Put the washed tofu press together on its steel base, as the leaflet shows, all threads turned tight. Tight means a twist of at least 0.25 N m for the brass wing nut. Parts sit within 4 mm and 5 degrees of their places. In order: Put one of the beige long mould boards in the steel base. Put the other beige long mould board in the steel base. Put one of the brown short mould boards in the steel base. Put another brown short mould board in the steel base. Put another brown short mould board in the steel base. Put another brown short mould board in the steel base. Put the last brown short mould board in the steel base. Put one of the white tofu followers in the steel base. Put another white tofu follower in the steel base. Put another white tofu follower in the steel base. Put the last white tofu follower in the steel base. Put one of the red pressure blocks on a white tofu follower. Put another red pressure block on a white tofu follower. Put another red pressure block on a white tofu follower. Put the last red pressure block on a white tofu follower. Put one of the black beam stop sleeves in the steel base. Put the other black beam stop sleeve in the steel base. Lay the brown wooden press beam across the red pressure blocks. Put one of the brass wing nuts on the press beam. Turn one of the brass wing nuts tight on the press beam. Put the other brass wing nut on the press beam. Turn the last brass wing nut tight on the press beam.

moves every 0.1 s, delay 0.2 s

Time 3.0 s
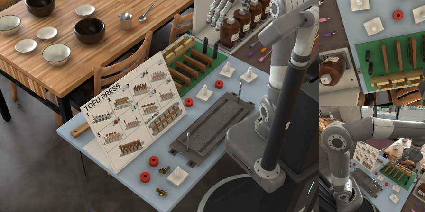C547 R574771639500600500418500443152t500408676i530590678m500590678r470590678e601697544

hold
R500498500
R500494500e500494500
R500488500e500487500
R500482500e500482500
R500478500e500480500
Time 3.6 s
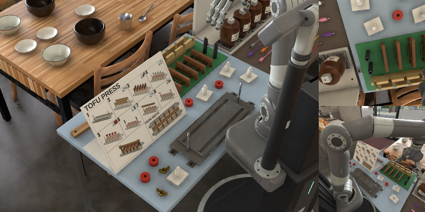C547 R574769639500600500418500443152t500408676i530590678m500590678r470590678e601696544

R500475500e500479500
R500476500e500479500
R500479500e500480500
R500480500e500480500
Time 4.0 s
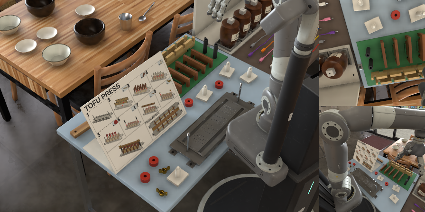C547 R574758639500600500418500443152t500408676i530590678m500590678r470590678e601687544

R500480500e500480500
R500481500e500480500
R500481500e500480500
R500481500e500480500
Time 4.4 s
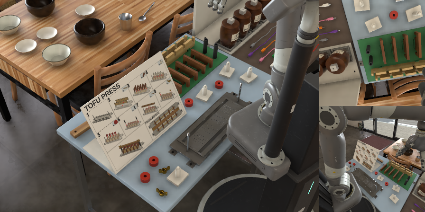C547 R574749639500600500418500443152t500408676i530590678m500590678r470590678e601678544

R500479500e500480500
R500480500e500480500
R500481500e500480500
R500480500e500480500
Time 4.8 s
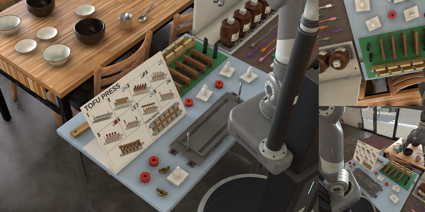C547 R574740639500600500418500443152t500408676i530590678m500590678r470590678e601669544

R500480500e500480500
R500483500e500480500
R500488500e500481500
R500494500e500489500
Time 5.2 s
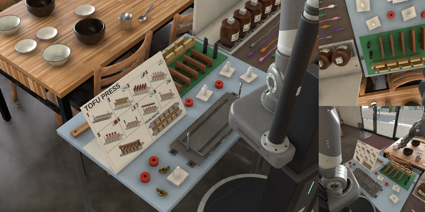C547 R574732639500600500418500443152t500408676i530590678m500590678r470590678e601660544

hold
hold
hold
hold
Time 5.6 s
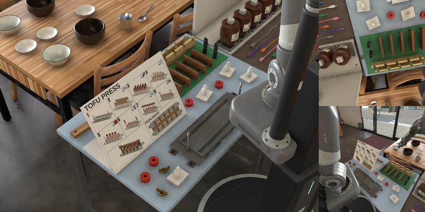C547 R574730639500600500418500443152t500408676i530590678m500590678r470590678e601655544

R499501500500501500500t500501500i500499500m500499500r500499500
R491512501501506502500t500509500i500491500m500491500r500491500
R482525502502511503500t500512500i500488500m500488500r500488500
R475537503503516505500t500511499i500489499m500489499r500489499
R469545503504520507500t500508499i500490499m500490499r500490499
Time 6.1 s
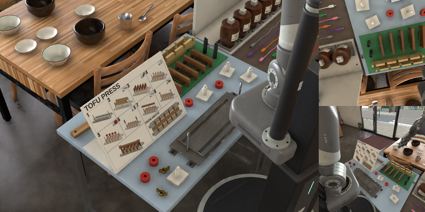C547 R572732639499600501416499446152t500410677i530587679m500587679r470587679e601655544

R467548503504521507500t500507500i500489500m500489500r500489500
R467548503504521508500t500506500i500488500m500488500r500488500
R466549504504521509500t500507500i500488500m500488500r500488500
R467549504503521509500t500508499i500488500m500488500r500488500
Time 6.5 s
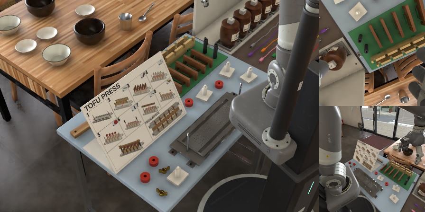C547 R559750641492599506404494472125t500423676i530572678m500572678r470572678e598656547

R467549503502521510500t500508499i500488500m500488500r500488500
R467549503502521510500t500509500i500488500m500488500r500488500
R467548503502520510500t500510500i500488500m500488500r500488500
R467549503502520511500t500511500i500488500m500488500r500488500
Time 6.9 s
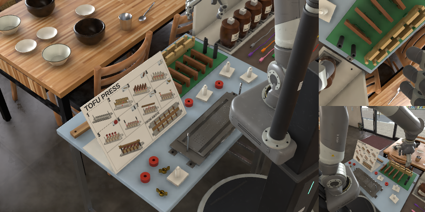C547 R544773643483598514402482504102t500432676i530557678m500557678r470557678e593659554

R467550504501520512500t500511500i500488500m500488500r500488500
R467550503500520512500t500511500i500488500m500488500r500488500
R468549503499519511500t500510500i500488500m500488500r500488500
R470547503499517511500t500512500i500488500m500488500r500488500
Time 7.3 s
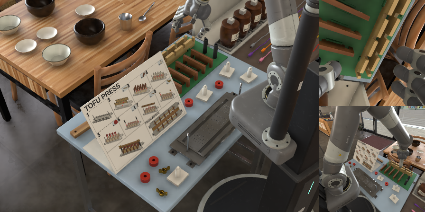C547 R529795645474594522411468533076t500443676i530542678m500542678r470542678e584666565

R477539503500514509500t500512500i500488500m500488500r500488500
R485527502500510507500t500512500i500488500m500488500r500488500
R492513500t500512500i500495500m500495500r500495500
R498504500t500512500i500495500m500495500r500495500
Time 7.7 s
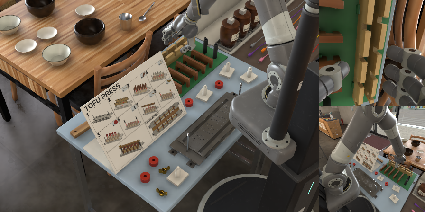C547 R516815647468590528428457555049t500455676i530528678m500528678r470528678e576676577

R500500500t500513500i500496500m500496500r500496500
Rt500513500
Rt500503499i500498499m500498499r500498499
Rt500511496i500493498m500493498r500493498
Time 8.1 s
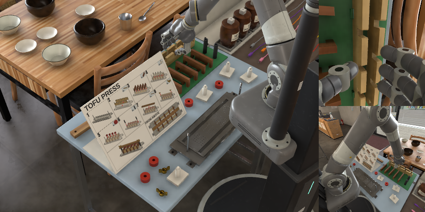C547 R514819647466589529432455558028t500469676i530520678m500520678r470520678e576679580

Rt500502499i500499500m500499500r500499500
Rt500510497i500496499m500496499r500496499
R500507500t500499502i500503501m500503501r500503501
R500519501t500501500i500500499m500500499r500500499
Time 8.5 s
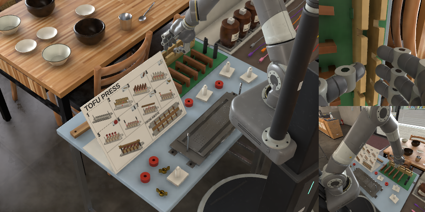C547 R514819647465589529432455558013t500479674i530515677m500515677r470515677e577679580

R501525501t500507498i500497499m500497499r500497499
R503523499501500501500t500500501i500502501m500502501r500502501
R505514496
R507506494500500500500
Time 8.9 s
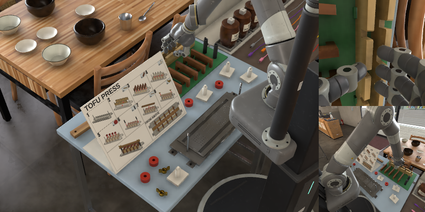C547 R514826648466589529432455558010t500481674i530515677m500515677r470515677e576683585

R506506494498500497500
R502507497495500495500
R500509500494500494500
R499510500494500493500r500497499
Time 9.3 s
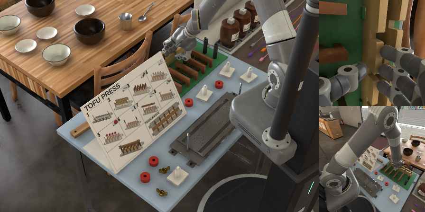C547 R516828646466589530432454558017t500481675i530521679m500521679r470520679e578684587

R499511500495501494500i500496499m500497499r500497499
Rm500496499
Rr500497500
Ri500497500
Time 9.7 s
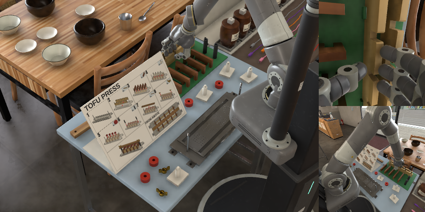C547 R515828647471593525430462560016t500480676i530520678m500520678r470520678e569685583

Rm500497501
R500508499i500497501r500497501
R498503501
R497502502
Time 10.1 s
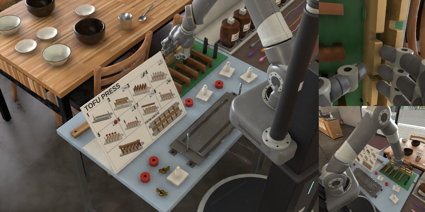C547 R515828647472593525430462560015t500480676i530519677m500519677r470519677e568685582

R496504502e488505497
R498507501e490506499
R499511500e494507503
R501512499i500500501m500499500r500500499e496507505
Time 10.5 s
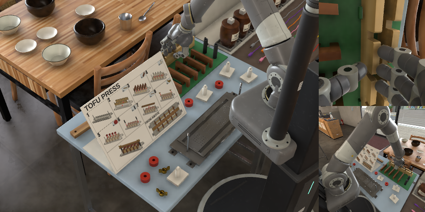C547 R514828648473593524429464561013t500480676i530517678m500517678r470517678e566685581

R502513498i500499500m500499500r500499500e496507505
R504513496498500498500e497506504
R506513494e498505503
R508512493i500496499m500496499r500496499e498503502
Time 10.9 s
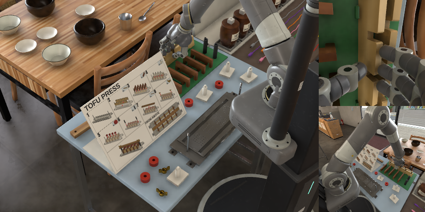C547 R513828649472593524430463560016t500480676i530519679m500519679r470519678e565686582

R509512492e498503501
R508512493i500494498m500494498r500494498e497504501
hold
Ri500495499m500495499r500495499
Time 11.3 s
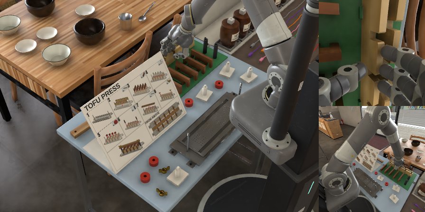C547 R515828648472593525429462560017t500480676i530521679m500521679r470521679e567685582

hold
Ri500495500
R502508498m500495500
R500500499
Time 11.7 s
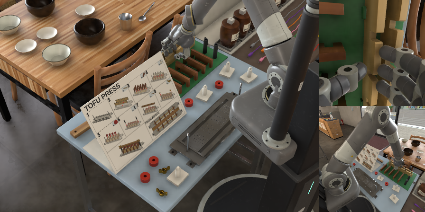C547 R515828647472593525429463560015t500480676i530519677m500519677r470518678e568685582

R499497500r500496500
R498497501
R496499502m500499500r500499500
R496500503i500502500m500502500r500502500
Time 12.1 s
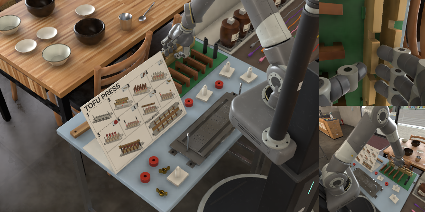C547 R515827647473594523429465561011t500480676i530515678m500515678r470515678e566684580

R497501503i500504500m500504500r500503500
R499503501
R500505500i500502501
R500506500
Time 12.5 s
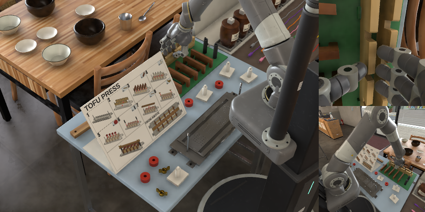C547 R514827648474594523429465561013t500480676i530517677m500517678r470517678e565685580

R500506500
R501506499
R501505499
R501504500
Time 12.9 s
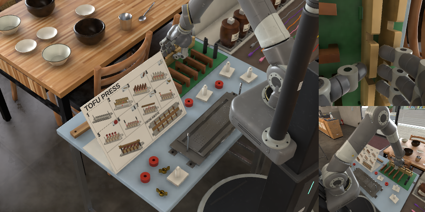C547 R514830648474594523429465561014t500480676i530518678m500518678r470518678e564687581

R501503500
hold
R500500500
hold
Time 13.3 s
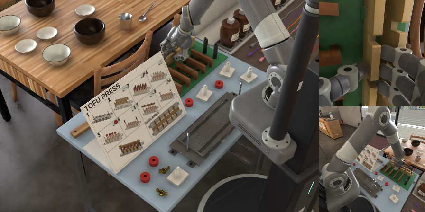C547 R514832648474594523429465561014t500480676i530518678m500518678r470518678e564687582

hold
R503500498
R505500496
R506500495
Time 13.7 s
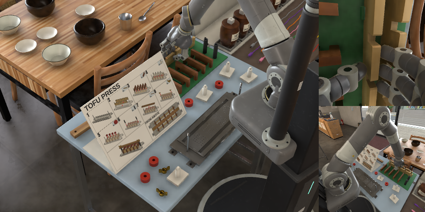C547 R514831648474594523429465561014t500480676i530518678m500518678r470518678e564688582

R505500495
hold
Ri500499499m500499500r500499500
Rm500498500
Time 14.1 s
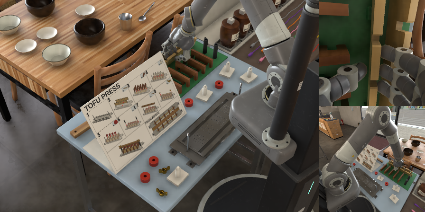C547 R516831646474594523429465561016t500480676i530519679m500519678r470519678e566686582

Ri500498499r500498500
Rt500503500m500499500r500499500
Rt500504501
Rt500504500i500499499
Rt500505500m500500499
Rt500505500
Rt500505500i500499500
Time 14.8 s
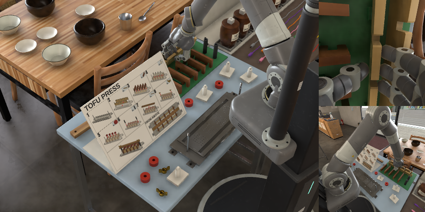C547 R516831646474594523429465561013t500484676i530520678m500520678r470520679e566686582

Rt500505500
Rt500502499i500498500m500498500r500496499
Rt500507496i500494498m500495499r500493498
Rt500511494i500491497m500492498r500490497
R501498500t500512494
R501485499t500512494i500491497m500492497r500490496
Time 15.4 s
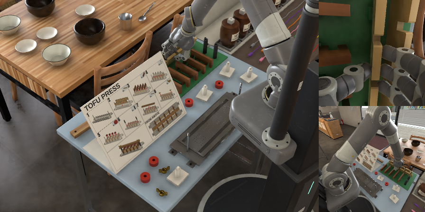C547 R516831646474594523429465561008t500489675i530520678m500520678r470520679e566686582

R501469499
R500454500
R500449501m500493498r500491497
R499456500
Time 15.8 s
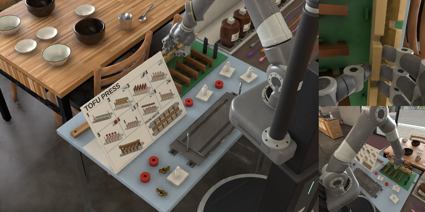C547 R516822646473594523429465561007t500489675i530519678m500519678r470518678e567682578

R500468500
R500483501
hold
R499500500
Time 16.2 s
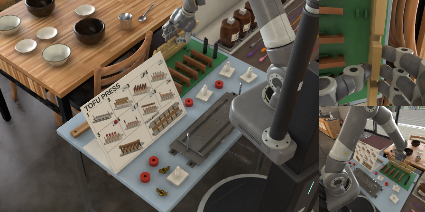C547 R517805646474594523429465561007t500489675i530519678m500519678r470518678e570673568

hold
hold
hold
B496500500
B483500500
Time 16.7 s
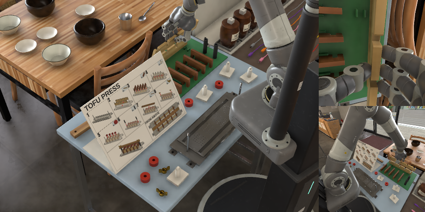C547 R516805646474594523429465561007t500489675i530519678m500519678r470518678e570672567

B468500501
B460500501
B460500501
B469500500
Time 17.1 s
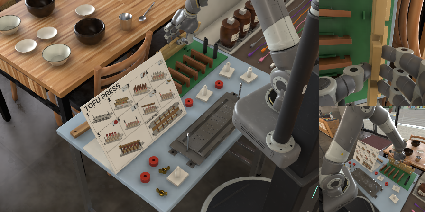C547 R520805640474594522429466561007t500489675i530519678m500519678r470518678e574673561

B485500500
hold
hold
hold
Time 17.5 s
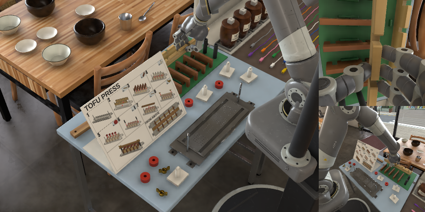C547 R528804628473594523429465561007t500489675i530519678m500519678r470518678e582672550

hold
R507489494499500499500
R516481486498500497500
R527484472497500496500
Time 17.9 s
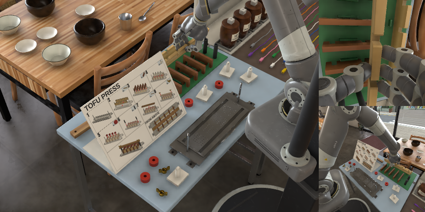C547 R528804629474594523429465561007t500489675i530519678m500519678r470518678e582672551

R535494461495500494500
R535503455494500492500
R531509451494500492500
R524514447494501491500
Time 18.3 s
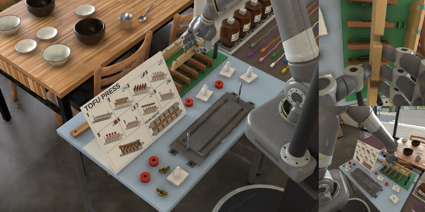C547 R539799617479596518427473562007t500489675i530519678m500519678r470518678e588665541

R519516446494501491500
R512519445493500491500
R506521444493500492500
R498523444494500492500
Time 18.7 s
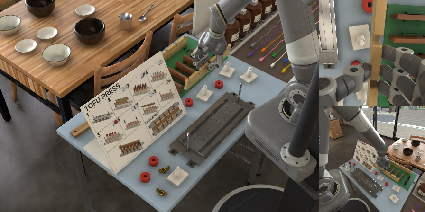C547 R550804594491599510425487565007t500489675i530519678m500519678r470518678e589661532

R493523445494500492500
R489524447494500493500
R486525451495500494500
R487523463496500495500
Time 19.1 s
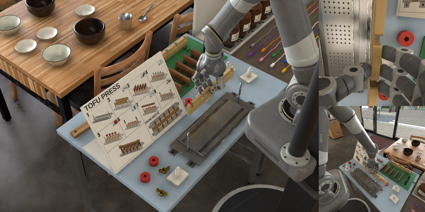C547 R549814569502600500424502565007t500489675i530519678m500519678r470518678e582662527

R490518476497500497500
R495510489
R499502497
hold
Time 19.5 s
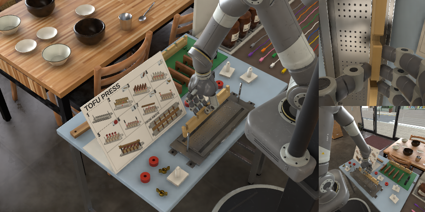C547 R544825552510599494425511565007t500489675i530519678m500519678r470518678e570668525

hold
R501499499500499501500
R501499497500499502500
R501501498
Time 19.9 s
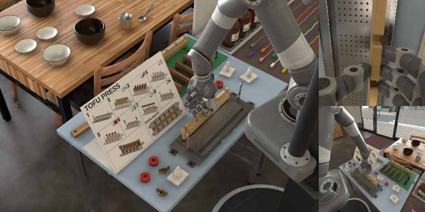C547 R543825551510599494425511565007t500489675i530519678m500519678r470518678e570668525

R500504500
R500506500
R500505500e494504499
R500503499
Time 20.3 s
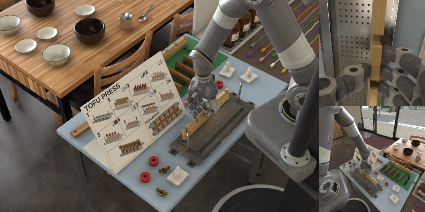C547 R543826550508599494424510564007t500489675i530519678m500519678r470518678e570668526

R499501499
hold
R500500501499500501500
R499501501t500511495i500491496m500492497r500492497
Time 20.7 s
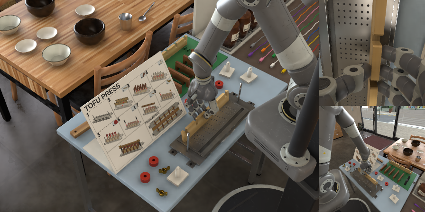C547 R543828550508599494424510564007t500489675i530519678m500519678r470518678e569669526

R499501502500500501500
R501501500503500504500
R504501497506500507500
R505502496508500509500
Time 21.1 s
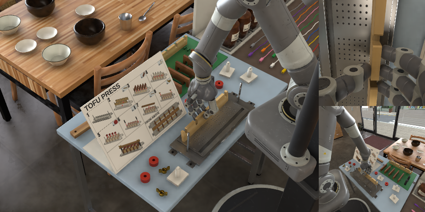C547 R543828550507600493424510564007t500488675i530519678m500519678r470518678e569670527

R505503496507500508500
R503501498504500505500
R502500499
hold
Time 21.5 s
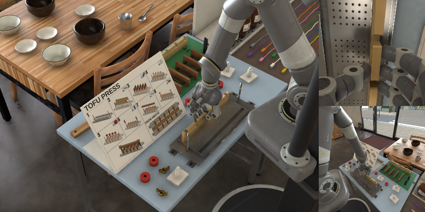C547 R544829549496600503424495565007t500488675i530519677m500518677r470518678e572667526

hold
R500500500t500509496i500494498m500494498r500494498
Rt500503499i500498500m500498500r500498500
Rt500499500i500501500m500501500r500501500
Rt500498500i500502500m500502500r500502500
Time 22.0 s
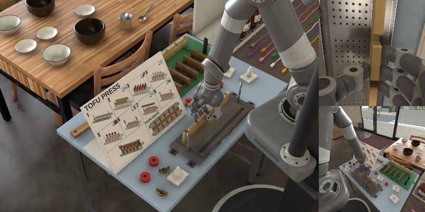C547 R545829549494600505424493564007t500488675i530519677m500518677r470518678e573667526

Rt500497500i500503500m500503500r500503500
Rt500497500i500504500m500504500r500504500
Rt500497500i500503500
Rt500493500i500500499m500501500r500500499
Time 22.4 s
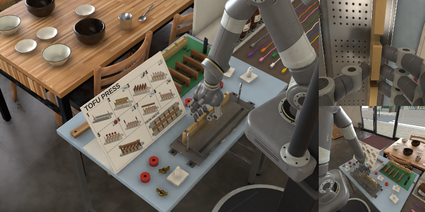C547 R545829549494600505424493564013t500485676i530522678m500521678r470521678e573667526

Ri500497500m500497500r500498500
Rt500495500
R500497500
R499485503r500499500
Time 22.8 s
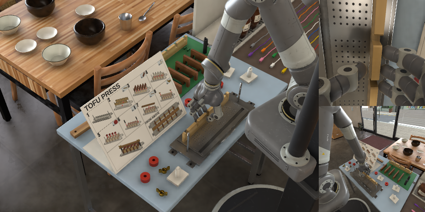C547 R545829549494600505424493564019t500479676i530522678m500522678r470522678e573667526

R499472508
R497468525
R493471544
R490480556
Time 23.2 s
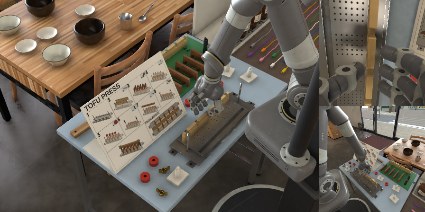C547 R544821552494600505424492564019t500478676i530520678m500520678r470521678e579663522

R489488559
R487494559500500499500
R485497559
R483500559
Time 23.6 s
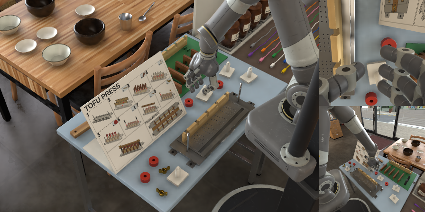C547 R540813576494600504424493564019t500478676i530520678m500520678r470521678e582663528

R481502558
R479504557
R477505556501501500500e479528528
R476506555e479532528
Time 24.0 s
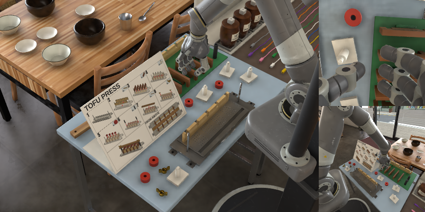C547 R533813603495600504424494564019t500478676i530520678m500520678r470521678e575671542

R474507554e481535530
R473508554
R471510552
R471511547500500500500
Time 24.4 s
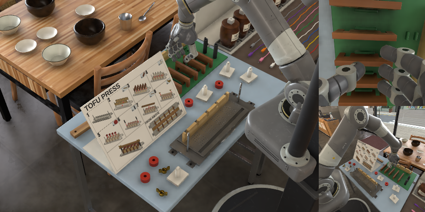C547 R522816628496600503424495565019t500478676i530520678m500520678r470521678e566686555

R473510542
R476510535
R481510528
R487508517
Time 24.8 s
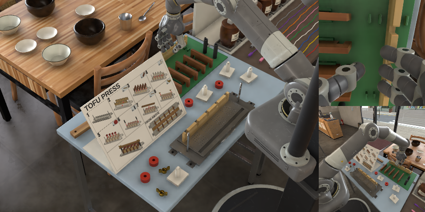C547 R511820649497600503424496565019t500478676i530520678m500520678r470521678e560707569

R495504507
R499500501
hold
hold
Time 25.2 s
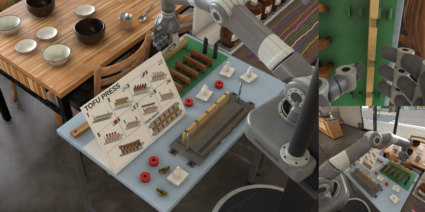C547 R507823655497600503424495565019t500478676i530520678m500520678r470521678e558720574

hold
R500507500
R500515500
R500518501
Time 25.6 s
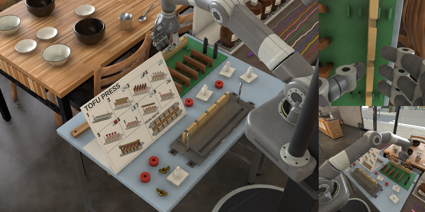C547 R506823655496600504424495565019t500478676i530520678m500520678r470521678e558719574

R500515501
R501509499
hold
R500499500
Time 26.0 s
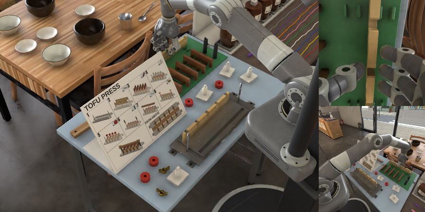C547 R507831655496600503424495565019t500478676i530520678m500520678r470521678e558723575

hold
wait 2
Rt500505500i500495500m500495500r500494500
hold
Ri500495500m500495500r500494500
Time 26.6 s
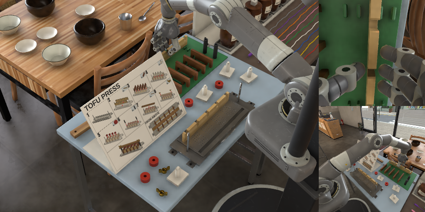C547 R507831655496600504424495565019t500478676i530520678m500520678r470521678e558723575

Rt500504500i500495500m500495500r500494500
Rt500504500i500495500m500495500r500494499
Rt500499500i500495500m500495500r500499499
Rt500499500i500501500m500495500
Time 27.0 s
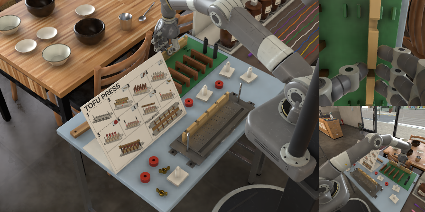C547 R507831655496600504424495565009t500482676i530515678m500515678r470514679e558723575

Ri500501500m500495500
Rt500507498i500497499m500499499r500496499
Rt500513496i500493498m500497498r500494499
Rt500517494i500491497m500494497r500492498
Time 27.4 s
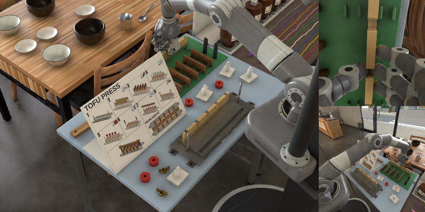C547 R507831655496600504424495565006t500481676i530514678m500510679r470513678e558723575

Rt500515494m500493497r500492497
R500490500i500491497m500492497r500491497
R500471500
R500459500
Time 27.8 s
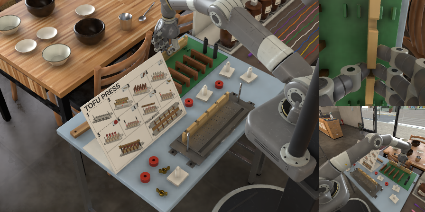C547 R507831655496600504424495565003t500484676i530513678m500511678r470513678e558723575

R501459499
R500471500500500500500
R500487500
hold
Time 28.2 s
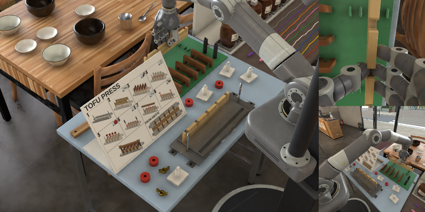C547 R507816655496600504424494565003t500484676i530512678m500510678r470512678e559715573

hold
hold
R500499500 B496500500
B483500500
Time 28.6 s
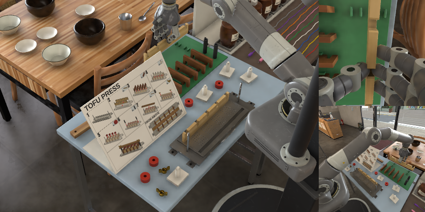C547 R507812655496600504424494565003t500484676i530512678m500510678r470512678e560713572

B468500500
B459500500
B460500500
B470500500
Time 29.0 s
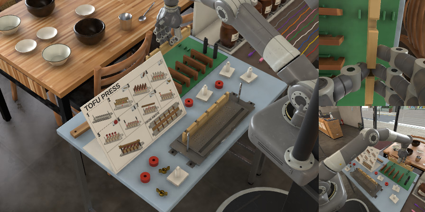C547 R511813649496600504424495565003t500484676i530512678m500510678r470512678e564714567

B486500500
hold
hold
hold
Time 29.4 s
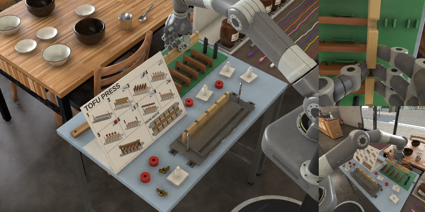C547 R518812638495600504424494565003t500484676i530512678m500510678r470512678e572713556

Rt500513494i500491496m500493497r500490496
hold
hold
R509488494
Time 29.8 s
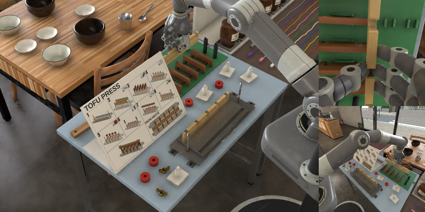C547 R518812638496600504424494565003t500484676i530512678m500510678r470512678e571713556

R519477486499500499500
R530473476
R537477468499500498500
R540480461498500497500
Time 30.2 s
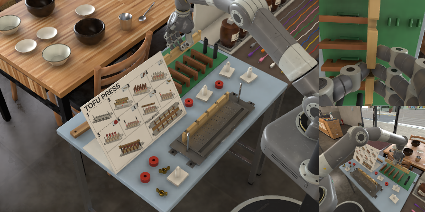C547 R522807636496600504424495565003t500484676i530512678m500510678r470512678e573706553

R541482457498500497500
R539485454497500497500
R536487451497500497500
R532490449497500496500
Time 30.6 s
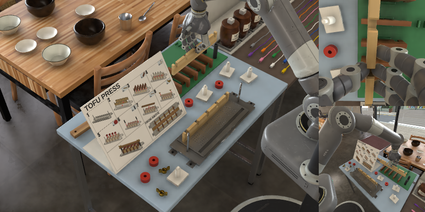C547 R539799619498600503424497565003t500484676i530512678m500510678r470512678e582683540

R529492447497500496500
R525494444497500496500
R521496442
R516499441498500497500
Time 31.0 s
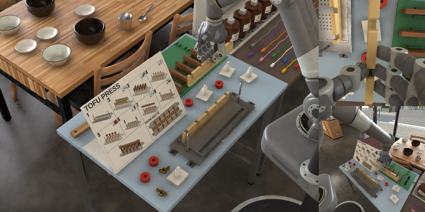C547 R553794596502600500424502565003t500484676i530512678m500510678r470512678e592669526

R513502440497500496500
R508506440497500496500
R504511440497500497500
R501521444497500497500
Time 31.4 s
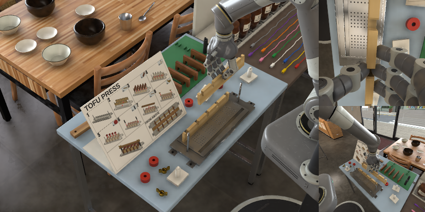C547 R561794569506600497424506565003t500484676i530512678m500510678r470512678e602660511

R500532452
R499545471
R499553489e458520516
R500548498499500500500
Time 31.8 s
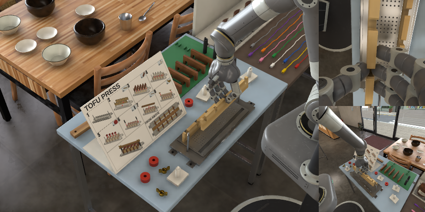C547 R561803544509599494424511565003t500484676i530512678m500510678r470512678e601659506

R500535501
R501518501
hold
hold
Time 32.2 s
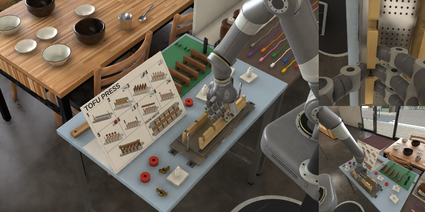C547 R561824541510599493425512565003t500484676i530512678m500510678r470512678e586667513

hold
hold
R499500500
R498500500
R498502501
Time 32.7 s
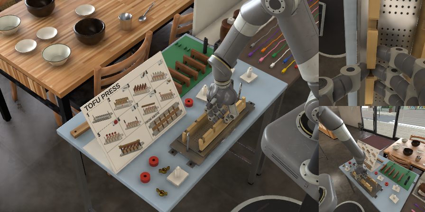C547 R561825542510599494424512565003t500484676i530512678m500510678r470512678e585668514

R500505501
R500506500t500513495i500492497m500494497r500489495
R500505499
R499503499
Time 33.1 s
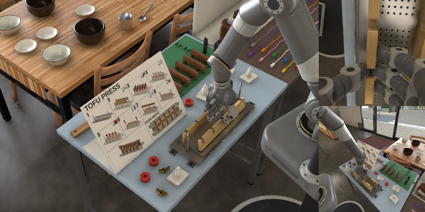C547 R561826542510599494425512565003t500484676i530512678m500510678r470512678e584669515

hold
R500500500
R500501500
R499501501
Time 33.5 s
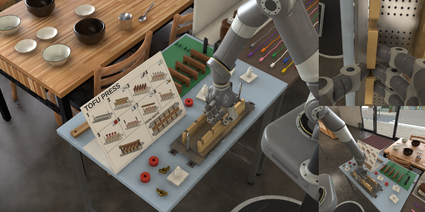C547 R560828542510599494425512565003t500484676i530512678m500510678r470511678e583670515

R498500502500500501500
R501501500503500504500
R504501497506500507500
R505501496507501509500
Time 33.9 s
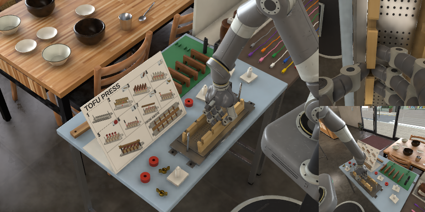C547 R560828542509599493424511564003t500484676i530512678m500510678r470512678e582670516

R506502496507501509500
hold
R501500499502500502500
hold
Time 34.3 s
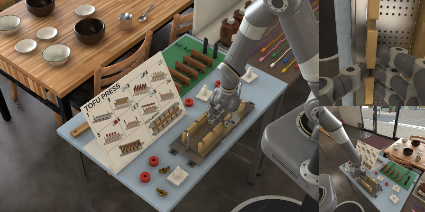C547 R562829541497600503424496565003t500484676i530512678m500510678r470512678e587667515

R500500500500500500500
hold
Rt500510497i500494498m500496499r500492497
Rt500503499i500498500m500499500r500497499
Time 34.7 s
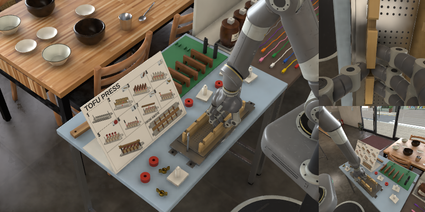C547 R562829540496600505424494565003t500484676i530512678m500510678r470512678e588667515

Rt500499500i500501500m500501500r500501500
Rt500498500i500502500m500502500r500502500
Rt500497500i500503500m500503500r500503500
Rt500496500i500504500m500504500r500504500
Rt500494500i500506500m500508500r500506500
Rt500497500r500505500
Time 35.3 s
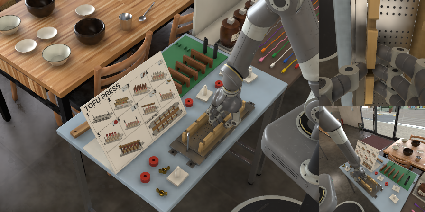C547 R562829540496600505424494565008t500481676i530514679m500512678r470514678e588667515

Rm500505500
hold
R500498500r500501500
R499485502m500501500
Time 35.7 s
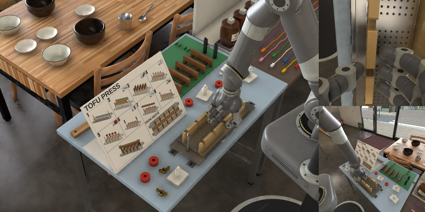C547 R562829540496600505424494565019t500477676i530520679m500519678r470520678e588667515

R496472506
R487470523
R477475541499500499500
R471481550
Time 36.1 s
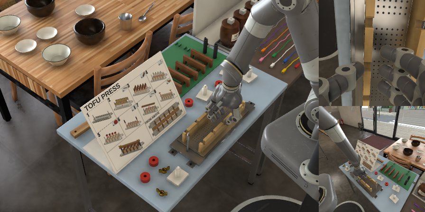C547 R561823542496600505424493565020t500477676i530520679m500520678r470520678e592663510

R470484551499500499500
R470485550499500499500
R470487551
R470489552
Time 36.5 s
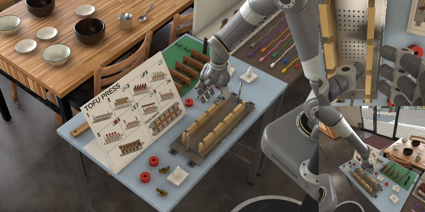C547 R550813562497600503424495565020t500477676i530520679m500521678r470520678e591665515

R470489551500500500500
R469490551
R469492552500500500500
R470494552500500500500
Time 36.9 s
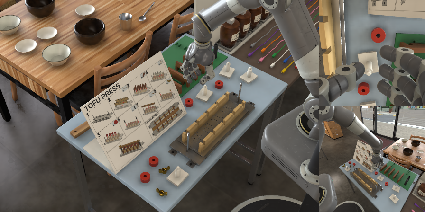C547 R537807585498600502424497565020t500477676i530520679m500521678r470520678e584673526

R471496549500500500500e480535526
R477501539e483532521
R484506527
R492504513
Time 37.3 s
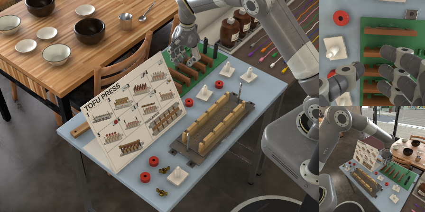C547 R524805608499600501424499565020t500477676i530520679m500521678r470520678e576687538

hold
R500499500
R500500500500500500500
hold
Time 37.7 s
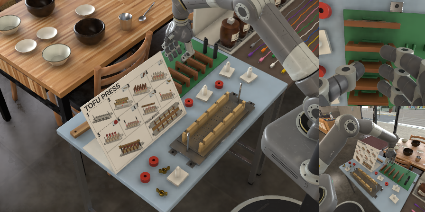C547 R520806616499600501424499565021t500477676i530520679m500521678r470520678e573694543

hold
Ri500501500r500501500
Rt500490503i500516504m500510503r500515504
Rt500468507i500551504m500532507r500547505
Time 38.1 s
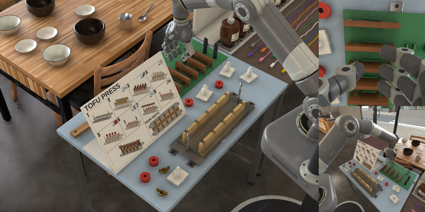C547 R520806616499600501424499565021t500477676i530520679m500521678r470520678e573694543

Rt500444503i500581491m500551503r500578493
Rt500445498i500580478m500557497r500582477
Rt500457492i500547481m500540493r500557475
Rt500477494i500519489
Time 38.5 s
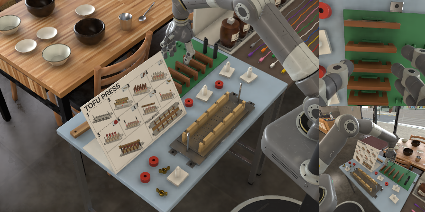C547 R520806616499600501424499565077t500450683i530568684m500550685r470566684e573694543

Rt500489496i500513490r500511491
hold
Rt500502499m500496500
Rt500510499m500488500
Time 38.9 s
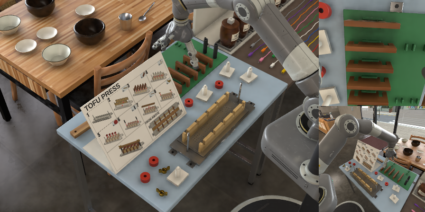C547 R520806616499600501424499565152t500409677i530617663m500589678r470622659e573694543

Rt500508500m500494501
Rt500503501i500499501m500494502r500499502
Rt500499499i500500499m500498499r500501500
Rt500502499m500497499
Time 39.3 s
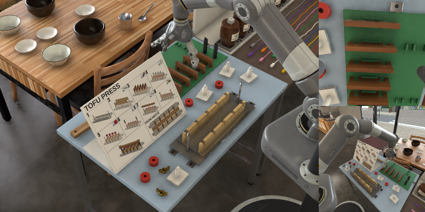C547 R520806616499600501424499565141t500417676i530624657m500581678r470624657e573694543

Ri500501499
Rt500502500m500497500
R500502500t500507502i500498502m500487502r500498502
R500512500t500502501i500499501m500496501r500501499
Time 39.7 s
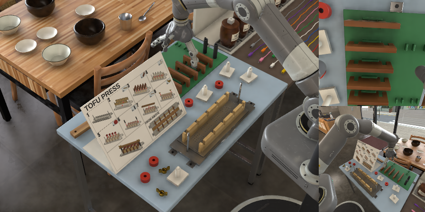C547 R520806616499600501424499565137t500418676i530624657m500578678r470624658e573694543

R500524500t500500499i500501500m500504499
R500530500
R500531500t500499499m500505499r500502498
R500530499
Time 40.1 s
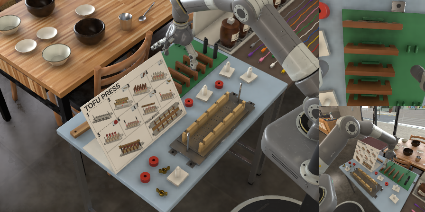C547 R520812616499600501424499565129t500421677i530624657m500573679r470623659e572697544

R500530500
R500529500r500503497
R500525500
R500514499
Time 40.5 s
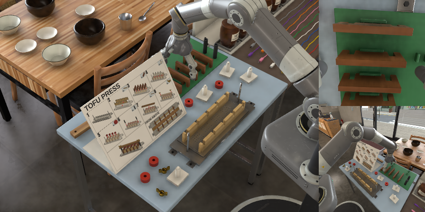C547 R520826616499600501424499565135t500420676i530624658m500578678r470623659e569704548

hold
R501500500
hold
R500500500
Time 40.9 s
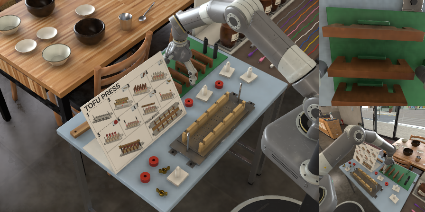C547 R520833615499600501424499565135t500420676i530624658m500578678r470623659e568707549

hold
hold
hold
R500499500
hold
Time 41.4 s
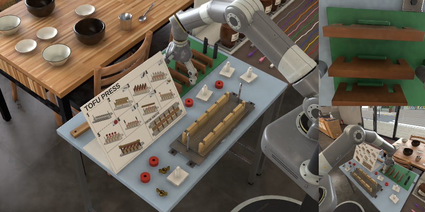C547 R520833615499600501424499565135t500420676i530624658m500578678r470623659e568707549

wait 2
Rt500509500m500492500r500502498
Rt500503501m500496501
Rt500506502i500498501m500491502r500499500
Rt500502500i500501499m500496500r500503497
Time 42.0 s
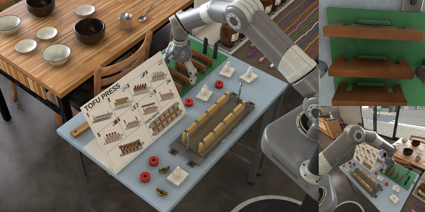C547 R520833615499600501424499565132t500421676i530624658m500576678r470622659e568707549

Rt500502499m500498499
Rt500498499m500502499
Rt500503501i500501499m500494501r500503497
Rt500510502i500496503m500482502r500498501
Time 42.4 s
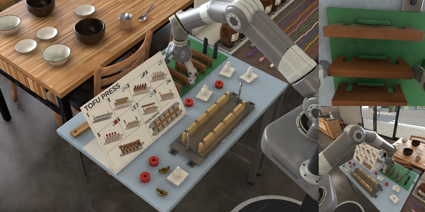C547 R520833615499600501424499565122t500425676i530621660m500570678r470620661e568707549

Rt500514501i500492506m500479501r500494505
Rt500513501i500492506r500494505
R500492499t500513501i500495504r500495503
R501476499i500499501r500496503
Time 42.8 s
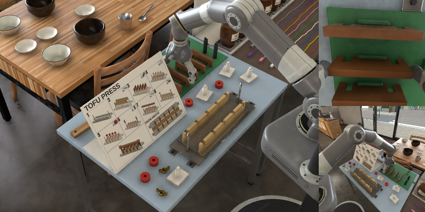C547 R520832615499600501424499565119t500426677i530615665m500568679r470615665e568707549

R506460496i500500499r500496503
R515451488i500499500r500494503
R525454478r500498501
R533463468r500499500
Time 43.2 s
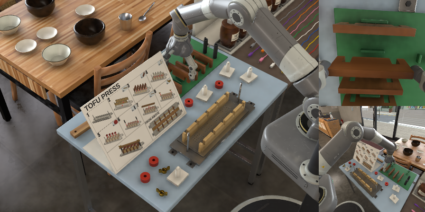C547 R521823615499600501424498565118t500427676i530609670m500569679r470610669e570700546

R537473460r500495502
R537481454
R534489449m500480500r500493503
R529495445m500480501r500493503
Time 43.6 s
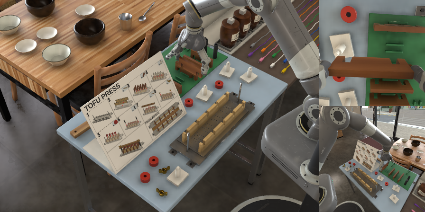C547 R534806601498600502424497565118t500427676i530602674m500569679r470605671e582680534

R523499442
R516503440
R509506439
R503510439
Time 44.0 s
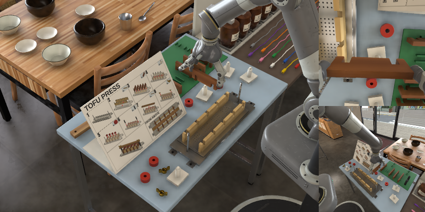C547 R546803577498600502424497565119t500426676i530602674m500568678r470596675e592666519

R498513440
R492517442e492499479
R490519451e486503484
R492520467
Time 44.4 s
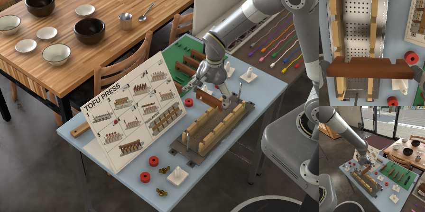C547 R547807550499600502424498565119t500426676i530602674m500568678r470595676e596661508

R496515482
R499507493
hold
hold
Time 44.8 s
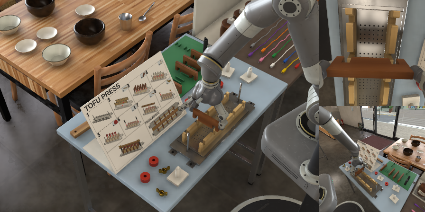C547 R543815534499600501424499565119t500426676i530602674m500568678r470595676e589663503

hold
hold
R499499501500500501500
R499500501
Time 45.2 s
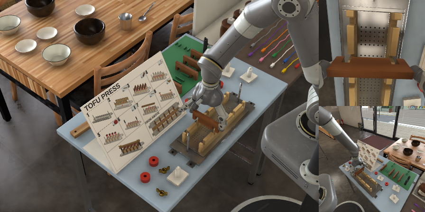C547 R543815533499600501424499565119t500426676i530602674m500568678r470595676e589663504

R500503501
R500506501
R500507500
R500508500
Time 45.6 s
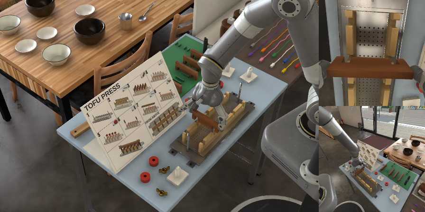C547 R543816534498600501424498565119t500426676i530602674m500568678r470595676e589664504

R501510500
R500512500
R500513500501500501500
R500513500
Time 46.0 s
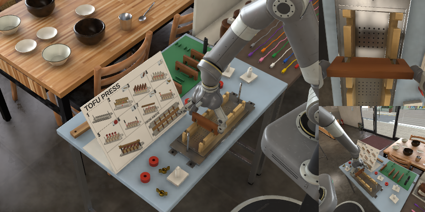C547 R543820534498600501424498565119t500426676i530602674m500568678r470595676e586665506

R500512500500500500500
R500512500
R500512500
R501510500
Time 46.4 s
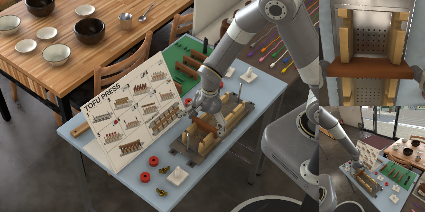C547 R543826534498600502424498565119t500426676i530602674m500568678r470595676e581668508

R500505500
hold
hold
hold
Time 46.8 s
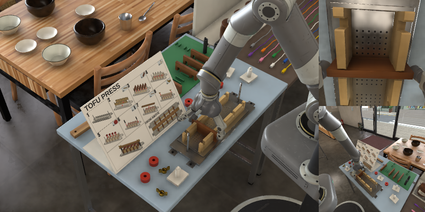C547 R543830534498600501424498565119t500426676i530602674m500568678r470595676e578671510

hold
R501501500
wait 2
Rt500510501i500505497m500486501
Rt500503501i500502499m500495501
Rt500499500i500500501m500501500
Rt500498500i500499501m500502500
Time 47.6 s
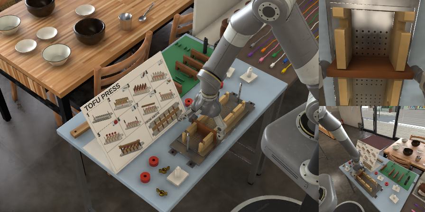C547 R543830534498600501424498565119t500426676i530603673m500569678r470595676e578671510

Rt500497500m500503500
hold
Rt500497500i500504498m500504500r500505498
Ri500513491m500506500r500517491
R500497501i500510493r500520488
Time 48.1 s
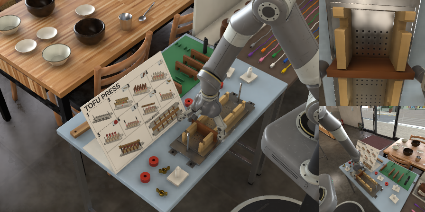C547 R543830534498600501424498565126t500423676i530603674m500572678r470595676e578671510

R501485504t500499500i500514489r500518488
R504471510i500510492r500513490
R510464525t500499500i500509493r500509493
R514466540r500506495
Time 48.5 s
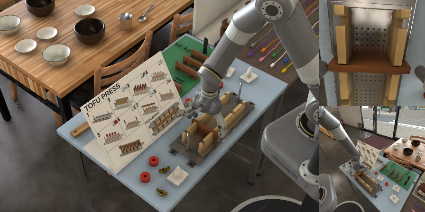C547 R543825535498600501424497565134t500421676i530612667m500578678r470616663e581669509

R514475551i500504497
R512485557i500505496
R508493560i500505496r500501499
R504498561i500505495
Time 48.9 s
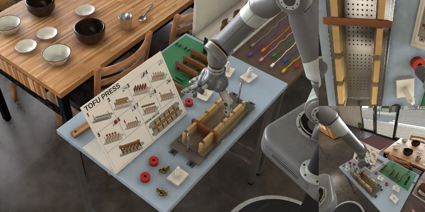C547 R550812554497600501424497565134t500420676i530617664m500578678r470624658e593663511

R499502561i500505496
R493505561i500505496
R487509559
R483511557i500503497
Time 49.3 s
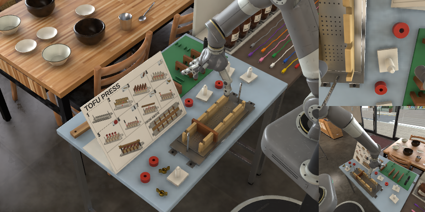C547 R551812581498600501424498565134t500420676i530621661m500578678r470624657e591668524

R478512555501500500500
R473513553
R469516550501500500500
R468517546
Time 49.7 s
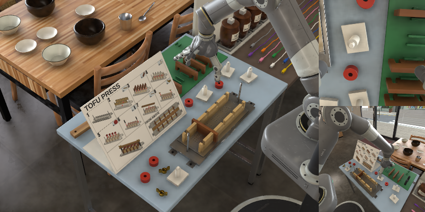C547 R543817606499600500424499565134t500420676i530625657m500578678r470624657e584682540

R472515535
R479512523
R488507510
R496502502
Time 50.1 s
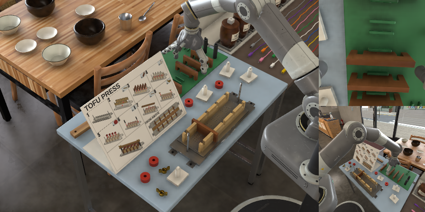C547 R531824625500600500424500565134t500420676i530625657m500578678r470624657e576701552

hold
hold
R500509500
R500517500e495509502
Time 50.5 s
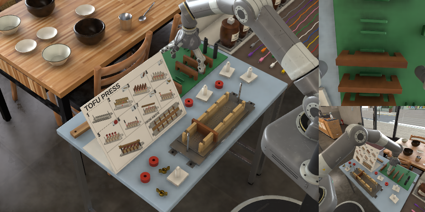C547 R529825626499600501424499565134t500420676i530625657m500578678r470624657e575705554

R500518500e494510502
R500515500
R501509500
hold
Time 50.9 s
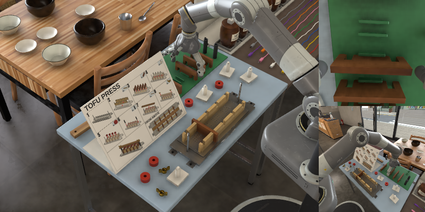C547 R529831627499600501424499565134t500420676i530625657m500578678r470624657e574708555

hold
hold
R500500500t500504500m500497500
Rt500510500m500490500
Rt500503501i500499501m500496501r500499501
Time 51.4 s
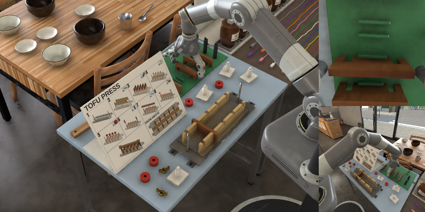C547 R529833627499600501424498565134t500420676i530625657m500578678r470624657e573709555

Rt500501500i500500501m500499500r500501500
Rt500498500m500498500
Rt500504501i500497503m500489501r500496503
Rt500510502i500493506m500482501r500493506
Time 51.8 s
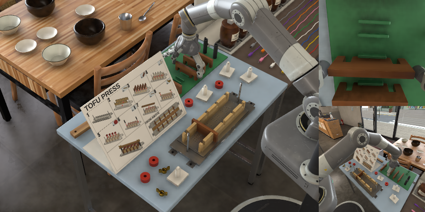C547 R529833627499600501424498565125t500425676i530625657m500572679r470625657e573709555

Rt500501500i500501499m500501500r500501499
Rt500506500i500501499m500495500r500501500
Rt500511501i500498502m500487501r500494505
R500497499t500513501i500492506m500481501
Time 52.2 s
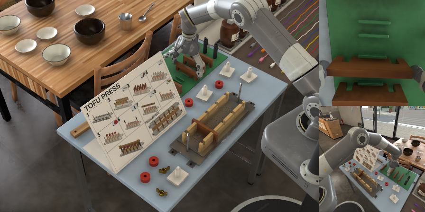C547 R529833627499600501424498565121t500425676i530622660m500569679r470622659e573709555

R501483496m500481501r500492506
R503468491t500513501i500492506m500479501r500492506
R508461475i500492505r500492505
R514461459i500492505r500492505
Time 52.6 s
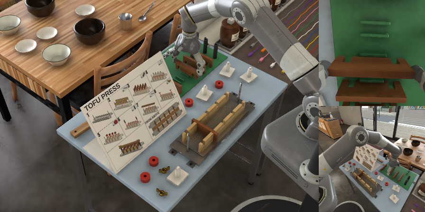C547 R530828625499600501424498565119t500427676i530615665m500569679r470614665e574707554

R517465450i500492505r500492505
R519471445i500492505r500492505
R520477443i500492505r500493504
R520481441
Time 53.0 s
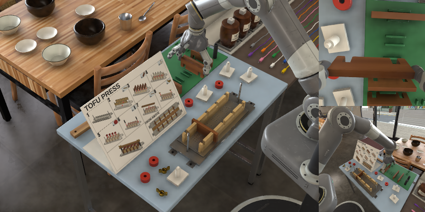C547 R536812607498600502424497565118t500428676i530606671m500569679r470605672e580686541

R520485440
R520489440
R521495439i500499500r500498501
R521501439
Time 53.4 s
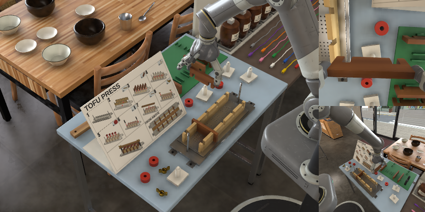C547 R544804580498600502424497565118t500427676i530599675m500569679r470599675e589669524

R520511442
R517521449i500497501
R512528465
R506527483
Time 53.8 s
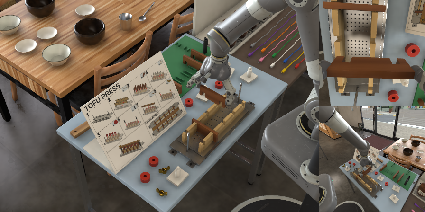C547 R552806554498600502424497565119t500427676i530598675m500569679r470598675e598661510

R502517494
hold
hold
hold
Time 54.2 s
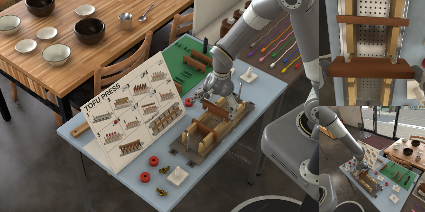C547 R554816547499600501424498565119t500427676i530595676m500569679r470598676e594662511

R500503500500500501500
R500506500
R500508500
R499509500
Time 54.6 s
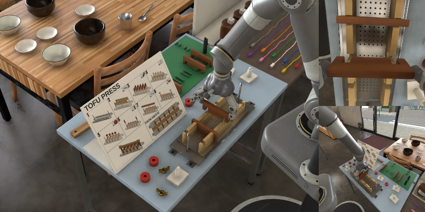C547 R555816547498600501424498565119t500427676i530595676m500569679r470598676e594663511

R500510500
R501511500
R501512500
R500513500
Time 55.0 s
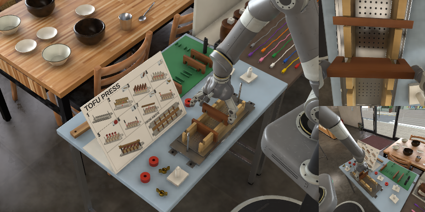C547 R554821547498600501424498565119t500427676i530595676m500569679r470598676e591665513

R500513500
R500512500501500501500
R500512500
R500510500
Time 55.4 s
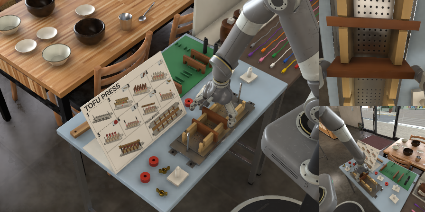C547 R554827547498600502424497565119t500427676i530595676m500569679r470598676e587668517

hold
R501501500
R501500500
hold
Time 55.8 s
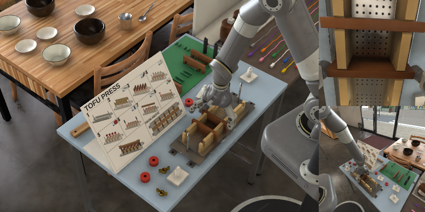C547 R554830547497600502424497565119t500427676i530595676m500569679r470598676e584670519

Rt500510501m500485501
Rt500503501m500495501
Rt500499500m500501500
Rt500498500m500502500
Rt500497500m500503500
hold
Ri500502499m500502500r500502499
Rt500499501i500515492m500505500r500514492
R500497500t500498500i500517491r500520487
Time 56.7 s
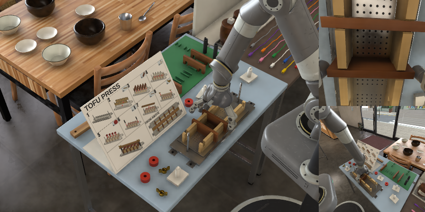C547 R555830547497600502424497565126t500424676i530595676m500572679r470598676e585670519

R500482501t500498500i500516490r500519487
R499466505t500498500i500515489r500513490
R496460523i500512490m500501499r500508493
R491464543499500499500i500509493r500505496
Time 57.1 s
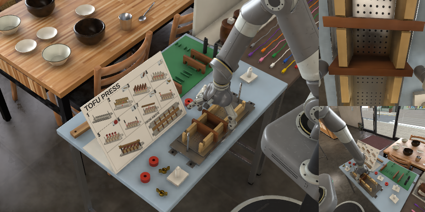C547 R554827547497600502424497565132t500422676i530611668m500577679r470615665e587668517

R488478557r500503497e499505514
R487490564
R487499565
R488503566r500503497
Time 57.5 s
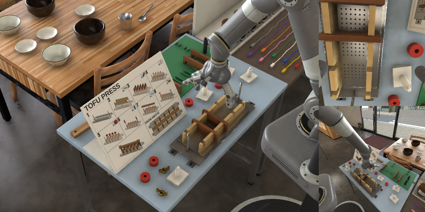C547 R552812564498600502424497565134t500420676i530625657m500578678r470625657e593665517

R488507565t500499500r500503497
R487510565i500500499r500503497
R487512564501500500500
R488513564i500501499r500506494
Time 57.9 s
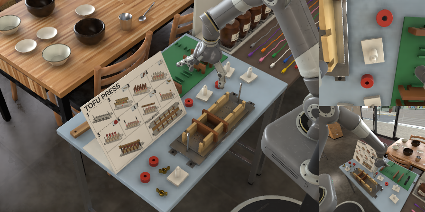C547 R547813593498600501424498565134t500420676i530624657m500578678r470619662e587675533

R488516563r500507494
R488518560
R490517549r500504497
R492515534501500501500r500503497
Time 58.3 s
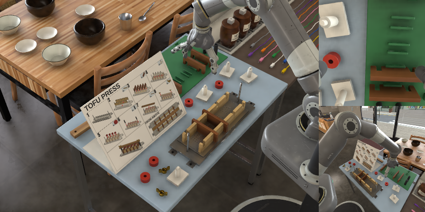C547 R542819622499600500424499565135t500419676i530625656m500578678r470619662e582693550

R496508517
hold
hold
hold
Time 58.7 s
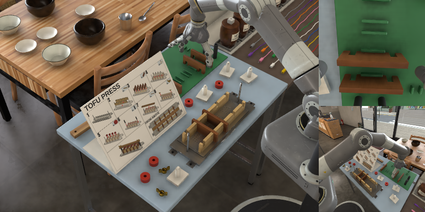C547 R539825638499600500424499565135t500419676i530625657m500578678r470624658e580709560

R499509500
R500517500
R500518500
R500515500
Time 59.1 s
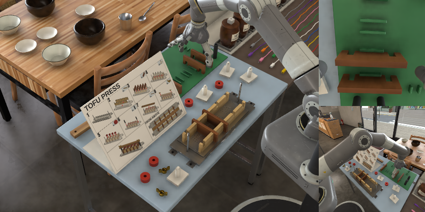C547 R539826638499600501424498565135t500419676i530625657m500578678r470625657e580709561

R500509500
hold
hold
hold
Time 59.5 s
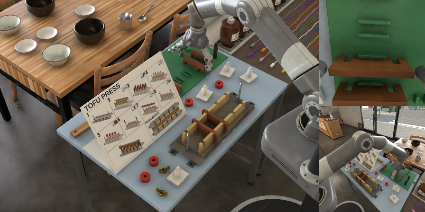C547 R539833638499600501424498565135t500419676i530625657m500578678r470625657e579713562

Rt500509500m500494500
Rt500511500
Rm500494500
Rt500500499m500494500
Rt500496500m500495501
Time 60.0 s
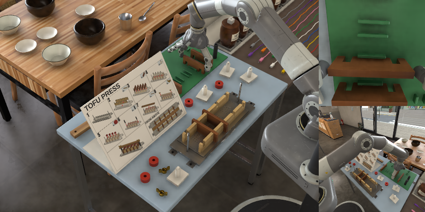C547 R539833638498600501424498565125t500426676i530625657m500573678r470625657e579713562

Rt500502502i500495504m500488502r500495504
Rt500510502i500493506m500483502r500493506
Rt500512502i500493506m500484501r500493506
R501492497t500515501i500492506m500482500r500492506
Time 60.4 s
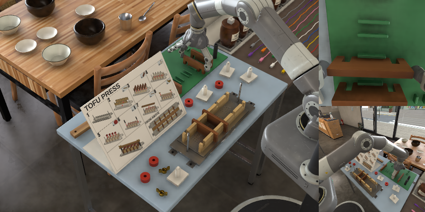C547 R539833638499600501424498565121t500424676i530624658m500569678r470624658e579713562

R503475493t500515501i500492506r500492506
R507464481i500492506r500492506
R514466463t500513501i500492505m500480501r500492505
R518473450i500492505r500492505
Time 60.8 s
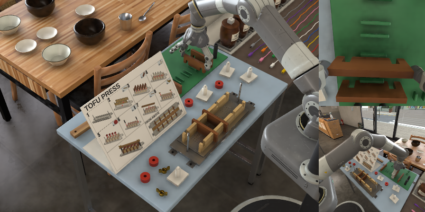C547 R539828636498600501424498565118t500427676i530614666m500569678r470614665e580708560

R521479443499500499500i500492505m500479501r500492505
R523485439i500492504r500492505e511458461
R523489437
R523492437
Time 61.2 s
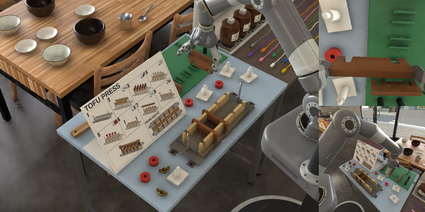C547 R546815616498600502424497565118t500428676i530605672m500569678r470605672e586686546

R524495437i500496502r500499500
R524499437
R523502437
R521505443i500498501r500497501
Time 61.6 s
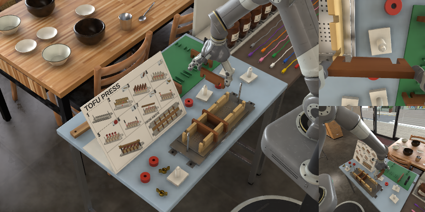C547 R556811588498600502424497565118t500427676i530598675m500569678r470599675e593670529

R516510456
R510511472
R504506488
hold
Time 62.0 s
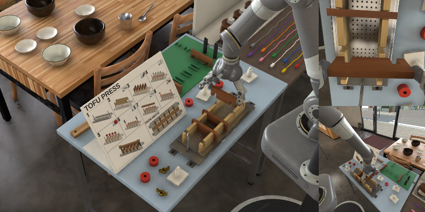C547 R565814563498600502424498565119t500427676i530595676m500569678r470596676e598663517

R501500500
hold
R500501500
R500504500
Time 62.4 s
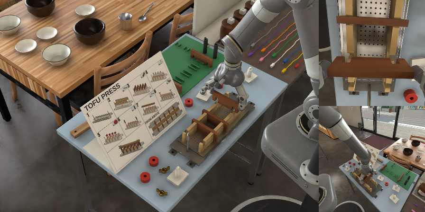C547 R566815560499600501424498565119t500427676i530595677m500569678r470596676e598663517

R500507500500501501500
R500508500
R500509500
R500510500
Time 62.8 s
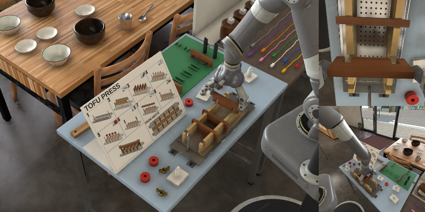C547 R566817560498600501425498566119t500427676i530595677m500569678r470596676e597663518

R500512500
R500512500
R500513500
R500513500
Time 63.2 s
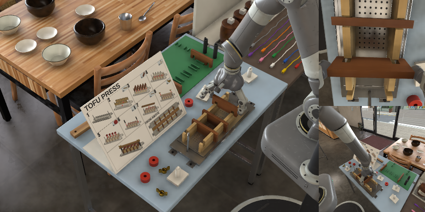C547 R566822560498600501425498566119t500427676i530595677m500569678r470596676e595666521

R501512500
R500511500
R500509500501499500500
hold
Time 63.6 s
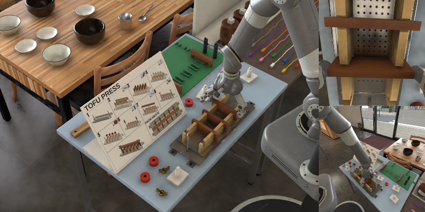C547 R566828560498600501425498566119t500427676i530595677m500569678r470596676e592669525

hold
hold
hold
Rt500508501m500488501r500499500
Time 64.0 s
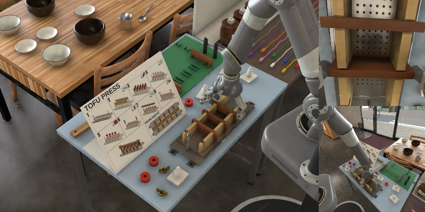C547 R566830560498600502424498565118t500427676i530595677m500569678r470596676e590670527

Rt500501500m500498500r500499500
Rt500499500m500502500r500501500
Rt500497500m500503500r500501500
Rt500496500m500503500
Rt500497501m500503500
Ri500502499m500503500r500502499
Rt500499500i500516491m500506500r500515492
R500494501i500519489r500517490
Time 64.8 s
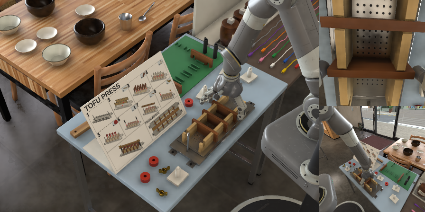C547 R566830560498600502424498565127t500423676i530595677m500573678r470596676e590670527

R500479504t500498499i500519488m500503500r500516490
R497467514t500498500i500515489r500514489
R493466532t500498500i500511491r500512491
R489473550i500507494r500508493
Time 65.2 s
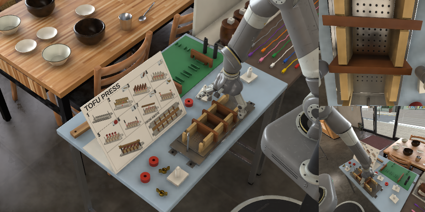C547 R566826561498600502424497565133t500422676i530613666m500578678r470612667e593668524

R487484559i500504497
R486493561r500500499
R486499562
R486503562500500500500r500503497
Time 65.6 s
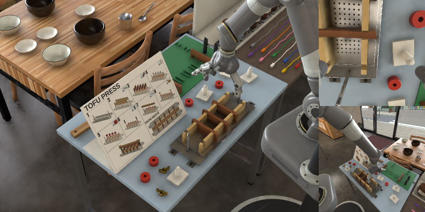C547 R562814580498600501424498565135t500420676i530624657m500578678r470621660e596668527

R487506562r500503497
R487508562r500503497
R486510561r500503497
R486512560
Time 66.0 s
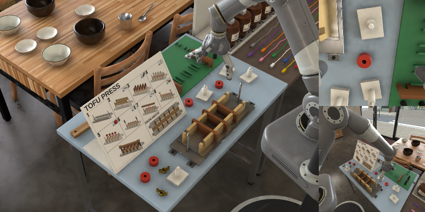C547 R556815608499600500424499565135t500420676i530625657m500578678r470618663e590680542

R487514557501500500500
R489515552
R491514542
R493512530r500506495
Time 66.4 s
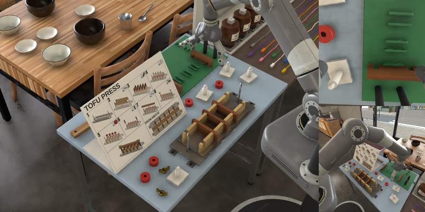C547 R551820635499600500424500565135t500420676i530624657m500578678r470616665e586699558

R496507515
hold
Rr500505496
Rr500505496
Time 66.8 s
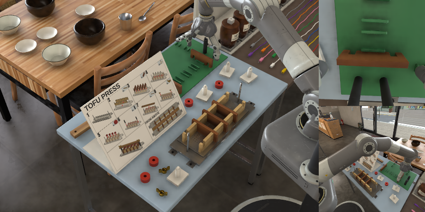C547 R548825649500600500424500565135t500420676i530624657m500578678r470617663e585714567

R500502500r500505496
R500509500r500504496
R500516499
R499518499r500503497
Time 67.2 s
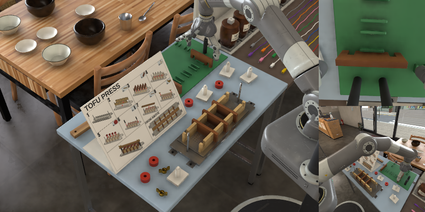C547 R548825649499600501424499565135t500420676i530624657m500578678r470622659e585714566

R500515500r500505496
R500508500r500503497
Rr500502498
hold
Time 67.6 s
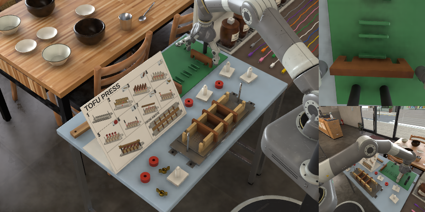C547 R548832648499600501424499565135t500420676i530624657m500578678r470623659e585718568

hold
Rt500505500m500495500
Rt500507500m500498500
Rt500504501i500499501m500493502r500498502
Rt500501500i500500499m500496500r500500499
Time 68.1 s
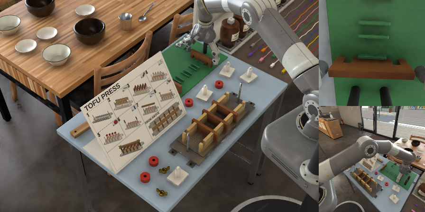C547 R548833648499600501424499565130t500423676i530624657m500576678r470625657e585718568

Rt500501500m500496500r500500499
Rt500502499i500501499m500497499r500501499
Rt500503500m500496500
Rt500501500r500500501
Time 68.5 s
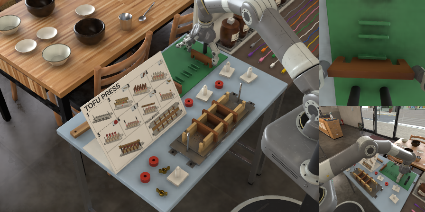C547 R548833648499600501424499565123t500425676i530621661m500571678r470624657e585718568

Rt500506501i500499500m500488501r500495505
Rt500511502i500495504m500481502r500493506
R500496499t500512502i500492506r500492507
R500483496t500515501i500494505m500480501r500492506e499486493
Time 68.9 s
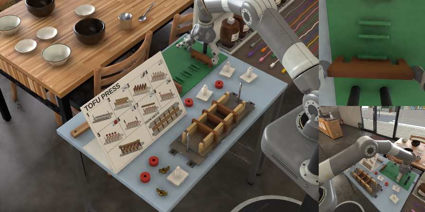C547 R548833648499600501424499565120t500426676i530619662m500569678r470623659e585718568

R501469489i500496503r500492506e499472486
R502463472r500492506
R505464457i500498501r500492505
R507469448
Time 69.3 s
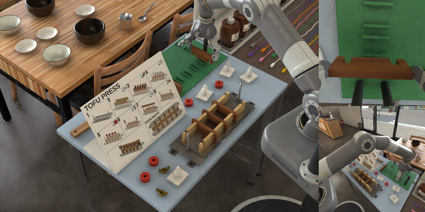C547 R548824644499600501424498565118t500427676i530610669m500568678r470613667e584711565

R510475444
R514481443i500496502r500495503
R518485443i500495503r500494503
R522488443
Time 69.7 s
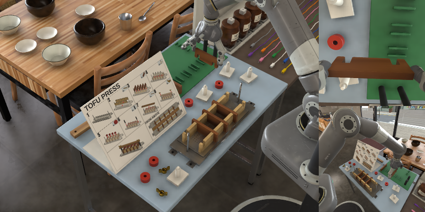C547 R551811621498600502424497565118t500427676i530608670m500569678r470605671e587688549

R525491443i500495502r500496502
R529496445r500496502
R532501447i500497501
R534508450i500495502
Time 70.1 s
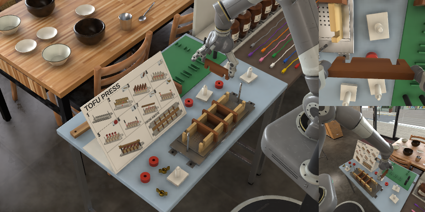C547 R561806596498600502424497565118t500427676i530601674m500569678r470599675e595671533

R532515456
R523521470
R513521485
R505513495
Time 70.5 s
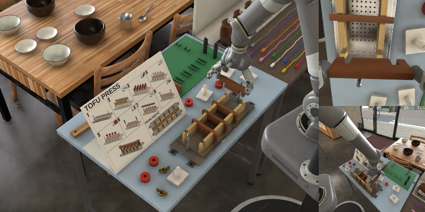C547 R574811575498600502424498565118t500427676i530596675m500569678r470596676e603663522

R501504499
hold
hold
R500503500501500500500
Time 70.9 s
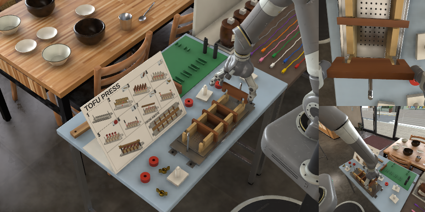C547 R577816572499600501424499565118t500427676i530596676m500569678r470596676e602664524

R500506499
R500508499501501501500
R500509500
R500510500500500500500
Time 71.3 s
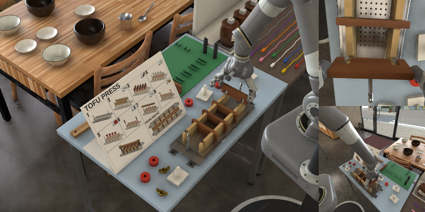C547 R576817572499600502424498565118t500427676i530596676m500569678r470596676e602664524

R500511500
R500513500
R500513500
R500513500
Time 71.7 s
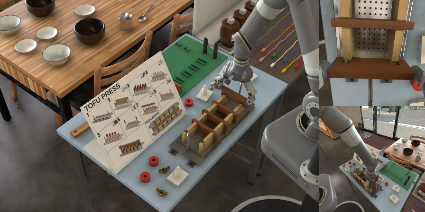C547 R576822572499600502425497566118t500427676i530596676m500569678r470596676e600666527

R500512500
R500511500
R500510500
hold
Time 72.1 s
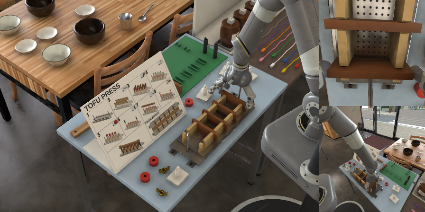C547 R576828572499600502425498566118t500427676i530596676m500569678r470596676e597670532

R500501500
hold
hold
Rt500510502m500485501r500499500
Rt500503501m500495501
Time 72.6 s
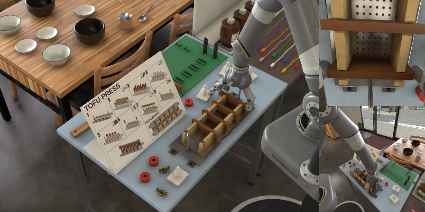C547 R576830572498600502424497565118t500427676i530596676m500569678r470596676e596671534

Rt500499500m500501500r500501500
Rt500498500m500502500r500501500
Rt500497500m500503500
Rt500497500m500503500
Ri500502499m500503500r500502499
Ri500514492m500505500r500514492
R500497500i500517491m500505500r500517490
R500483502500501500500t500498501i500516490r500516490
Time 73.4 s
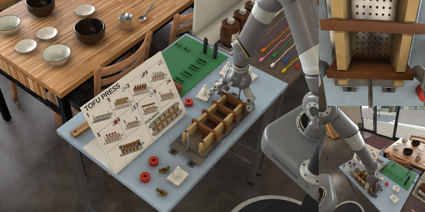C547 R576830572498600502424497565127t500422676i530596676m500573678r470597676e596671534

R498469506500505500500i500514490r500513490
R489467518499521500500t500498500i500512491r500511491
R481474533499538500500r500508493
R475485538499546500500i500505496r500505496
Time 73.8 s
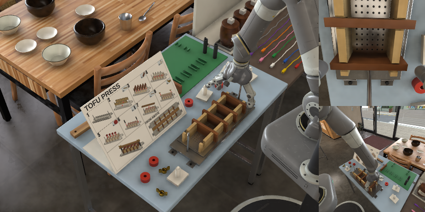C547 R576823573498600503427497568134t500420676i530615664m500578678r470616664e599667529

R473492535499547500500e468516502
R472497531499547500500r500501499e466520503
R470500528500547500500e466522503
R469502525500546500500e466523501
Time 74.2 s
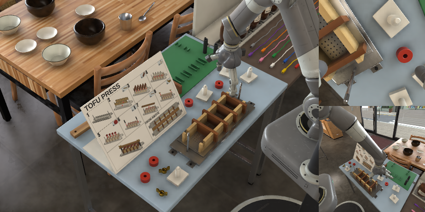C547 R566815589499600501484498599135t500420676i530624658m500578678r470625657e590671527

R468502522500546501500e467525499
R467504518501546500500e467527497
R465505515501547500500e467529495
R463506512500547500500
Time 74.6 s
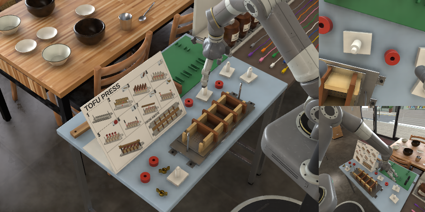C547 R553815600500600500555500584135t500420676i530624657m500578678r470624657e574682528

R461507509500546500500
R460508505501546500500
R459509501501547500500
R458510498501545500500
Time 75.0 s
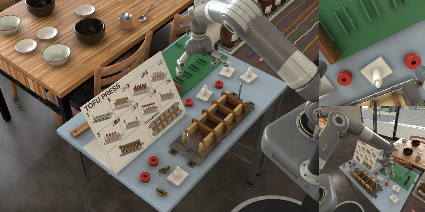C547 R537818606501600499597499525135t500420676i530624657m500578678r470625657e559696527

R459511496501543500500
R466511495501536500500
R474510495500526501500
R486506497500515501500
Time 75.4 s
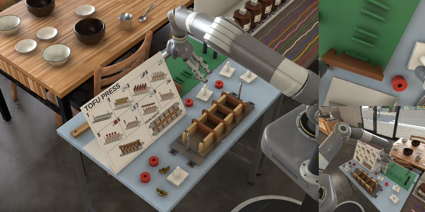C547 R518822606502600499589498455135t500420676i530624657m500578678r470625657e548712522

R496502499
hold
hold
hold
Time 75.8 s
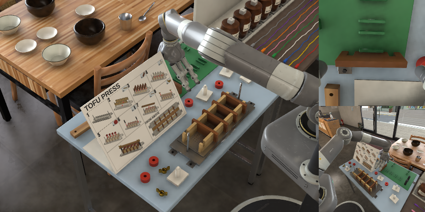C547 R510825605502600498575498433135t500420676i530624657m500578678r470625657e545719521

R500508500500499500500
R500516500501498500500
R500518500
R500515500
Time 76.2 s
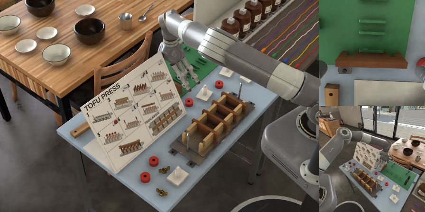C547 R510826605501600499575498434135t500420676i530624657m500578678r470625657e545719521

R500509500
hold
hold
hold
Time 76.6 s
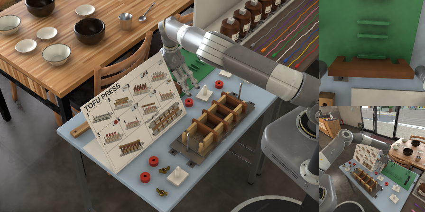C547 R510833605501600499576498435135t500420676i530624657m500578678r470625657e544723522

hold
Rt500504500m500497500
Rt500511500m500490500
Rt500503501i500499501m500496501r500499501
Rt500501500i500500499m500499500r500501500
Rt500497500m500498500
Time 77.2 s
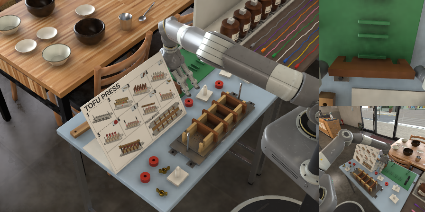C547 R510833605501600500576499435127t500424676i530624657m500574678r470625657e544723522

Rt500504501i500497503m500489501r500496503
Rt500510502i500495504m500482501r500493506
Rt500502500i500501500m500502500r500501499
Rt500505500i500501500m500496500r500505496
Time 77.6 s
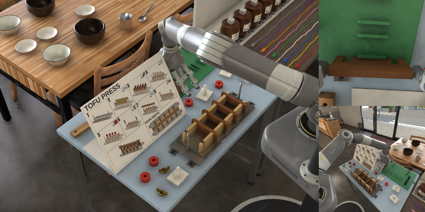C547 R510833605501600500576499435122t500424676i530624657m500569679r470623658e544723522

Rt500510501i500495504m500487501r500502498
R500497500t500513501m500480501r500495504
R500483500i500491507r500492506
R501465500t500513501i500496503m500479500r500492506
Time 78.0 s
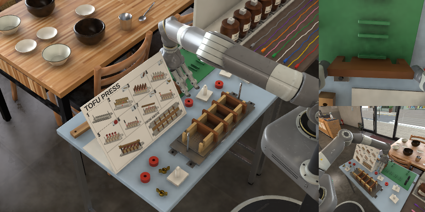C547 R510833605501600500576499435120t500426676i530622660m500569679r470621660e544723522

R501449500i500498501r500492506
R505443498499497500500i500499500r500492505
R526455493499486500500m500480501r500493505
R548472488500474500500
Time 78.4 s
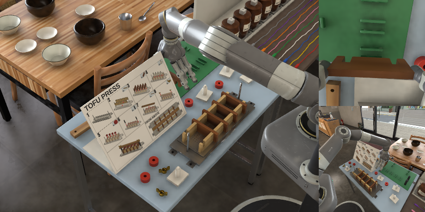C547 R510819605501600500576499435118t500427676i530608670m500568678r470612667e546715520

R559484482499466500500i500505497r500497502
R560491478499461500500i500505497r500501499
R558497474500457499500
R554499470500455499500r500501499
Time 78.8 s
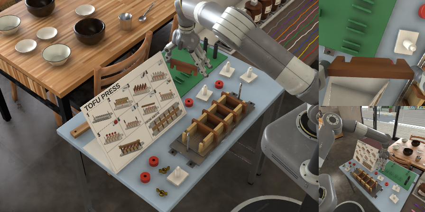C547 R528804599500600500594500466118t500427676i530603673m500568678r470605672e556693514

R547500466499453499500r500497501
R539502463499452499500
R529503460500453499500r500495503
R519504458500453499500r500494503
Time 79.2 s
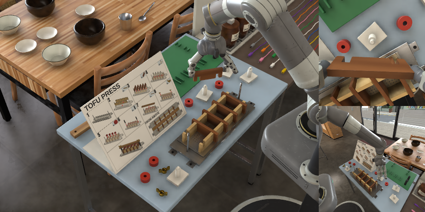C547 R552803586499600500594501534119t500426676i530608671m500568678r470605672e574674511

R509505455500453499500
R500506453500453499500
R490506450500453500500r500497501
R481507447499454500500
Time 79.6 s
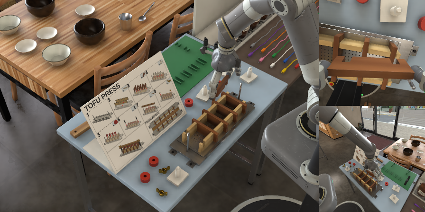C547 R560805567499600501546499589118t500427676i530608671m500568678r470598675e590663506

R473509447500456499500
R467510448500458499500e489502486
R462510450499461500500e484505487
R461511454499465500500e481508490
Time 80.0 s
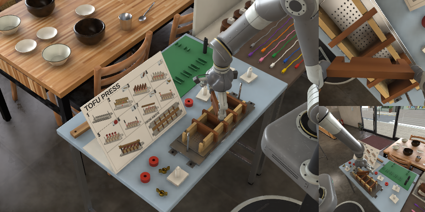C547 R552809544499600501475498597118t500427676i530608671m500568678r470595676e594661500

R468512464500474500500
R477511475500483501500
R488506488499492501500
hold
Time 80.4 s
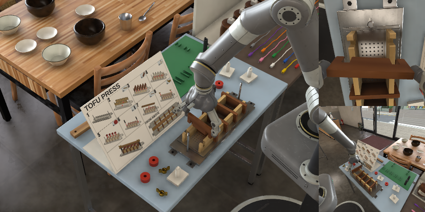C547 R535814524500600501429499570119t500427676i530608671m500568678r470595676e586664495

hold
hold
hold
hold
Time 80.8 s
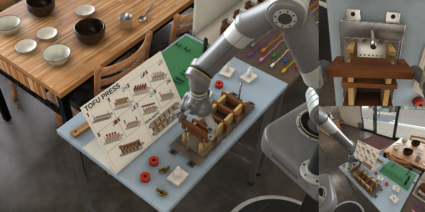C547 R532815521499600501424499565119t500427676i530608671m500568678r470595676e583665495

R500500500500501501500
R499501500
R499503500500500501500
R500506501
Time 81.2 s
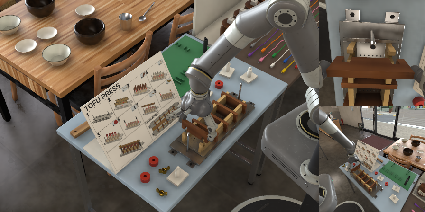C547 R532816521498600501424498565119t500427676i530608671m500568678r470595676e584665495

R501508500
R500509500
R500510500
R500511500
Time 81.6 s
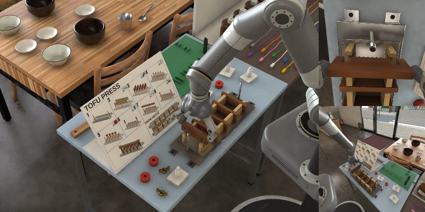C547 R532819521498600501424498565119t500427676i530608671m500568678r470595676e582666496

R500512500
R500512500
R500513500
R501513501
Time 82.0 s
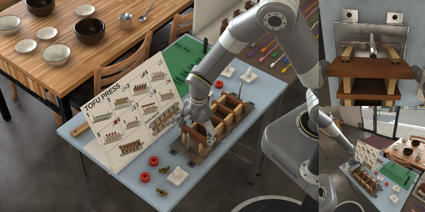C547 R532824521498600501424498565119t500427676i530608671m500568678r470595676e578669497

R500511501
R500509500
R500505500
R501502500
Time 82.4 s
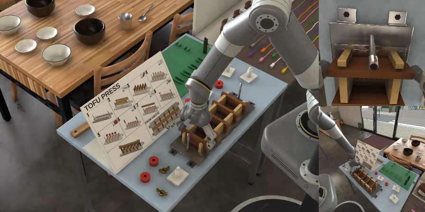C547 R532829521498600501424498565119t500427676i530608671m500568678r470595676e574672499

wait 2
Rt500510501m500485501r500499500
Rt500503501m500495501r500499500
Rt500499500m500501500r500501500
Rt500498500m500502500r500501500
Rt500497500m500503500
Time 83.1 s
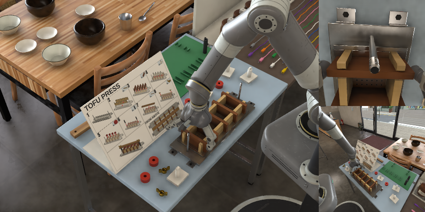C547 R532830521497600501424498565121t500426676i530608671m500570678r470595676e573673500

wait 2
Rt500499500i500508494m500505500r500514492
R500498500t500499500i500507495m500505500r500517491
R500491500t500498500i500513490r500519488
R500483500r500516489
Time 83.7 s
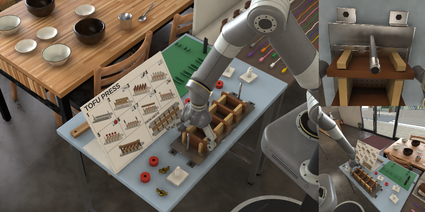C547 R532830521498600501424498565128t500422676i530609670m500574678r470598675e573673500

R500481500t500498500i500506495r500512491
R500483500i500505495r500508494
R500490500i500504496m500501500r500503497
hold
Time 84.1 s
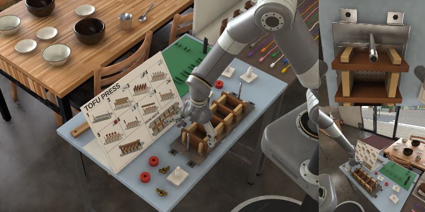C547 R532824521497600501424497565134t500420676i530620661m500577679r470621660e577669498

hold
Ri500501499r500501499
R499497500t500505500m500497499
R499483498501498500500t500512500m500489499
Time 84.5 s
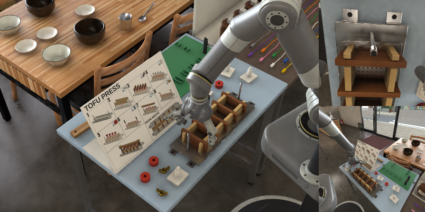C547 R532822521497600501424498565135t500420676i530624658m500578678r470624658e579668497

R498468494502495501500m500489500
R493462480504485501500t500509500m500488500
R486465464507473501500t500505500m500487500
R480486452511464500500t500505500m500488500
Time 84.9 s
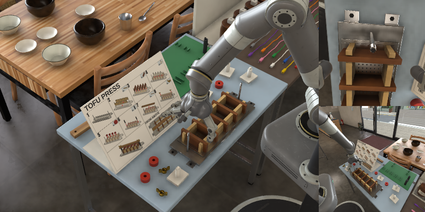C547 R531814520497600502422496562117t500429676i530624657m500569678r470624657e585664495

R478509446513460499500t500506500m500488500
R478526446513460498500t500508500m500488500
R481533451512464497500t500509500m500488500
R486531463510473498500t500510500m500488500
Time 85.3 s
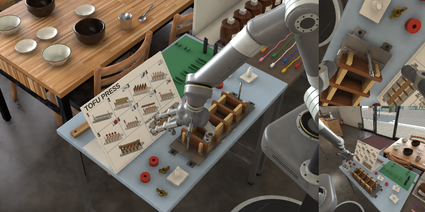C547 R523807501492599514402490515097t500435676i530624657m500554678r470624657e589662483

R491525476506482499500t500509500m500488500
R496514489503491500500t500509500m500488500
Rt500511500m500488500
Rt500512500m500488500
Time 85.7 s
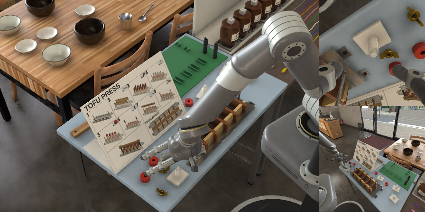C547 R516821484488596525404496471072t500445676i530624657m500540678r470624657e578671469

Rt500512500m500495500
R500500500t500512500m500496500
Rt500512500m500498500
Rt500512500
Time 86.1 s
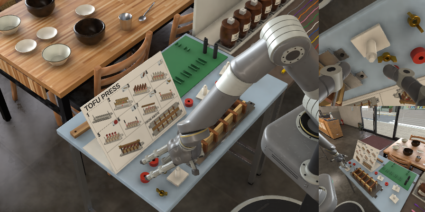C547 R516822484487596525405495469047t500457676i530624657m500527678r470624657e577671467

Rt500502499m500496499
Rt500504498i500496504m500490497r500496504
Rt500501500i500501500m500499500r500501500
Rt500506499i500498502m500496499r500498502
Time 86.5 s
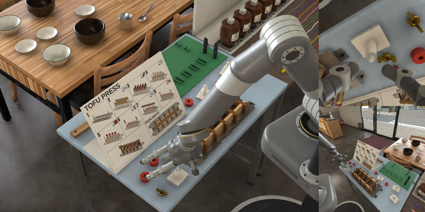C547 R516822484487596525405495469032t500469676i530624657m500524678r470624657e577671467

R500502500t500501501i500501499m500505502r500501499
R500510500m500501500
R500518500t500502501i500504496m500504501r500502498
R500521500
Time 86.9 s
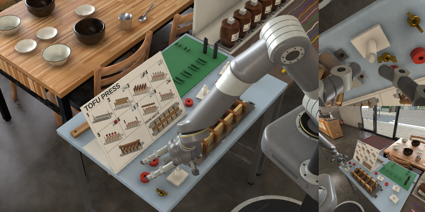C547 R516822484487596525405495469025t500472675i530621660m500520677r470623659e577672467

R501518500499499500500t500502500i500504496r500503497
R501510500
R500503500500500500500i500505496
R500500500
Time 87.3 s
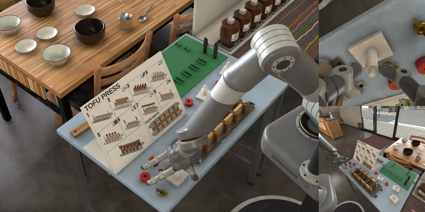C547 R516830484487596525405496469027t500473676i530621660m500524678r470622659e571677465

Ri500503497
Rt500504500m500497500r500502498
Rt500505500i500499500m500496500
Rt500505500m500496500
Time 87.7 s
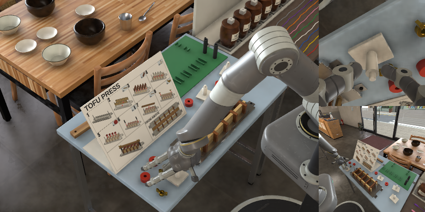C547 R516831484487596525405496469028t500473676i530625656m500524678r470622659e571677464

Rt500505500m500496500r500503497
Rt500505500i500501500m500496500
Rt500503499m500495499r500503497
Rt500507497i500496504m500488495r500499500
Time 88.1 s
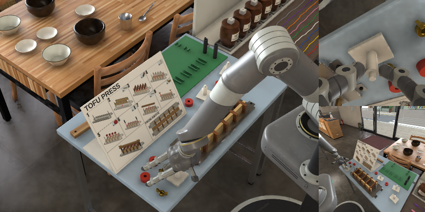C547 R516831484487596525405496469019t500478676i530624657m500520678r470621660e571677464

Rt500512495i500493506m500481492r500496503
R502499500499501500500t500512495i500492507m500481492r500494505
R511491503498507500500t500513495i500492506m500481492r500495504
R523482508496515500500i500492506r500496503
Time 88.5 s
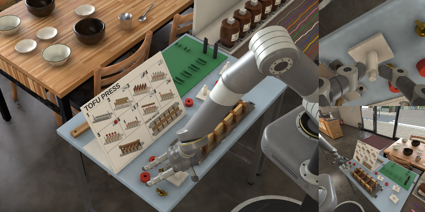C547 R516831484487596525405496469015t500480675i530622660m500518677r470616664e571677464

R533472514494524500500i500492506
R538466520493530499500i500492505r500497502
R536463526494535497500i500492505e536474527
R532463531494538496500e535479524
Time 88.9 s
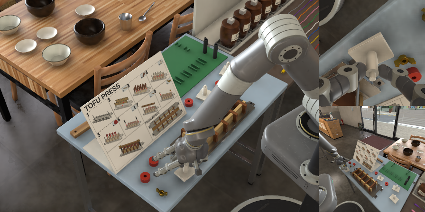C547 R525824487492597521401494491014t500480675i530612667m500518677r470610669e579670470

R524465536495540496500i500494504r500499501
R517467542497542494500
R506474548498542493500
R496484551500541493500i500500499
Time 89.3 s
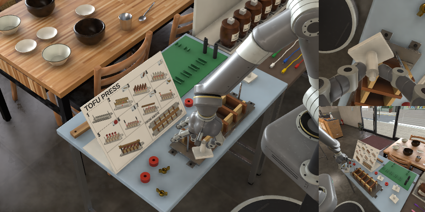C547 R540807500505599513411498546014t500480675i530604672m500518677r470609670e595660481

R489504550501537492500
R486521544502530493500i500500499
R490528527502517496500i500496502
R496526511502507499500i500494503
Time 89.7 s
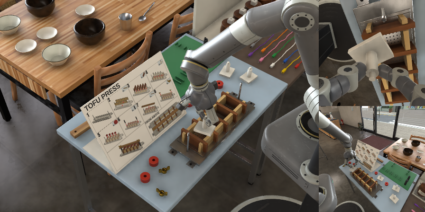C547 R540801521520598503455506589014t500480675i530601674m500518677r470606672e588663487

R500515502501502500500
hold
hold
hold
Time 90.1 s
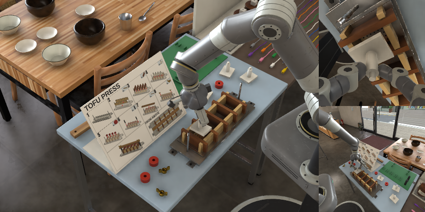C547 R538812528525597501472507596014t500480675i530596676m500518677r470606672e574671490

R499499500501501501500
R498500500501502501500
R499502500
R500505500
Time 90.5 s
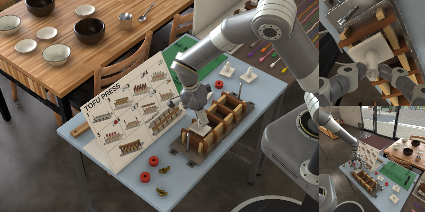C547 R537811528524597501472506596014t500480675i530596676m500518677r470606672e575671490

R500506500
R500505500
R500503503
R500502505
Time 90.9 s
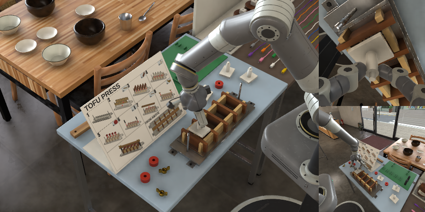C547 R537813528524597501473505596014t500480675i530596676m500518677r470606672e573671490

R500504503
R500506500502500500500
R500509496505500500500
R500511494508500500500
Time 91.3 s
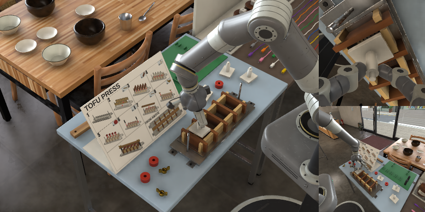C547 R537815529524597501473506596014t500480675i530596676m500518677r470606672e572672491

R500513495507500500500
R501515496504500500500
R501515499502500500500
R500514500
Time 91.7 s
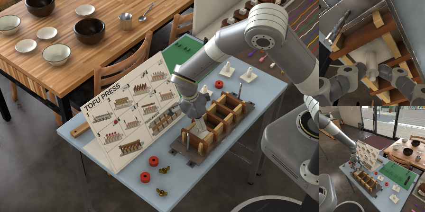C547 R537820527524596510473497596014t500480675i530596676m500518677r470606672e569675485

R500510499
R500506500
R500503500
hold
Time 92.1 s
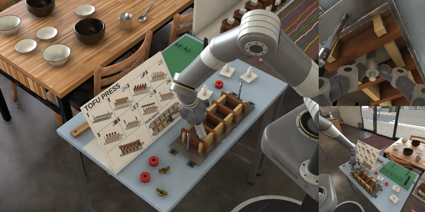C547 R537826527525596512473495596014t500480675i530596676m500518677r470606672e565679484

hold
Rt500509497i500499500m500485495
Rt500503499m500495498r500501500
Rt500499500i500501500m500501500
Rt500498500i500501500m500502500
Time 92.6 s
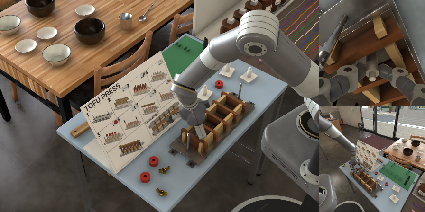C547 R537827527525596512473495596015t500480675i530595676m500518677r470606672e564679484

Rt500497500m500503500r500500501
Rt500496500m500503500r500498502
Rr500499501
Rt500497500i500511494m500502500r500508495
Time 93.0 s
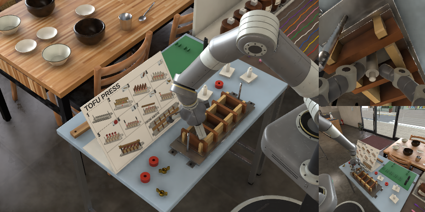C547 R537827527525596512473495596020t500478676i530596676m500521678r470607671e564679484

hold
hold
R500497500i500503498
R501481501
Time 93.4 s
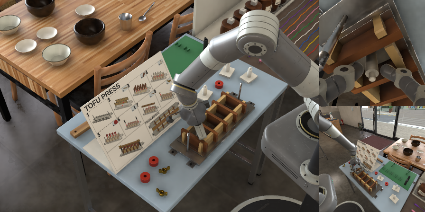C547 R537827527525596512473495596025t500475676i530605671m500523678r470609670e564679484

R502466507500500501500i500502499r500505497
R505464528499502506500t500499500i500510493m500501500r500509493
R508472550499505510500i500513491r500510492
R510486562498506511500i500513490r500510492e517489533
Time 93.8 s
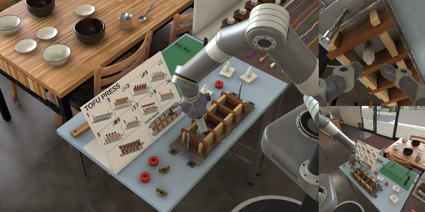C547 R537817530522597511473495596026t500474676i530608670m500523678r470612667e570674484

R511497564498506512500i500509493e506498532
R511505565498506513500r500504496e497505531
R511509566498506513500i500503497e492511534
R511513567498506513500e490516540
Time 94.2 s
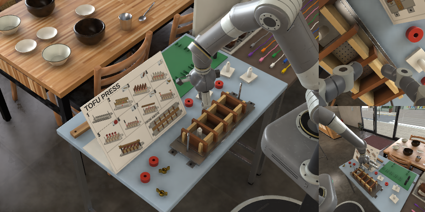C547 R542812557506600507483494598027t500474676i530622659m500524678r470623659e578669498

R511516565498506513500e489520544
R509517553499504511500i500501499e494518542
R506516538499503508500e504513539
R503510520500502505500e508506526
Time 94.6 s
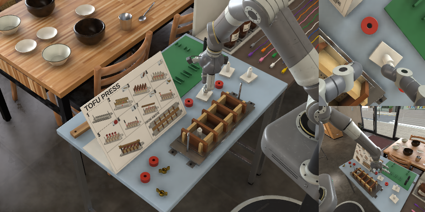C547 R547818585488599504493495600027t500474676i530624657m500524678r470624657e574676515

hold
hold
hold
hold
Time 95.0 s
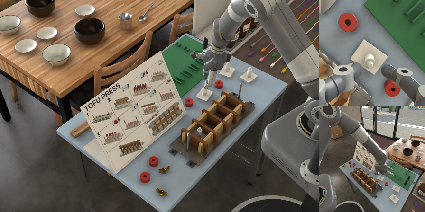C547 R548821593482598504495495600027t500474676i530624657m500524678r470624657e575679526

hold
R500510499
R500519500499501500500
R500522501
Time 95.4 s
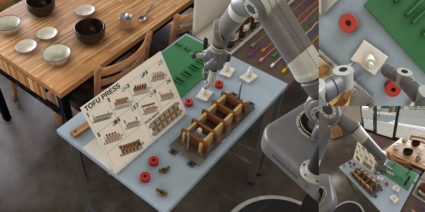C547 R548822592482598504495495600027t500474676i530624657m500524678r470624657e575679526

R500519501500500500500
R500510499
R501503500
hold
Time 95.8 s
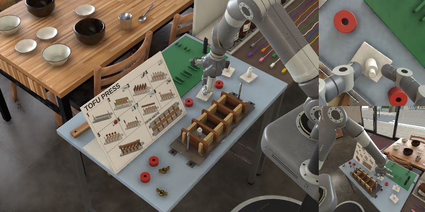C547 R548831592482598503496496600027t500474676i530624657m500524678r470624657e573684531

hold
Rt500504500m500497500
Rm500496500
Rt500504500m500496500
Rt500504500m500496500
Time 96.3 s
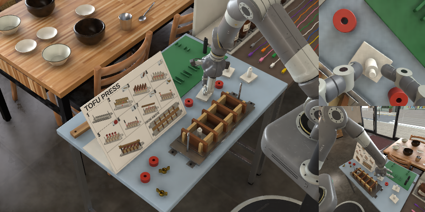C547 R548831592482598504496496600025t500475676i530624657m500523678r470624657e573684531

Rt500504500m500496500
Rt500501500m500499500
Rt500504498i500499502m500493497r500497503
Rt500509496i500496504m500485494r500494505
R500497500t500512495i500493506m500481492r500493506
R500483498500499500500i500493506r500492506
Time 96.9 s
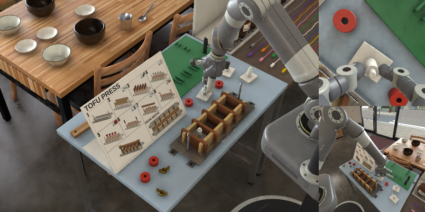C547 R548831592482598504496496600017t500479676i530625657m500519678r470624657e573684531

R500468494500496499500t500512496i500492506m500482493r500492506
R500457483501487497500i500492506r500492506
R500455468501476496500i500492506r500492505
R500462456500466495500i500492505r500492505
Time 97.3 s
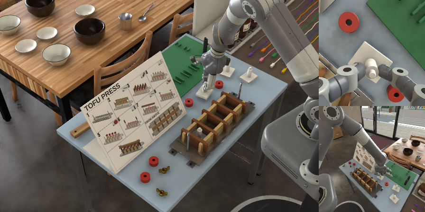C547 R548824591482598503493495600014t500480675i530617664m500517677r470615665e575680527

R501472448499459493500i500492505r500492505
R501482444498456493500i500493504r500492505e517483474
R501491441496455494500i500493504r500492504e513488480
R501500441495455495500e509493487
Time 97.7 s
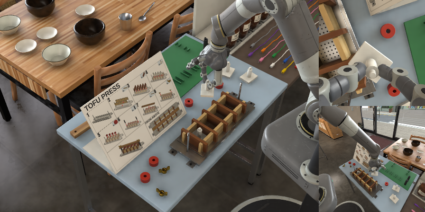C547 R548807573489599498447496585014t500480675i530606671m500518677r470605671e586667513

R501507445494457496500i500495502r500496502e503497492
R500515458495467498500r500497501e494502498
R500519474496480499500i500497501
R501512488497491499500i500497501
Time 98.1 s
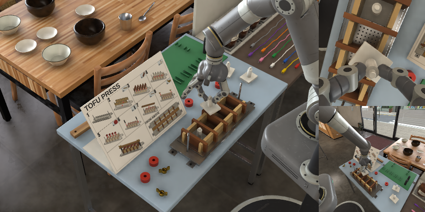C547 R548806548501599488405504532014t500480675i530599674m500518677r470597675e590663506

R501504497
hold
hold
R500502500500498500500
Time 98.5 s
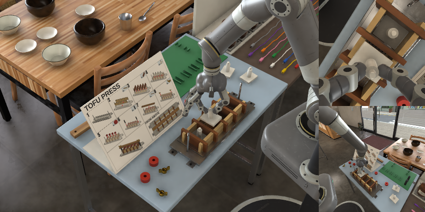C547 R548811540504599485401506514014t500480675i530595676m500518677r470595676e587665507

R500505500500497501500
R500506500500498501500
R500506500500499500500
R498504500
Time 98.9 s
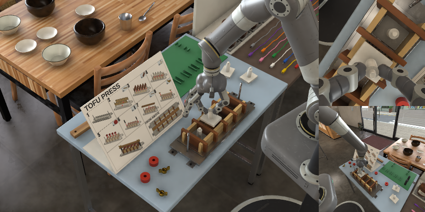C547 R548813540504599485401506512014t500480675i530595676m500518677r470595676e586665507

R496502499
R497503499500500501500
R500506500500500502500
R504509501499500505500
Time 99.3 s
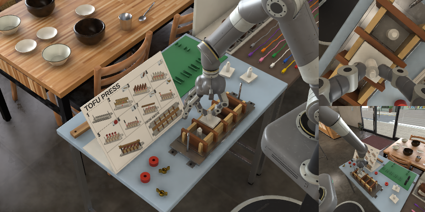C547 R547815540504599485401506511014t500480675i530595676m500518677r470595676e584666508

R506511501498500508500
R506513502498500507500
R505514501499500504500
R502515500
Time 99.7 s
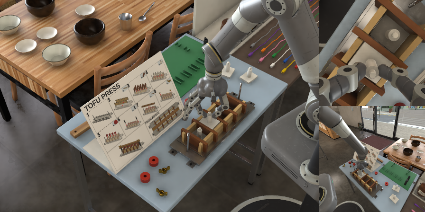C547 R548818540497599484401499510014t500480675i530595676m500518677r470595676e586667512

R500513500500500501500
R500510500
R500507500
hold
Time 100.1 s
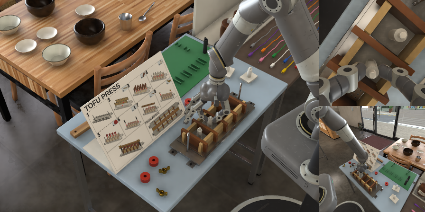C547 R549825541494598483401496510014t500480675i530595676m500518677r470595676e584670518

hold
hold
Rt500509497m500486495
Rt500503499m500495499
Rt500499500m500501500
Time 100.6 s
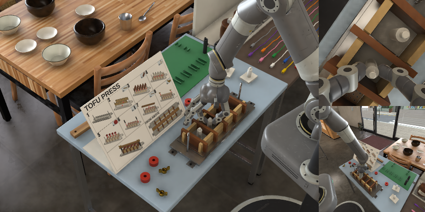C547 R549827541493598483401495511016t500480675i530595676m500518678r470595676e583671519

Rt500498500m500502500
Rt500497500m500503500
Rt500497500m500503500
Rt500497500
Rt500497500i500513493m500502500r500513493
Ri500520489m500502500r500517491
Ri500520488r500517490
R501498500500501500500t500499500i500516489r500515490
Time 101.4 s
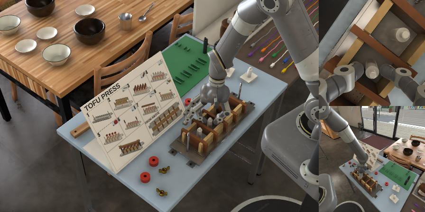C547 R549827541493598483401495511025t500475675i530602673m500523678r470601673e583671519

R502484503500502500500i500511492r500513490
R505469508500505499500i500507494r500510492
R513460520501512499500i500503497
R521460533502520498500i500503498
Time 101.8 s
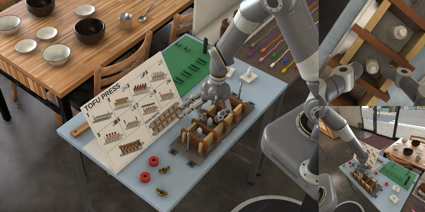C547 R550822542493598483401495513027t500474675i530623659m500524678r470620661e585669517

R527467543502526497500i500505496
R530476549501529497500i500503497r500501499e513495499
R531485552501531498500e505500505
R532492553502531498500i500500499
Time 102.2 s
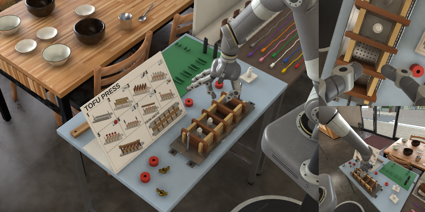C547 R560806557491599489410497544027t500474676i530625657m500524678r470624657e597661511

R534497554502532499500i500503497
R533500554502532500500i500503497
R533504553501532500500i500503497
R533508553501532501500i500503497
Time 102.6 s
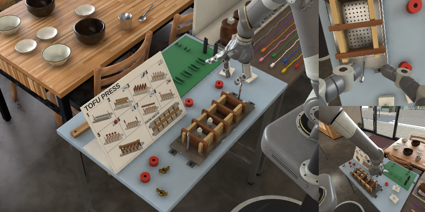C547 R575803581488599495443497582027t500474676i530621660m500524678r470625657e598662516

R533513552502531502500i500503497
R532516551502530502500i500503497e490522534
R530522549501529502500e490526537
R527528544501526503500i500503497e494528539
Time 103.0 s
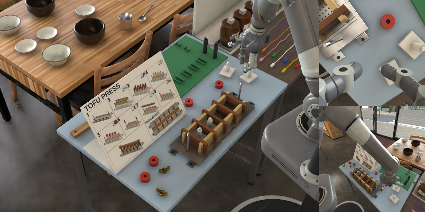C547 R590807604486599502488496599027t500474676i530620661m500524678r470625657e595669529

R519529531501518503500i500503497
R511526517502511501500i500503497
R504516506i500503497
hold
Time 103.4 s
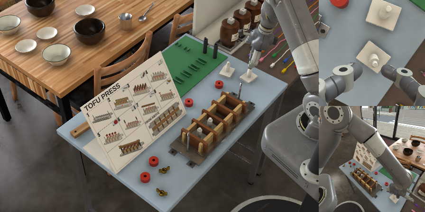C547 R601819620484599507522497597027t500474676i530618663m500524678r470625657e592681546

hold
R499500500500500501500
R499500500i500506495
hold
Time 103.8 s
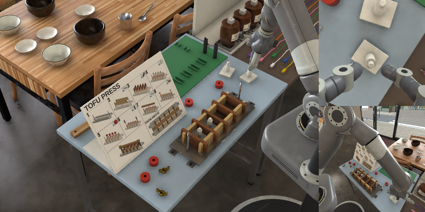C547 R601822621484598509524495597027t500474676i530616665m500524678r470625657e592683548

R500501500
R500510500i500505496
R500519500i500505496
R500521500i500505496
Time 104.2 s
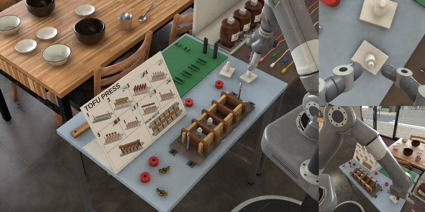C547 R601822621484598509524496597027t500474676i530618663m500524678r470625657e593684549

R500518500i500504496
R500510499
R500503500i500503497
Ri500505496
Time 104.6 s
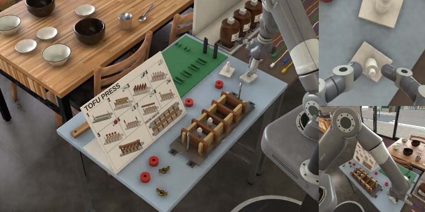C547 R601831621484598508524496597027t500474676i530622659m500524678r470625657e593688553

hold
Rt500503500i500502498m500496500
Rt500504500
Rm500496500
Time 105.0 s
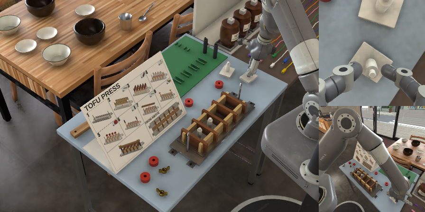C547 R601831621484598508524496597027t500474676i530625657m500524678r470625657e593689554

Rt500504500m500496500
Rt500504500m500496500
Rt500504500m500496500
Rt500503499i500498502m500493498r500498502
Rt500508497i500493506m500486494r500494505
R500497499t500512495i500493506m500480491r500493506
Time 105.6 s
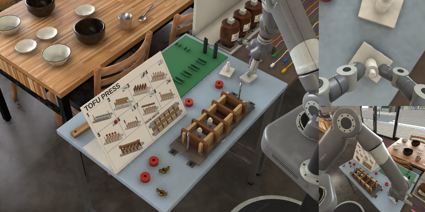C547 R601831621484598508524496597017t500479676i530625657m500519678r470625657e593688554

R499483497500502499500i500492506r500492506
R496467493500506499500t500513495i500492506m500481492r500492506
R490458482498513499500i500492506r500492506
R486456473496520499500i500492505r500492505
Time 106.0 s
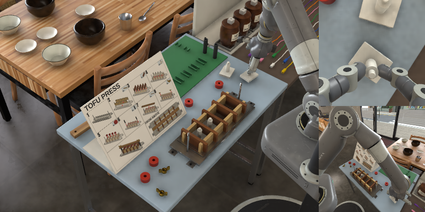C547 R601826621485598509527495596014t500480675i530616664m500517677r470616663e592686551

R483461468496524498500i500492505r500492505
R482469467496524498500i500492505r500492505e481485453
R482474467496524498500i500492505r500492505e482489455
R481478467496525497500i500493504r500492504e492487458
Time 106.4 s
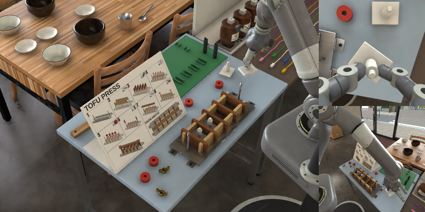C547 R594808608489599509555499583014t500480675i530606670m500517677r470607670e587675533

R482481466497526497500i500496502r500493504e502485462
R482483466497526497500e508485464
R481487465498526497500i500498501r500496502e509488468
R481493465498527497500e507491470
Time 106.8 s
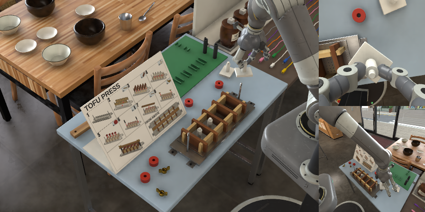C547 R586798594495600508583500555014t500480675i530599675m500517677r470598675e584668513

R480496464498527498500e506493474
R480507463499528497500e495500475
R479525461500530497500e473512475
R482536467500525497500e464520482
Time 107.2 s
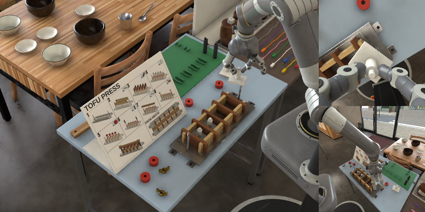C547 R577795578501600507599498516014t500480675i530598676m500517677r470594677e587663499

R490535483500513498500e471519498
R498526495500504500500e483512506
R501511500500501501500
hold
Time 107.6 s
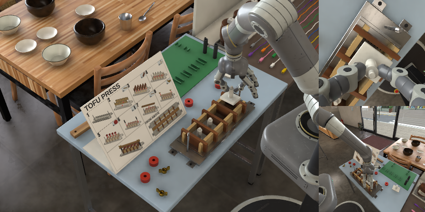C547 R571810567508600506599493486014t500480675i530598676m500517677r470594677e574671493

R500499499
hold
R500501500500499501500
R500503500500497501500
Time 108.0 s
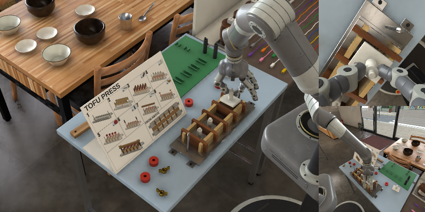C547 R571811567507600506599494486014t500480675i530598676m500517677r470594677e573672494

R500505500500497501500
R500506501
R500504502
R500502504
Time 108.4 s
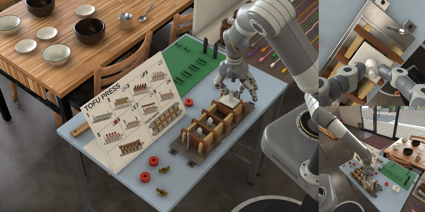C547 R571813567505600506599495489014t500480675i530598676m500517677r470594677e573672495

R500503504
R500505501501500500500
R500507498503500500500
R500510495507500500500
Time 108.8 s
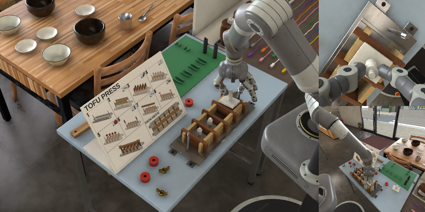C547 R571815568505600506599495489014t500480675i530598676m500517677r470594677e572673497

R500512494508500500500
R500513495506500500500
R500515497
R501515499501500500500
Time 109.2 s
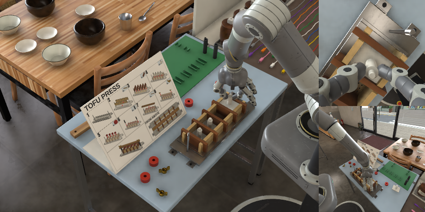C547 R571820566506599515599496489014t500480675i530598676m500517677r470594677e571674495

R500512500
R500508500
R500505500
hold
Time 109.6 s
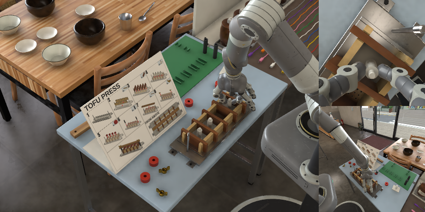C547 R571826566506598517599496489014t500480675i530598676m500517677r470594677e568676498

hold
Rt500510497m500486495
Rt500503499m500495499
Rt500499500m500501500
Rt500498500m500502500
Rt500497500m500503500
Rt500496500m500503500
hold
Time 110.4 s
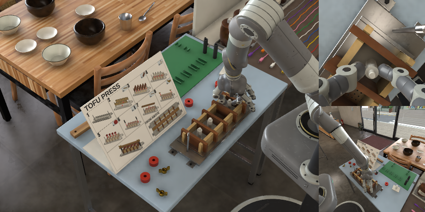C547 R571827566506598517599496489018t500478676i530598676m500520678r470594677e568677499

Ri500511494m500503500r500513493
Ri500516490r500519490
Rt500499500i500516490m500502500r500523486
R501497500t500499500i500514490
R501484501i500512491r500507494
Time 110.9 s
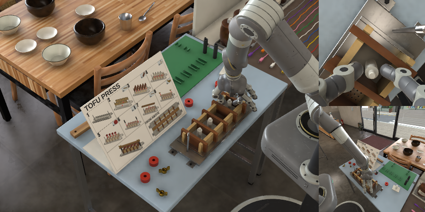C547 R571827566506598517599496489025t500475676i530606671m500523678r470606671e568677499

R500470504499499500500i500509493r500505495
R500460516497495499500r500505496
R501457531494492497500i500502498r500507494
R503469544492490496500i500502498e490509518
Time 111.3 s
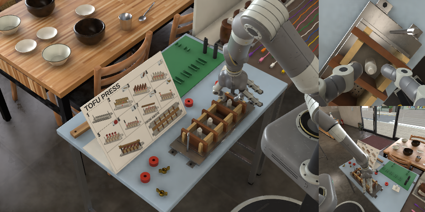C547 R571820567505599516599496489027t500474676i530623659m500524678r470617663e571673495

R504484551491488495500r500505496e478522534
R502496553490486496500i500503497e476530546
R503504553489486497500e480533552
R504509552490487497500
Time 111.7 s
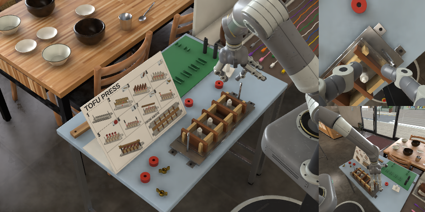C547 R572806584509599506599491506027t500474676i530622659m500524678r470623658e569676502

R504513553490487498500
R503517553490487499500
R503520551490488500500
R503521547491488500500i500504496
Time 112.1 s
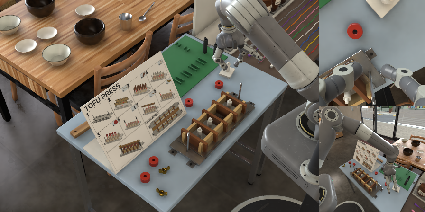C547 R574809607514599492595489528027t500474676i530622659m500524678r470625657e564691527

R503520539493490500500
R502518529495493501500
R500512516497496501500
hold
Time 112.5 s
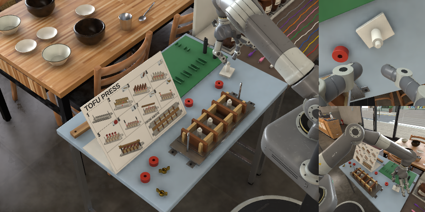C547 R576819627518596480588494546027t500474676i530622659m500524678r470625657e569710552

hold
hold
R500509500
R500519500501500500500
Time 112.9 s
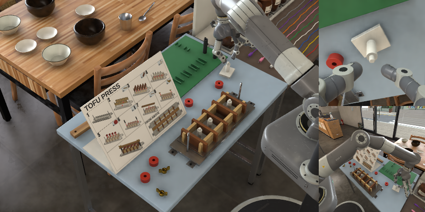C547 R577822631518596477587496550027t500474676i530622659m500524678r470625657e571715557

R500522500
R500519500
R500511500
hold
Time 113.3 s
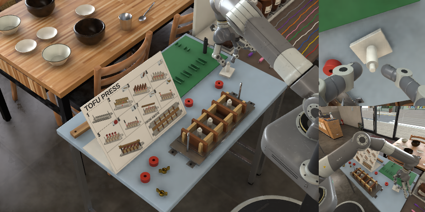C547 R577828631518596478587495550027t500474676i530622659m500524678r470625657e571718558

hold
hold
Rt500504500i500502498m500496500
Rt500505500m500495500
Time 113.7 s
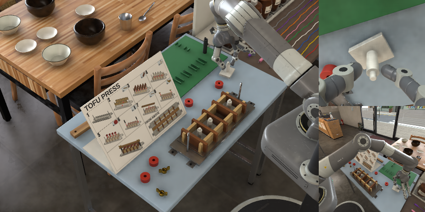C547 R576831631518596478587495549027t500474676i530622659m500524678r470625657e570720558

Rm500495500
Rt500505500i500503497m500495500
Rt500501500m500499500
Rt500505498i500502498m500492497r500497503
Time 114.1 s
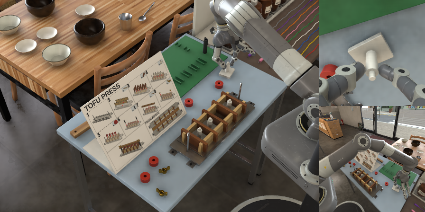C547 R576831631518596478587495549018t500478676i530621660m500520678r470625657e570720558

Rt500509496i500499501m500484493r500493506
Rt500512495i500495504m500480491r500493506
R500498498500499501500i500493506m500482492r500492506
R498487489501494501500t500512496i500492506m500481493r500492506
R495474477501488501500i500493505r500492506
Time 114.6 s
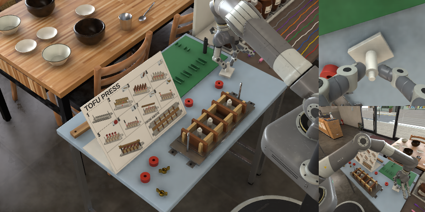C547 R576831631518596478587495549015t500480675i530618663m500518677r470619662e570720558

R491467460501481500500r500492505
R488468447502475500500i500499501r500492505
R487471440501471500500r500492505e493448439
R488474438500470498500i500501499r500492505e499454440
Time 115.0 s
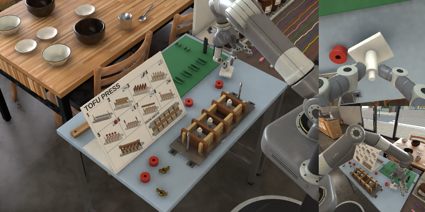C547 R574822621519597483577496564014t500480675i530607671m500517677r470610668e567706547

R487478438500470497500e506459442
R487480437499469496500
R487483435499469495500i500497502r500499500
R487487435499469494500
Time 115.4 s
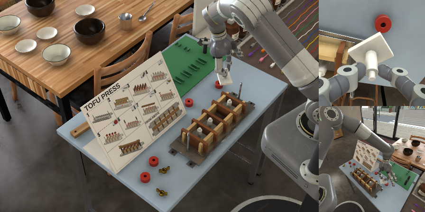C547 R568811595525597496541494591014t500480675i530607671m500517677r470601674e567684521

R487495435498469493500
R487503439497470492500r500497501
R490513455498478493500
R495520474498488496500
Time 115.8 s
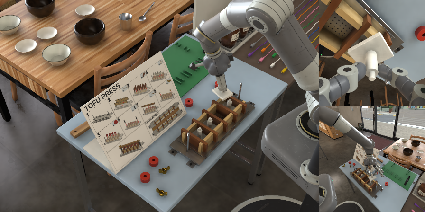C547 R562805566531595509493493599014t500480675i530605672m500517677r470599674e574671498

R498514489498495498500r500497501
R500504497
hold
hold
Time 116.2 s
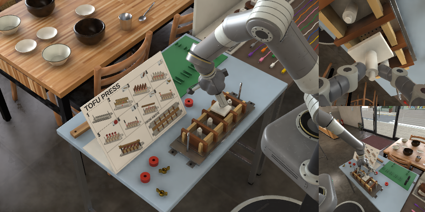C547 R559811553535593514470497595014t500480675i530604672m500517677r470596676e572672491

R500503500500502500500
R500505499501504500500
R500506499
R499505500500501500500
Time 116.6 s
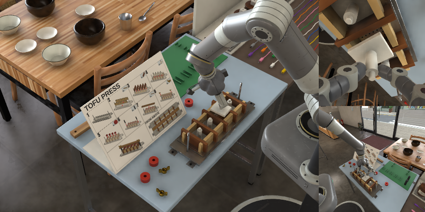C547 R559812553535593514471497596014t500480675i530604672m500517677r470594676e571673491

R498503501
R496502500
R497504499500500501500
R500506500500500502500
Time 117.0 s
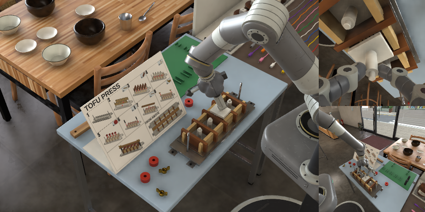C547 R558814553536592513473497596014t500480675i530604672m500517677r470594676e569674491

R504508501499500505500
R506510501498500508500
R506513501498500507500
R504514500499500505500
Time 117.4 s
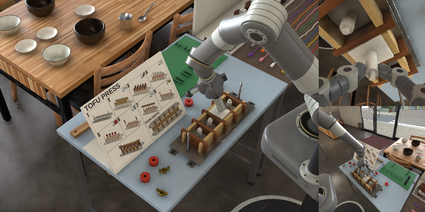C547 R558817553532594513474496596014t500480675i530604672m500517677r470594676e569675492

R501515500
R501513500
R500510500
R500507500
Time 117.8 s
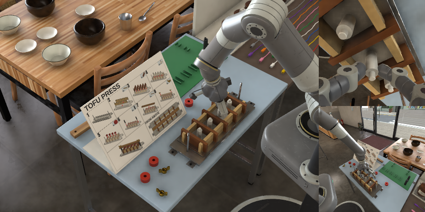C547 R560823553525596511474496596014t500480675i530604672m500517677r470594676e569675497

R500503500
hold
hold
Rt500509497m500486495
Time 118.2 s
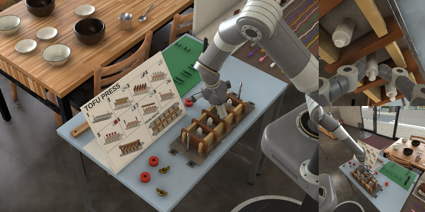C547 R559827553525596511474496596014t500480675i530604672m500517677r470594676e567677498

Rt500503499m500495499
Rt500499500m500501500
Rt500498500m500502500
Rt500497500m500503500
Rt500496500m500503500
hold
Ri500508494m500503500r500513494
Ri500511493r500517491
Rt500499500i500512492r500517490
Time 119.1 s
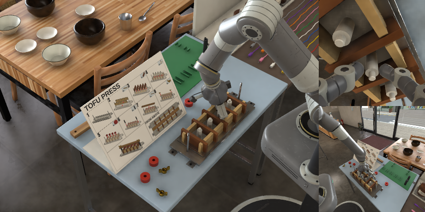C547 R560827553525596511474496596023t500475676i530604672m500522678r470594676e567677498

Ri500509493r500512492
hold
Ri500503497
Ri500505496
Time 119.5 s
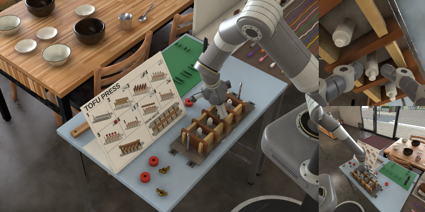C547 R560827553525596511474496596026t500474676i530617664m500524678r470613666e567677498

Ri500505496
R500498500t500496500i500505496m500504500r500502498
R501484502500501500500t500489500i500505496m500511500r500505496
R501469508500503501500t500487500i500505496r500506495
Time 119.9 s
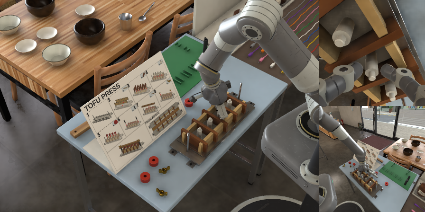C547 R560827553525596511474496596026t500474676i530617664m500524678r470616664e567677498

R503465525501509504500t500491500i500505496r500506495
R505471545501515507500t500496500i500504496
R505488558501519509500i500503497
R506504562501520509500
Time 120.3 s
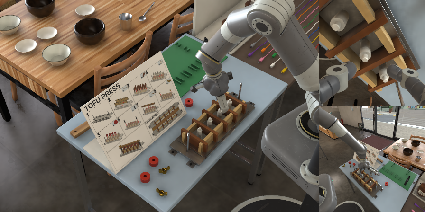C547 R560816558523597511481494598047t500463676i530621660m500534678r470622659e575671498

R506516561500520509500r500501499
R505523559500520509500e491525549
R506529557500520509500e492529550
R505533551500518508500
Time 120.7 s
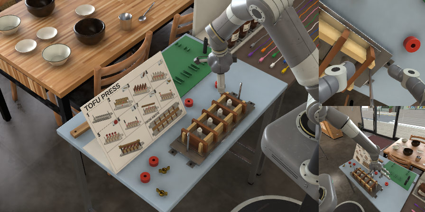C547 R563815584512599506512493599049t500462676i530624657m500535678r470624657e575675516

R504533537500513506500
R502528522500507505500
R500516509501503503500
hold
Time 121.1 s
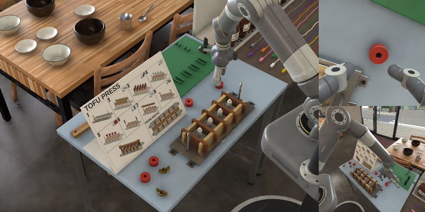C547 R566829606503600502538497593049t500462676i530624657m500535678r470625657e573688536

hold
hold
R500513500
R500524499
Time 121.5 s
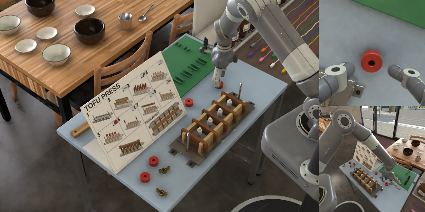C547 R566833608501600503540497591049t500462676i530624657m500535678r470625657e573691540

R499518499
hold
hold
hold
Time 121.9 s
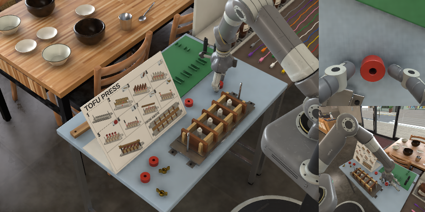C547 R565840608501600503540497591049t500462676i530624657m500535678r470625657e572695543

Rt500504500m500496500
Rt500510500m500495500
Rm500495500
Rt500505500m500495500
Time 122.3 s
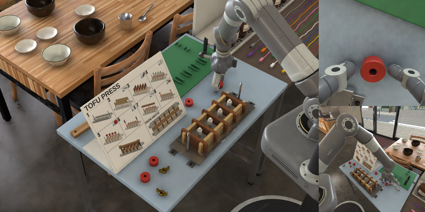C547 R565840608501600503540497591048t500463676i530624657m500534678r470625657e572695543

Rt500503500m500495500
Rm500497499r500500501
Rt500506498i500495504m500492497r500495504
Rt500509497i500493506m500487495r500493506
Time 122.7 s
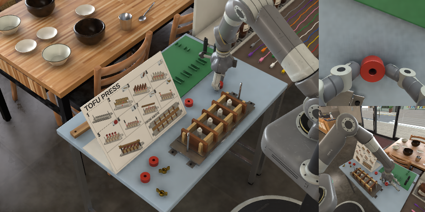C547 R565840608501600503540497591035t500471676i530624657m500529678r470625657e572695543

R501497500t500509497i500492506m500487496r500490509
R501484498500499500500t500510497i500492506m500486496r500493505
R501469494500498500500i500492506r500495504
R503459480500493500500i500492505r500494504
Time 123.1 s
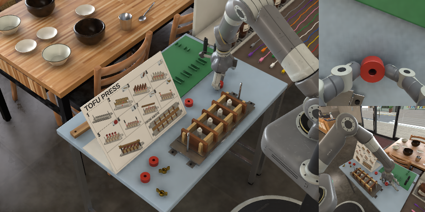C547 R566838608501600503540497592032t500472675i530617663m500527677r470614666e572694543

R506457464500488500500i500492505r500493504
R508464453500485499500i500492505r500495503
R509473446499482499500i500492505r500495503
R509482442499480499500i500492505r500495503
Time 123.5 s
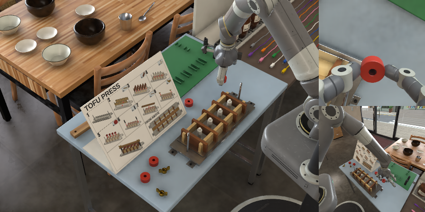C547 R567821596500600504528496596032t500472675i530607670m500527677r470606671e579680531

R510490443499481499500i500492504r500496502
R508500455499485499500
R505508470499490499500r500498501
R502508485499495499500i500498501r500497501
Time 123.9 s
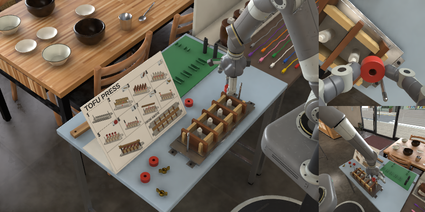C547 R571814572499600504500496600032t500472675i530597675m500527677r470601674e590666516

R501502495499498500500
R500500499
Rr500497501
hold
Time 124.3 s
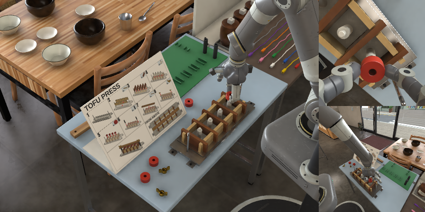C547 R571816566499600504492496600032t500472675i530595676m500527677r470598675e592664513

hold
R500503500499500500500
R499506499498500499500
R499506500
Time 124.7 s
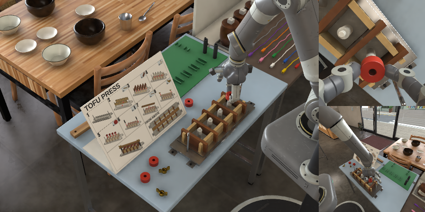C547 R571816566499600503492497600032t500472675i530595676m500527677r470595676e592664514

R500506500
R501506500
R500506500
R500505500
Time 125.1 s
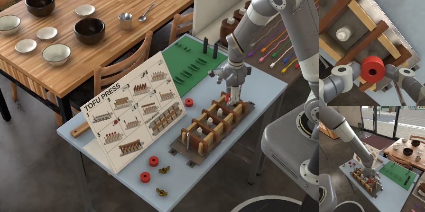C547 R571819566500600502492498600032t500472675i530595676m500527677r470595676e590666516

R500504500
hold
hold
hold
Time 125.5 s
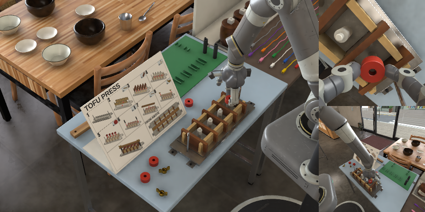C547 R571821566500600502492498600032t500472675i530595676m500527677r470595676e588667517

Rt500507498m500490498
Rt500502499m500497499
Rt500499500m500501500
Rt500498500m500502500
Rt500497500m500503500
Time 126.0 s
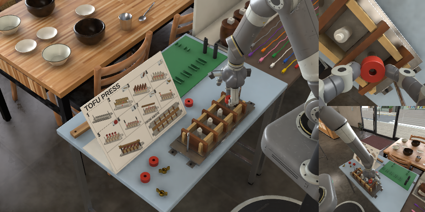C547 R571821566500600502492498600033t500472675i530595676m500528678r470595676e589667517

Rt500496500m500504500
Rt500493500i500515492m500505500r500514492
Ri500519489m500503500r500517491
Ri500519489r500517490
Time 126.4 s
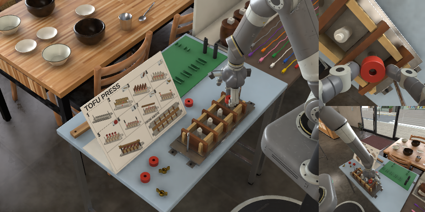C547 R571821566500600502492498600039t500469675i530595676m500531678r470595676e588667517

Ri500516489m500501500r500514490
R499498499i500511491r500513490
R495487497500497500500i500507494
R488475493500492500500i500504496
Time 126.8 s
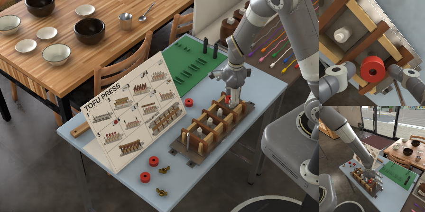C547 R571821566500600502492498600048t500463675i530617664m500534678r470614665e588667518

R473473483500482500500r500502498
R458478473500472500500
R452485467499467499500i500501499r500501499
R451489465499465499500
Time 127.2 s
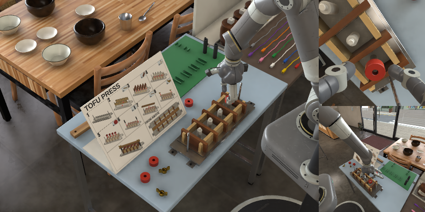C547 R564813562499600502478498597049t500463675i530624658m500535678r470624658e593663510

R452492463499465500500
R453494461499465500500e488504489
R455497460499465500500e486505489
R455499459499465501500
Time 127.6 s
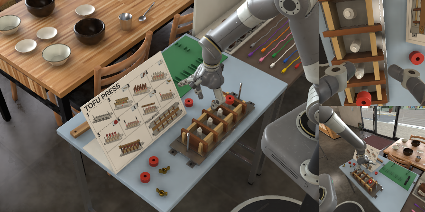C547 R542807547500600501431499572049t500463675i530624657m500535678r470625657e591662504

R456500459499466501500
R458502457499466501500
R459505455499465501500
R461507455499465501500
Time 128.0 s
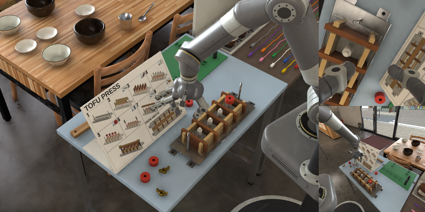C547 R522806529500600500403500525049t500463675i530624657m500535678r470625657e584665500

R463510455500466501500
R464514454500467502500
R466519453499467502500
R469523455499469501500
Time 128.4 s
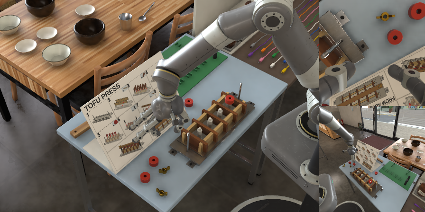C547 R503809509500600499404499471049t500463675i530624657m500535678r470625657e574672498

R473531459499472502500
R478538465500477502500
R487537479500486502500e477526491
R494530491499494501500
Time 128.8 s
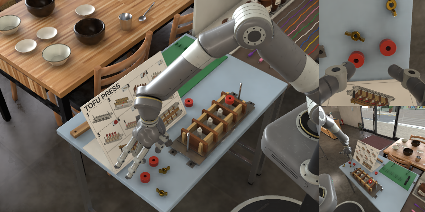C547 R489820489499600498429498429049t500463675i530624657m500535678r470625657e561683496

R498516498499498501500
R500505501
hold
hold
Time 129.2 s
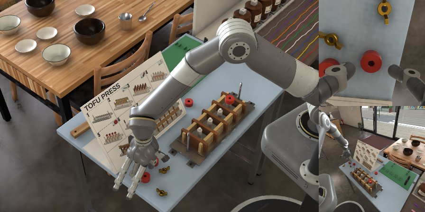C547 R485833483499600497440497420049t500463675i530624657m500535678r470625657e553692493

hold
hold
R501512500
R501523500
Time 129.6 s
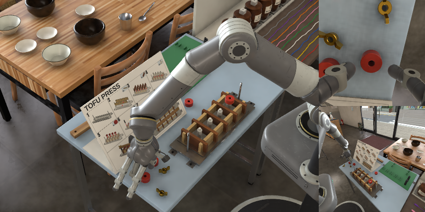C547 R485833483499600497440497420049t500463675i530624657m500535678r470625657e553692494

R500517500
R500505500
hold
hold
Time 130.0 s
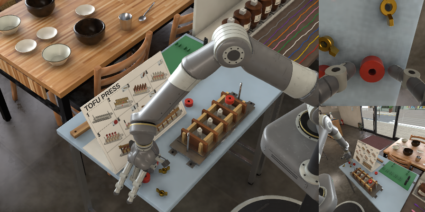C547 R485840483499600497440497420049t500463675i530624657m500535678r470625657e550696494

Rt500503500m500496500
Rt500506500m500494500
R500499500t500503500i500499501m500496499r500498502
Ri500501500m500498500r500500501
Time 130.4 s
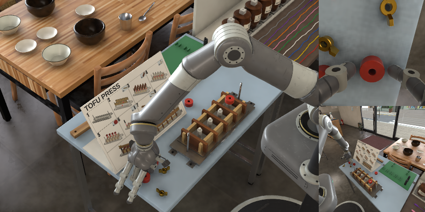C547 R485840483499600497440497420046t500464675i530624657m500533678r470625657e550696494

Rt500504501m500496501
Rm500497501
Rt500504500m500496500
Rt500501499i500499501m500497499
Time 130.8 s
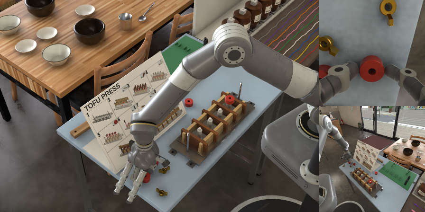C547 R485840483499600497440497420038t500468676i530625656m500529678r470624657e550696494

Rt500504498i500496503m500491497r500499501
Rt500508498i500493506m500486496r500495504
R501497501500501501500t500509498i500493506m500486496r500491507
R503484506500503501500t500510497i500492506r500492507
R508469514500505500500i500492506m500486496r500492506
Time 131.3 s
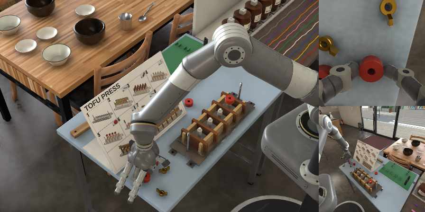C547 R485840483498600497440497420033t500470676i530620661m500526678r470620661e550696494

R516460527500510499500i500492506r500492505
R523457538500514499500i500492505r500492505
R529460542500517499500t500509498i500492505r500492505
R534465544500519499500i500492505r500492505
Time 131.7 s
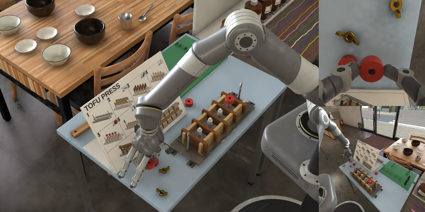C547 R490825492497600498431497428032t500470675i530611668m500526678r470609669e558686496

R540471544500521499500i500492504r500493504
R544475542500522499500
R549480539500522499500
R553487535500522499500i500495502r500498501e535479499
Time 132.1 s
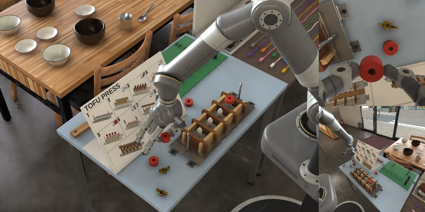C547 R506811510497600498412496452032t500470676i530600674m500526678r470601674e574672501

R555500531500521499500
R552512525500519499500
R537523516501514499500
R519527507501507499500
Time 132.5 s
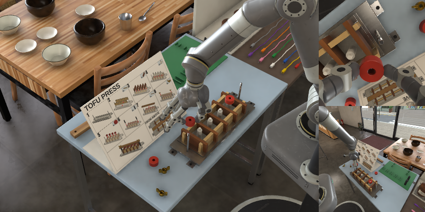C547 R530808525496600499402496483032t500470676i530595676m500526678r470599675e590662502

R506518502
hold
R501499500500500500500
hold
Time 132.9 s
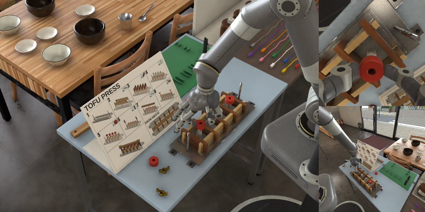C547 R538816528497600500400497493032t500470676i530595676m500526678r470598675e589664505

R499501500
R499503500
R499505500
R499506500
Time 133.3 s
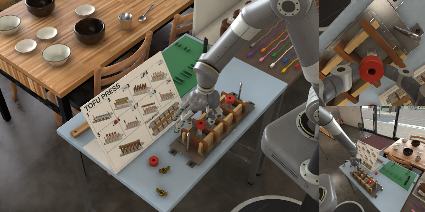C547 R538816528497600500400497493032t500470676i530595676m500526678r470598675e588664505

R500506500
R500506500
R500506500
R500505500
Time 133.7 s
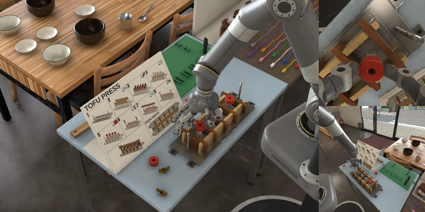C547 R538819528497600500400497493032t500470676i530595676m500526678r470598675e586665506

R500504500
hold
hold
hold
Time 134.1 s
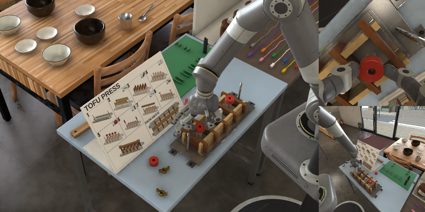C547 R538821527497600500400497493032t500470676i530595676m500526678r470598675e584666507

R501500500t500505499m500493498
Rt500499500m500499500
R500500500t500498500m500501500
Rt500497500m500502500
Rt500496500m500504500
Rt500494500i500509496m500507500r500507496
Rt500496500i500517491r500515491
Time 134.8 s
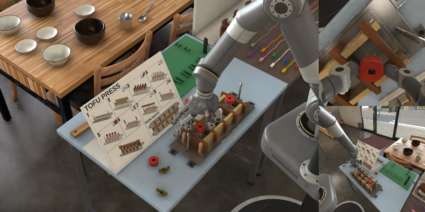C547 R538821527497600500400497493037t500468676i530595676m500528678r470598675e584666507

Ri500517490r500516490
Rt500499500i500516489r500515490
Ri500514489r500512490
R498492500500499499500i500511492r500509492
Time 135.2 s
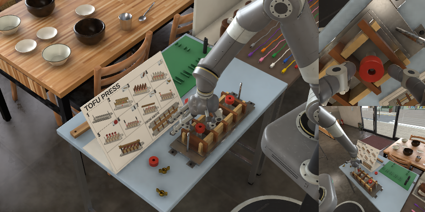C547 R538821527497600500400497493048t500463676i530611667m500535678r470613667e584666507

R493479500500497499500i500507495
R480474497500493500500
R462481493500486500500r500502499
R449495489500481500500
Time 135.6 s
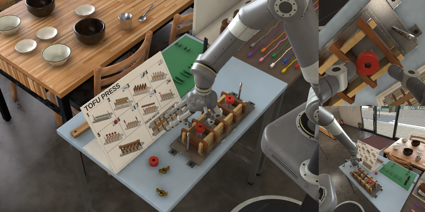C547 R535815527497600500401497489049t500463676i530625657m500535678r470623658e587665505

R446509483500479500500i500502498
R451519476500478500500i500502498
R456524470500479500500
R461528466500480501500
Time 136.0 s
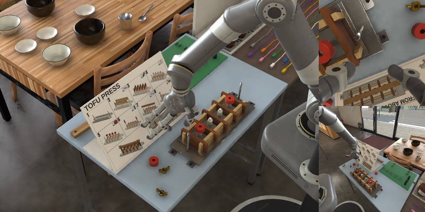C547 R513815522498600499408498461049t500463676i530623658m500535678r470625657e579669506

R466531464500481502500e468527490
R475529467500485502500e473525489
R484523474500489501500i500503497e481519492
R491515485499493501500e489512495
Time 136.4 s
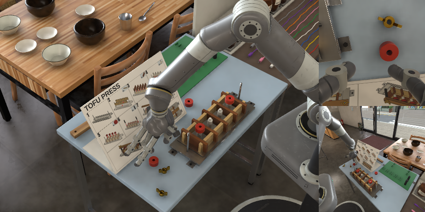C547 R496828507499600498424498435049t500463676i530623659m500535678r470625657e563682504

R497506494e496505498
R500501499500500501500e500500501
hold
hold
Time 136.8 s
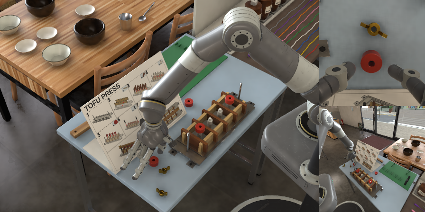C547 R493833501498600498430497429049t500463676i530622659m500535678r470625657e557688501

hold
R500512500
R500523500
R500518500
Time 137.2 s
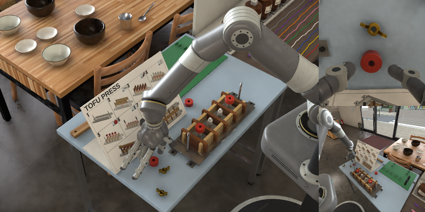C547 R492834501498600498430497429049t500463676i530622659m500535678r470625657e557688502

hold
hold
hold
Rt500504500i500502498m500496500
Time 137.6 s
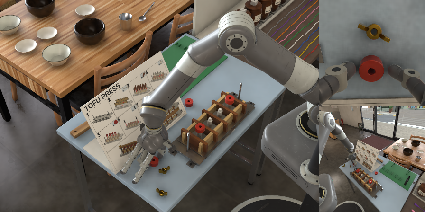C547 R493840501498600498429497429049t500463676i530622659m500535678r470625657e554692502

Rt500505500m500490500
Rt500505500m500495500
Rt500505500m500495500
Rt500505500m500497500
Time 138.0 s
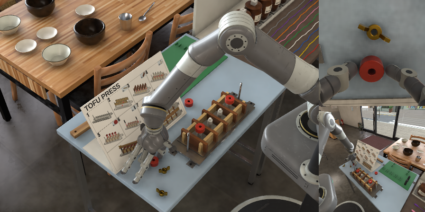C547 R493840501498600498429497429040t500466676i530622660m500529678r470625657e554692502

Rt500501500m500499500
Rt500503499i500502498m500494498r500499501
Rt500506498i500499501m500488496r500495504
R501498502t500509497i500495504m500485495r500492507
R505487508500503500500i500492506m500487496r500493506
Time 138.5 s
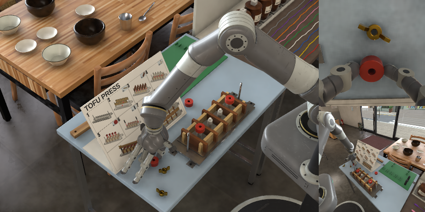C547 R493840501498600498429497429033t500470676i530621660m500527678r470625657e554692502

R511476516500506500500t500509497i500492506r500492506
R519468528500511500500t500509498i500492506r500491506
R528467537500515500500i500492505m500487496r500493505
R533469540500517500500i500495503r500492505
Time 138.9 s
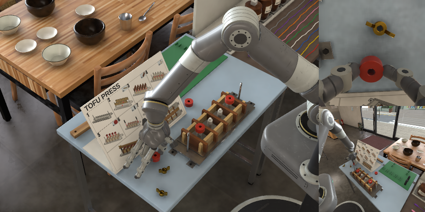C547 R495834505497600498426497432030t500471675i530614666m500525677r470616664e558687503

R537471539500517499500r500492505
R541474536500518499500i500496502
R544477534500519499500i500495503r500495503
R548480531500519499500
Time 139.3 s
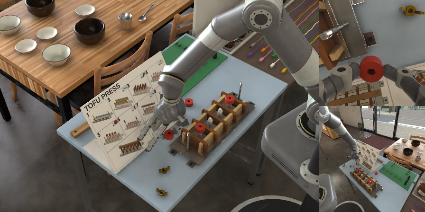C547 R510820521497600499412497453030t500471675i530606671m500525677r470606671e573674508

R551484528500519499500i500496502r500497501
R554492524500519499500
R553500519499518499500r500498501
R538511512500513499500i500497501r500496502
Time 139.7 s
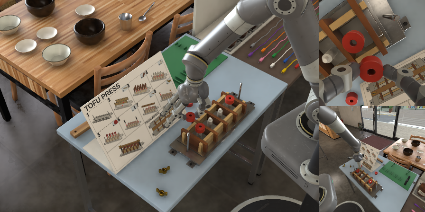C547 R531811535496600500402496480030t500471675i530601674m500525677r470601674e589664509

R521518506500507499500e493504504
R508514502500503499500
Ri500497501
R501500500
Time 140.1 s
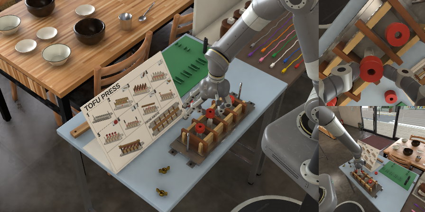C547 R549815540496600500400496501030t500471675i530597675m500525677r470597676e594662510

hold
R500501500
R500503499501500499500
R500506499501500498500
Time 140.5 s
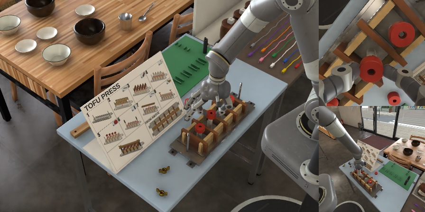C547 R549816540497600500400497502030t500471675i530595676m500525677r470596676e593663510

R499506500
R499506500
R500506500
R500506500
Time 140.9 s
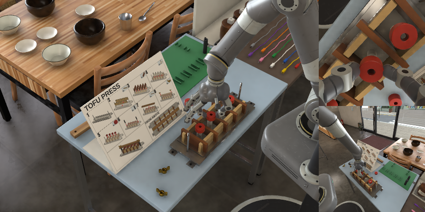C547 R549818540499600501400499501030t500471675i530594676m500525677r470596676e591664510

R500505500
R500504500
hold
hold
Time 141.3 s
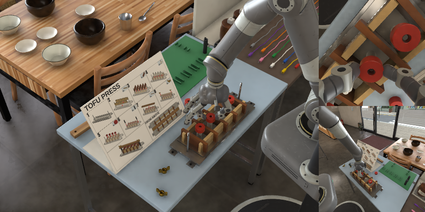C547 R549821540499600501400499502030t500471675i530594676m500525677r470596676e589665512

Rt500507498m500490498r500499500
Rt500502499m500497499
Rt500499500m500501500r500501500
Rt500498500m500502500r500501500
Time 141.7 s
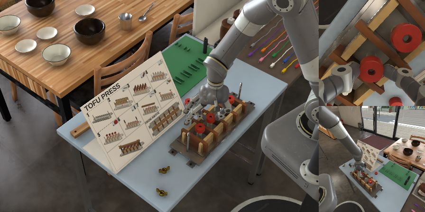C547 R549821540499600501400499502031t500471675i530594676m500525677r470595676e588665512

Rt500497500m500503500
Rt500496500m500504500
Rt500493500i500514492m500507500r500514492
Rt500495500i500520489r500520487
Ri500520488r500520487
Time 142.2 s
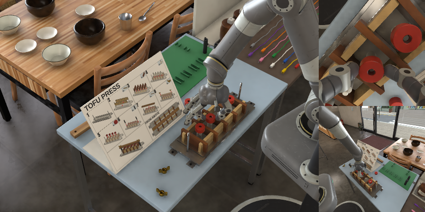C547 R549821540499600501400499502037t500468676i530594676m500529678r470596676e588666512

Ri500517488r500515489
R501498501i500511491r500510492
R504486506500501500500i500507494r500506495
R510473513499504500500i500504497
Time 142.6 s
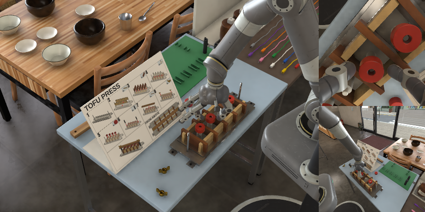C547 R549821540499600501400499502048t500463676i530617663m500534678r470618662e588666512

R520470526499509501500
R528476541499513501500r500501499
R526486552498518501500
R518497556497523502500
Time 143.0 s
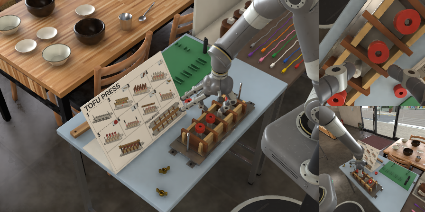C547 R554812546498600501400498508048t500463676i530625657m500534678r470624657e597661510

R498509552497527502500
R477518545497528502500
R459524531497525501500
R449528518498521501500
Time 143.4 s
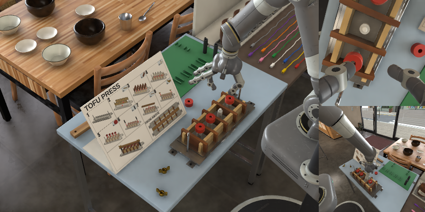C547 R561810570494600498409496542048t500463676i530625657m500534678r470625657e599664520

R447531507499517501500
R451533502499513502500e462532508
R464532500500508502500e470527507
R479527498501504501500
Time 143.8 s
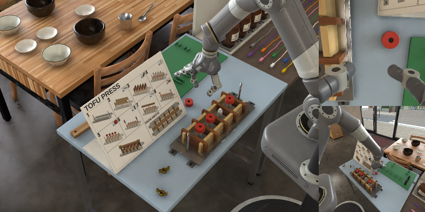C547 R541822580492600495428498570048t500463676i530625657m500534678r470625657e582677531

R490515497
hold
hold
R500500500500500501500
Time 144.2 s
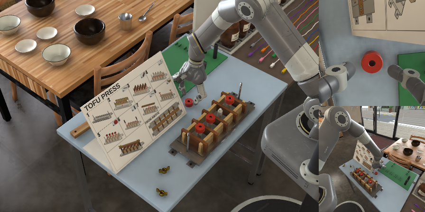C547 R530833580491600495435498576048t500463676i530625657m500534678r470625657e572687534

hold
hold
R500513499
R500523500
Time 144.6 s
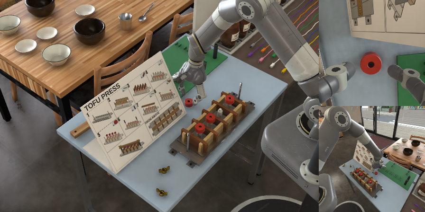C547 R530833580490599495435497576048t500463676i530625657m500534678r470625657e572686534

R500517501
hold
hold
hold
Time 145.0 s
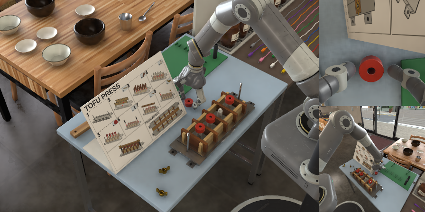C547 R530840580491599495434497576048t500463676i530625657m500534678r470625657e571690537

Rt500504500m500497500
R500500500t500507500m500495500
Rt500503500i500499501r500498502
Rt500502500i500500499m500498500r500500501
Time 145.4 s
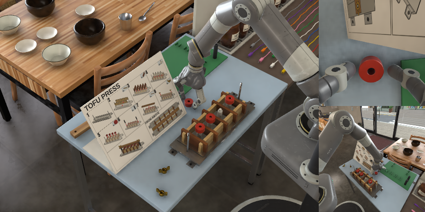C547 R530840580490599495434497575047t500463676i530625657m500534678r470625657e571690537

Rt500504500m500496500
Ri500501499
Rt500504500m500496500
Rt500501500m500498500
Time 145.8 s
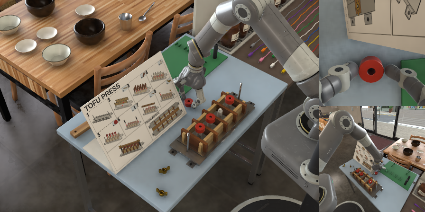C547 R530840580490599495434497575038t500468676i530622660m500529678r470625657e571690537

Rt500504499i500500499m500492498r500499501
Rt500508498i500495504m500487496r500494505
R501497500t500509497i500492506m500486495r500491508
R505484499t500510497i500493505m500486496r500491507
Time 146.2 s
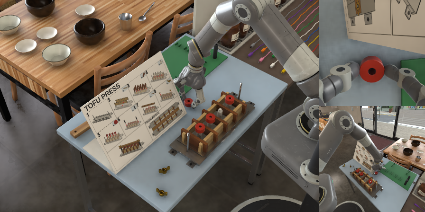C547 R530840580490599496434497575035t500470676i530622660m500528678r470623658e571690537

R512470498i500496503r500492506
R526461495500501500500i500499500r500494504
R538458490i500501499
R544461481
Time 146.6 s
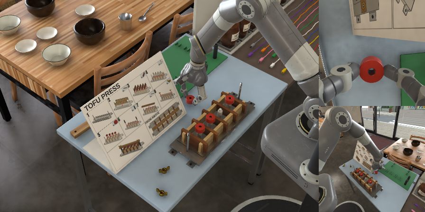C547 R533833580490599496434497575033t500471675i530608671m500526677r470611668e574685534

R545469472499501499500i500503498r500502498
R539479460
R532488453499501499500
R521501460
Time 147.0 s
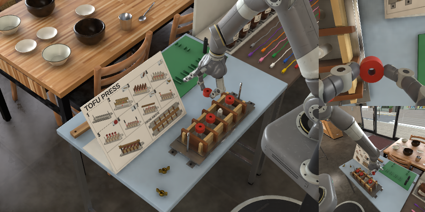C547 R551816571489599496436496577033t500471675i530604673m500526677r470604673e590668524

R511511473
R503510488499500499500
R500504497
R501500499
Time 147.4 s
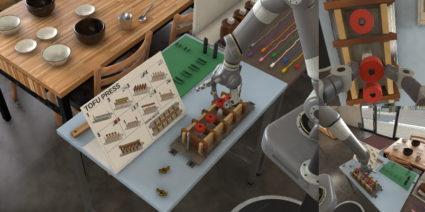C547 R560815554490599496437496577033t500471675i530605672m500526677r470602674e598662515

hold
hold
R500500499
R500501498
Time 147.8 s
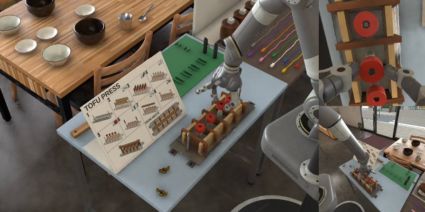C547 R560816553490599496437497577033t500471675i530605672m500526677r470602674e597662515

R500503498
R500506499
R501506500
R500505500
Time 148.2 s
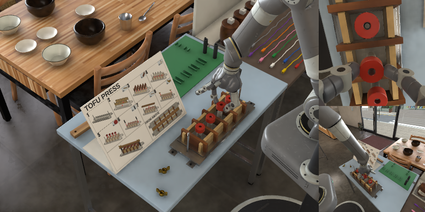C547 R560817553490599496437497577033t500471675i530605672m500526677r470602674e597663516

R500506500
R500506500
R500506500
R500504500
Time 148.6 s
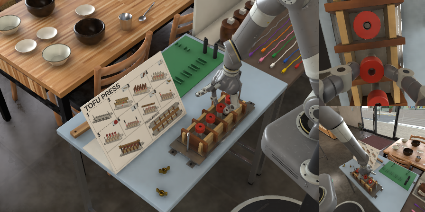C547 R560820553490599496437497577033t500471675i530605672m500526677r470602674e595664518

hold
hold
Rt500507498i500502498m500489497r500505497
Rt500502499i500501499m500496499r500502499
Rt500499500i500501500m500501500r500501500
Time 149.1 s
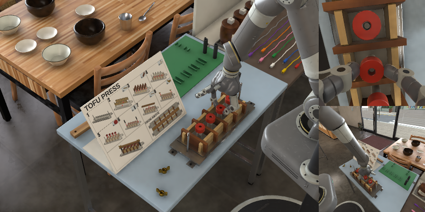C547 R560821553490599496437497577033t500471675i530605672m500526677r470602674e594665519

Rt500498500m500502500r500499501
Rt500497500m500503500
Rt500496500m500504500
Rt500494500i500510493m500506500r500509494
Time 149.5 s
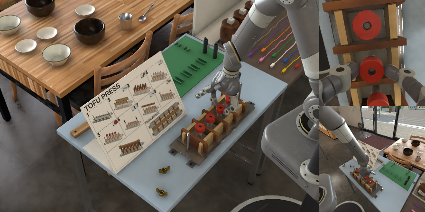C547 R560821553490599496437497577037t500469675i530604673m500529678r470603673e594665519

Rt500496500i500513491r500512492
Ri500513491r500518487
Ri500511491r500513491
R500499500t500499500
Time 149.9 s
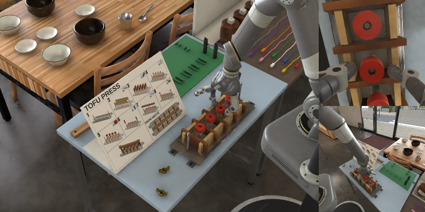C547 R560821553490599496437497577047t500464676i530615666m500534678r470607671e594665519

R500490500
R501481500i500505496r500507494
R501486500r500507494
R500496500i500505496
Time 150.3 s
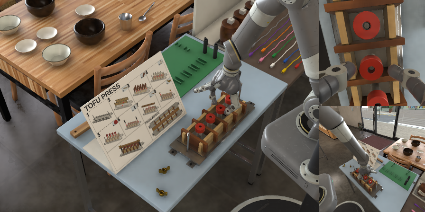C547 R560818553490599496437497577049t500463676i530619662m500535678r470618663e595664518

hold
R500500500r500501499
R500498502t500504500m500496500
R500492515500498500500
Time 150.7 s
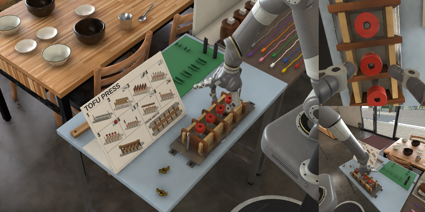C547 R560816553490599496437497577049t500463676i530623658m500535678r470624658e598662515

R501486531501495500500t500504500m500496500
R501486548502492500500t500504500m500496500e498505511
R501491560502489499500t500504500m500496500
R500497566502488499500t500501500m500500501
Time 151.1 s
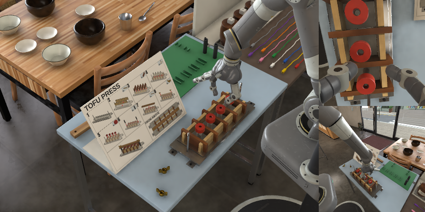C547 R561812562490599496433496574041t500467675i530623659m500531678r470623659e599662516

R502499567502489499500t500503500i500501499m500496499r500501499
R502500566502489499500i500502498m500498500r500502498
R501501566503489500500i500501498m500495499r500501499
R501503566503489500500i500503497m500500501r500502498
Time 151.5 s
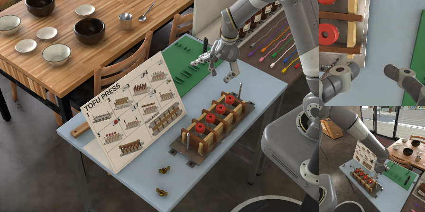C547 R562810592493600497420496560035t500470675i530622659m500528678r470622659e595669529

R502503566503489499500t500503499i500502498m500496499r500502498
R501504565503489499500t500500501i500505496m500501500r500504496
R501505565503489500500m500501500
R501506564503489500500t500499501
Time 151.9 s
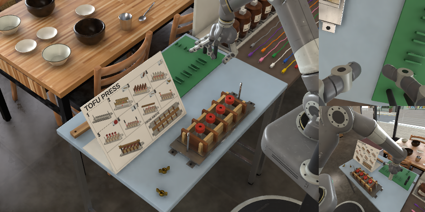C547 R563811621495600498411496545029t500472675i530620661m500525677r470621660e593681546

R502507561502490500500
R500509550502492500500
R500509538502494500500
R500505520502496500500
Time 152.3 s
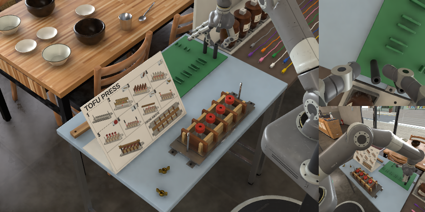C547 R565814649496600499405496530032t500471676i530625657m500526678r470622660e594699563

R500501506
hold
hold
R500508500
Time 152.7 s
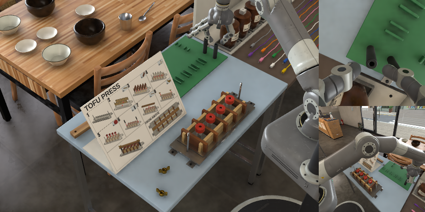C547 R565816656496600500403496525032t500471676i530625657m500526678r470622660e595709569

R500516501501500501500
R500519501
R500516500
R499509499
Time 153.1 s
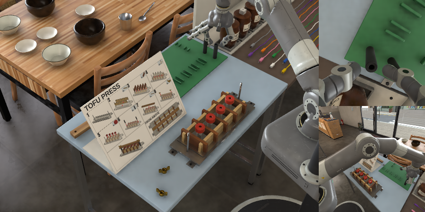C547 R565821657495600501403495525032t500471676i530625657m500526678r470622660e595710570

hold
hold
hold
Rt500505500m500497501r500503497
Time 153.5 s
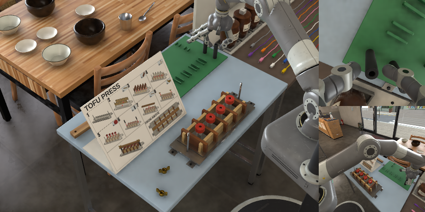C547 R565824657495600502403495525032t500471676i530625657m500526678r470622660e595712570

R500500500t500506500m500490501
Rt500506500m500494500
Rt500506500m500494500
Rt500506500m500496500
Rt500503499i500499501m500494498r500503497
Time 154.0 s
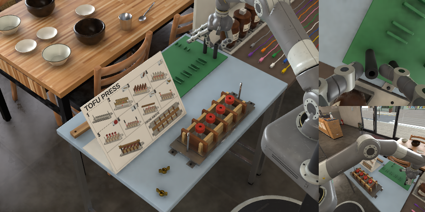C547 R565824657495600502403495525021t500476676i530625657m500520679r470621660e595712570

Rt500506497i500496504m500488495r500501499
Rt500509496i500493506m500483493r500496503
R500497500i500491507m500485494r500493505
R500484500t500510496i500490508m500484494r500493505
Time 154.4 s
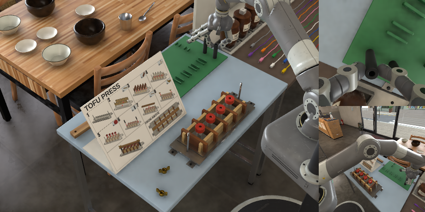C547 R565824657495600502403495525015t500479676i530624658m500517678r470620661e595712570

R500468498i500493505r500496502
R497456487500501500500m500484493e497470482
R494453473500502500500i500498501r500502499
R489461459500502499500i500497502
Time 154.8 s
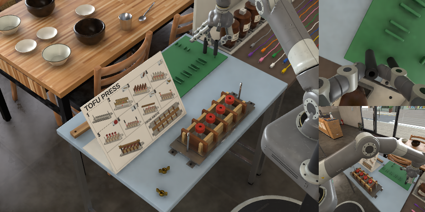C547 R565817656495600502403495525013t500480675i530610669m500516678r470606671e595708569

R488471449499503499500i500495503
R486478444499503499500
R486482442499503499500
R486485440499504499500i500497501
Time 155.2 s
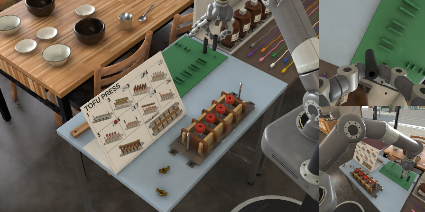C547 R560800640495600503404494528013t500480675i530607671m500516678r470607671e594688554

R485488440499504500500
R485490440499503500500i500497501
R485491440498503499500i500495502
R485492440498503499500
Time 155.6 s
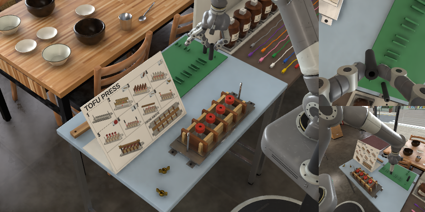C547 R553793614495600503406494534013t500480675i530602673m500516678r470608671e594673535

R485493440499503500500i500495502
R485494440499503500500
R485495440499503499500
R485497440499503499500
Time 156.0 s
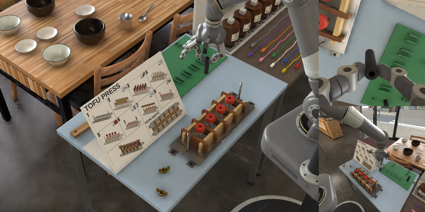C547 R546789587495600503408494538013t500480675i530597675m500516678r470608671e597664519

R485497440499503500500
R485498440499503500500
R485499440499504500500
R485501441500503500500
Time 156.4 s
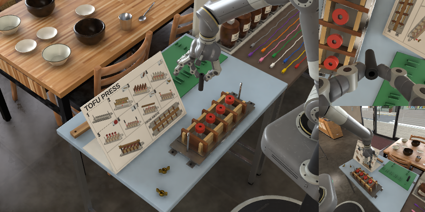C547 R539787560495600503410495543013t500480675i530595676m500516678r470608671e602659506

R485502441500503500500
R486504441499503500500
R486507444499503500500
R489511456499502500500
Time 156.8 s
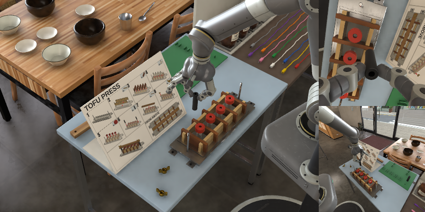C547 R531787534496600504412494548013t500480675i530595676m500516678r470608671e604657498

R493513470499501500500
R497508486499501500500
hold
hold
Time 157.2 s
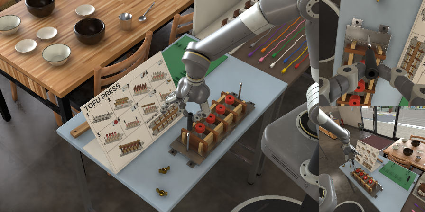C547 R526792514496600503414495551013t500480675i530595676m500516678r470608671e601658494

hold
R500500501
R500501501500500501500
R500503501
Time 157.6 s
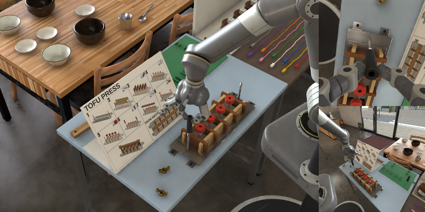C547 R526792513496600503414495551013t500480675i530595676m500516678r470608671e600658494

R500505500
R499507500
R500508500
R501510500
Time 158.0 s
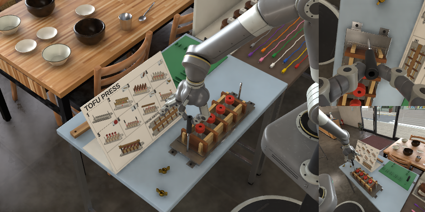C547 R526794513495600503414494551013t500480675i530595676m500516678r470608671e600658494

R500512500
R500517500
R500523500e482507498
R500526500e479509499
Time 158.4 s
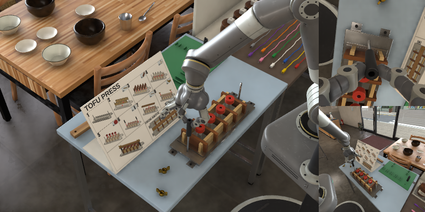C547 R526798513495600503414495551013t500480675i530595676m500516678r470608671e596659495

R500528500
R501528501
R501526500
R500521500
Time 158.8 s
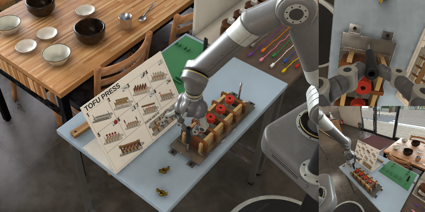C547 R525810513496600503414495551013t500480675i530595676m500516678r470608671e587663495

R500517500
R500514500
R501510500
R500505501
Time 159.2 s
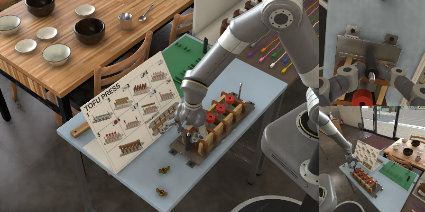C547 R525820513496600503414495551013t500480675i530595676m500516678r470608671e580667497

R500501501
hold
hold
Rt500508497m500488495
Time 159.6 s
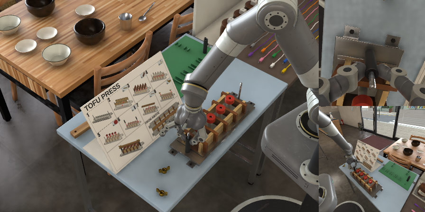C547 R526823513495600503414494551013t500480675i530595676m500516677r470608671e578669498

Rt500503499m500496499
Rt500499500m500501500r500501500
Rt500498500m500502500
Rt500497500m500503500
Rt500496500m500504500r500500501
Rt500493500i500514493m500507500r500508494
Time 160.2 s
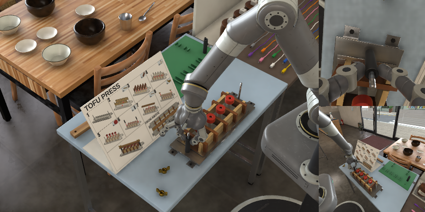C547 R526823513495600503414494551017t500478675i530595676m500518678r470607671e578669498

Rt500495500i500517491m500506500r500511492
Ri500516490r500508494
Ri500516489m500502500r500513489
R501498501i500513490
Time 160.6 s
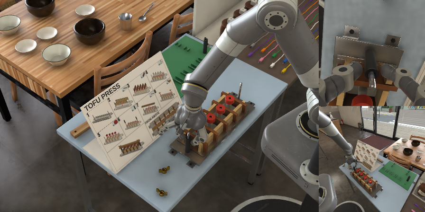C547 R526823513495600503414494551028t500473676i530606671m500524678r470611668e578669498

R505487507i500509493r500507494
R509475516i500503497
R517472531500502500500i500504496
R523476544
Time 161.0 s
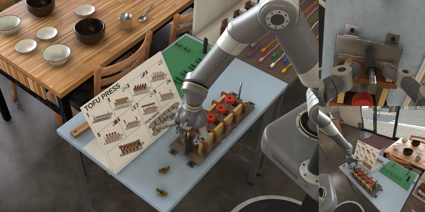C547 R526821515495600503414494551031t500472676i530621660m500526678r470623658e580667498

R525482551500502499500i500505496
R525486554500503499500i500503497
R524489556500503499500i500503497
R522492557500503499500
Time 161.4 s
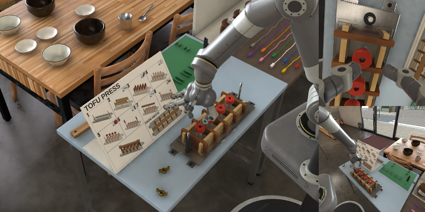C547 R536810532495600503416494553031t500472676i530622660m500526678r470624657e592662503

R520495558500503500500
R518496558500503500500
R516497559501503499500
R514498560501503499500
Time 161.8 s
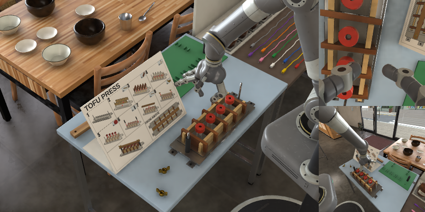C547 R546806557495600503418495557031t500472676i530625657m500526678r470624657e597662512

R512500560
R511500561501503500500
R509501561501503500500
R506502560500503500500
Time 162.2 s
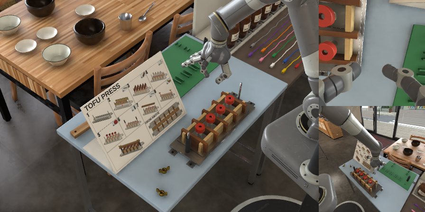C547 R553805584496600503420495560031t500472676i530625657m500526678r470624657e596666525

R504503561500503500500
R502504561501503501500
R500505560501503501500
R498505560501502500500
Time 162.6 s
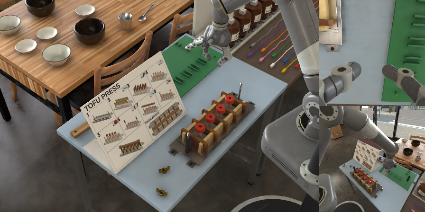C547 R557806612497600502423496564031t500472676i530625657m500526678r470624657e594676540

R496507560501502500500
R494508557501503501500
R494508550
R494508541502502501500
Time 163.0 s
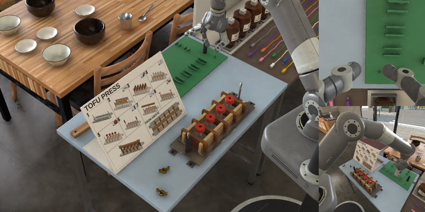C547 R557808639497600502426497567031t500472676i530625657m500526678r470624657e592692556

R493509537502502500500
R493511533
R494514527501501501500
R496510516
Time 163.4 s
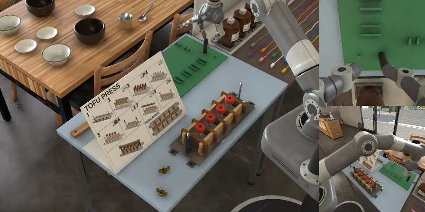C547 R555812658497600503428496569031t500472676i530625657m500526678r470624657e590713569

hold
R499499501
hold
hold
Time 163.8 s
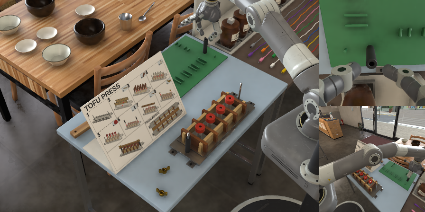C547 R554816666497600503429495570031t500472676i530625657m500526678r470624657e591726574

R500508500
R500516500
R500519501
R500516501
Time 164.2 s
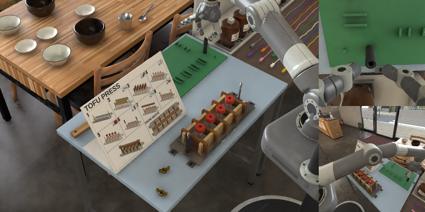C547 R554817666496600504429495570031t500472676i530625657m500526678r470624657e591727574

R500509500500500500500
hold
hold
hold
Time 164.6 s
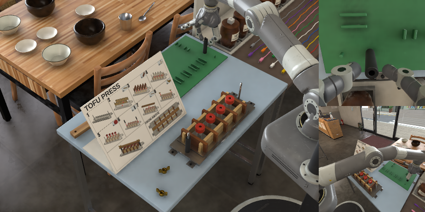C547 R554824667497600503429495570031t500472676i530625657m500526678r470624657e591731575

Rt500508500m500492500
Rt500501500i500499501m500498500
Rt500505499i500496503m500492498r500497502
Rt500504500i500500501m500495500r500500499
Ri500501499m500496501r500501499
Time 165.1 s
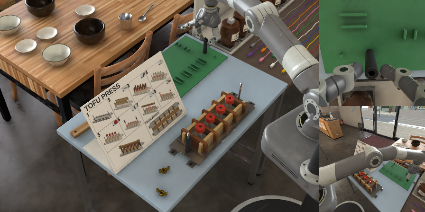C547 R554824667497600504429495570024t500475676i530625657m500522678r470624657e591731575

Rt500503501m500497501
Rt500501500i500501500m500497499
Rt500505498i500495504m500490496r500495505
Rt500509496i500493506m500484493r500493506
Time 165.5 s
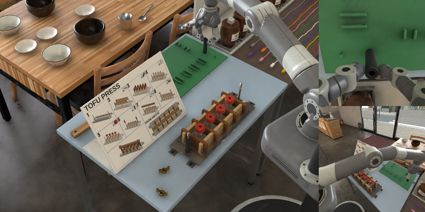C547 R554824667497600504429495570018t500478676i530624657m500519679r470625657e591731575

Rt500510496i500492506r500493506
R500490500t500511496i500492506m500483493r500492506
R500472500i500492506r500492506
R502464493i500492505r500492506
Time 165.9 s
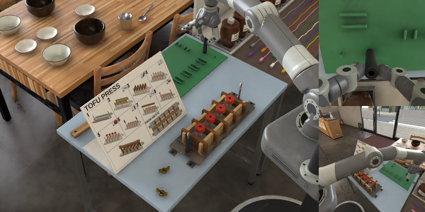C547 R554824667497600503429495570014t500479675i530618662m500517677r470619662e590731575

R506470483i500492505r500492505
R509477475i500492505r500492505
R511479472i500492505r500494504e499454478
R513480467i500492505r500494503e502454474
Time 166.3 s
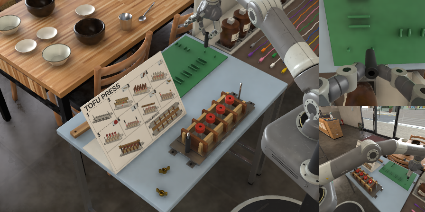C547 R555812663496600504428495570014t500479675i530608669m500516677r470609669e591717571

R515483460499501499500i500493504r500496502
R518484455
R519484450r500497501
R521483444
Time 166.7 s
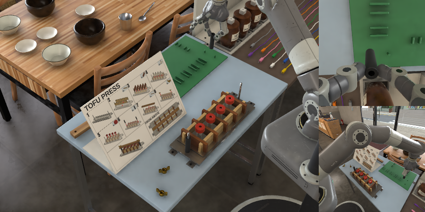C547 R560803648496600504429495570014t500479675i530599675m500516677r470601674e593695559

R523484441i500499500r500496502
R523486440499501499500r500496502
R523488439
R523489438i500499500
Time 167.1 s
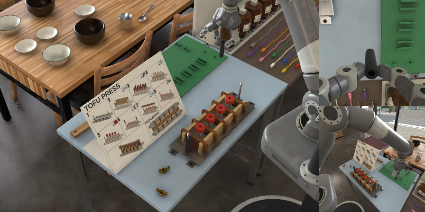C547 R569796623496600504429494570014t500479675i530596676m500516677r470598675e599675541

R524491439
R522495442
R517501454
R512505468
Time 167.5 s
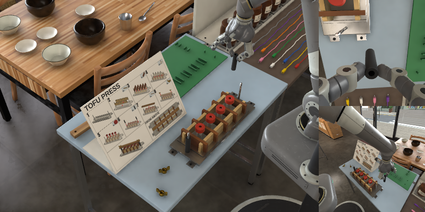C547 R579791596496600505430494571014t500479675i530595676m500516677r470595676e610661521

R506504485
R501501497499501500500
hold
hold
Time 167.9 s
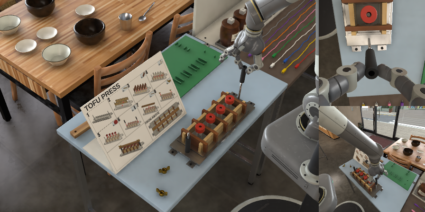C547 R584792581497600504430495571014t500479675i530595676m500516677r470595677e616657511

R500503501499500499500
R499505502
R499507502
R500508500
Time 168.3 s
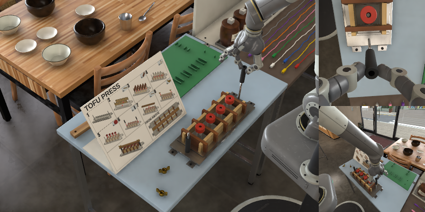C547 R584793581497600503430496572014t500479675i530595676m500516677r470595677e615657512

R500510499
R500512500
R500518500
R500523500
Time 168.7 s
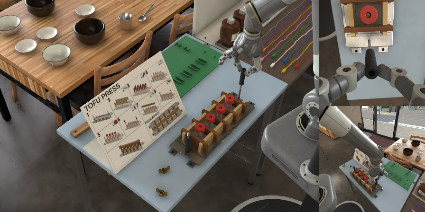C547 R584797581498600503430496572014t500479675i530595676m500516677r470595677e613658515

R500526500
R500527500
R501527500
R501526500
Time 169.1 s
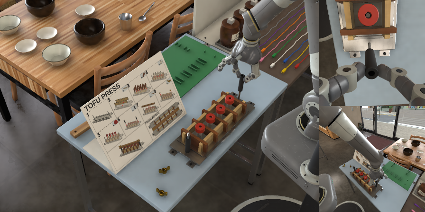C547 R583806581498600503430497572014t500479675i530595676m500516677r470595677e609661521

R500522500
R500518500
R500514500
R500510500
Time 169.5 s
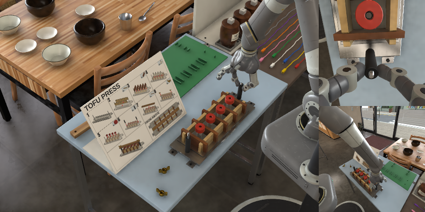C547 R584818581498600503430497572014t500479675i530595676m500516677r470595677e604666529

R500505500
hold
hold
Rt500505498m500492497
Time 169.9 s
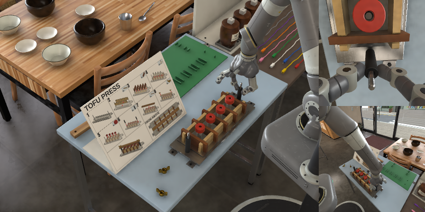C547 R584823581498600503430496572014t500479675i530595676m500516677r470595677e603668533

Rt500500499m500499500
Rt500498500m500501500
Rt500497500m500503500
Rt500497500m500504500
Rt500494500i500509496m500507500r500509496
Rt500496500i500517491m500506500r500517491
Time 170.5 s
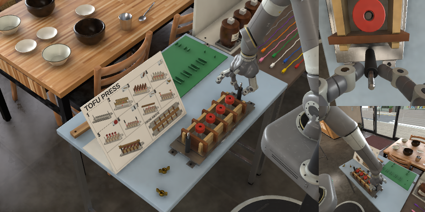C547 R584823581497600503430496572019t500476675i530595676m500519677r470595677e603668533

Ri500517490m500505500r500517490
Ri500516489r500513491
Ri500514490r500511491
R500489500i500511492r500511491
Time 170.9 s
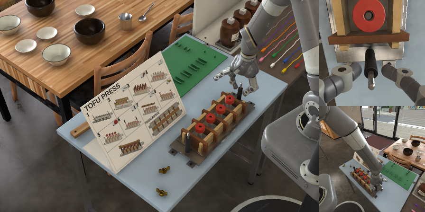C547 R584823581497600503430496572030t500472675i530611667m500525678r470611668e603668533

R500469500i500506495r500509493
R500457499
R500456499
R500469500
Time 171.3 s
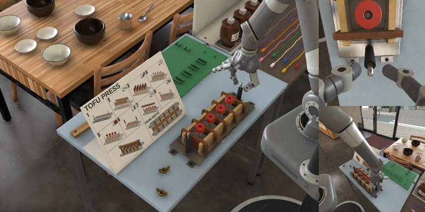C547 R584814581497600503430496572031t500472675i530624658m500526678r470624658e605665528

R500486501t500499501
hold
hold
hold
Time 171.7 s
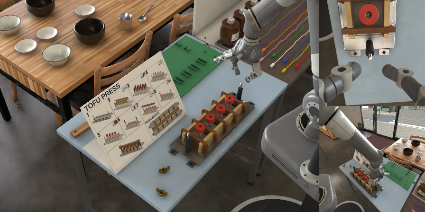C547 R584803581497600503430496572032t500471676i530624657m500526678r470625657e611660518

B504500503
B517500510
B532501518
B542501523
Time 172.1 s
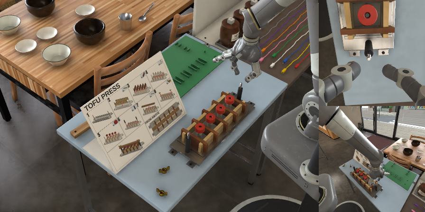C547 R582802582497600503430496571032t500471676i530624657m500526678r470625657e610660519

B543501522
R500500499 B534500518
B519500510
R502499498
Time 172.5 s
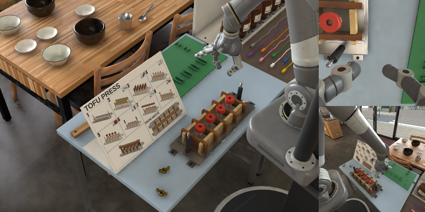C547 R564803592497600503425496566032t500471676i530624657m500526678r470625657e597660530

hold
hold
R500500501
hold
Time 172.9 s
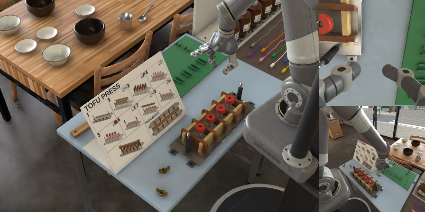C547 R561803593497600503424496565032t500471676i530624657m500526678r470625657e593660533

hold
hold
hold
Rm500501501
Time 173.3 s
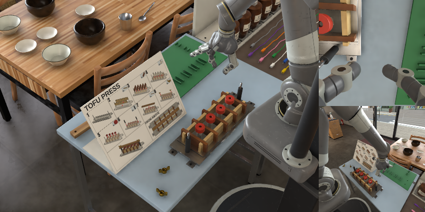C547 R561803593497600503424496565032t500471676i530624657m500526678r470625657e594660533

Rt500490503i500495504m500511503r500495504
Rt500468506i500484512m500527505r500484512
Rt500448503i500475517m500549503r500475517
Rt500450498i500472516m500548498r500474515
Rr500480510
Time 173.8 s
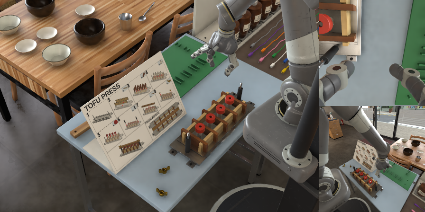C547 R561803593497600503424496565068t500453681i530615665m500545682r470614665e594660533

Rt500480494m500518495
Rt500489495
Rt500493497
R498496500t500502498i500494500m500496499r500495500
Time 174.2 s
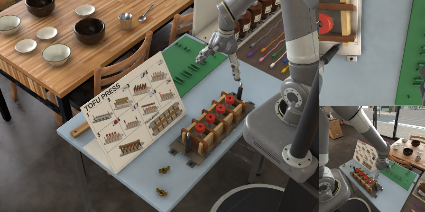C547 R561803593497600503424496565152t500411678i530591678m500587679r470591678e594660533

R492482502t500511500i500488500m500488500r500488500
R483468504t500512500i500488500m500488500r500489500
R468462506500501500500t500510500i500489500m500489500r500489500
R453461508t500508500i500489500m500489500r500489500
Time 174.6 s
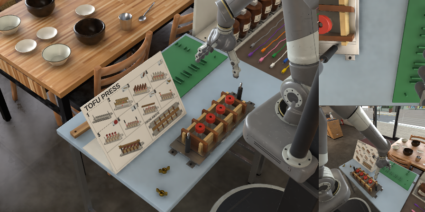C547 R559797594497600503424496565142t500416676i530581678m500580678r470581679e595659531

R445465508499501499500t500507500i500489500m500489500r500489500
R442470505t500506500i500489500m500489500r500489500
R440473502500501500500t500507500i500489500m500489500r500489500
R438475499t500508500i500489500m500489500r500489500
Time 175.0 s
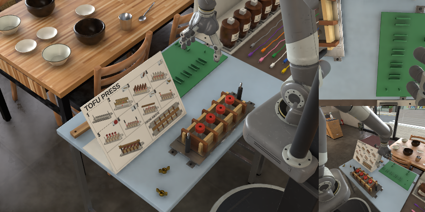C547 R538781597498600502425497567118t500425677i530568678m500567678r470568678e592659529

R438478496500501500500t500509499i500489500m500488500r500489500
R438480493t500509499i500488500m500488500r500489500
R438482489500501501500t500510500i500488500m500488500r500489500
R438483485500502501500t500510500i500488500m500488500r500488500
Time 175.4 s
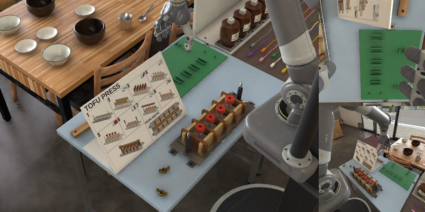C547 R511770597499600502427497568096t500434676i530554678m500553678r470555678e581664532

R439485481t500511500i500488500m500488500r500488500
R440488478500501501500t500510500i500488500m500489500r500488500
R441490474501501501500t500511500i500495500m500495500r500494500
R442492471501501501500t500512500i500495500m500496500r500494500
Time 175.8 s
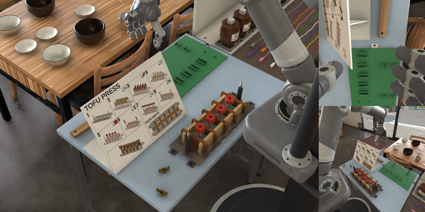C547 R483762590498600502428497569070t500445676i530540678m500538678r470541678e566672534

R443497467500501500500t500512500
R447504466500501500500t500512500
R454519469500501501500t500503499i500497499m500498499r500497499
R466535474t500503500i500499500m500500499r500500499
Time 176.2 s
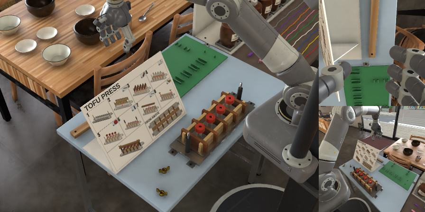C547 R457760577499600502430498571052t500458676i530534678m500533678r470534679e549686534

R482552487t500503499i500499499m500499499r500499499
R495562498t500508499i500497500m500497500r500497500
R501566501t500502500i500499500m500500501r500500501
R501566501t500505499i500498500m500498500r500498500
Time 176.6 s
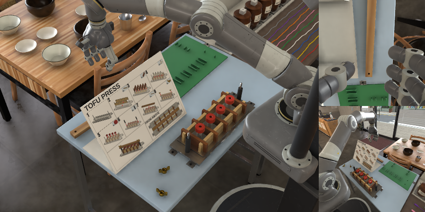C547 R444778568499600503430498572046t500463676i530532678m500532677r470532678e537700531

R501567501t500499500i500502500m500502500r500502500
R501566502
R502562502
R502557501
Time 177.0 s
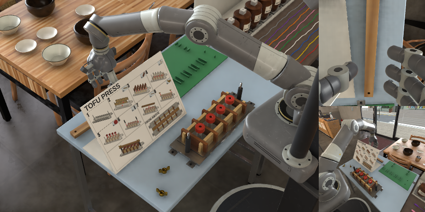C547 R444807568499600502430498571042t500466675i530531678m500532678r470532678e534707533

R502548501
R501537502
R501520502
hold
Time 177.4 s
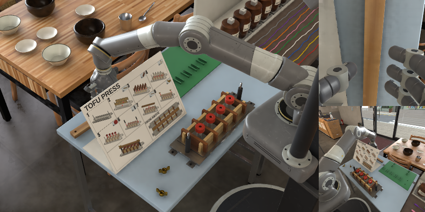C547 R444830568499600502430498571044t500465675i530532678m500533678r470533678e529718535

hold
hold
hold
R500502500
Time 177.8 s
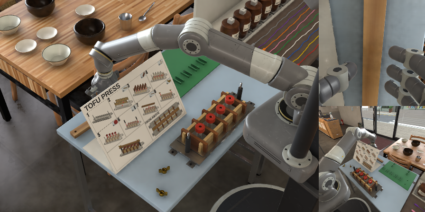C547 R444833569498600502430497571044t500465675i530533678m500533678r470533678e529721535

R500512500
R499521500
R499516500
R500505500
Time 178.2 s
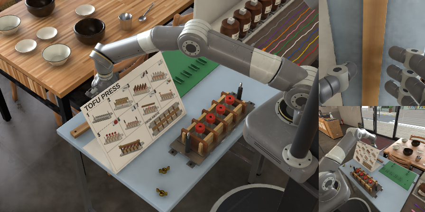C547 R444837569498600502430497571044t500465675i530533678m500533678r470533678e528722536

hold
hold
Rt500503500i500496500m500496500r500496500
Rt500511500i500489500m500489500r500489500
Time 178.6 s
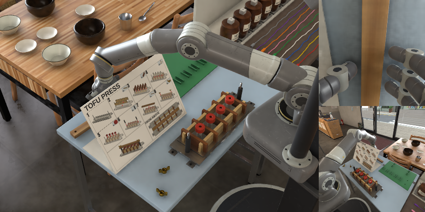C547 R444840569498600503430497571044t500465675i530533678m500533678r470533678e528725536

Rt500504500i500498500m500498500r500498500
Ri500498500m500499500r500498500
Rt500504500i500495500m500496500r500495500
Rt500504500i500495500m500496500r500495500
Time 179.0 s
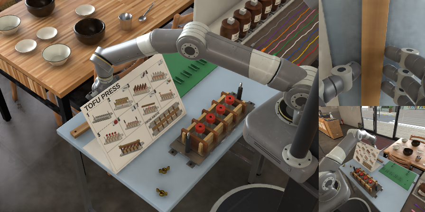C547 R444840569498600502430497571033t500471675i530527678m500527678r470527678e528725536

Ri500495500m500496500r500495500
Rt500504499i500498499r500497499
Rt500513496i500493498m500494498r500493498
Rt500522492i500489496m500490497r500489496
R500497500t500522491i500488496m500489496r500488496
R500482500t500522492i500487496m500488497r500487496
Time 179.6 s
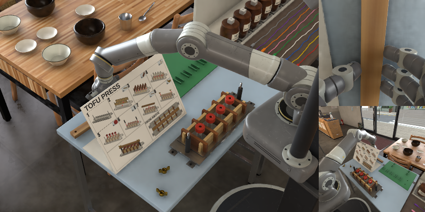C547 R444840569498600502430497571028t500473675i530524678m500524678r470524678e528725536

R500463500t500521492m500489497
R500446500t500520492
R500438500i500488496r500488496
R500435500t500520493
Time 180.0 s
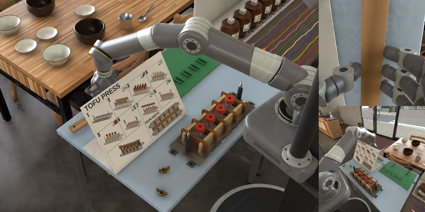C547 R444829568498600503430497571026t500474675i530523678m500524678r470524678e529720535

R500435500t500519493
R501435500m500490497
R500435500
R500435500
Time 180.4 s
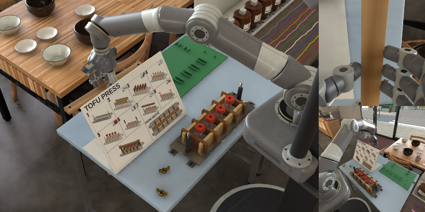C547 R444800569497600503430496571026t500474675i530523678m500524678r470524678e534706533

R500437500
R500448500
R500462500
R500480500
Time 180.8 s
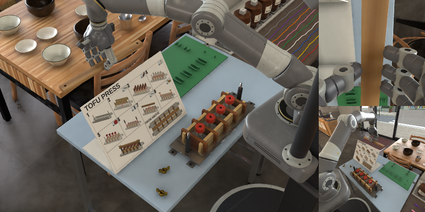C547 R444772569497600503430496571026t500474675i530523678m500524678r470524678e538699531

R500494499
hold
hold
B499500500
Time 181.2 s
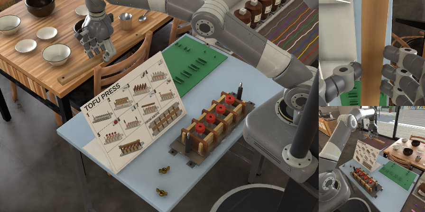C547 R444765568498600502430497571026t500474675i530523678m500524678r470524678e538699531

B490500500
B476500500
R502497497 B465500498
B462500497
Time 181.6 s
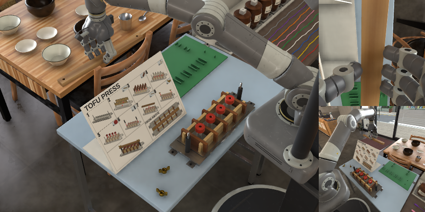C547 R445766566498600502430497571026t500474675i530523678m500524678r470524678e539699530

B469500498
B484500498
hold
hold
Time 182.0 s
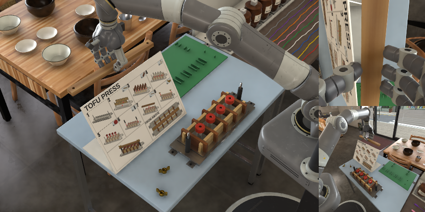C547 R456765554498600503430496571026t500474675i530523678m500524678r470524678e548699518

hold
hold
hold
hold
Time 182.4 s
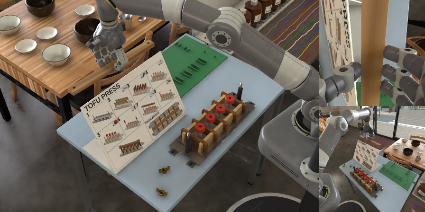C547 R456765555498600503430497572026t500474675i530523678m500524678r470524678e549699518

hold
hold
R514494500
R527491499500499500500
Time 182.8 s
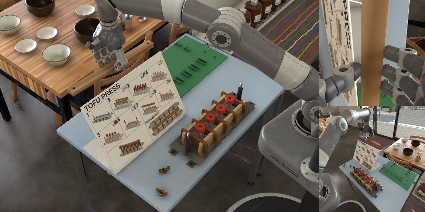C547 R455765555498600503430497571026t500474675i530523678m500524678r470524678e549699518

R537494498
R540503497
R542510497500499500500
R548514497
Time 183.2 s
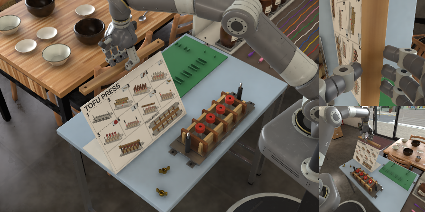C547 R468764554498600503429496571026t500474675i530523678m500524678r470524678e558686515

R554517497500499499500
R556520497499498499500
R556522496
R557524496500499499500
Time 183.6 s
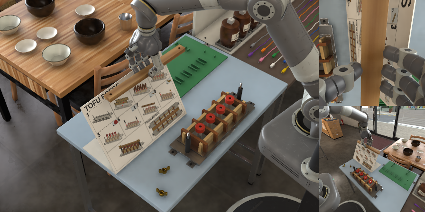C547 R490771552497600503428496569026t500474675i530523678m500524678r470524678e575671512

R557525496500499499500
R556525497500499499500
R555526497500499499500
R554527496500499499500
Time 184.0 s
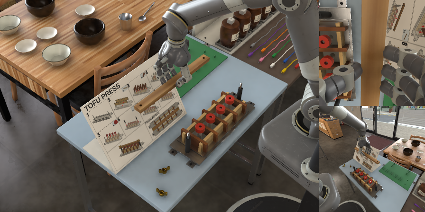C547 R515782550497600503427496568026t500474675i530523678m500524678r470524678e589662508

R554528496500498499500
R553530497
R549530497
R538526498500499499500
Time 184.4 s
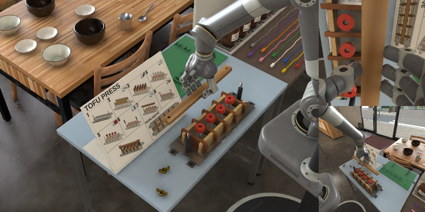C547 R539795548497600503425496566026t500474675i530523678m500524678r470524678e600658506

R525521498
R512512499
hold
R501499500500500500500
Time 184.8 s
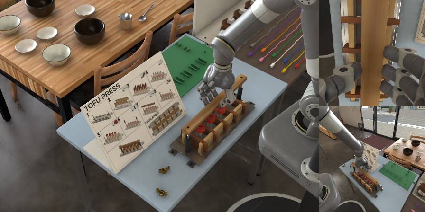C547 R554806547498600502424497565026t500474675i530523678m500524678r470524678e602658508

hold
hold
R499502500
R499505500
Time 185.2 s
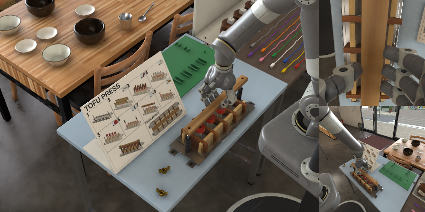C547 R555806547498600503424497565026t500474675i530523678m500524678r470524678e602658508

R499506500
R500506500
R501505500
R500505500
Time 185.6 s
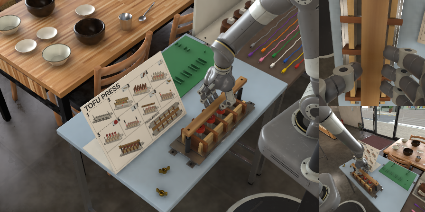C547 R554809547498600503424497565026t500474675i530523678m500524678r470524678e600658509

R500503500
hold
hold
R500502500
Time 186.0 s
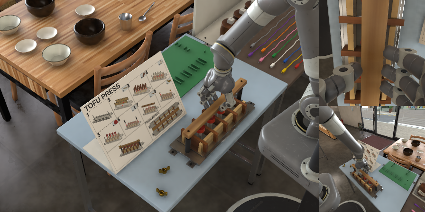C547 R554811547498600503424497565026t500474675i530524678m500524678r470524678e598659510

R499505499
R499507499
R500506500
R501506500
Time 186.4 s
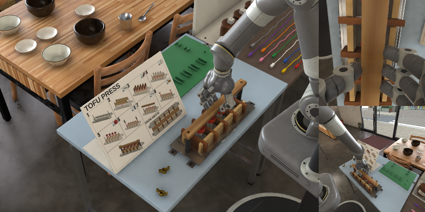C547 R554812546498600502424497565026t500474675i530523678m500524678r470524678e597660511

R501509500
R501511500
R501511500t500520493m500489497
R501508500
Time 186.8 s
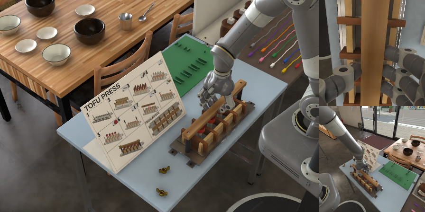C547 R554814546498600503424496565026t500474675i530523678m500524678r470523678e596660512

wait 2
R500504500
R500501500500500500500
R500501499
hold
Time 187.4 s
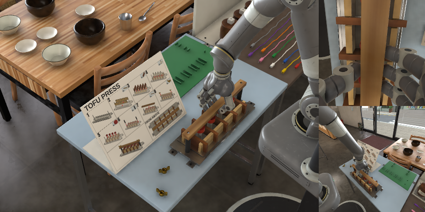C547 R554815547498600503424496565026t500474675i530523678m500523678r470523678e595661513

hold
R501502499
R501503499
R500504499
R500505499
R500507499
R500509499
R500511499
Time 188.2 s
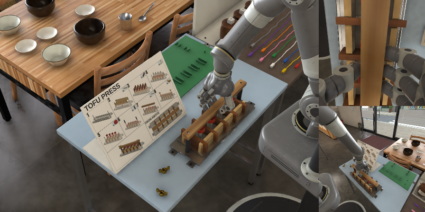C547 R554815547497600503424496565026t500474675i530523678m500523678r470523678e595661513

hold
hold
hold
R501503500
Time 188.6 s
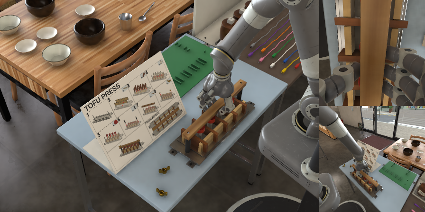C547 R554816546497600503424496565026t500474675i530523678m500523678r470523678e594661513

R501501500
hold
hold
hold
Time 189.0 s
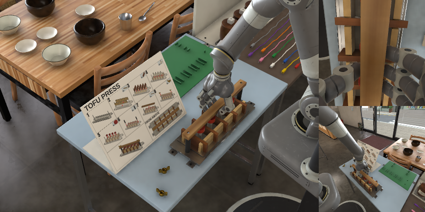C547 R554816546497600503424496565026t500474675i530523678m500523678r470523678e594661513

R500501499
R500501499
R500501500
R500502500
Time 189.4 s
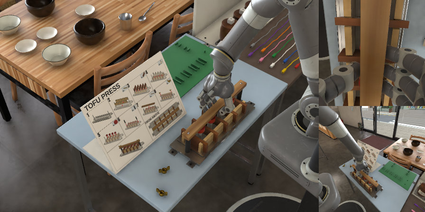C547 R554817546498600503424496565026t500474675i530523678m500523678r470523678e594662514

R500503500
R500504500
R500504500
hold
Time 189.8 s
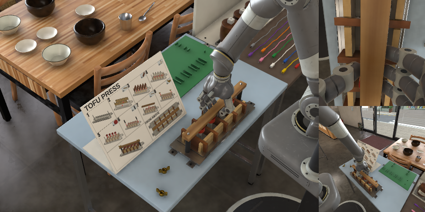C547 R554818546498600503424496565026t500474675i530523678m500523678r470523678e593662514

hold
hold
R500501500t500510497i500495499m500495499r500495499
Rt500501500i500499500m500499500r500499500
Rt500499500i500501500m500501500r500501500
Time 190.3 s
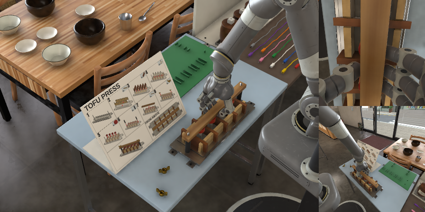C547 R554819546498600503424496565026t500474675i530523678m500523678r470523678e592663515

Rt500497500i500503500m500503500r500503500
Rt500497500i500504500m500504500r500504500
Rt500493500i500508500m500508500r500507500
Rt500495500r500506500
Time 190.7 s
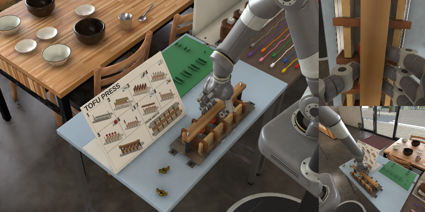C547 R554819546498600503424496565031t500471676i530525678m500525678r470525678e592663515

Rt500496500
hold
Rr500501500
R500494500
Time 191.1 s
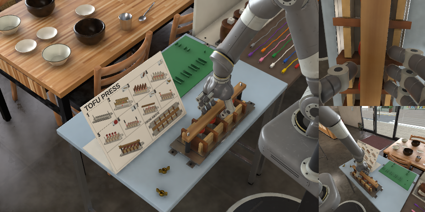C547 R554819546498600503424496565044t500466676i530533678m500533678r470532678e592663515

R500483500
R501482500
R501491500
hold
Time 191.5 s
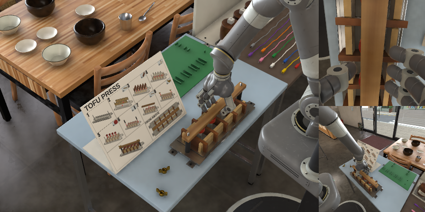C547 R554814546497600503424496565045t500465676i530533678m500533678r470533678e594661513

hold
hold
Rt500499500i500501500r500501500
Rt500491503i500513503m500508502r500513502
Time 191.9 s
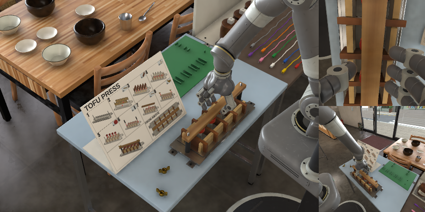C547 R554813546498600503424496565045t500465676i530533678m500533678r470533678e596660512

Rt500473506i500538503m500527505r500539503
Rt500455503i500573489m500544502r500574489
Rt500452497i500567483m500546497r500567483
Rt500467495i500544482m500532495r500543482
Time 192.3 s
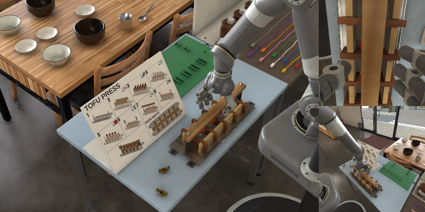C547 R554813546498600503424496565078t500450681i530559682m500551683r470559682e596660512

Rt500482495i500518489r500519488
Rt500492497i500513490r500512491
Ri500510492r500509493
R499498498t500502499m500496500r500507495
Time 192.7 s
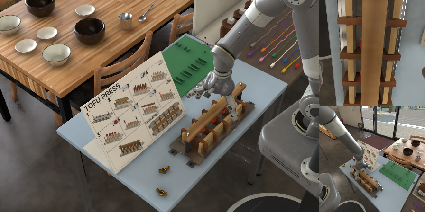C547 R554813546498600503424496565152t500411677i530616664m500590679r470616663e596660512

R494490490t500510499m500488499
R487482480500498500500t500511499m500489499
R478482466500497500500t500510499m500490499
R471488455500496500500t500508500m500489500
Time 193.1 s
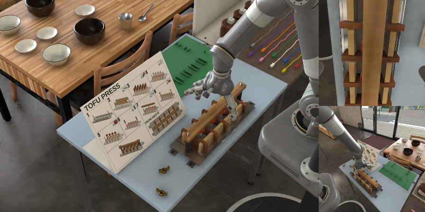C547 R552810543497600503424496565143t500416677i530624657m500581679r470625657e597659510

R468494451500495500500t500507500m500488500
R468498450499495500500t500506500m500488500
R468501449499495500500t500507500m500488500
R468504450499495500500t500507499m500488500
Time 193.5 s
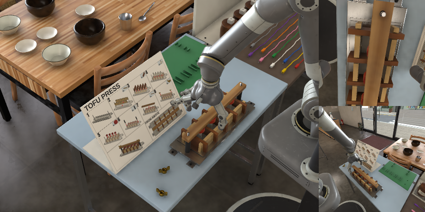C547 R539806524497600503420496560119t500425676i530625657m500568678r470625657e598658502

R468507450499495500500t500508499m500488500
R468509450499495500500t500508500m500488500
R469511450499495500500t500509500m500488500
R469514451499495501500t500509500m500488500
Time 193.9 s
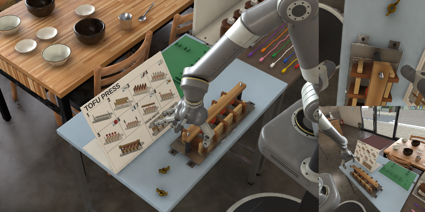C547 R524808501498600502416497554096t500434676i530625657m500553678r470625657e589661497

R470519452500496501500t500510500m500495500e470519477
R471523454500496501500t500510500m500495500e468522476
R473529458499496501500t500510500e467526479
R477534465499496501500t500511500
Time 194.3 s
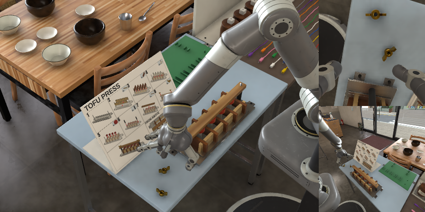C547 R510815480498600502412497548075t500444676i530625657m500542678r470625657e575668488

R485534477t500501500m500498500
R493528489t500505499i500497502m500489498r500498502
R498515497t500503500i500500499m500500499r500499500
R499504501t500505500i500501499m500503500
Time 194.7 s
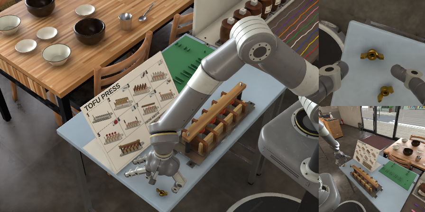C547 R501830466498600502410498544064t500452676i530625657m500539678r470625657e561681480

Rt500501500m500503501
Rt500503500m500502501r500503497
Rt500503500r500503497
Rm500501500r500503497
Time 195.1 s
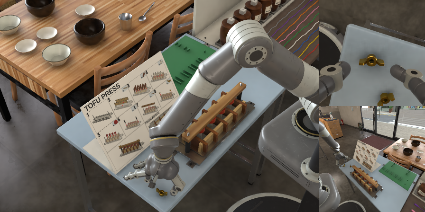C547 R500832466497600501410497544059t500456676i530625656m500538678r470619662e558683479

hold
R500500501r500506494
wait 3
R500512500500499500500
R500523501
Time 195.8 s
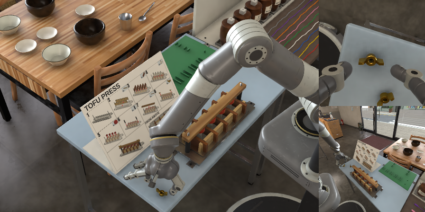C547 R500832466497600501410497544058t500458676i530625656m500539678r470619662e558683479

R500517501
R500505500
hold
hold
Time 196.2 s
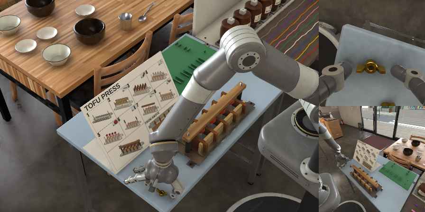C547 R500839466498600501410497543058t500458676i530625657m500539678r470619662e555687478

Rt500504500m500496500
Rt500512500m500489500
Rt500503499i500499501m500495499r500505495
Rt500502500i500500501m500498500r500506495
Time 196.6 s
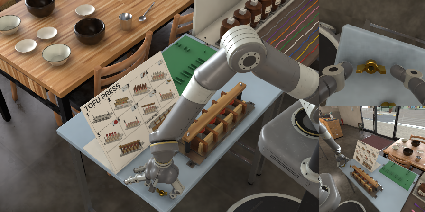C547 R500839466497600501410497543054t500460676i530625657m500537678r470619662e555687478

Rt500501500m500499500
Rt500506499i500497503m500492499r500504497
Rt500503500i500499500m500497500r500503497
Rt500500501m500500501
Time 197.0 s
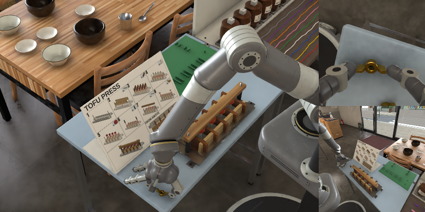C547 R500839466497600501410497543044t500464676i530625657m500532678r470623659e555687478

Rt500504499i500501499m500494498r500499500
Rt500509498i500499501m500487496r500493506
R501498501t500512497i500495504m500482495r500493506
R504487508500499500500i500493506m500484496r500492506
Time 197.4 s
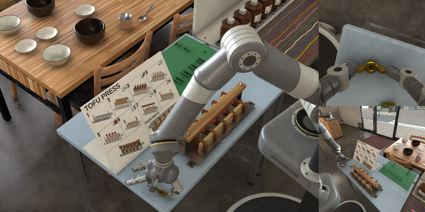C547 R500839466497600501410497543041t500466676i530620661m500530678r470623658e555687478

R508475516500498500500t500512497i500492506m500483496r500492506
R514467527500496500500i500495504m500483495r500492506
R519464536500494500500i500496503r500492505
R521464541500494499500r500492505
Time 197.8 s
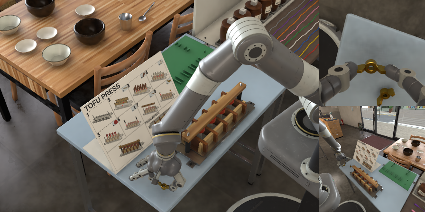C547 R503831471497600501409497541039t500467676i530612668m500529678r470613666e559682481

R522465543500494499500r500492505
R522467544500493499500r500492505
R523469545500493499500
R523472546500493499500
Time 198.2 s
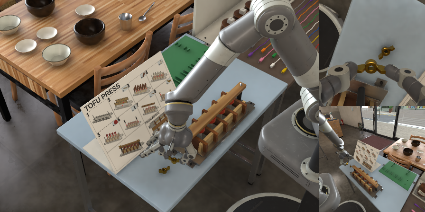C547 R513815489496600501405496532039t500467676i530609670m500529678r470604672e573669493

R522478545500493499500
R518490535500494499500
R512502524500496499500
R505504512
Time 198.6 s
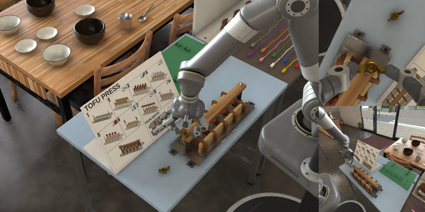C547 R523804509496600500402496521039t500467676i530609670m500529678r470599675e589661501

R502502504501500499500
hold
hold
hold
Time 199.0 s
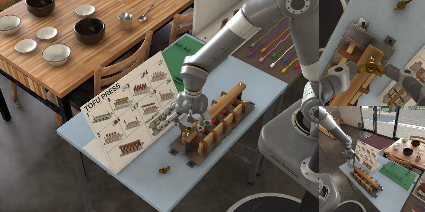C547 R526806513497600500402497518039t500467676i530609670m500529678r470599675e591661503

hold
R499502499
R499505500
R499506500
R500505500
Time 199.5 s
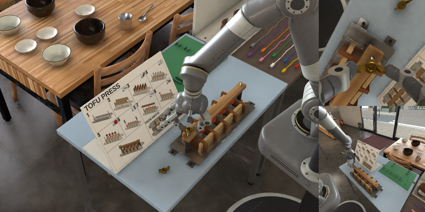C547 R526806513497600501402497518039t500467676i530609670m500529678r470599675e590661503

R500504500
R500504500
R500503500
R500502500
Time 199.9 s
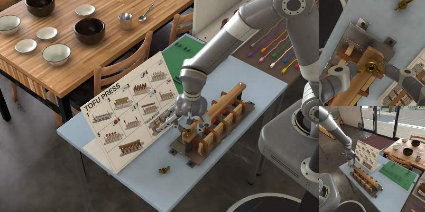C547 R525808513498600501402497518039t500467676i530609670m500529678r470599675e588662504

R500501501
R500500501
hold
hold
R500501501500522500500
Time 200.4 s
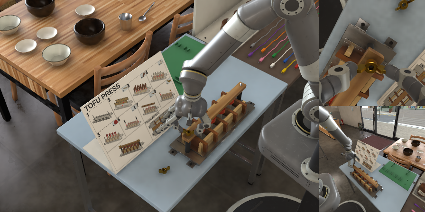C547 R525810513497600501402497518039t500467676i530609670m500529678r470599675e587662504

R501501501500544500500
R501501501500551500500
R501501501500552500500
R501501501500551500500
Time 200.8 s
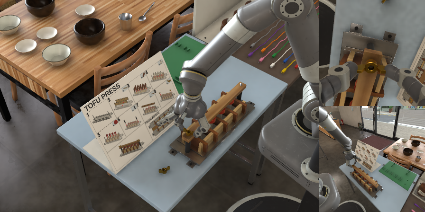C547 R525810513498600501419497558038t500467676i530609670m500529678r470599675e587662502

R501501501500551500500
R501501500500551500500
R501501500500548500500
R501500500500529500500
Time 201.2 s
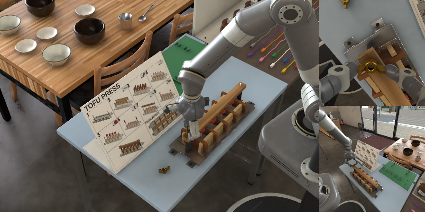C547 R526810513500600502486498599038t500467676i530609670m500528678r470599675e585663496

R500500501500509499500
hold
hold
Rt500509498m500488497r500499500
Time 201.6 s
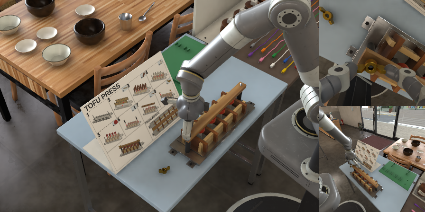C547 R526810513501600502522498598038t500467676i530609670m500528678r470599675e584663493

R500499500t500503499m500496499r500499500
R500498500t500499500m500501500r500501500
R500498500501500501500t500498500m500502500r500501500
R499498500t500497500m500503500
R498498499t500496500m500504500
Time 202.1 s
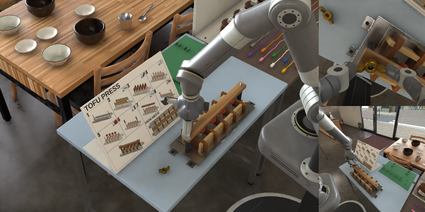C547 R526809513501600502522498598042t500465676i530609670m500530678r470599675e584663493

R492499499t500495500i500508494m500506500r500512492
R486500498t500497500i500511491r500514491
R487501493i500510492r500515490
R493500489i500506495r500515489
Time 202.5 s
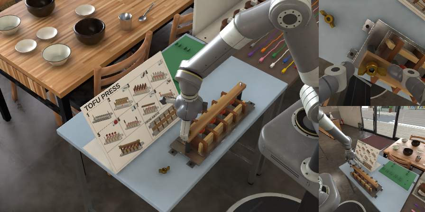C547 R523809513500600503522497598051t500461676i530611668m500535678r470605672e584663492

R501500491i500504497r500511491
R506500496500499500500i500505496r500508494
R514500499499496500500
R520500499499493500500i500505496r500502498
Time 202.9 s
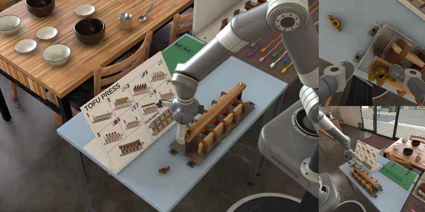C547 R521809509500600503522497598053t500461676i530615665m500537678r470622660e582664491

R522500493500492500500i500505496m500501500
R519500486500492500500i500505496
R511500481500492500500i500505495
R503500480500492500500
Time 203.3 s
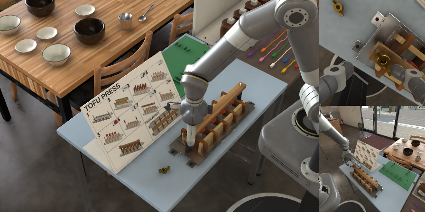C547 R529809507500600502511498599055t500461676i530621661m500539678r470624657e587662491

R495500482500492499500m500496500
R489500485500492499500m500495500
R484500492500492500500m500493499
R481500500500491501500
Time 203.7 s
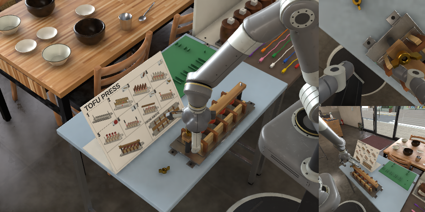C547 R529809499500600503498497600058t500461676i530624657m500542679r470624657e589661489

R483500509499491500500m500496499
R487500516499491500500
R494500521500492501500
R502501522500492500500m500505501
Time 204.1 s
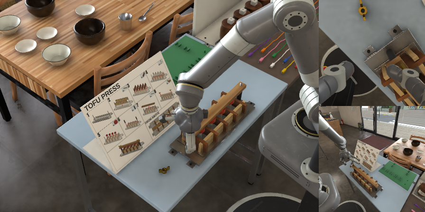C547 R523809500500600503485497599048t500461676i530625657m500532677r470624657e585663490

R511501520500491500500m500507502
R518501516500492500500m500508502
R523500509500493500500m500507502
R524499501500492500500m500505501
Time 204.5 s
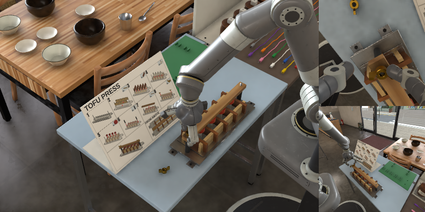C547 R525809509499600503472497596050t500461676i530625657m500534678r470624657e585663494

R521500492500492500500
R516500486500492500500m500499499
R509500482500492499500m500496499
R501500481500492499500m500494499
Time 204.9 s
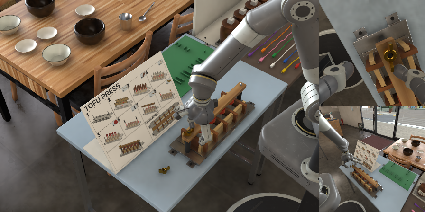C547 R534809508498600502460497592060t500461676i530625657m500543679r470624657e591660495

R493500484500492500500m500492499
R487500487499492500500m500491499
R482500495499491500500m500492499
R480500503500491500500m500495499
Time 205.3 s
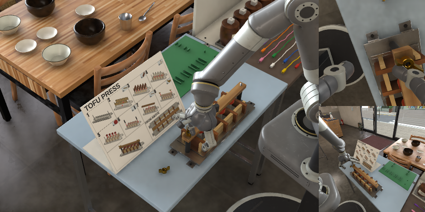C547 R534809500499600503449497586057t500461676i530625657m500540679r470624657e592659493

R483501511500491500500
R488501518500491500500m500504500
R495500522499492500500m500506501
R503500523499492500500m500508502
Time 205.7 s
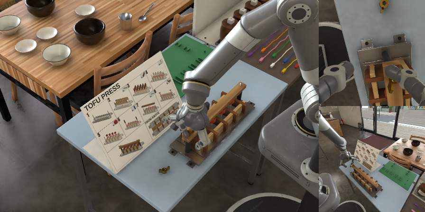C547 R527809503499600502438497578046t500461676i530625657m500530676r470624657e588661494

R511500521500492500500m500509502
R518500516500492500500m500508501
R522500508500492500500
R522500501500493500500
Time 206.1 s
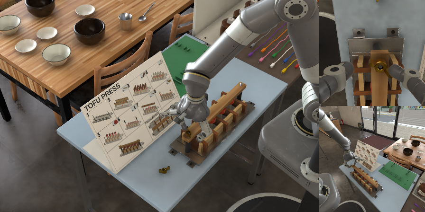C547 R529809511498600501428498569054t500461676i530625657m500538678r470624657e588661499

R520500493500493500500m500498500
R515500488500493500500m500496500
R508500491500495500500m500494500
Rm500492500
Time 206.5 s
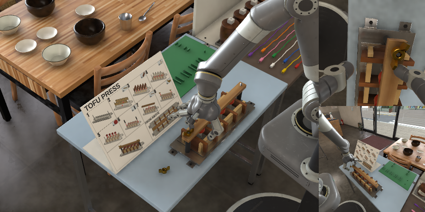C547 R538809510498600501420497560060t500461676i530625657m500544679r470624657e594659499

R500500499m500492499
Rm500492499
hold
R500500497500499500500m500494499
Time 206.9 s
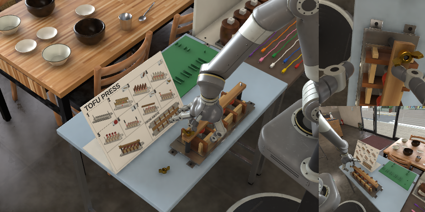C547 R539809509497600501418497558056t500461676i530625657m500540679r470624657e596658498

R498501489500495500500
R495501484500492500500
R489500486500491500500
R484500492500491500500m500499500
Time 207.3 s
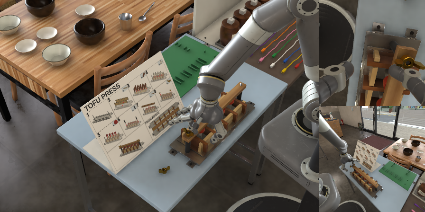C547 R539810506498600501416497554052t500461676i530625657m500535678r470624657e595658498

R481501500500492500500m500502500
R481501507500492500500m500505501
R484501515500491500500m500507501
R491501521500491500500m500508502
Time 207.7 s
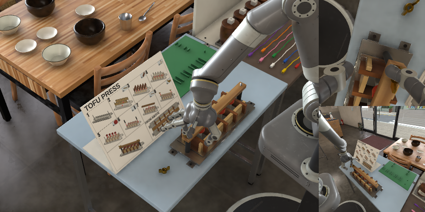C547 R532810504498600501410497543046t500461676i530625657m500530677r470624657e592660498

R499500524500492500500m500509502
R506500523500492500500m500508501
R514500519500492500500
R519500512500493500500
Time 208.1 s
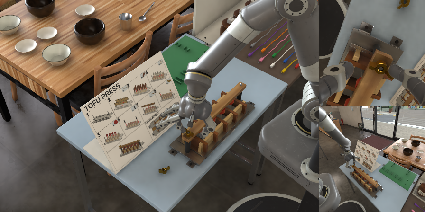C547 R529810513497600501405497530054t500461676i530625657m500538679r470624657e589661502

R521500504500493500500m500498500
R520500497500492500500m500496500
R516500491500492499500m500494499
R510500485500492499500m500492499
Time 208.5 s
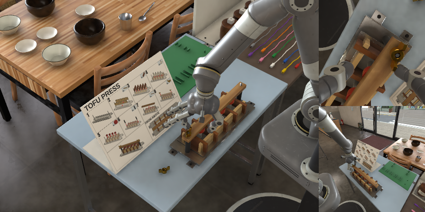C547 R537810516497600500402497518061t500461676i530625657m500545679r470624657e594660504

R503500482500491500500m500490499
R494500482500491500500m500492499
R486500486500491500500m500494499
R481500493500491500500m500499500
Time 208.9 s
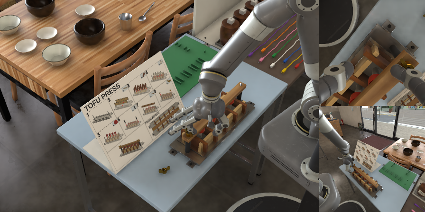C547 R540810510497600500400497505053t500461676i530625657m500536678r470624657e597658502

R479501501500491499500m500503501
R480501508500492500500m500506501
R485501512500492500500m500508502
R492500513500493500500m500509502
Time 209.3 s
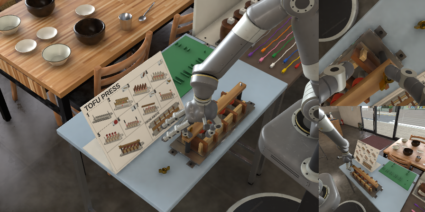C547 R533810509498600500400498492046t500461676i530625657m500530677r470624657e592660503

R497500511m500508502
R496500506500495500500m500506501
R489500501500485500500
R487500499500481500500
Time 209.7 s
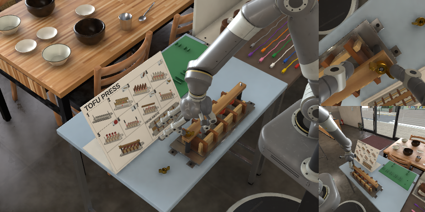C547 R530810513498600500402498482055t500461676i530625657m500539679r470624657e590662506

R493500499500489500500m500498499
Rm500497499
hold
hold
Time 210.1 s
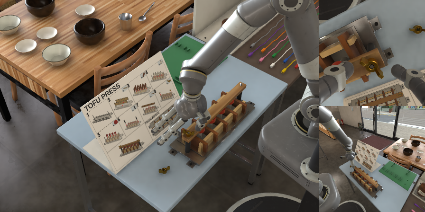C547 R526810513498600499407498463056t500461676i530625657m500540678r470624657e588663508

hold
hold
hold
R500500499
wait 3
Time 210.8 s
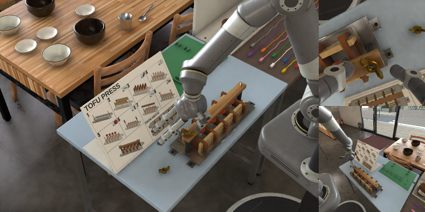C547 R526810513498600499407498463054t500461676i530625657m500538678r470624657e588663508

R501501500499500501500t500507500m500493500
R501502500499501502500t500512500m500488500
R501501501500504501500t500512500m500488500
R500500501500506500500m500493500
R500500500500506500500t500504499i500498502m500495499r500499501
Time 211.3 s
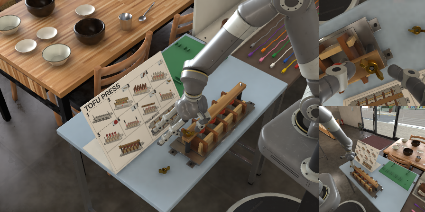C547 R526810513496600498407496464044t500466676i530625657m500532678r470624657e588663509

R500500500500509500500t500503500i500500501m500497500r500501500
R500499499500523500500t500503499m500496499r500500501
R500499499500538500500t500506498i500495505m500491497r500494505
R500500499500544500500t500510497i500492507m500485495r500493506
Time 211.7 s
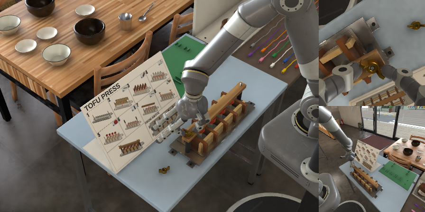C547 R526811513496600499403496475028t500473676i530624657m500525678r470624657e588663508

R500500500500545500500t500511497i500491508m500485495r500491508
R500499500501545500500t500511497i500491507m500487496r500494504
R500499500501545500500i500492506m500487496r500495504e497500482
R500499500500545500500i500493505m500488497r500494504
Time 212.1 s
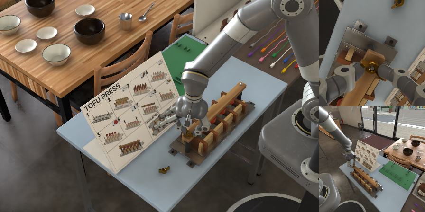C547 R526811513496600501407496538018t500478675i530617663m500518676r470615665e587662502

R500499500500543500500t500507498i500496503m500490497r500493505
R500500500500532500500t500505499m500492498r500495503
R501500500500519501500t500504499m500495498r500498501
R501500500500509500500t500503499m500497499r500502498
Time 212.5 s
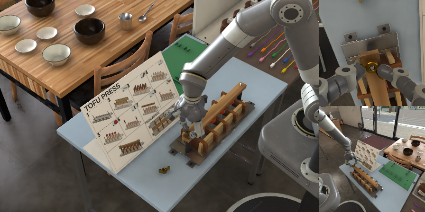C547 R526810513498600503452496588017t500478675i530609670m500518677r470608670e585663496

Rt500502499i500502498m500498499r500508495
R501500501500502500500t500501500i500505496m500499500r500512492
Ri500507495r500512492
R501500500500501500500t500501500i500505496m500499500r500506496
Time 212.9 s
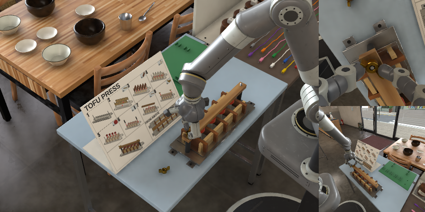C547 R526810513499600504467496594019t500477675i530608670m500520677r470603673e585663495

R500500500500496500500t500501500i500501499m500499500r500498501
R500499500500491499500t500499500i500496503m500500499r500493505
R501495501501491499500t500498500i500498501m500502500r500494504
R501493500500493500500t500496500i500498502m500503500
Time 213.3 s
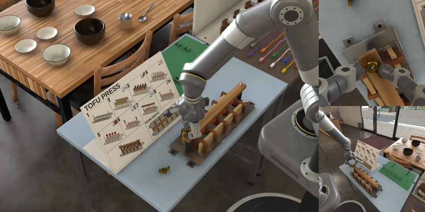C547 R526810513498600504464496593020t500477676i530611668m500520678r470612668e585663495

R500494499t500495500i500497502m500504500
R500498500500499500500t500488500i500507495m500513500r500509494
Rt500487500i500512491m500514500r500511492
Rr500513490
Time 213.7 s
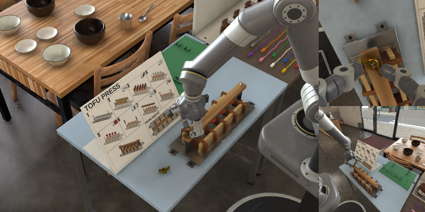C547 R526808513498600504454496589026t500474676i530608670m500523677r470606671e587662495

Ri500510492r500509493
Rt500498500m500501500r500509493
R496500496500493500500t500497500i500504496m500503500r500505496
R490500490500482499500t500497500i500502498r500504496
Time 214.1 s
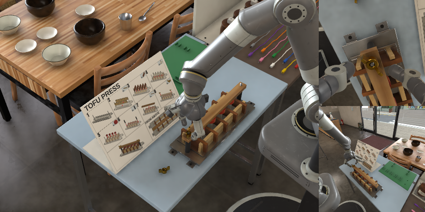C547 R526808513499600504454496589051t500462676i530620661m500536678r470617663e587662495

R483506484500470499500i500502498
R478515479499460499500i500504496r500503497
R476523476499455499500
R475527476499454500500i500504496
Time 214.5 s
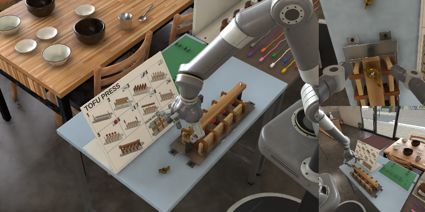C547 R521809509498600503432496573056t500459676i530621660m500539678r470623659e584663496

R476530476499454501500i500505496
R477531476499454501500
R479529479499461501500i500503497
R484526484499471501500
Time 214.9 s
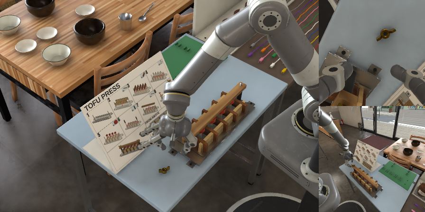C547 R510821498498600501401498510057t500459676i530622659m500539678r470624657e570672500

R491517491499483501500i500499501
R497506497500494501500
R500500500500499501500
hold
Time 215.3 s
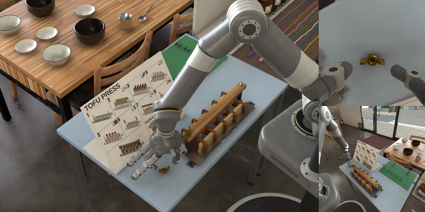C547 R503832491498600499407498464057t500459676i530625656m500539678r470625657e560682502

hold
hold
R501513500
R500524500
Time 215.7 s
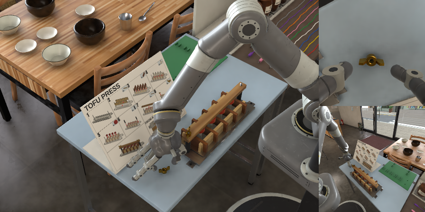C547 R503832491497600499407497463057t500459676i530624657m500539678r470625657e560682502

R500518500
R500505500
hold
hold
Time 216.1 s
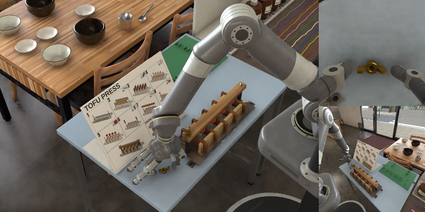C547 R503839491498600499407498463057t500459676i530624657m500539678r470625657e556686502

hold
hold
Rt500508500m500492500
Rt500501500m500498500
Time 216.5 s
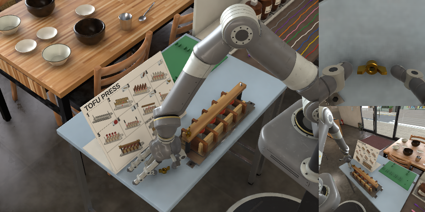C547 R503839491497600499407497463057t500459676i530624657m500539678r470625657e556686502

Rt500505499i500497502m500493499r500497503
Rt500505500i500500499m500496500r500501500
Ri500501499
Rm500497501r500501499
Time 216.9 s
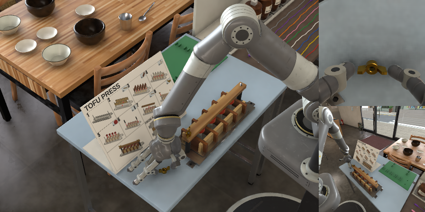C547 R503839491497600499407497463048t500463675i530622659m500534677r470624658e556686502

Rt500504500m500496500
Rt500503499i500499501m500496499r500499500
Rt500507498i500494506m500490497r500497502
Rt500511497i500493506m500483495r500494505
R500490500i500492506r500494505
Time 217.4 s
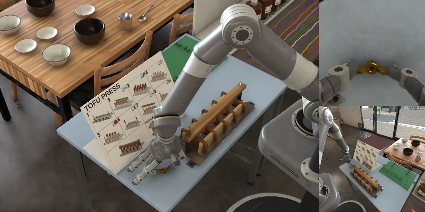C547 R503839491497600499407497463041t500467676i530624657m500531678r470622659e556686502

R500473501t500512497i500492506m500483495r500495504
R502456504i500492506r500495503
R507444508500502500500i500492505r500496503
R514442516500505499500i500492505r500497502
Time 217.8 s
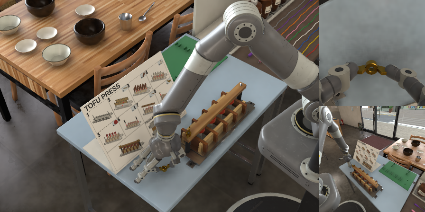C547 R503834491497600499407497463039t500468675i530615664m500530677r470613667e559682502

R522445525500507499500i500492505r500496503
R529454533499508499500i500492505r500498501
R535463540499510499500i500492504
R539472545500512499500
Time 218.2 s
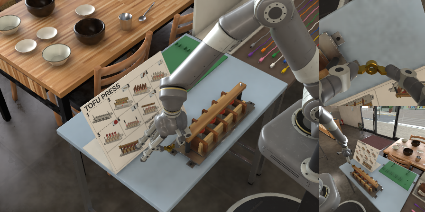C547 R509809498496600499405496469039t500468675i530606671m500530677r470608670e578667504

R541480548500513499500i500496502r500497502
R543488549500513498500i500496501r500496502
R544493550500513498500
R543497550500513499500
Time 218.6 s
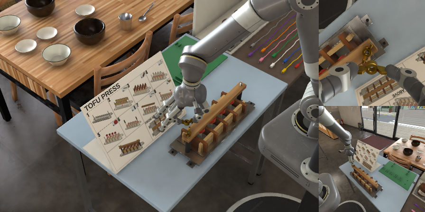C547 R526795517496600499401496486039t500468675i530598675m500530677r470607671e599658504

R543501551500513499500r500496502
R543504551500513499500
R543507550501513499500
R543509549501513499500r500497501
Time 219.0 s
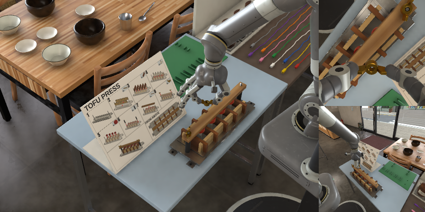C547 R546794539496600499400497506039t500468675i530594676m500530677r470602673e610655505

R543511549501513499500
R542513549501513499500r500497501
R541516549501513500500r500497501
R536516543501511500500
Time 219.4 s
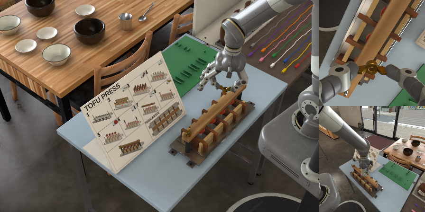C547 R565798560497600500403497526039t500468675i530594676m500530677r470598675e612656510

R528515532501508499500
R517511520501505499500
R507505508
hold
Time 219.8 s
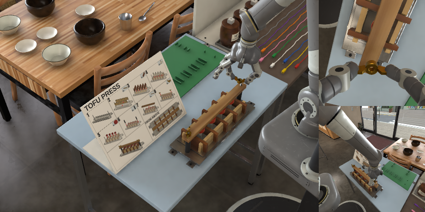C547 R582805578497600500409497542039t500468675i530594676m500530677r470595676e611659521

hold
hold
hold
R500503500
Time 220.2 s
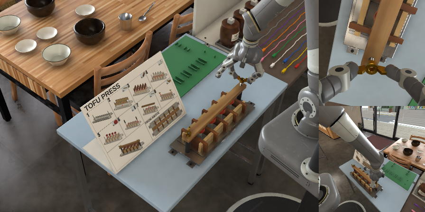C547 R584806580497600501410497543039t500468675i530594676m500530677r470595676e611660523

R500506500501501500500
R500506500
R500505499
R500504499
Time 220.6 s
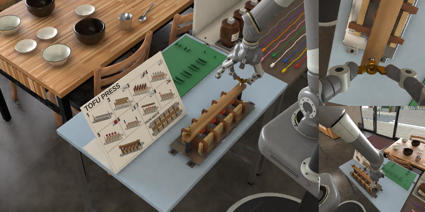C547 R584807581497600502410497544039t500468675i530594676m500530677r470595676e610660524

R500504500
R500504500
R501503500
hold
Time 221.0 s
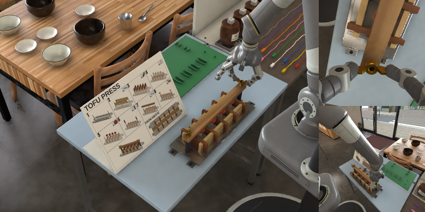C547 R584809580498600502410497544039t500468675i530594676m500530677r470595676e609661525

R500501500
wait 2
R500501500500521500500
R500501500500542500500
R500501500500550500500e484501493
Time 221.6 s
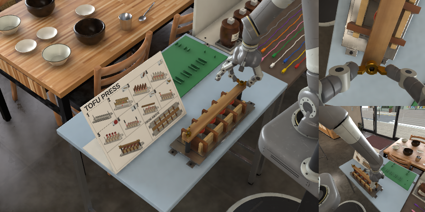C547 R584810580498600502410497544038t500468675i530594676m500530677r470595676e609661526

R500501500500552500500
R500501500500552500500
R500501500500552500500
R500501500500552500500
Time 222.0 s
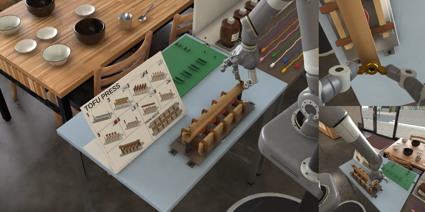C547 R583810580499600503461497592038t500468675i530594676m500530677r470595676e603661523

R500501500500549500500
R500501500500532500500
R500501500500512499500
hold
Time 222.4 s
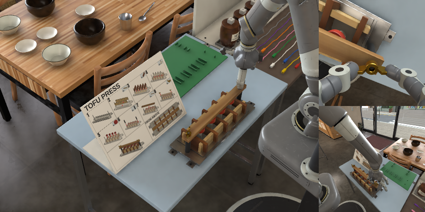C547 R583810580501600503538497593038t500468675i530594676m500530677r470595676e597662521

hold
R500500500t500509498m500486497
R501499500500500501500t500503499m500495499
R501498500t500499500m500501500
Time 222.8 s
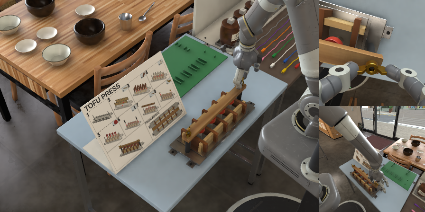C547 R583810580502600502547497588038t500468675i530594676m500530677r470595676e596663520

R501498500t500498500m500502500
R500497500t500497500m500503500
R498497500t500496500m500504500
R492499501t500495500i500513494m500504500r500513493
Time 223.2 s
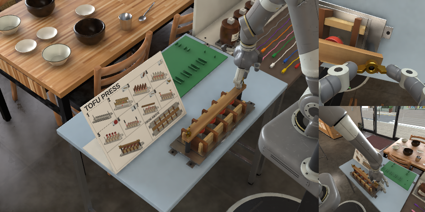C547 R584809580501600502547497588042t500466676i530594676m500532678r470595676e597662520

R486501502i500520489m500504500r500517491
R486501497r500517490
R490500491i500515490r500515490
R498499491i500511492r500513490
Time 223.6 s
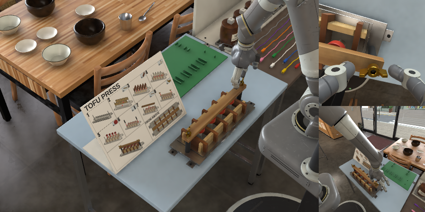C547 R580809581501600502547497588051t500462676i530605671m500536678r470605671e595663520

R506500494500499501500i500509493r500510492
R513500496500496501500i500506495
R519500494500493500500
R519500487500492500500
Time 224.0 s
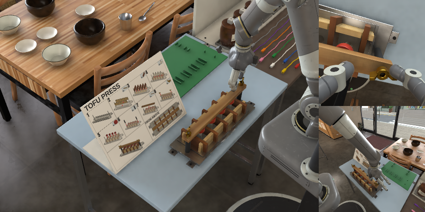C547 R579809578501600503546497589053t500461676i530621660m500537678r470622659e596662518

R514500482500492500500r500501499
R506500479499492499500m500499500
R498500479499492499500m500497500
R491500483500492500500
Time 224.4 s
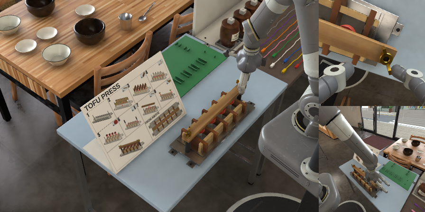C547 R586809573500600503536497593056t500461676i530624657m500540678r470624657e602659516

R485500489500492500500m500495499
R482500497500492500500m500494499
R482500505500492500500m500494499
R486500513499491500500
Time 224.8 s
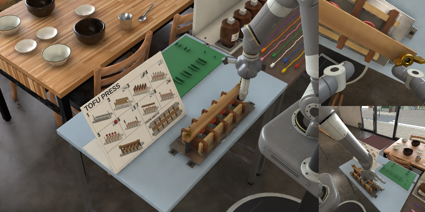C547 R583809565501600503524497597056t500461676i530624657m500540678r470625657e603658512

R492501519499491500500
R501501521500491501500m500502501
R508500520500492501500m500505501
R516500516500492500500m500507502
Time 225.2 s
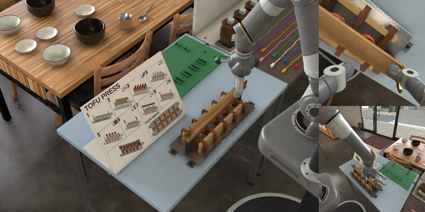C547 R577809570501600502511497599047t500461676i530624657m500532677r470625657e600660515

R521501511500492500500m500508502
R523501503500492500500m500508502
R524500495500492500500m500505501
R519500487500492500500m500502500
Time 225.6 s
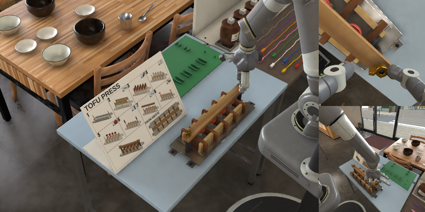C547 R583809577500600503497497600051t500461676i530624657m500535678r470625657e602660519

R512500482500492500500
R504500480500492500500m500497499
R497500481500492499500m500494499
R490500485500492499500m500492498
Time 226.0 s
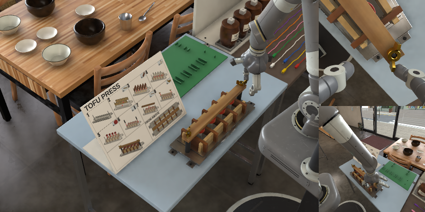C547 R591809572499600503484497599060t500461676i530624657m500544679r470625657e607658517

R484500491499492500500m500490498
R481500500499492500500m500492499
R481500508500491500500
R486500515500491500500
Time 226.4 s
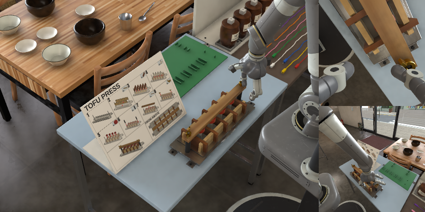C547 R587809565499600502472497596053t500461676i530624657m500538677r470625657e608657514

R493501521500491500500m500503501
R502501522500491500500m500506501
R509501521500492500500m500508501
R516500517500492501500m500509501
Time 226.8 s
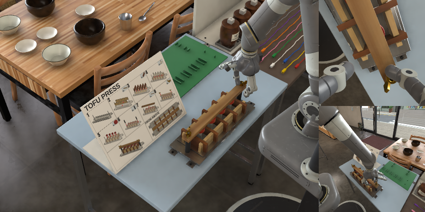C547 R582809571499600503459497591046t500461676i530624657m500530677r470625657e605659518

R521500511500492501500m500508501
R523500502500492500500m500505501
R522500494500493500500m500501501
R517500488500493500500m500498500
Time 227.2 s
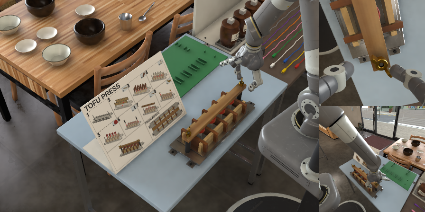C547 R588809578498600502447497585056t500461676i530624657m500540678r470625657e607660522

R512500485500493499500m500495500
R506500489500495499500m500493499
R501500495m500492499
Rm500492499
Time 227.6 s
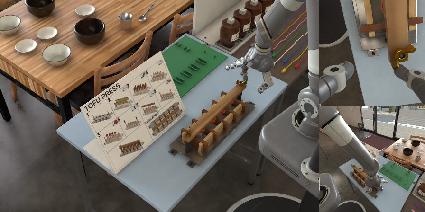C547 R595809574498600502438497578060t500461676i530624657m500544679r470625657e612658519

Rm500492499
Rm500493499
R499500497500499500500m500494499
R496501491500496500500
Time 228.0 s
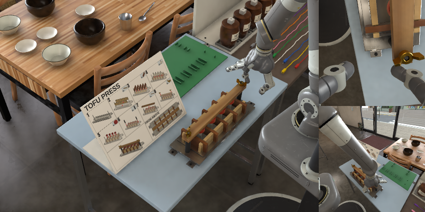C547 R596809573498600502437497577055t500461676i530624657m500539678r470625657e612658519

R492501486500493500500
R487500488500491500500
R483500495500491500500m500499500
R481501505500491500500m500502500
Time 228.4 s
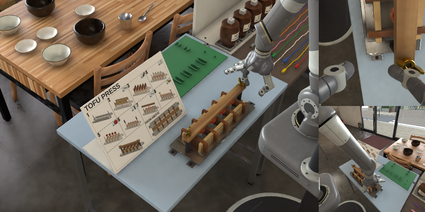C547 R594810569498600502433497574050t500461676i530624657m500534678r470625657e612657517

R483501512499491500500m500504501
R489500518499491500500m500506501
R496500522500492500500m500508501
R504501523500492500500m500509501
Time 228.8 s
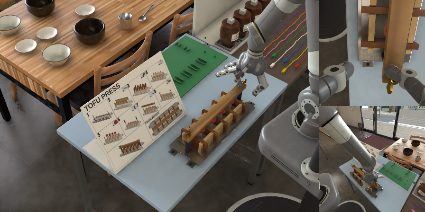C547 R587810570498600501423498564046t500461676i530624657m500530677r470625657e609658519

R511501521500492500500m500507501
R517500516500492501500m500505501
R521500508500492501500
R522499499501492500500
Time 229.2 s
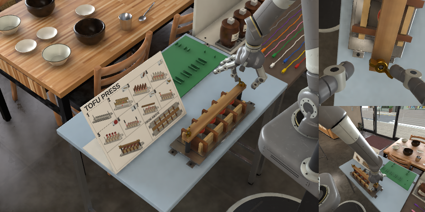C547 R588810580498600501415498553055t500461676i530624657m500539678r470625657e609661525

R520500492501492500500m500497500
R514500486500492500500m500494499
R507500484500492499500m500492499
R498500482500492499500m500491499
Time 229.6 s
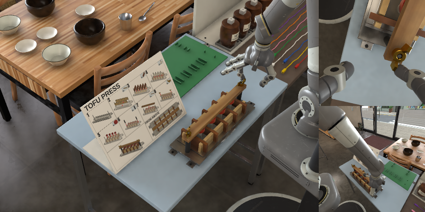C547 R596810580497600501409497541061t500461676i530624657m500545679r470625657e614660525

R490500483500492500500m500493499
R484501488499491500500m500495499
R480501496499491500500m500499500
R479501506500491499500m500502501
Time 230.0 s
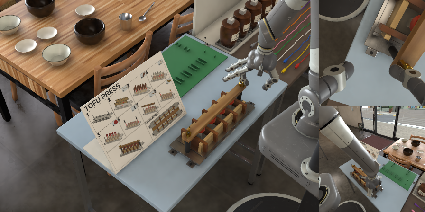C547 R596810574497600501405497530051t500461676i530624657m500535678r470625657e615658521

R483501512500491499500m500505502
R489501515500492500500m500507502
R495501516500493501500m500508502
R499500512m500508501
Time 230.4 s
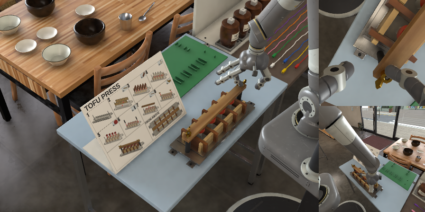C547 R589810575498600500401498517047t500461676i530624657m500531677r470625657e612659523

R498499507500496500500
R491499504500486500500m500504500
R487500502500481500500
R492501500500488500500m500499499
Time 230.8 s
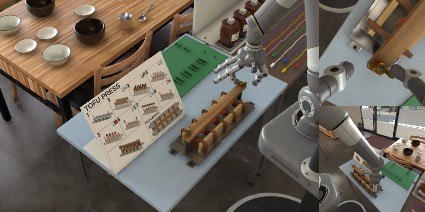C547 R587810580497600500400497508055t500461676i530624657m500539679r470625657e611661527

R498500500m500497499
hold
Rm500498500
Rt500505500m500495500
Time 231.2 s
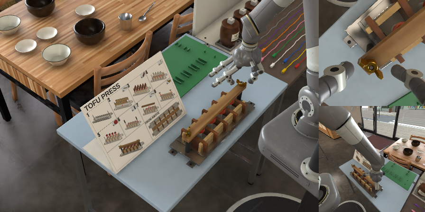C547 R584810580497600499401497489055t500461676i530624657m500539678r470625657e611661528

R500501500500499501500t500511500m500488500
R501501500500500502500t500511500m500488500
R501501500500503501500t500511500m500488500
R500500500500505500500t500502499m500497499r500499501
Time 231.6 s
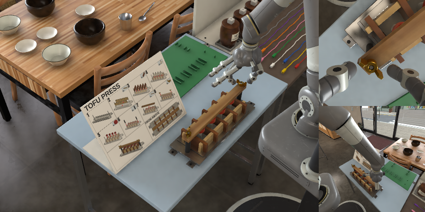C547 R584810580496600499401496489041t500467676i530624657m500531678r470625657e611661528

R499500500500506500500t500500501m500499500r500501500
R500500500500512500500t500501500m500499500
R500500499500527500500t500505499i500497503m500492498r500496503
R500500499500540500500t500509497i500493506m500486496r500493506
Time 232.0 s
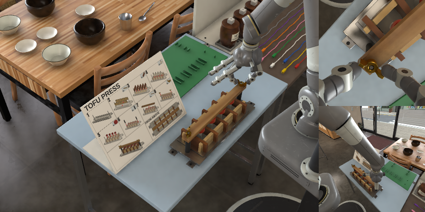C547 R584810581496600500400496498030t500472676i530624657m500525678r470626656e611661528

R500500499500545500500t500512496m500482494r500491507
R500499500500546500500i500492506m500487495r500493505
R500499500500546500500t500510497i500492506m500488496r500495503e486500490
R500499499500546500500t500508498i500492506r500499501
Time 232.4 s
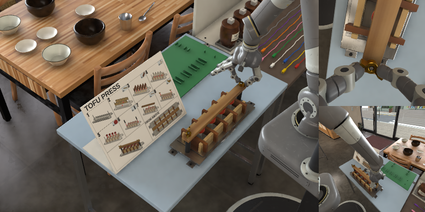C547 R584811580496600502417496556016t500477674i530618663m500517676r470613667e608661526

R500499499500545500500t500507499i500492505m500490497r500501499
R500499500500541500500t500505499i500492505m500491497
R500500500500530500500t500504499i500493504m500492498
R500500500500517500500t500502499i500492504m500495498r500503498
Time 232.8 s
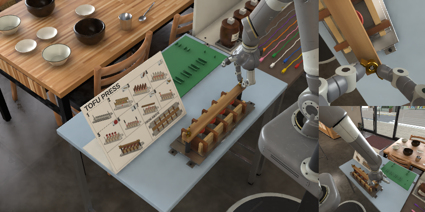C547 R584810580498600504472496596017t500478675i530608670m500518677r470606672e602661522

R500500500500508499500t500501499i500495503m500497499r500505497
Rt500501500i500497501m500499500r500508495
Rt500501500i500503498r500509494
Ri500506496r500507495
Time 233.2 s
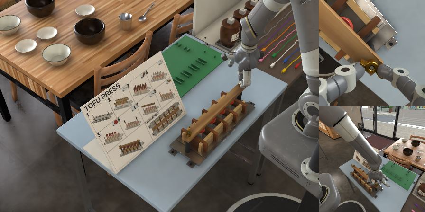C547 R584810580500600504493496600018t500477675i530601674m500518677r470605672e600662521

R500500500500500500500t500501500i500504498r500502498
R500500500500494500500t500501500i500498501m500499500r500498502
R500498500500491500500t500499500i500495503m500501500r500497502
R500495500500492500500t500497500m500502500
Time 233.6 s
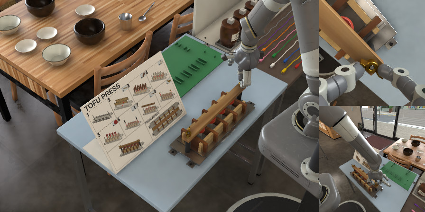C547 R584810580500600504491496599019t500477675i530605671m500519677r470610669e600662521

R500493500500494500500t500496500m500504500
Rt500494500i500503499m500507500r500502499
Rt500486500i500514492m500515500r500509493
R500500500i500516490m500514500r500509493
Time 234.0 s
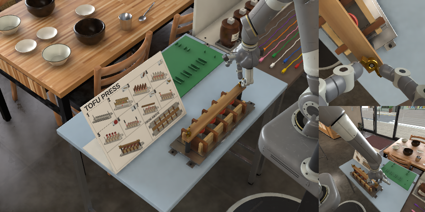C547 R584808580499600504479496598025t500474675i530600674m500522678r470608670e602661520

Ri500516488r500510492
R500498500t500498500i500511491m500502500r500510492
R500487500t500492500i500508493m500508500r500507494
R500471500t500484500i500505496m500516500r500505496
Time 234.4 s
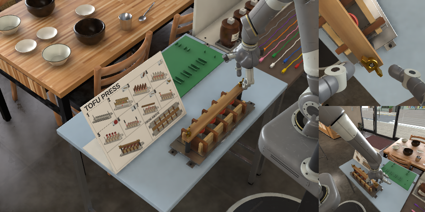C547 R584808580499600504479496598051t500462676i530617663m500536678r470615665e602661520

R500458499t500477500m500523500r500505496
R500451500t500481500m500518500
R500455501r500505496
R500464501
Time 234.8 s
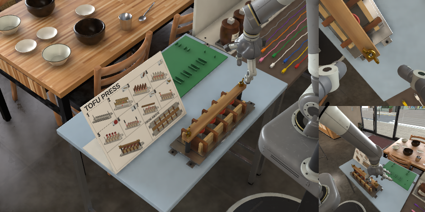C547 R583794580499600505479495598086t500445676i530624657m500554678r470620661e609657512

R500479500
hold
Rr500501499
hold
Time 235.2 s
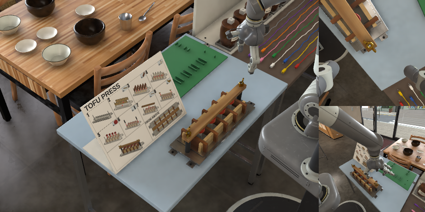C547 R584780580499600505480495598099t500438676i530624657m500560678r470624658e618654504

hold
hold
hold
hold
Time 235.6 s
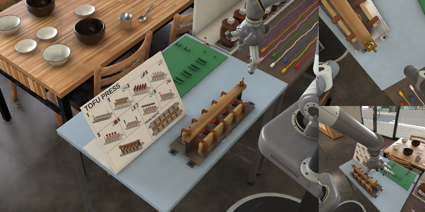C547 R584781580499600504479496598100t500437676i530624657m500560678r470625657e618654505

hold
hold
hold
hold
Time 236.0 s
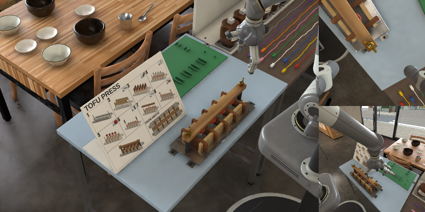C547 R584781580499600504479496598100t500437676i530624657m500560678r470625657e618654505

hold
hold
hold
hold
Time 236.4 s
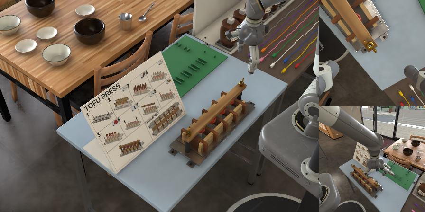C547 R584781580499600504479496598100t500437676i530624657m500560678r470625657e618654505

done
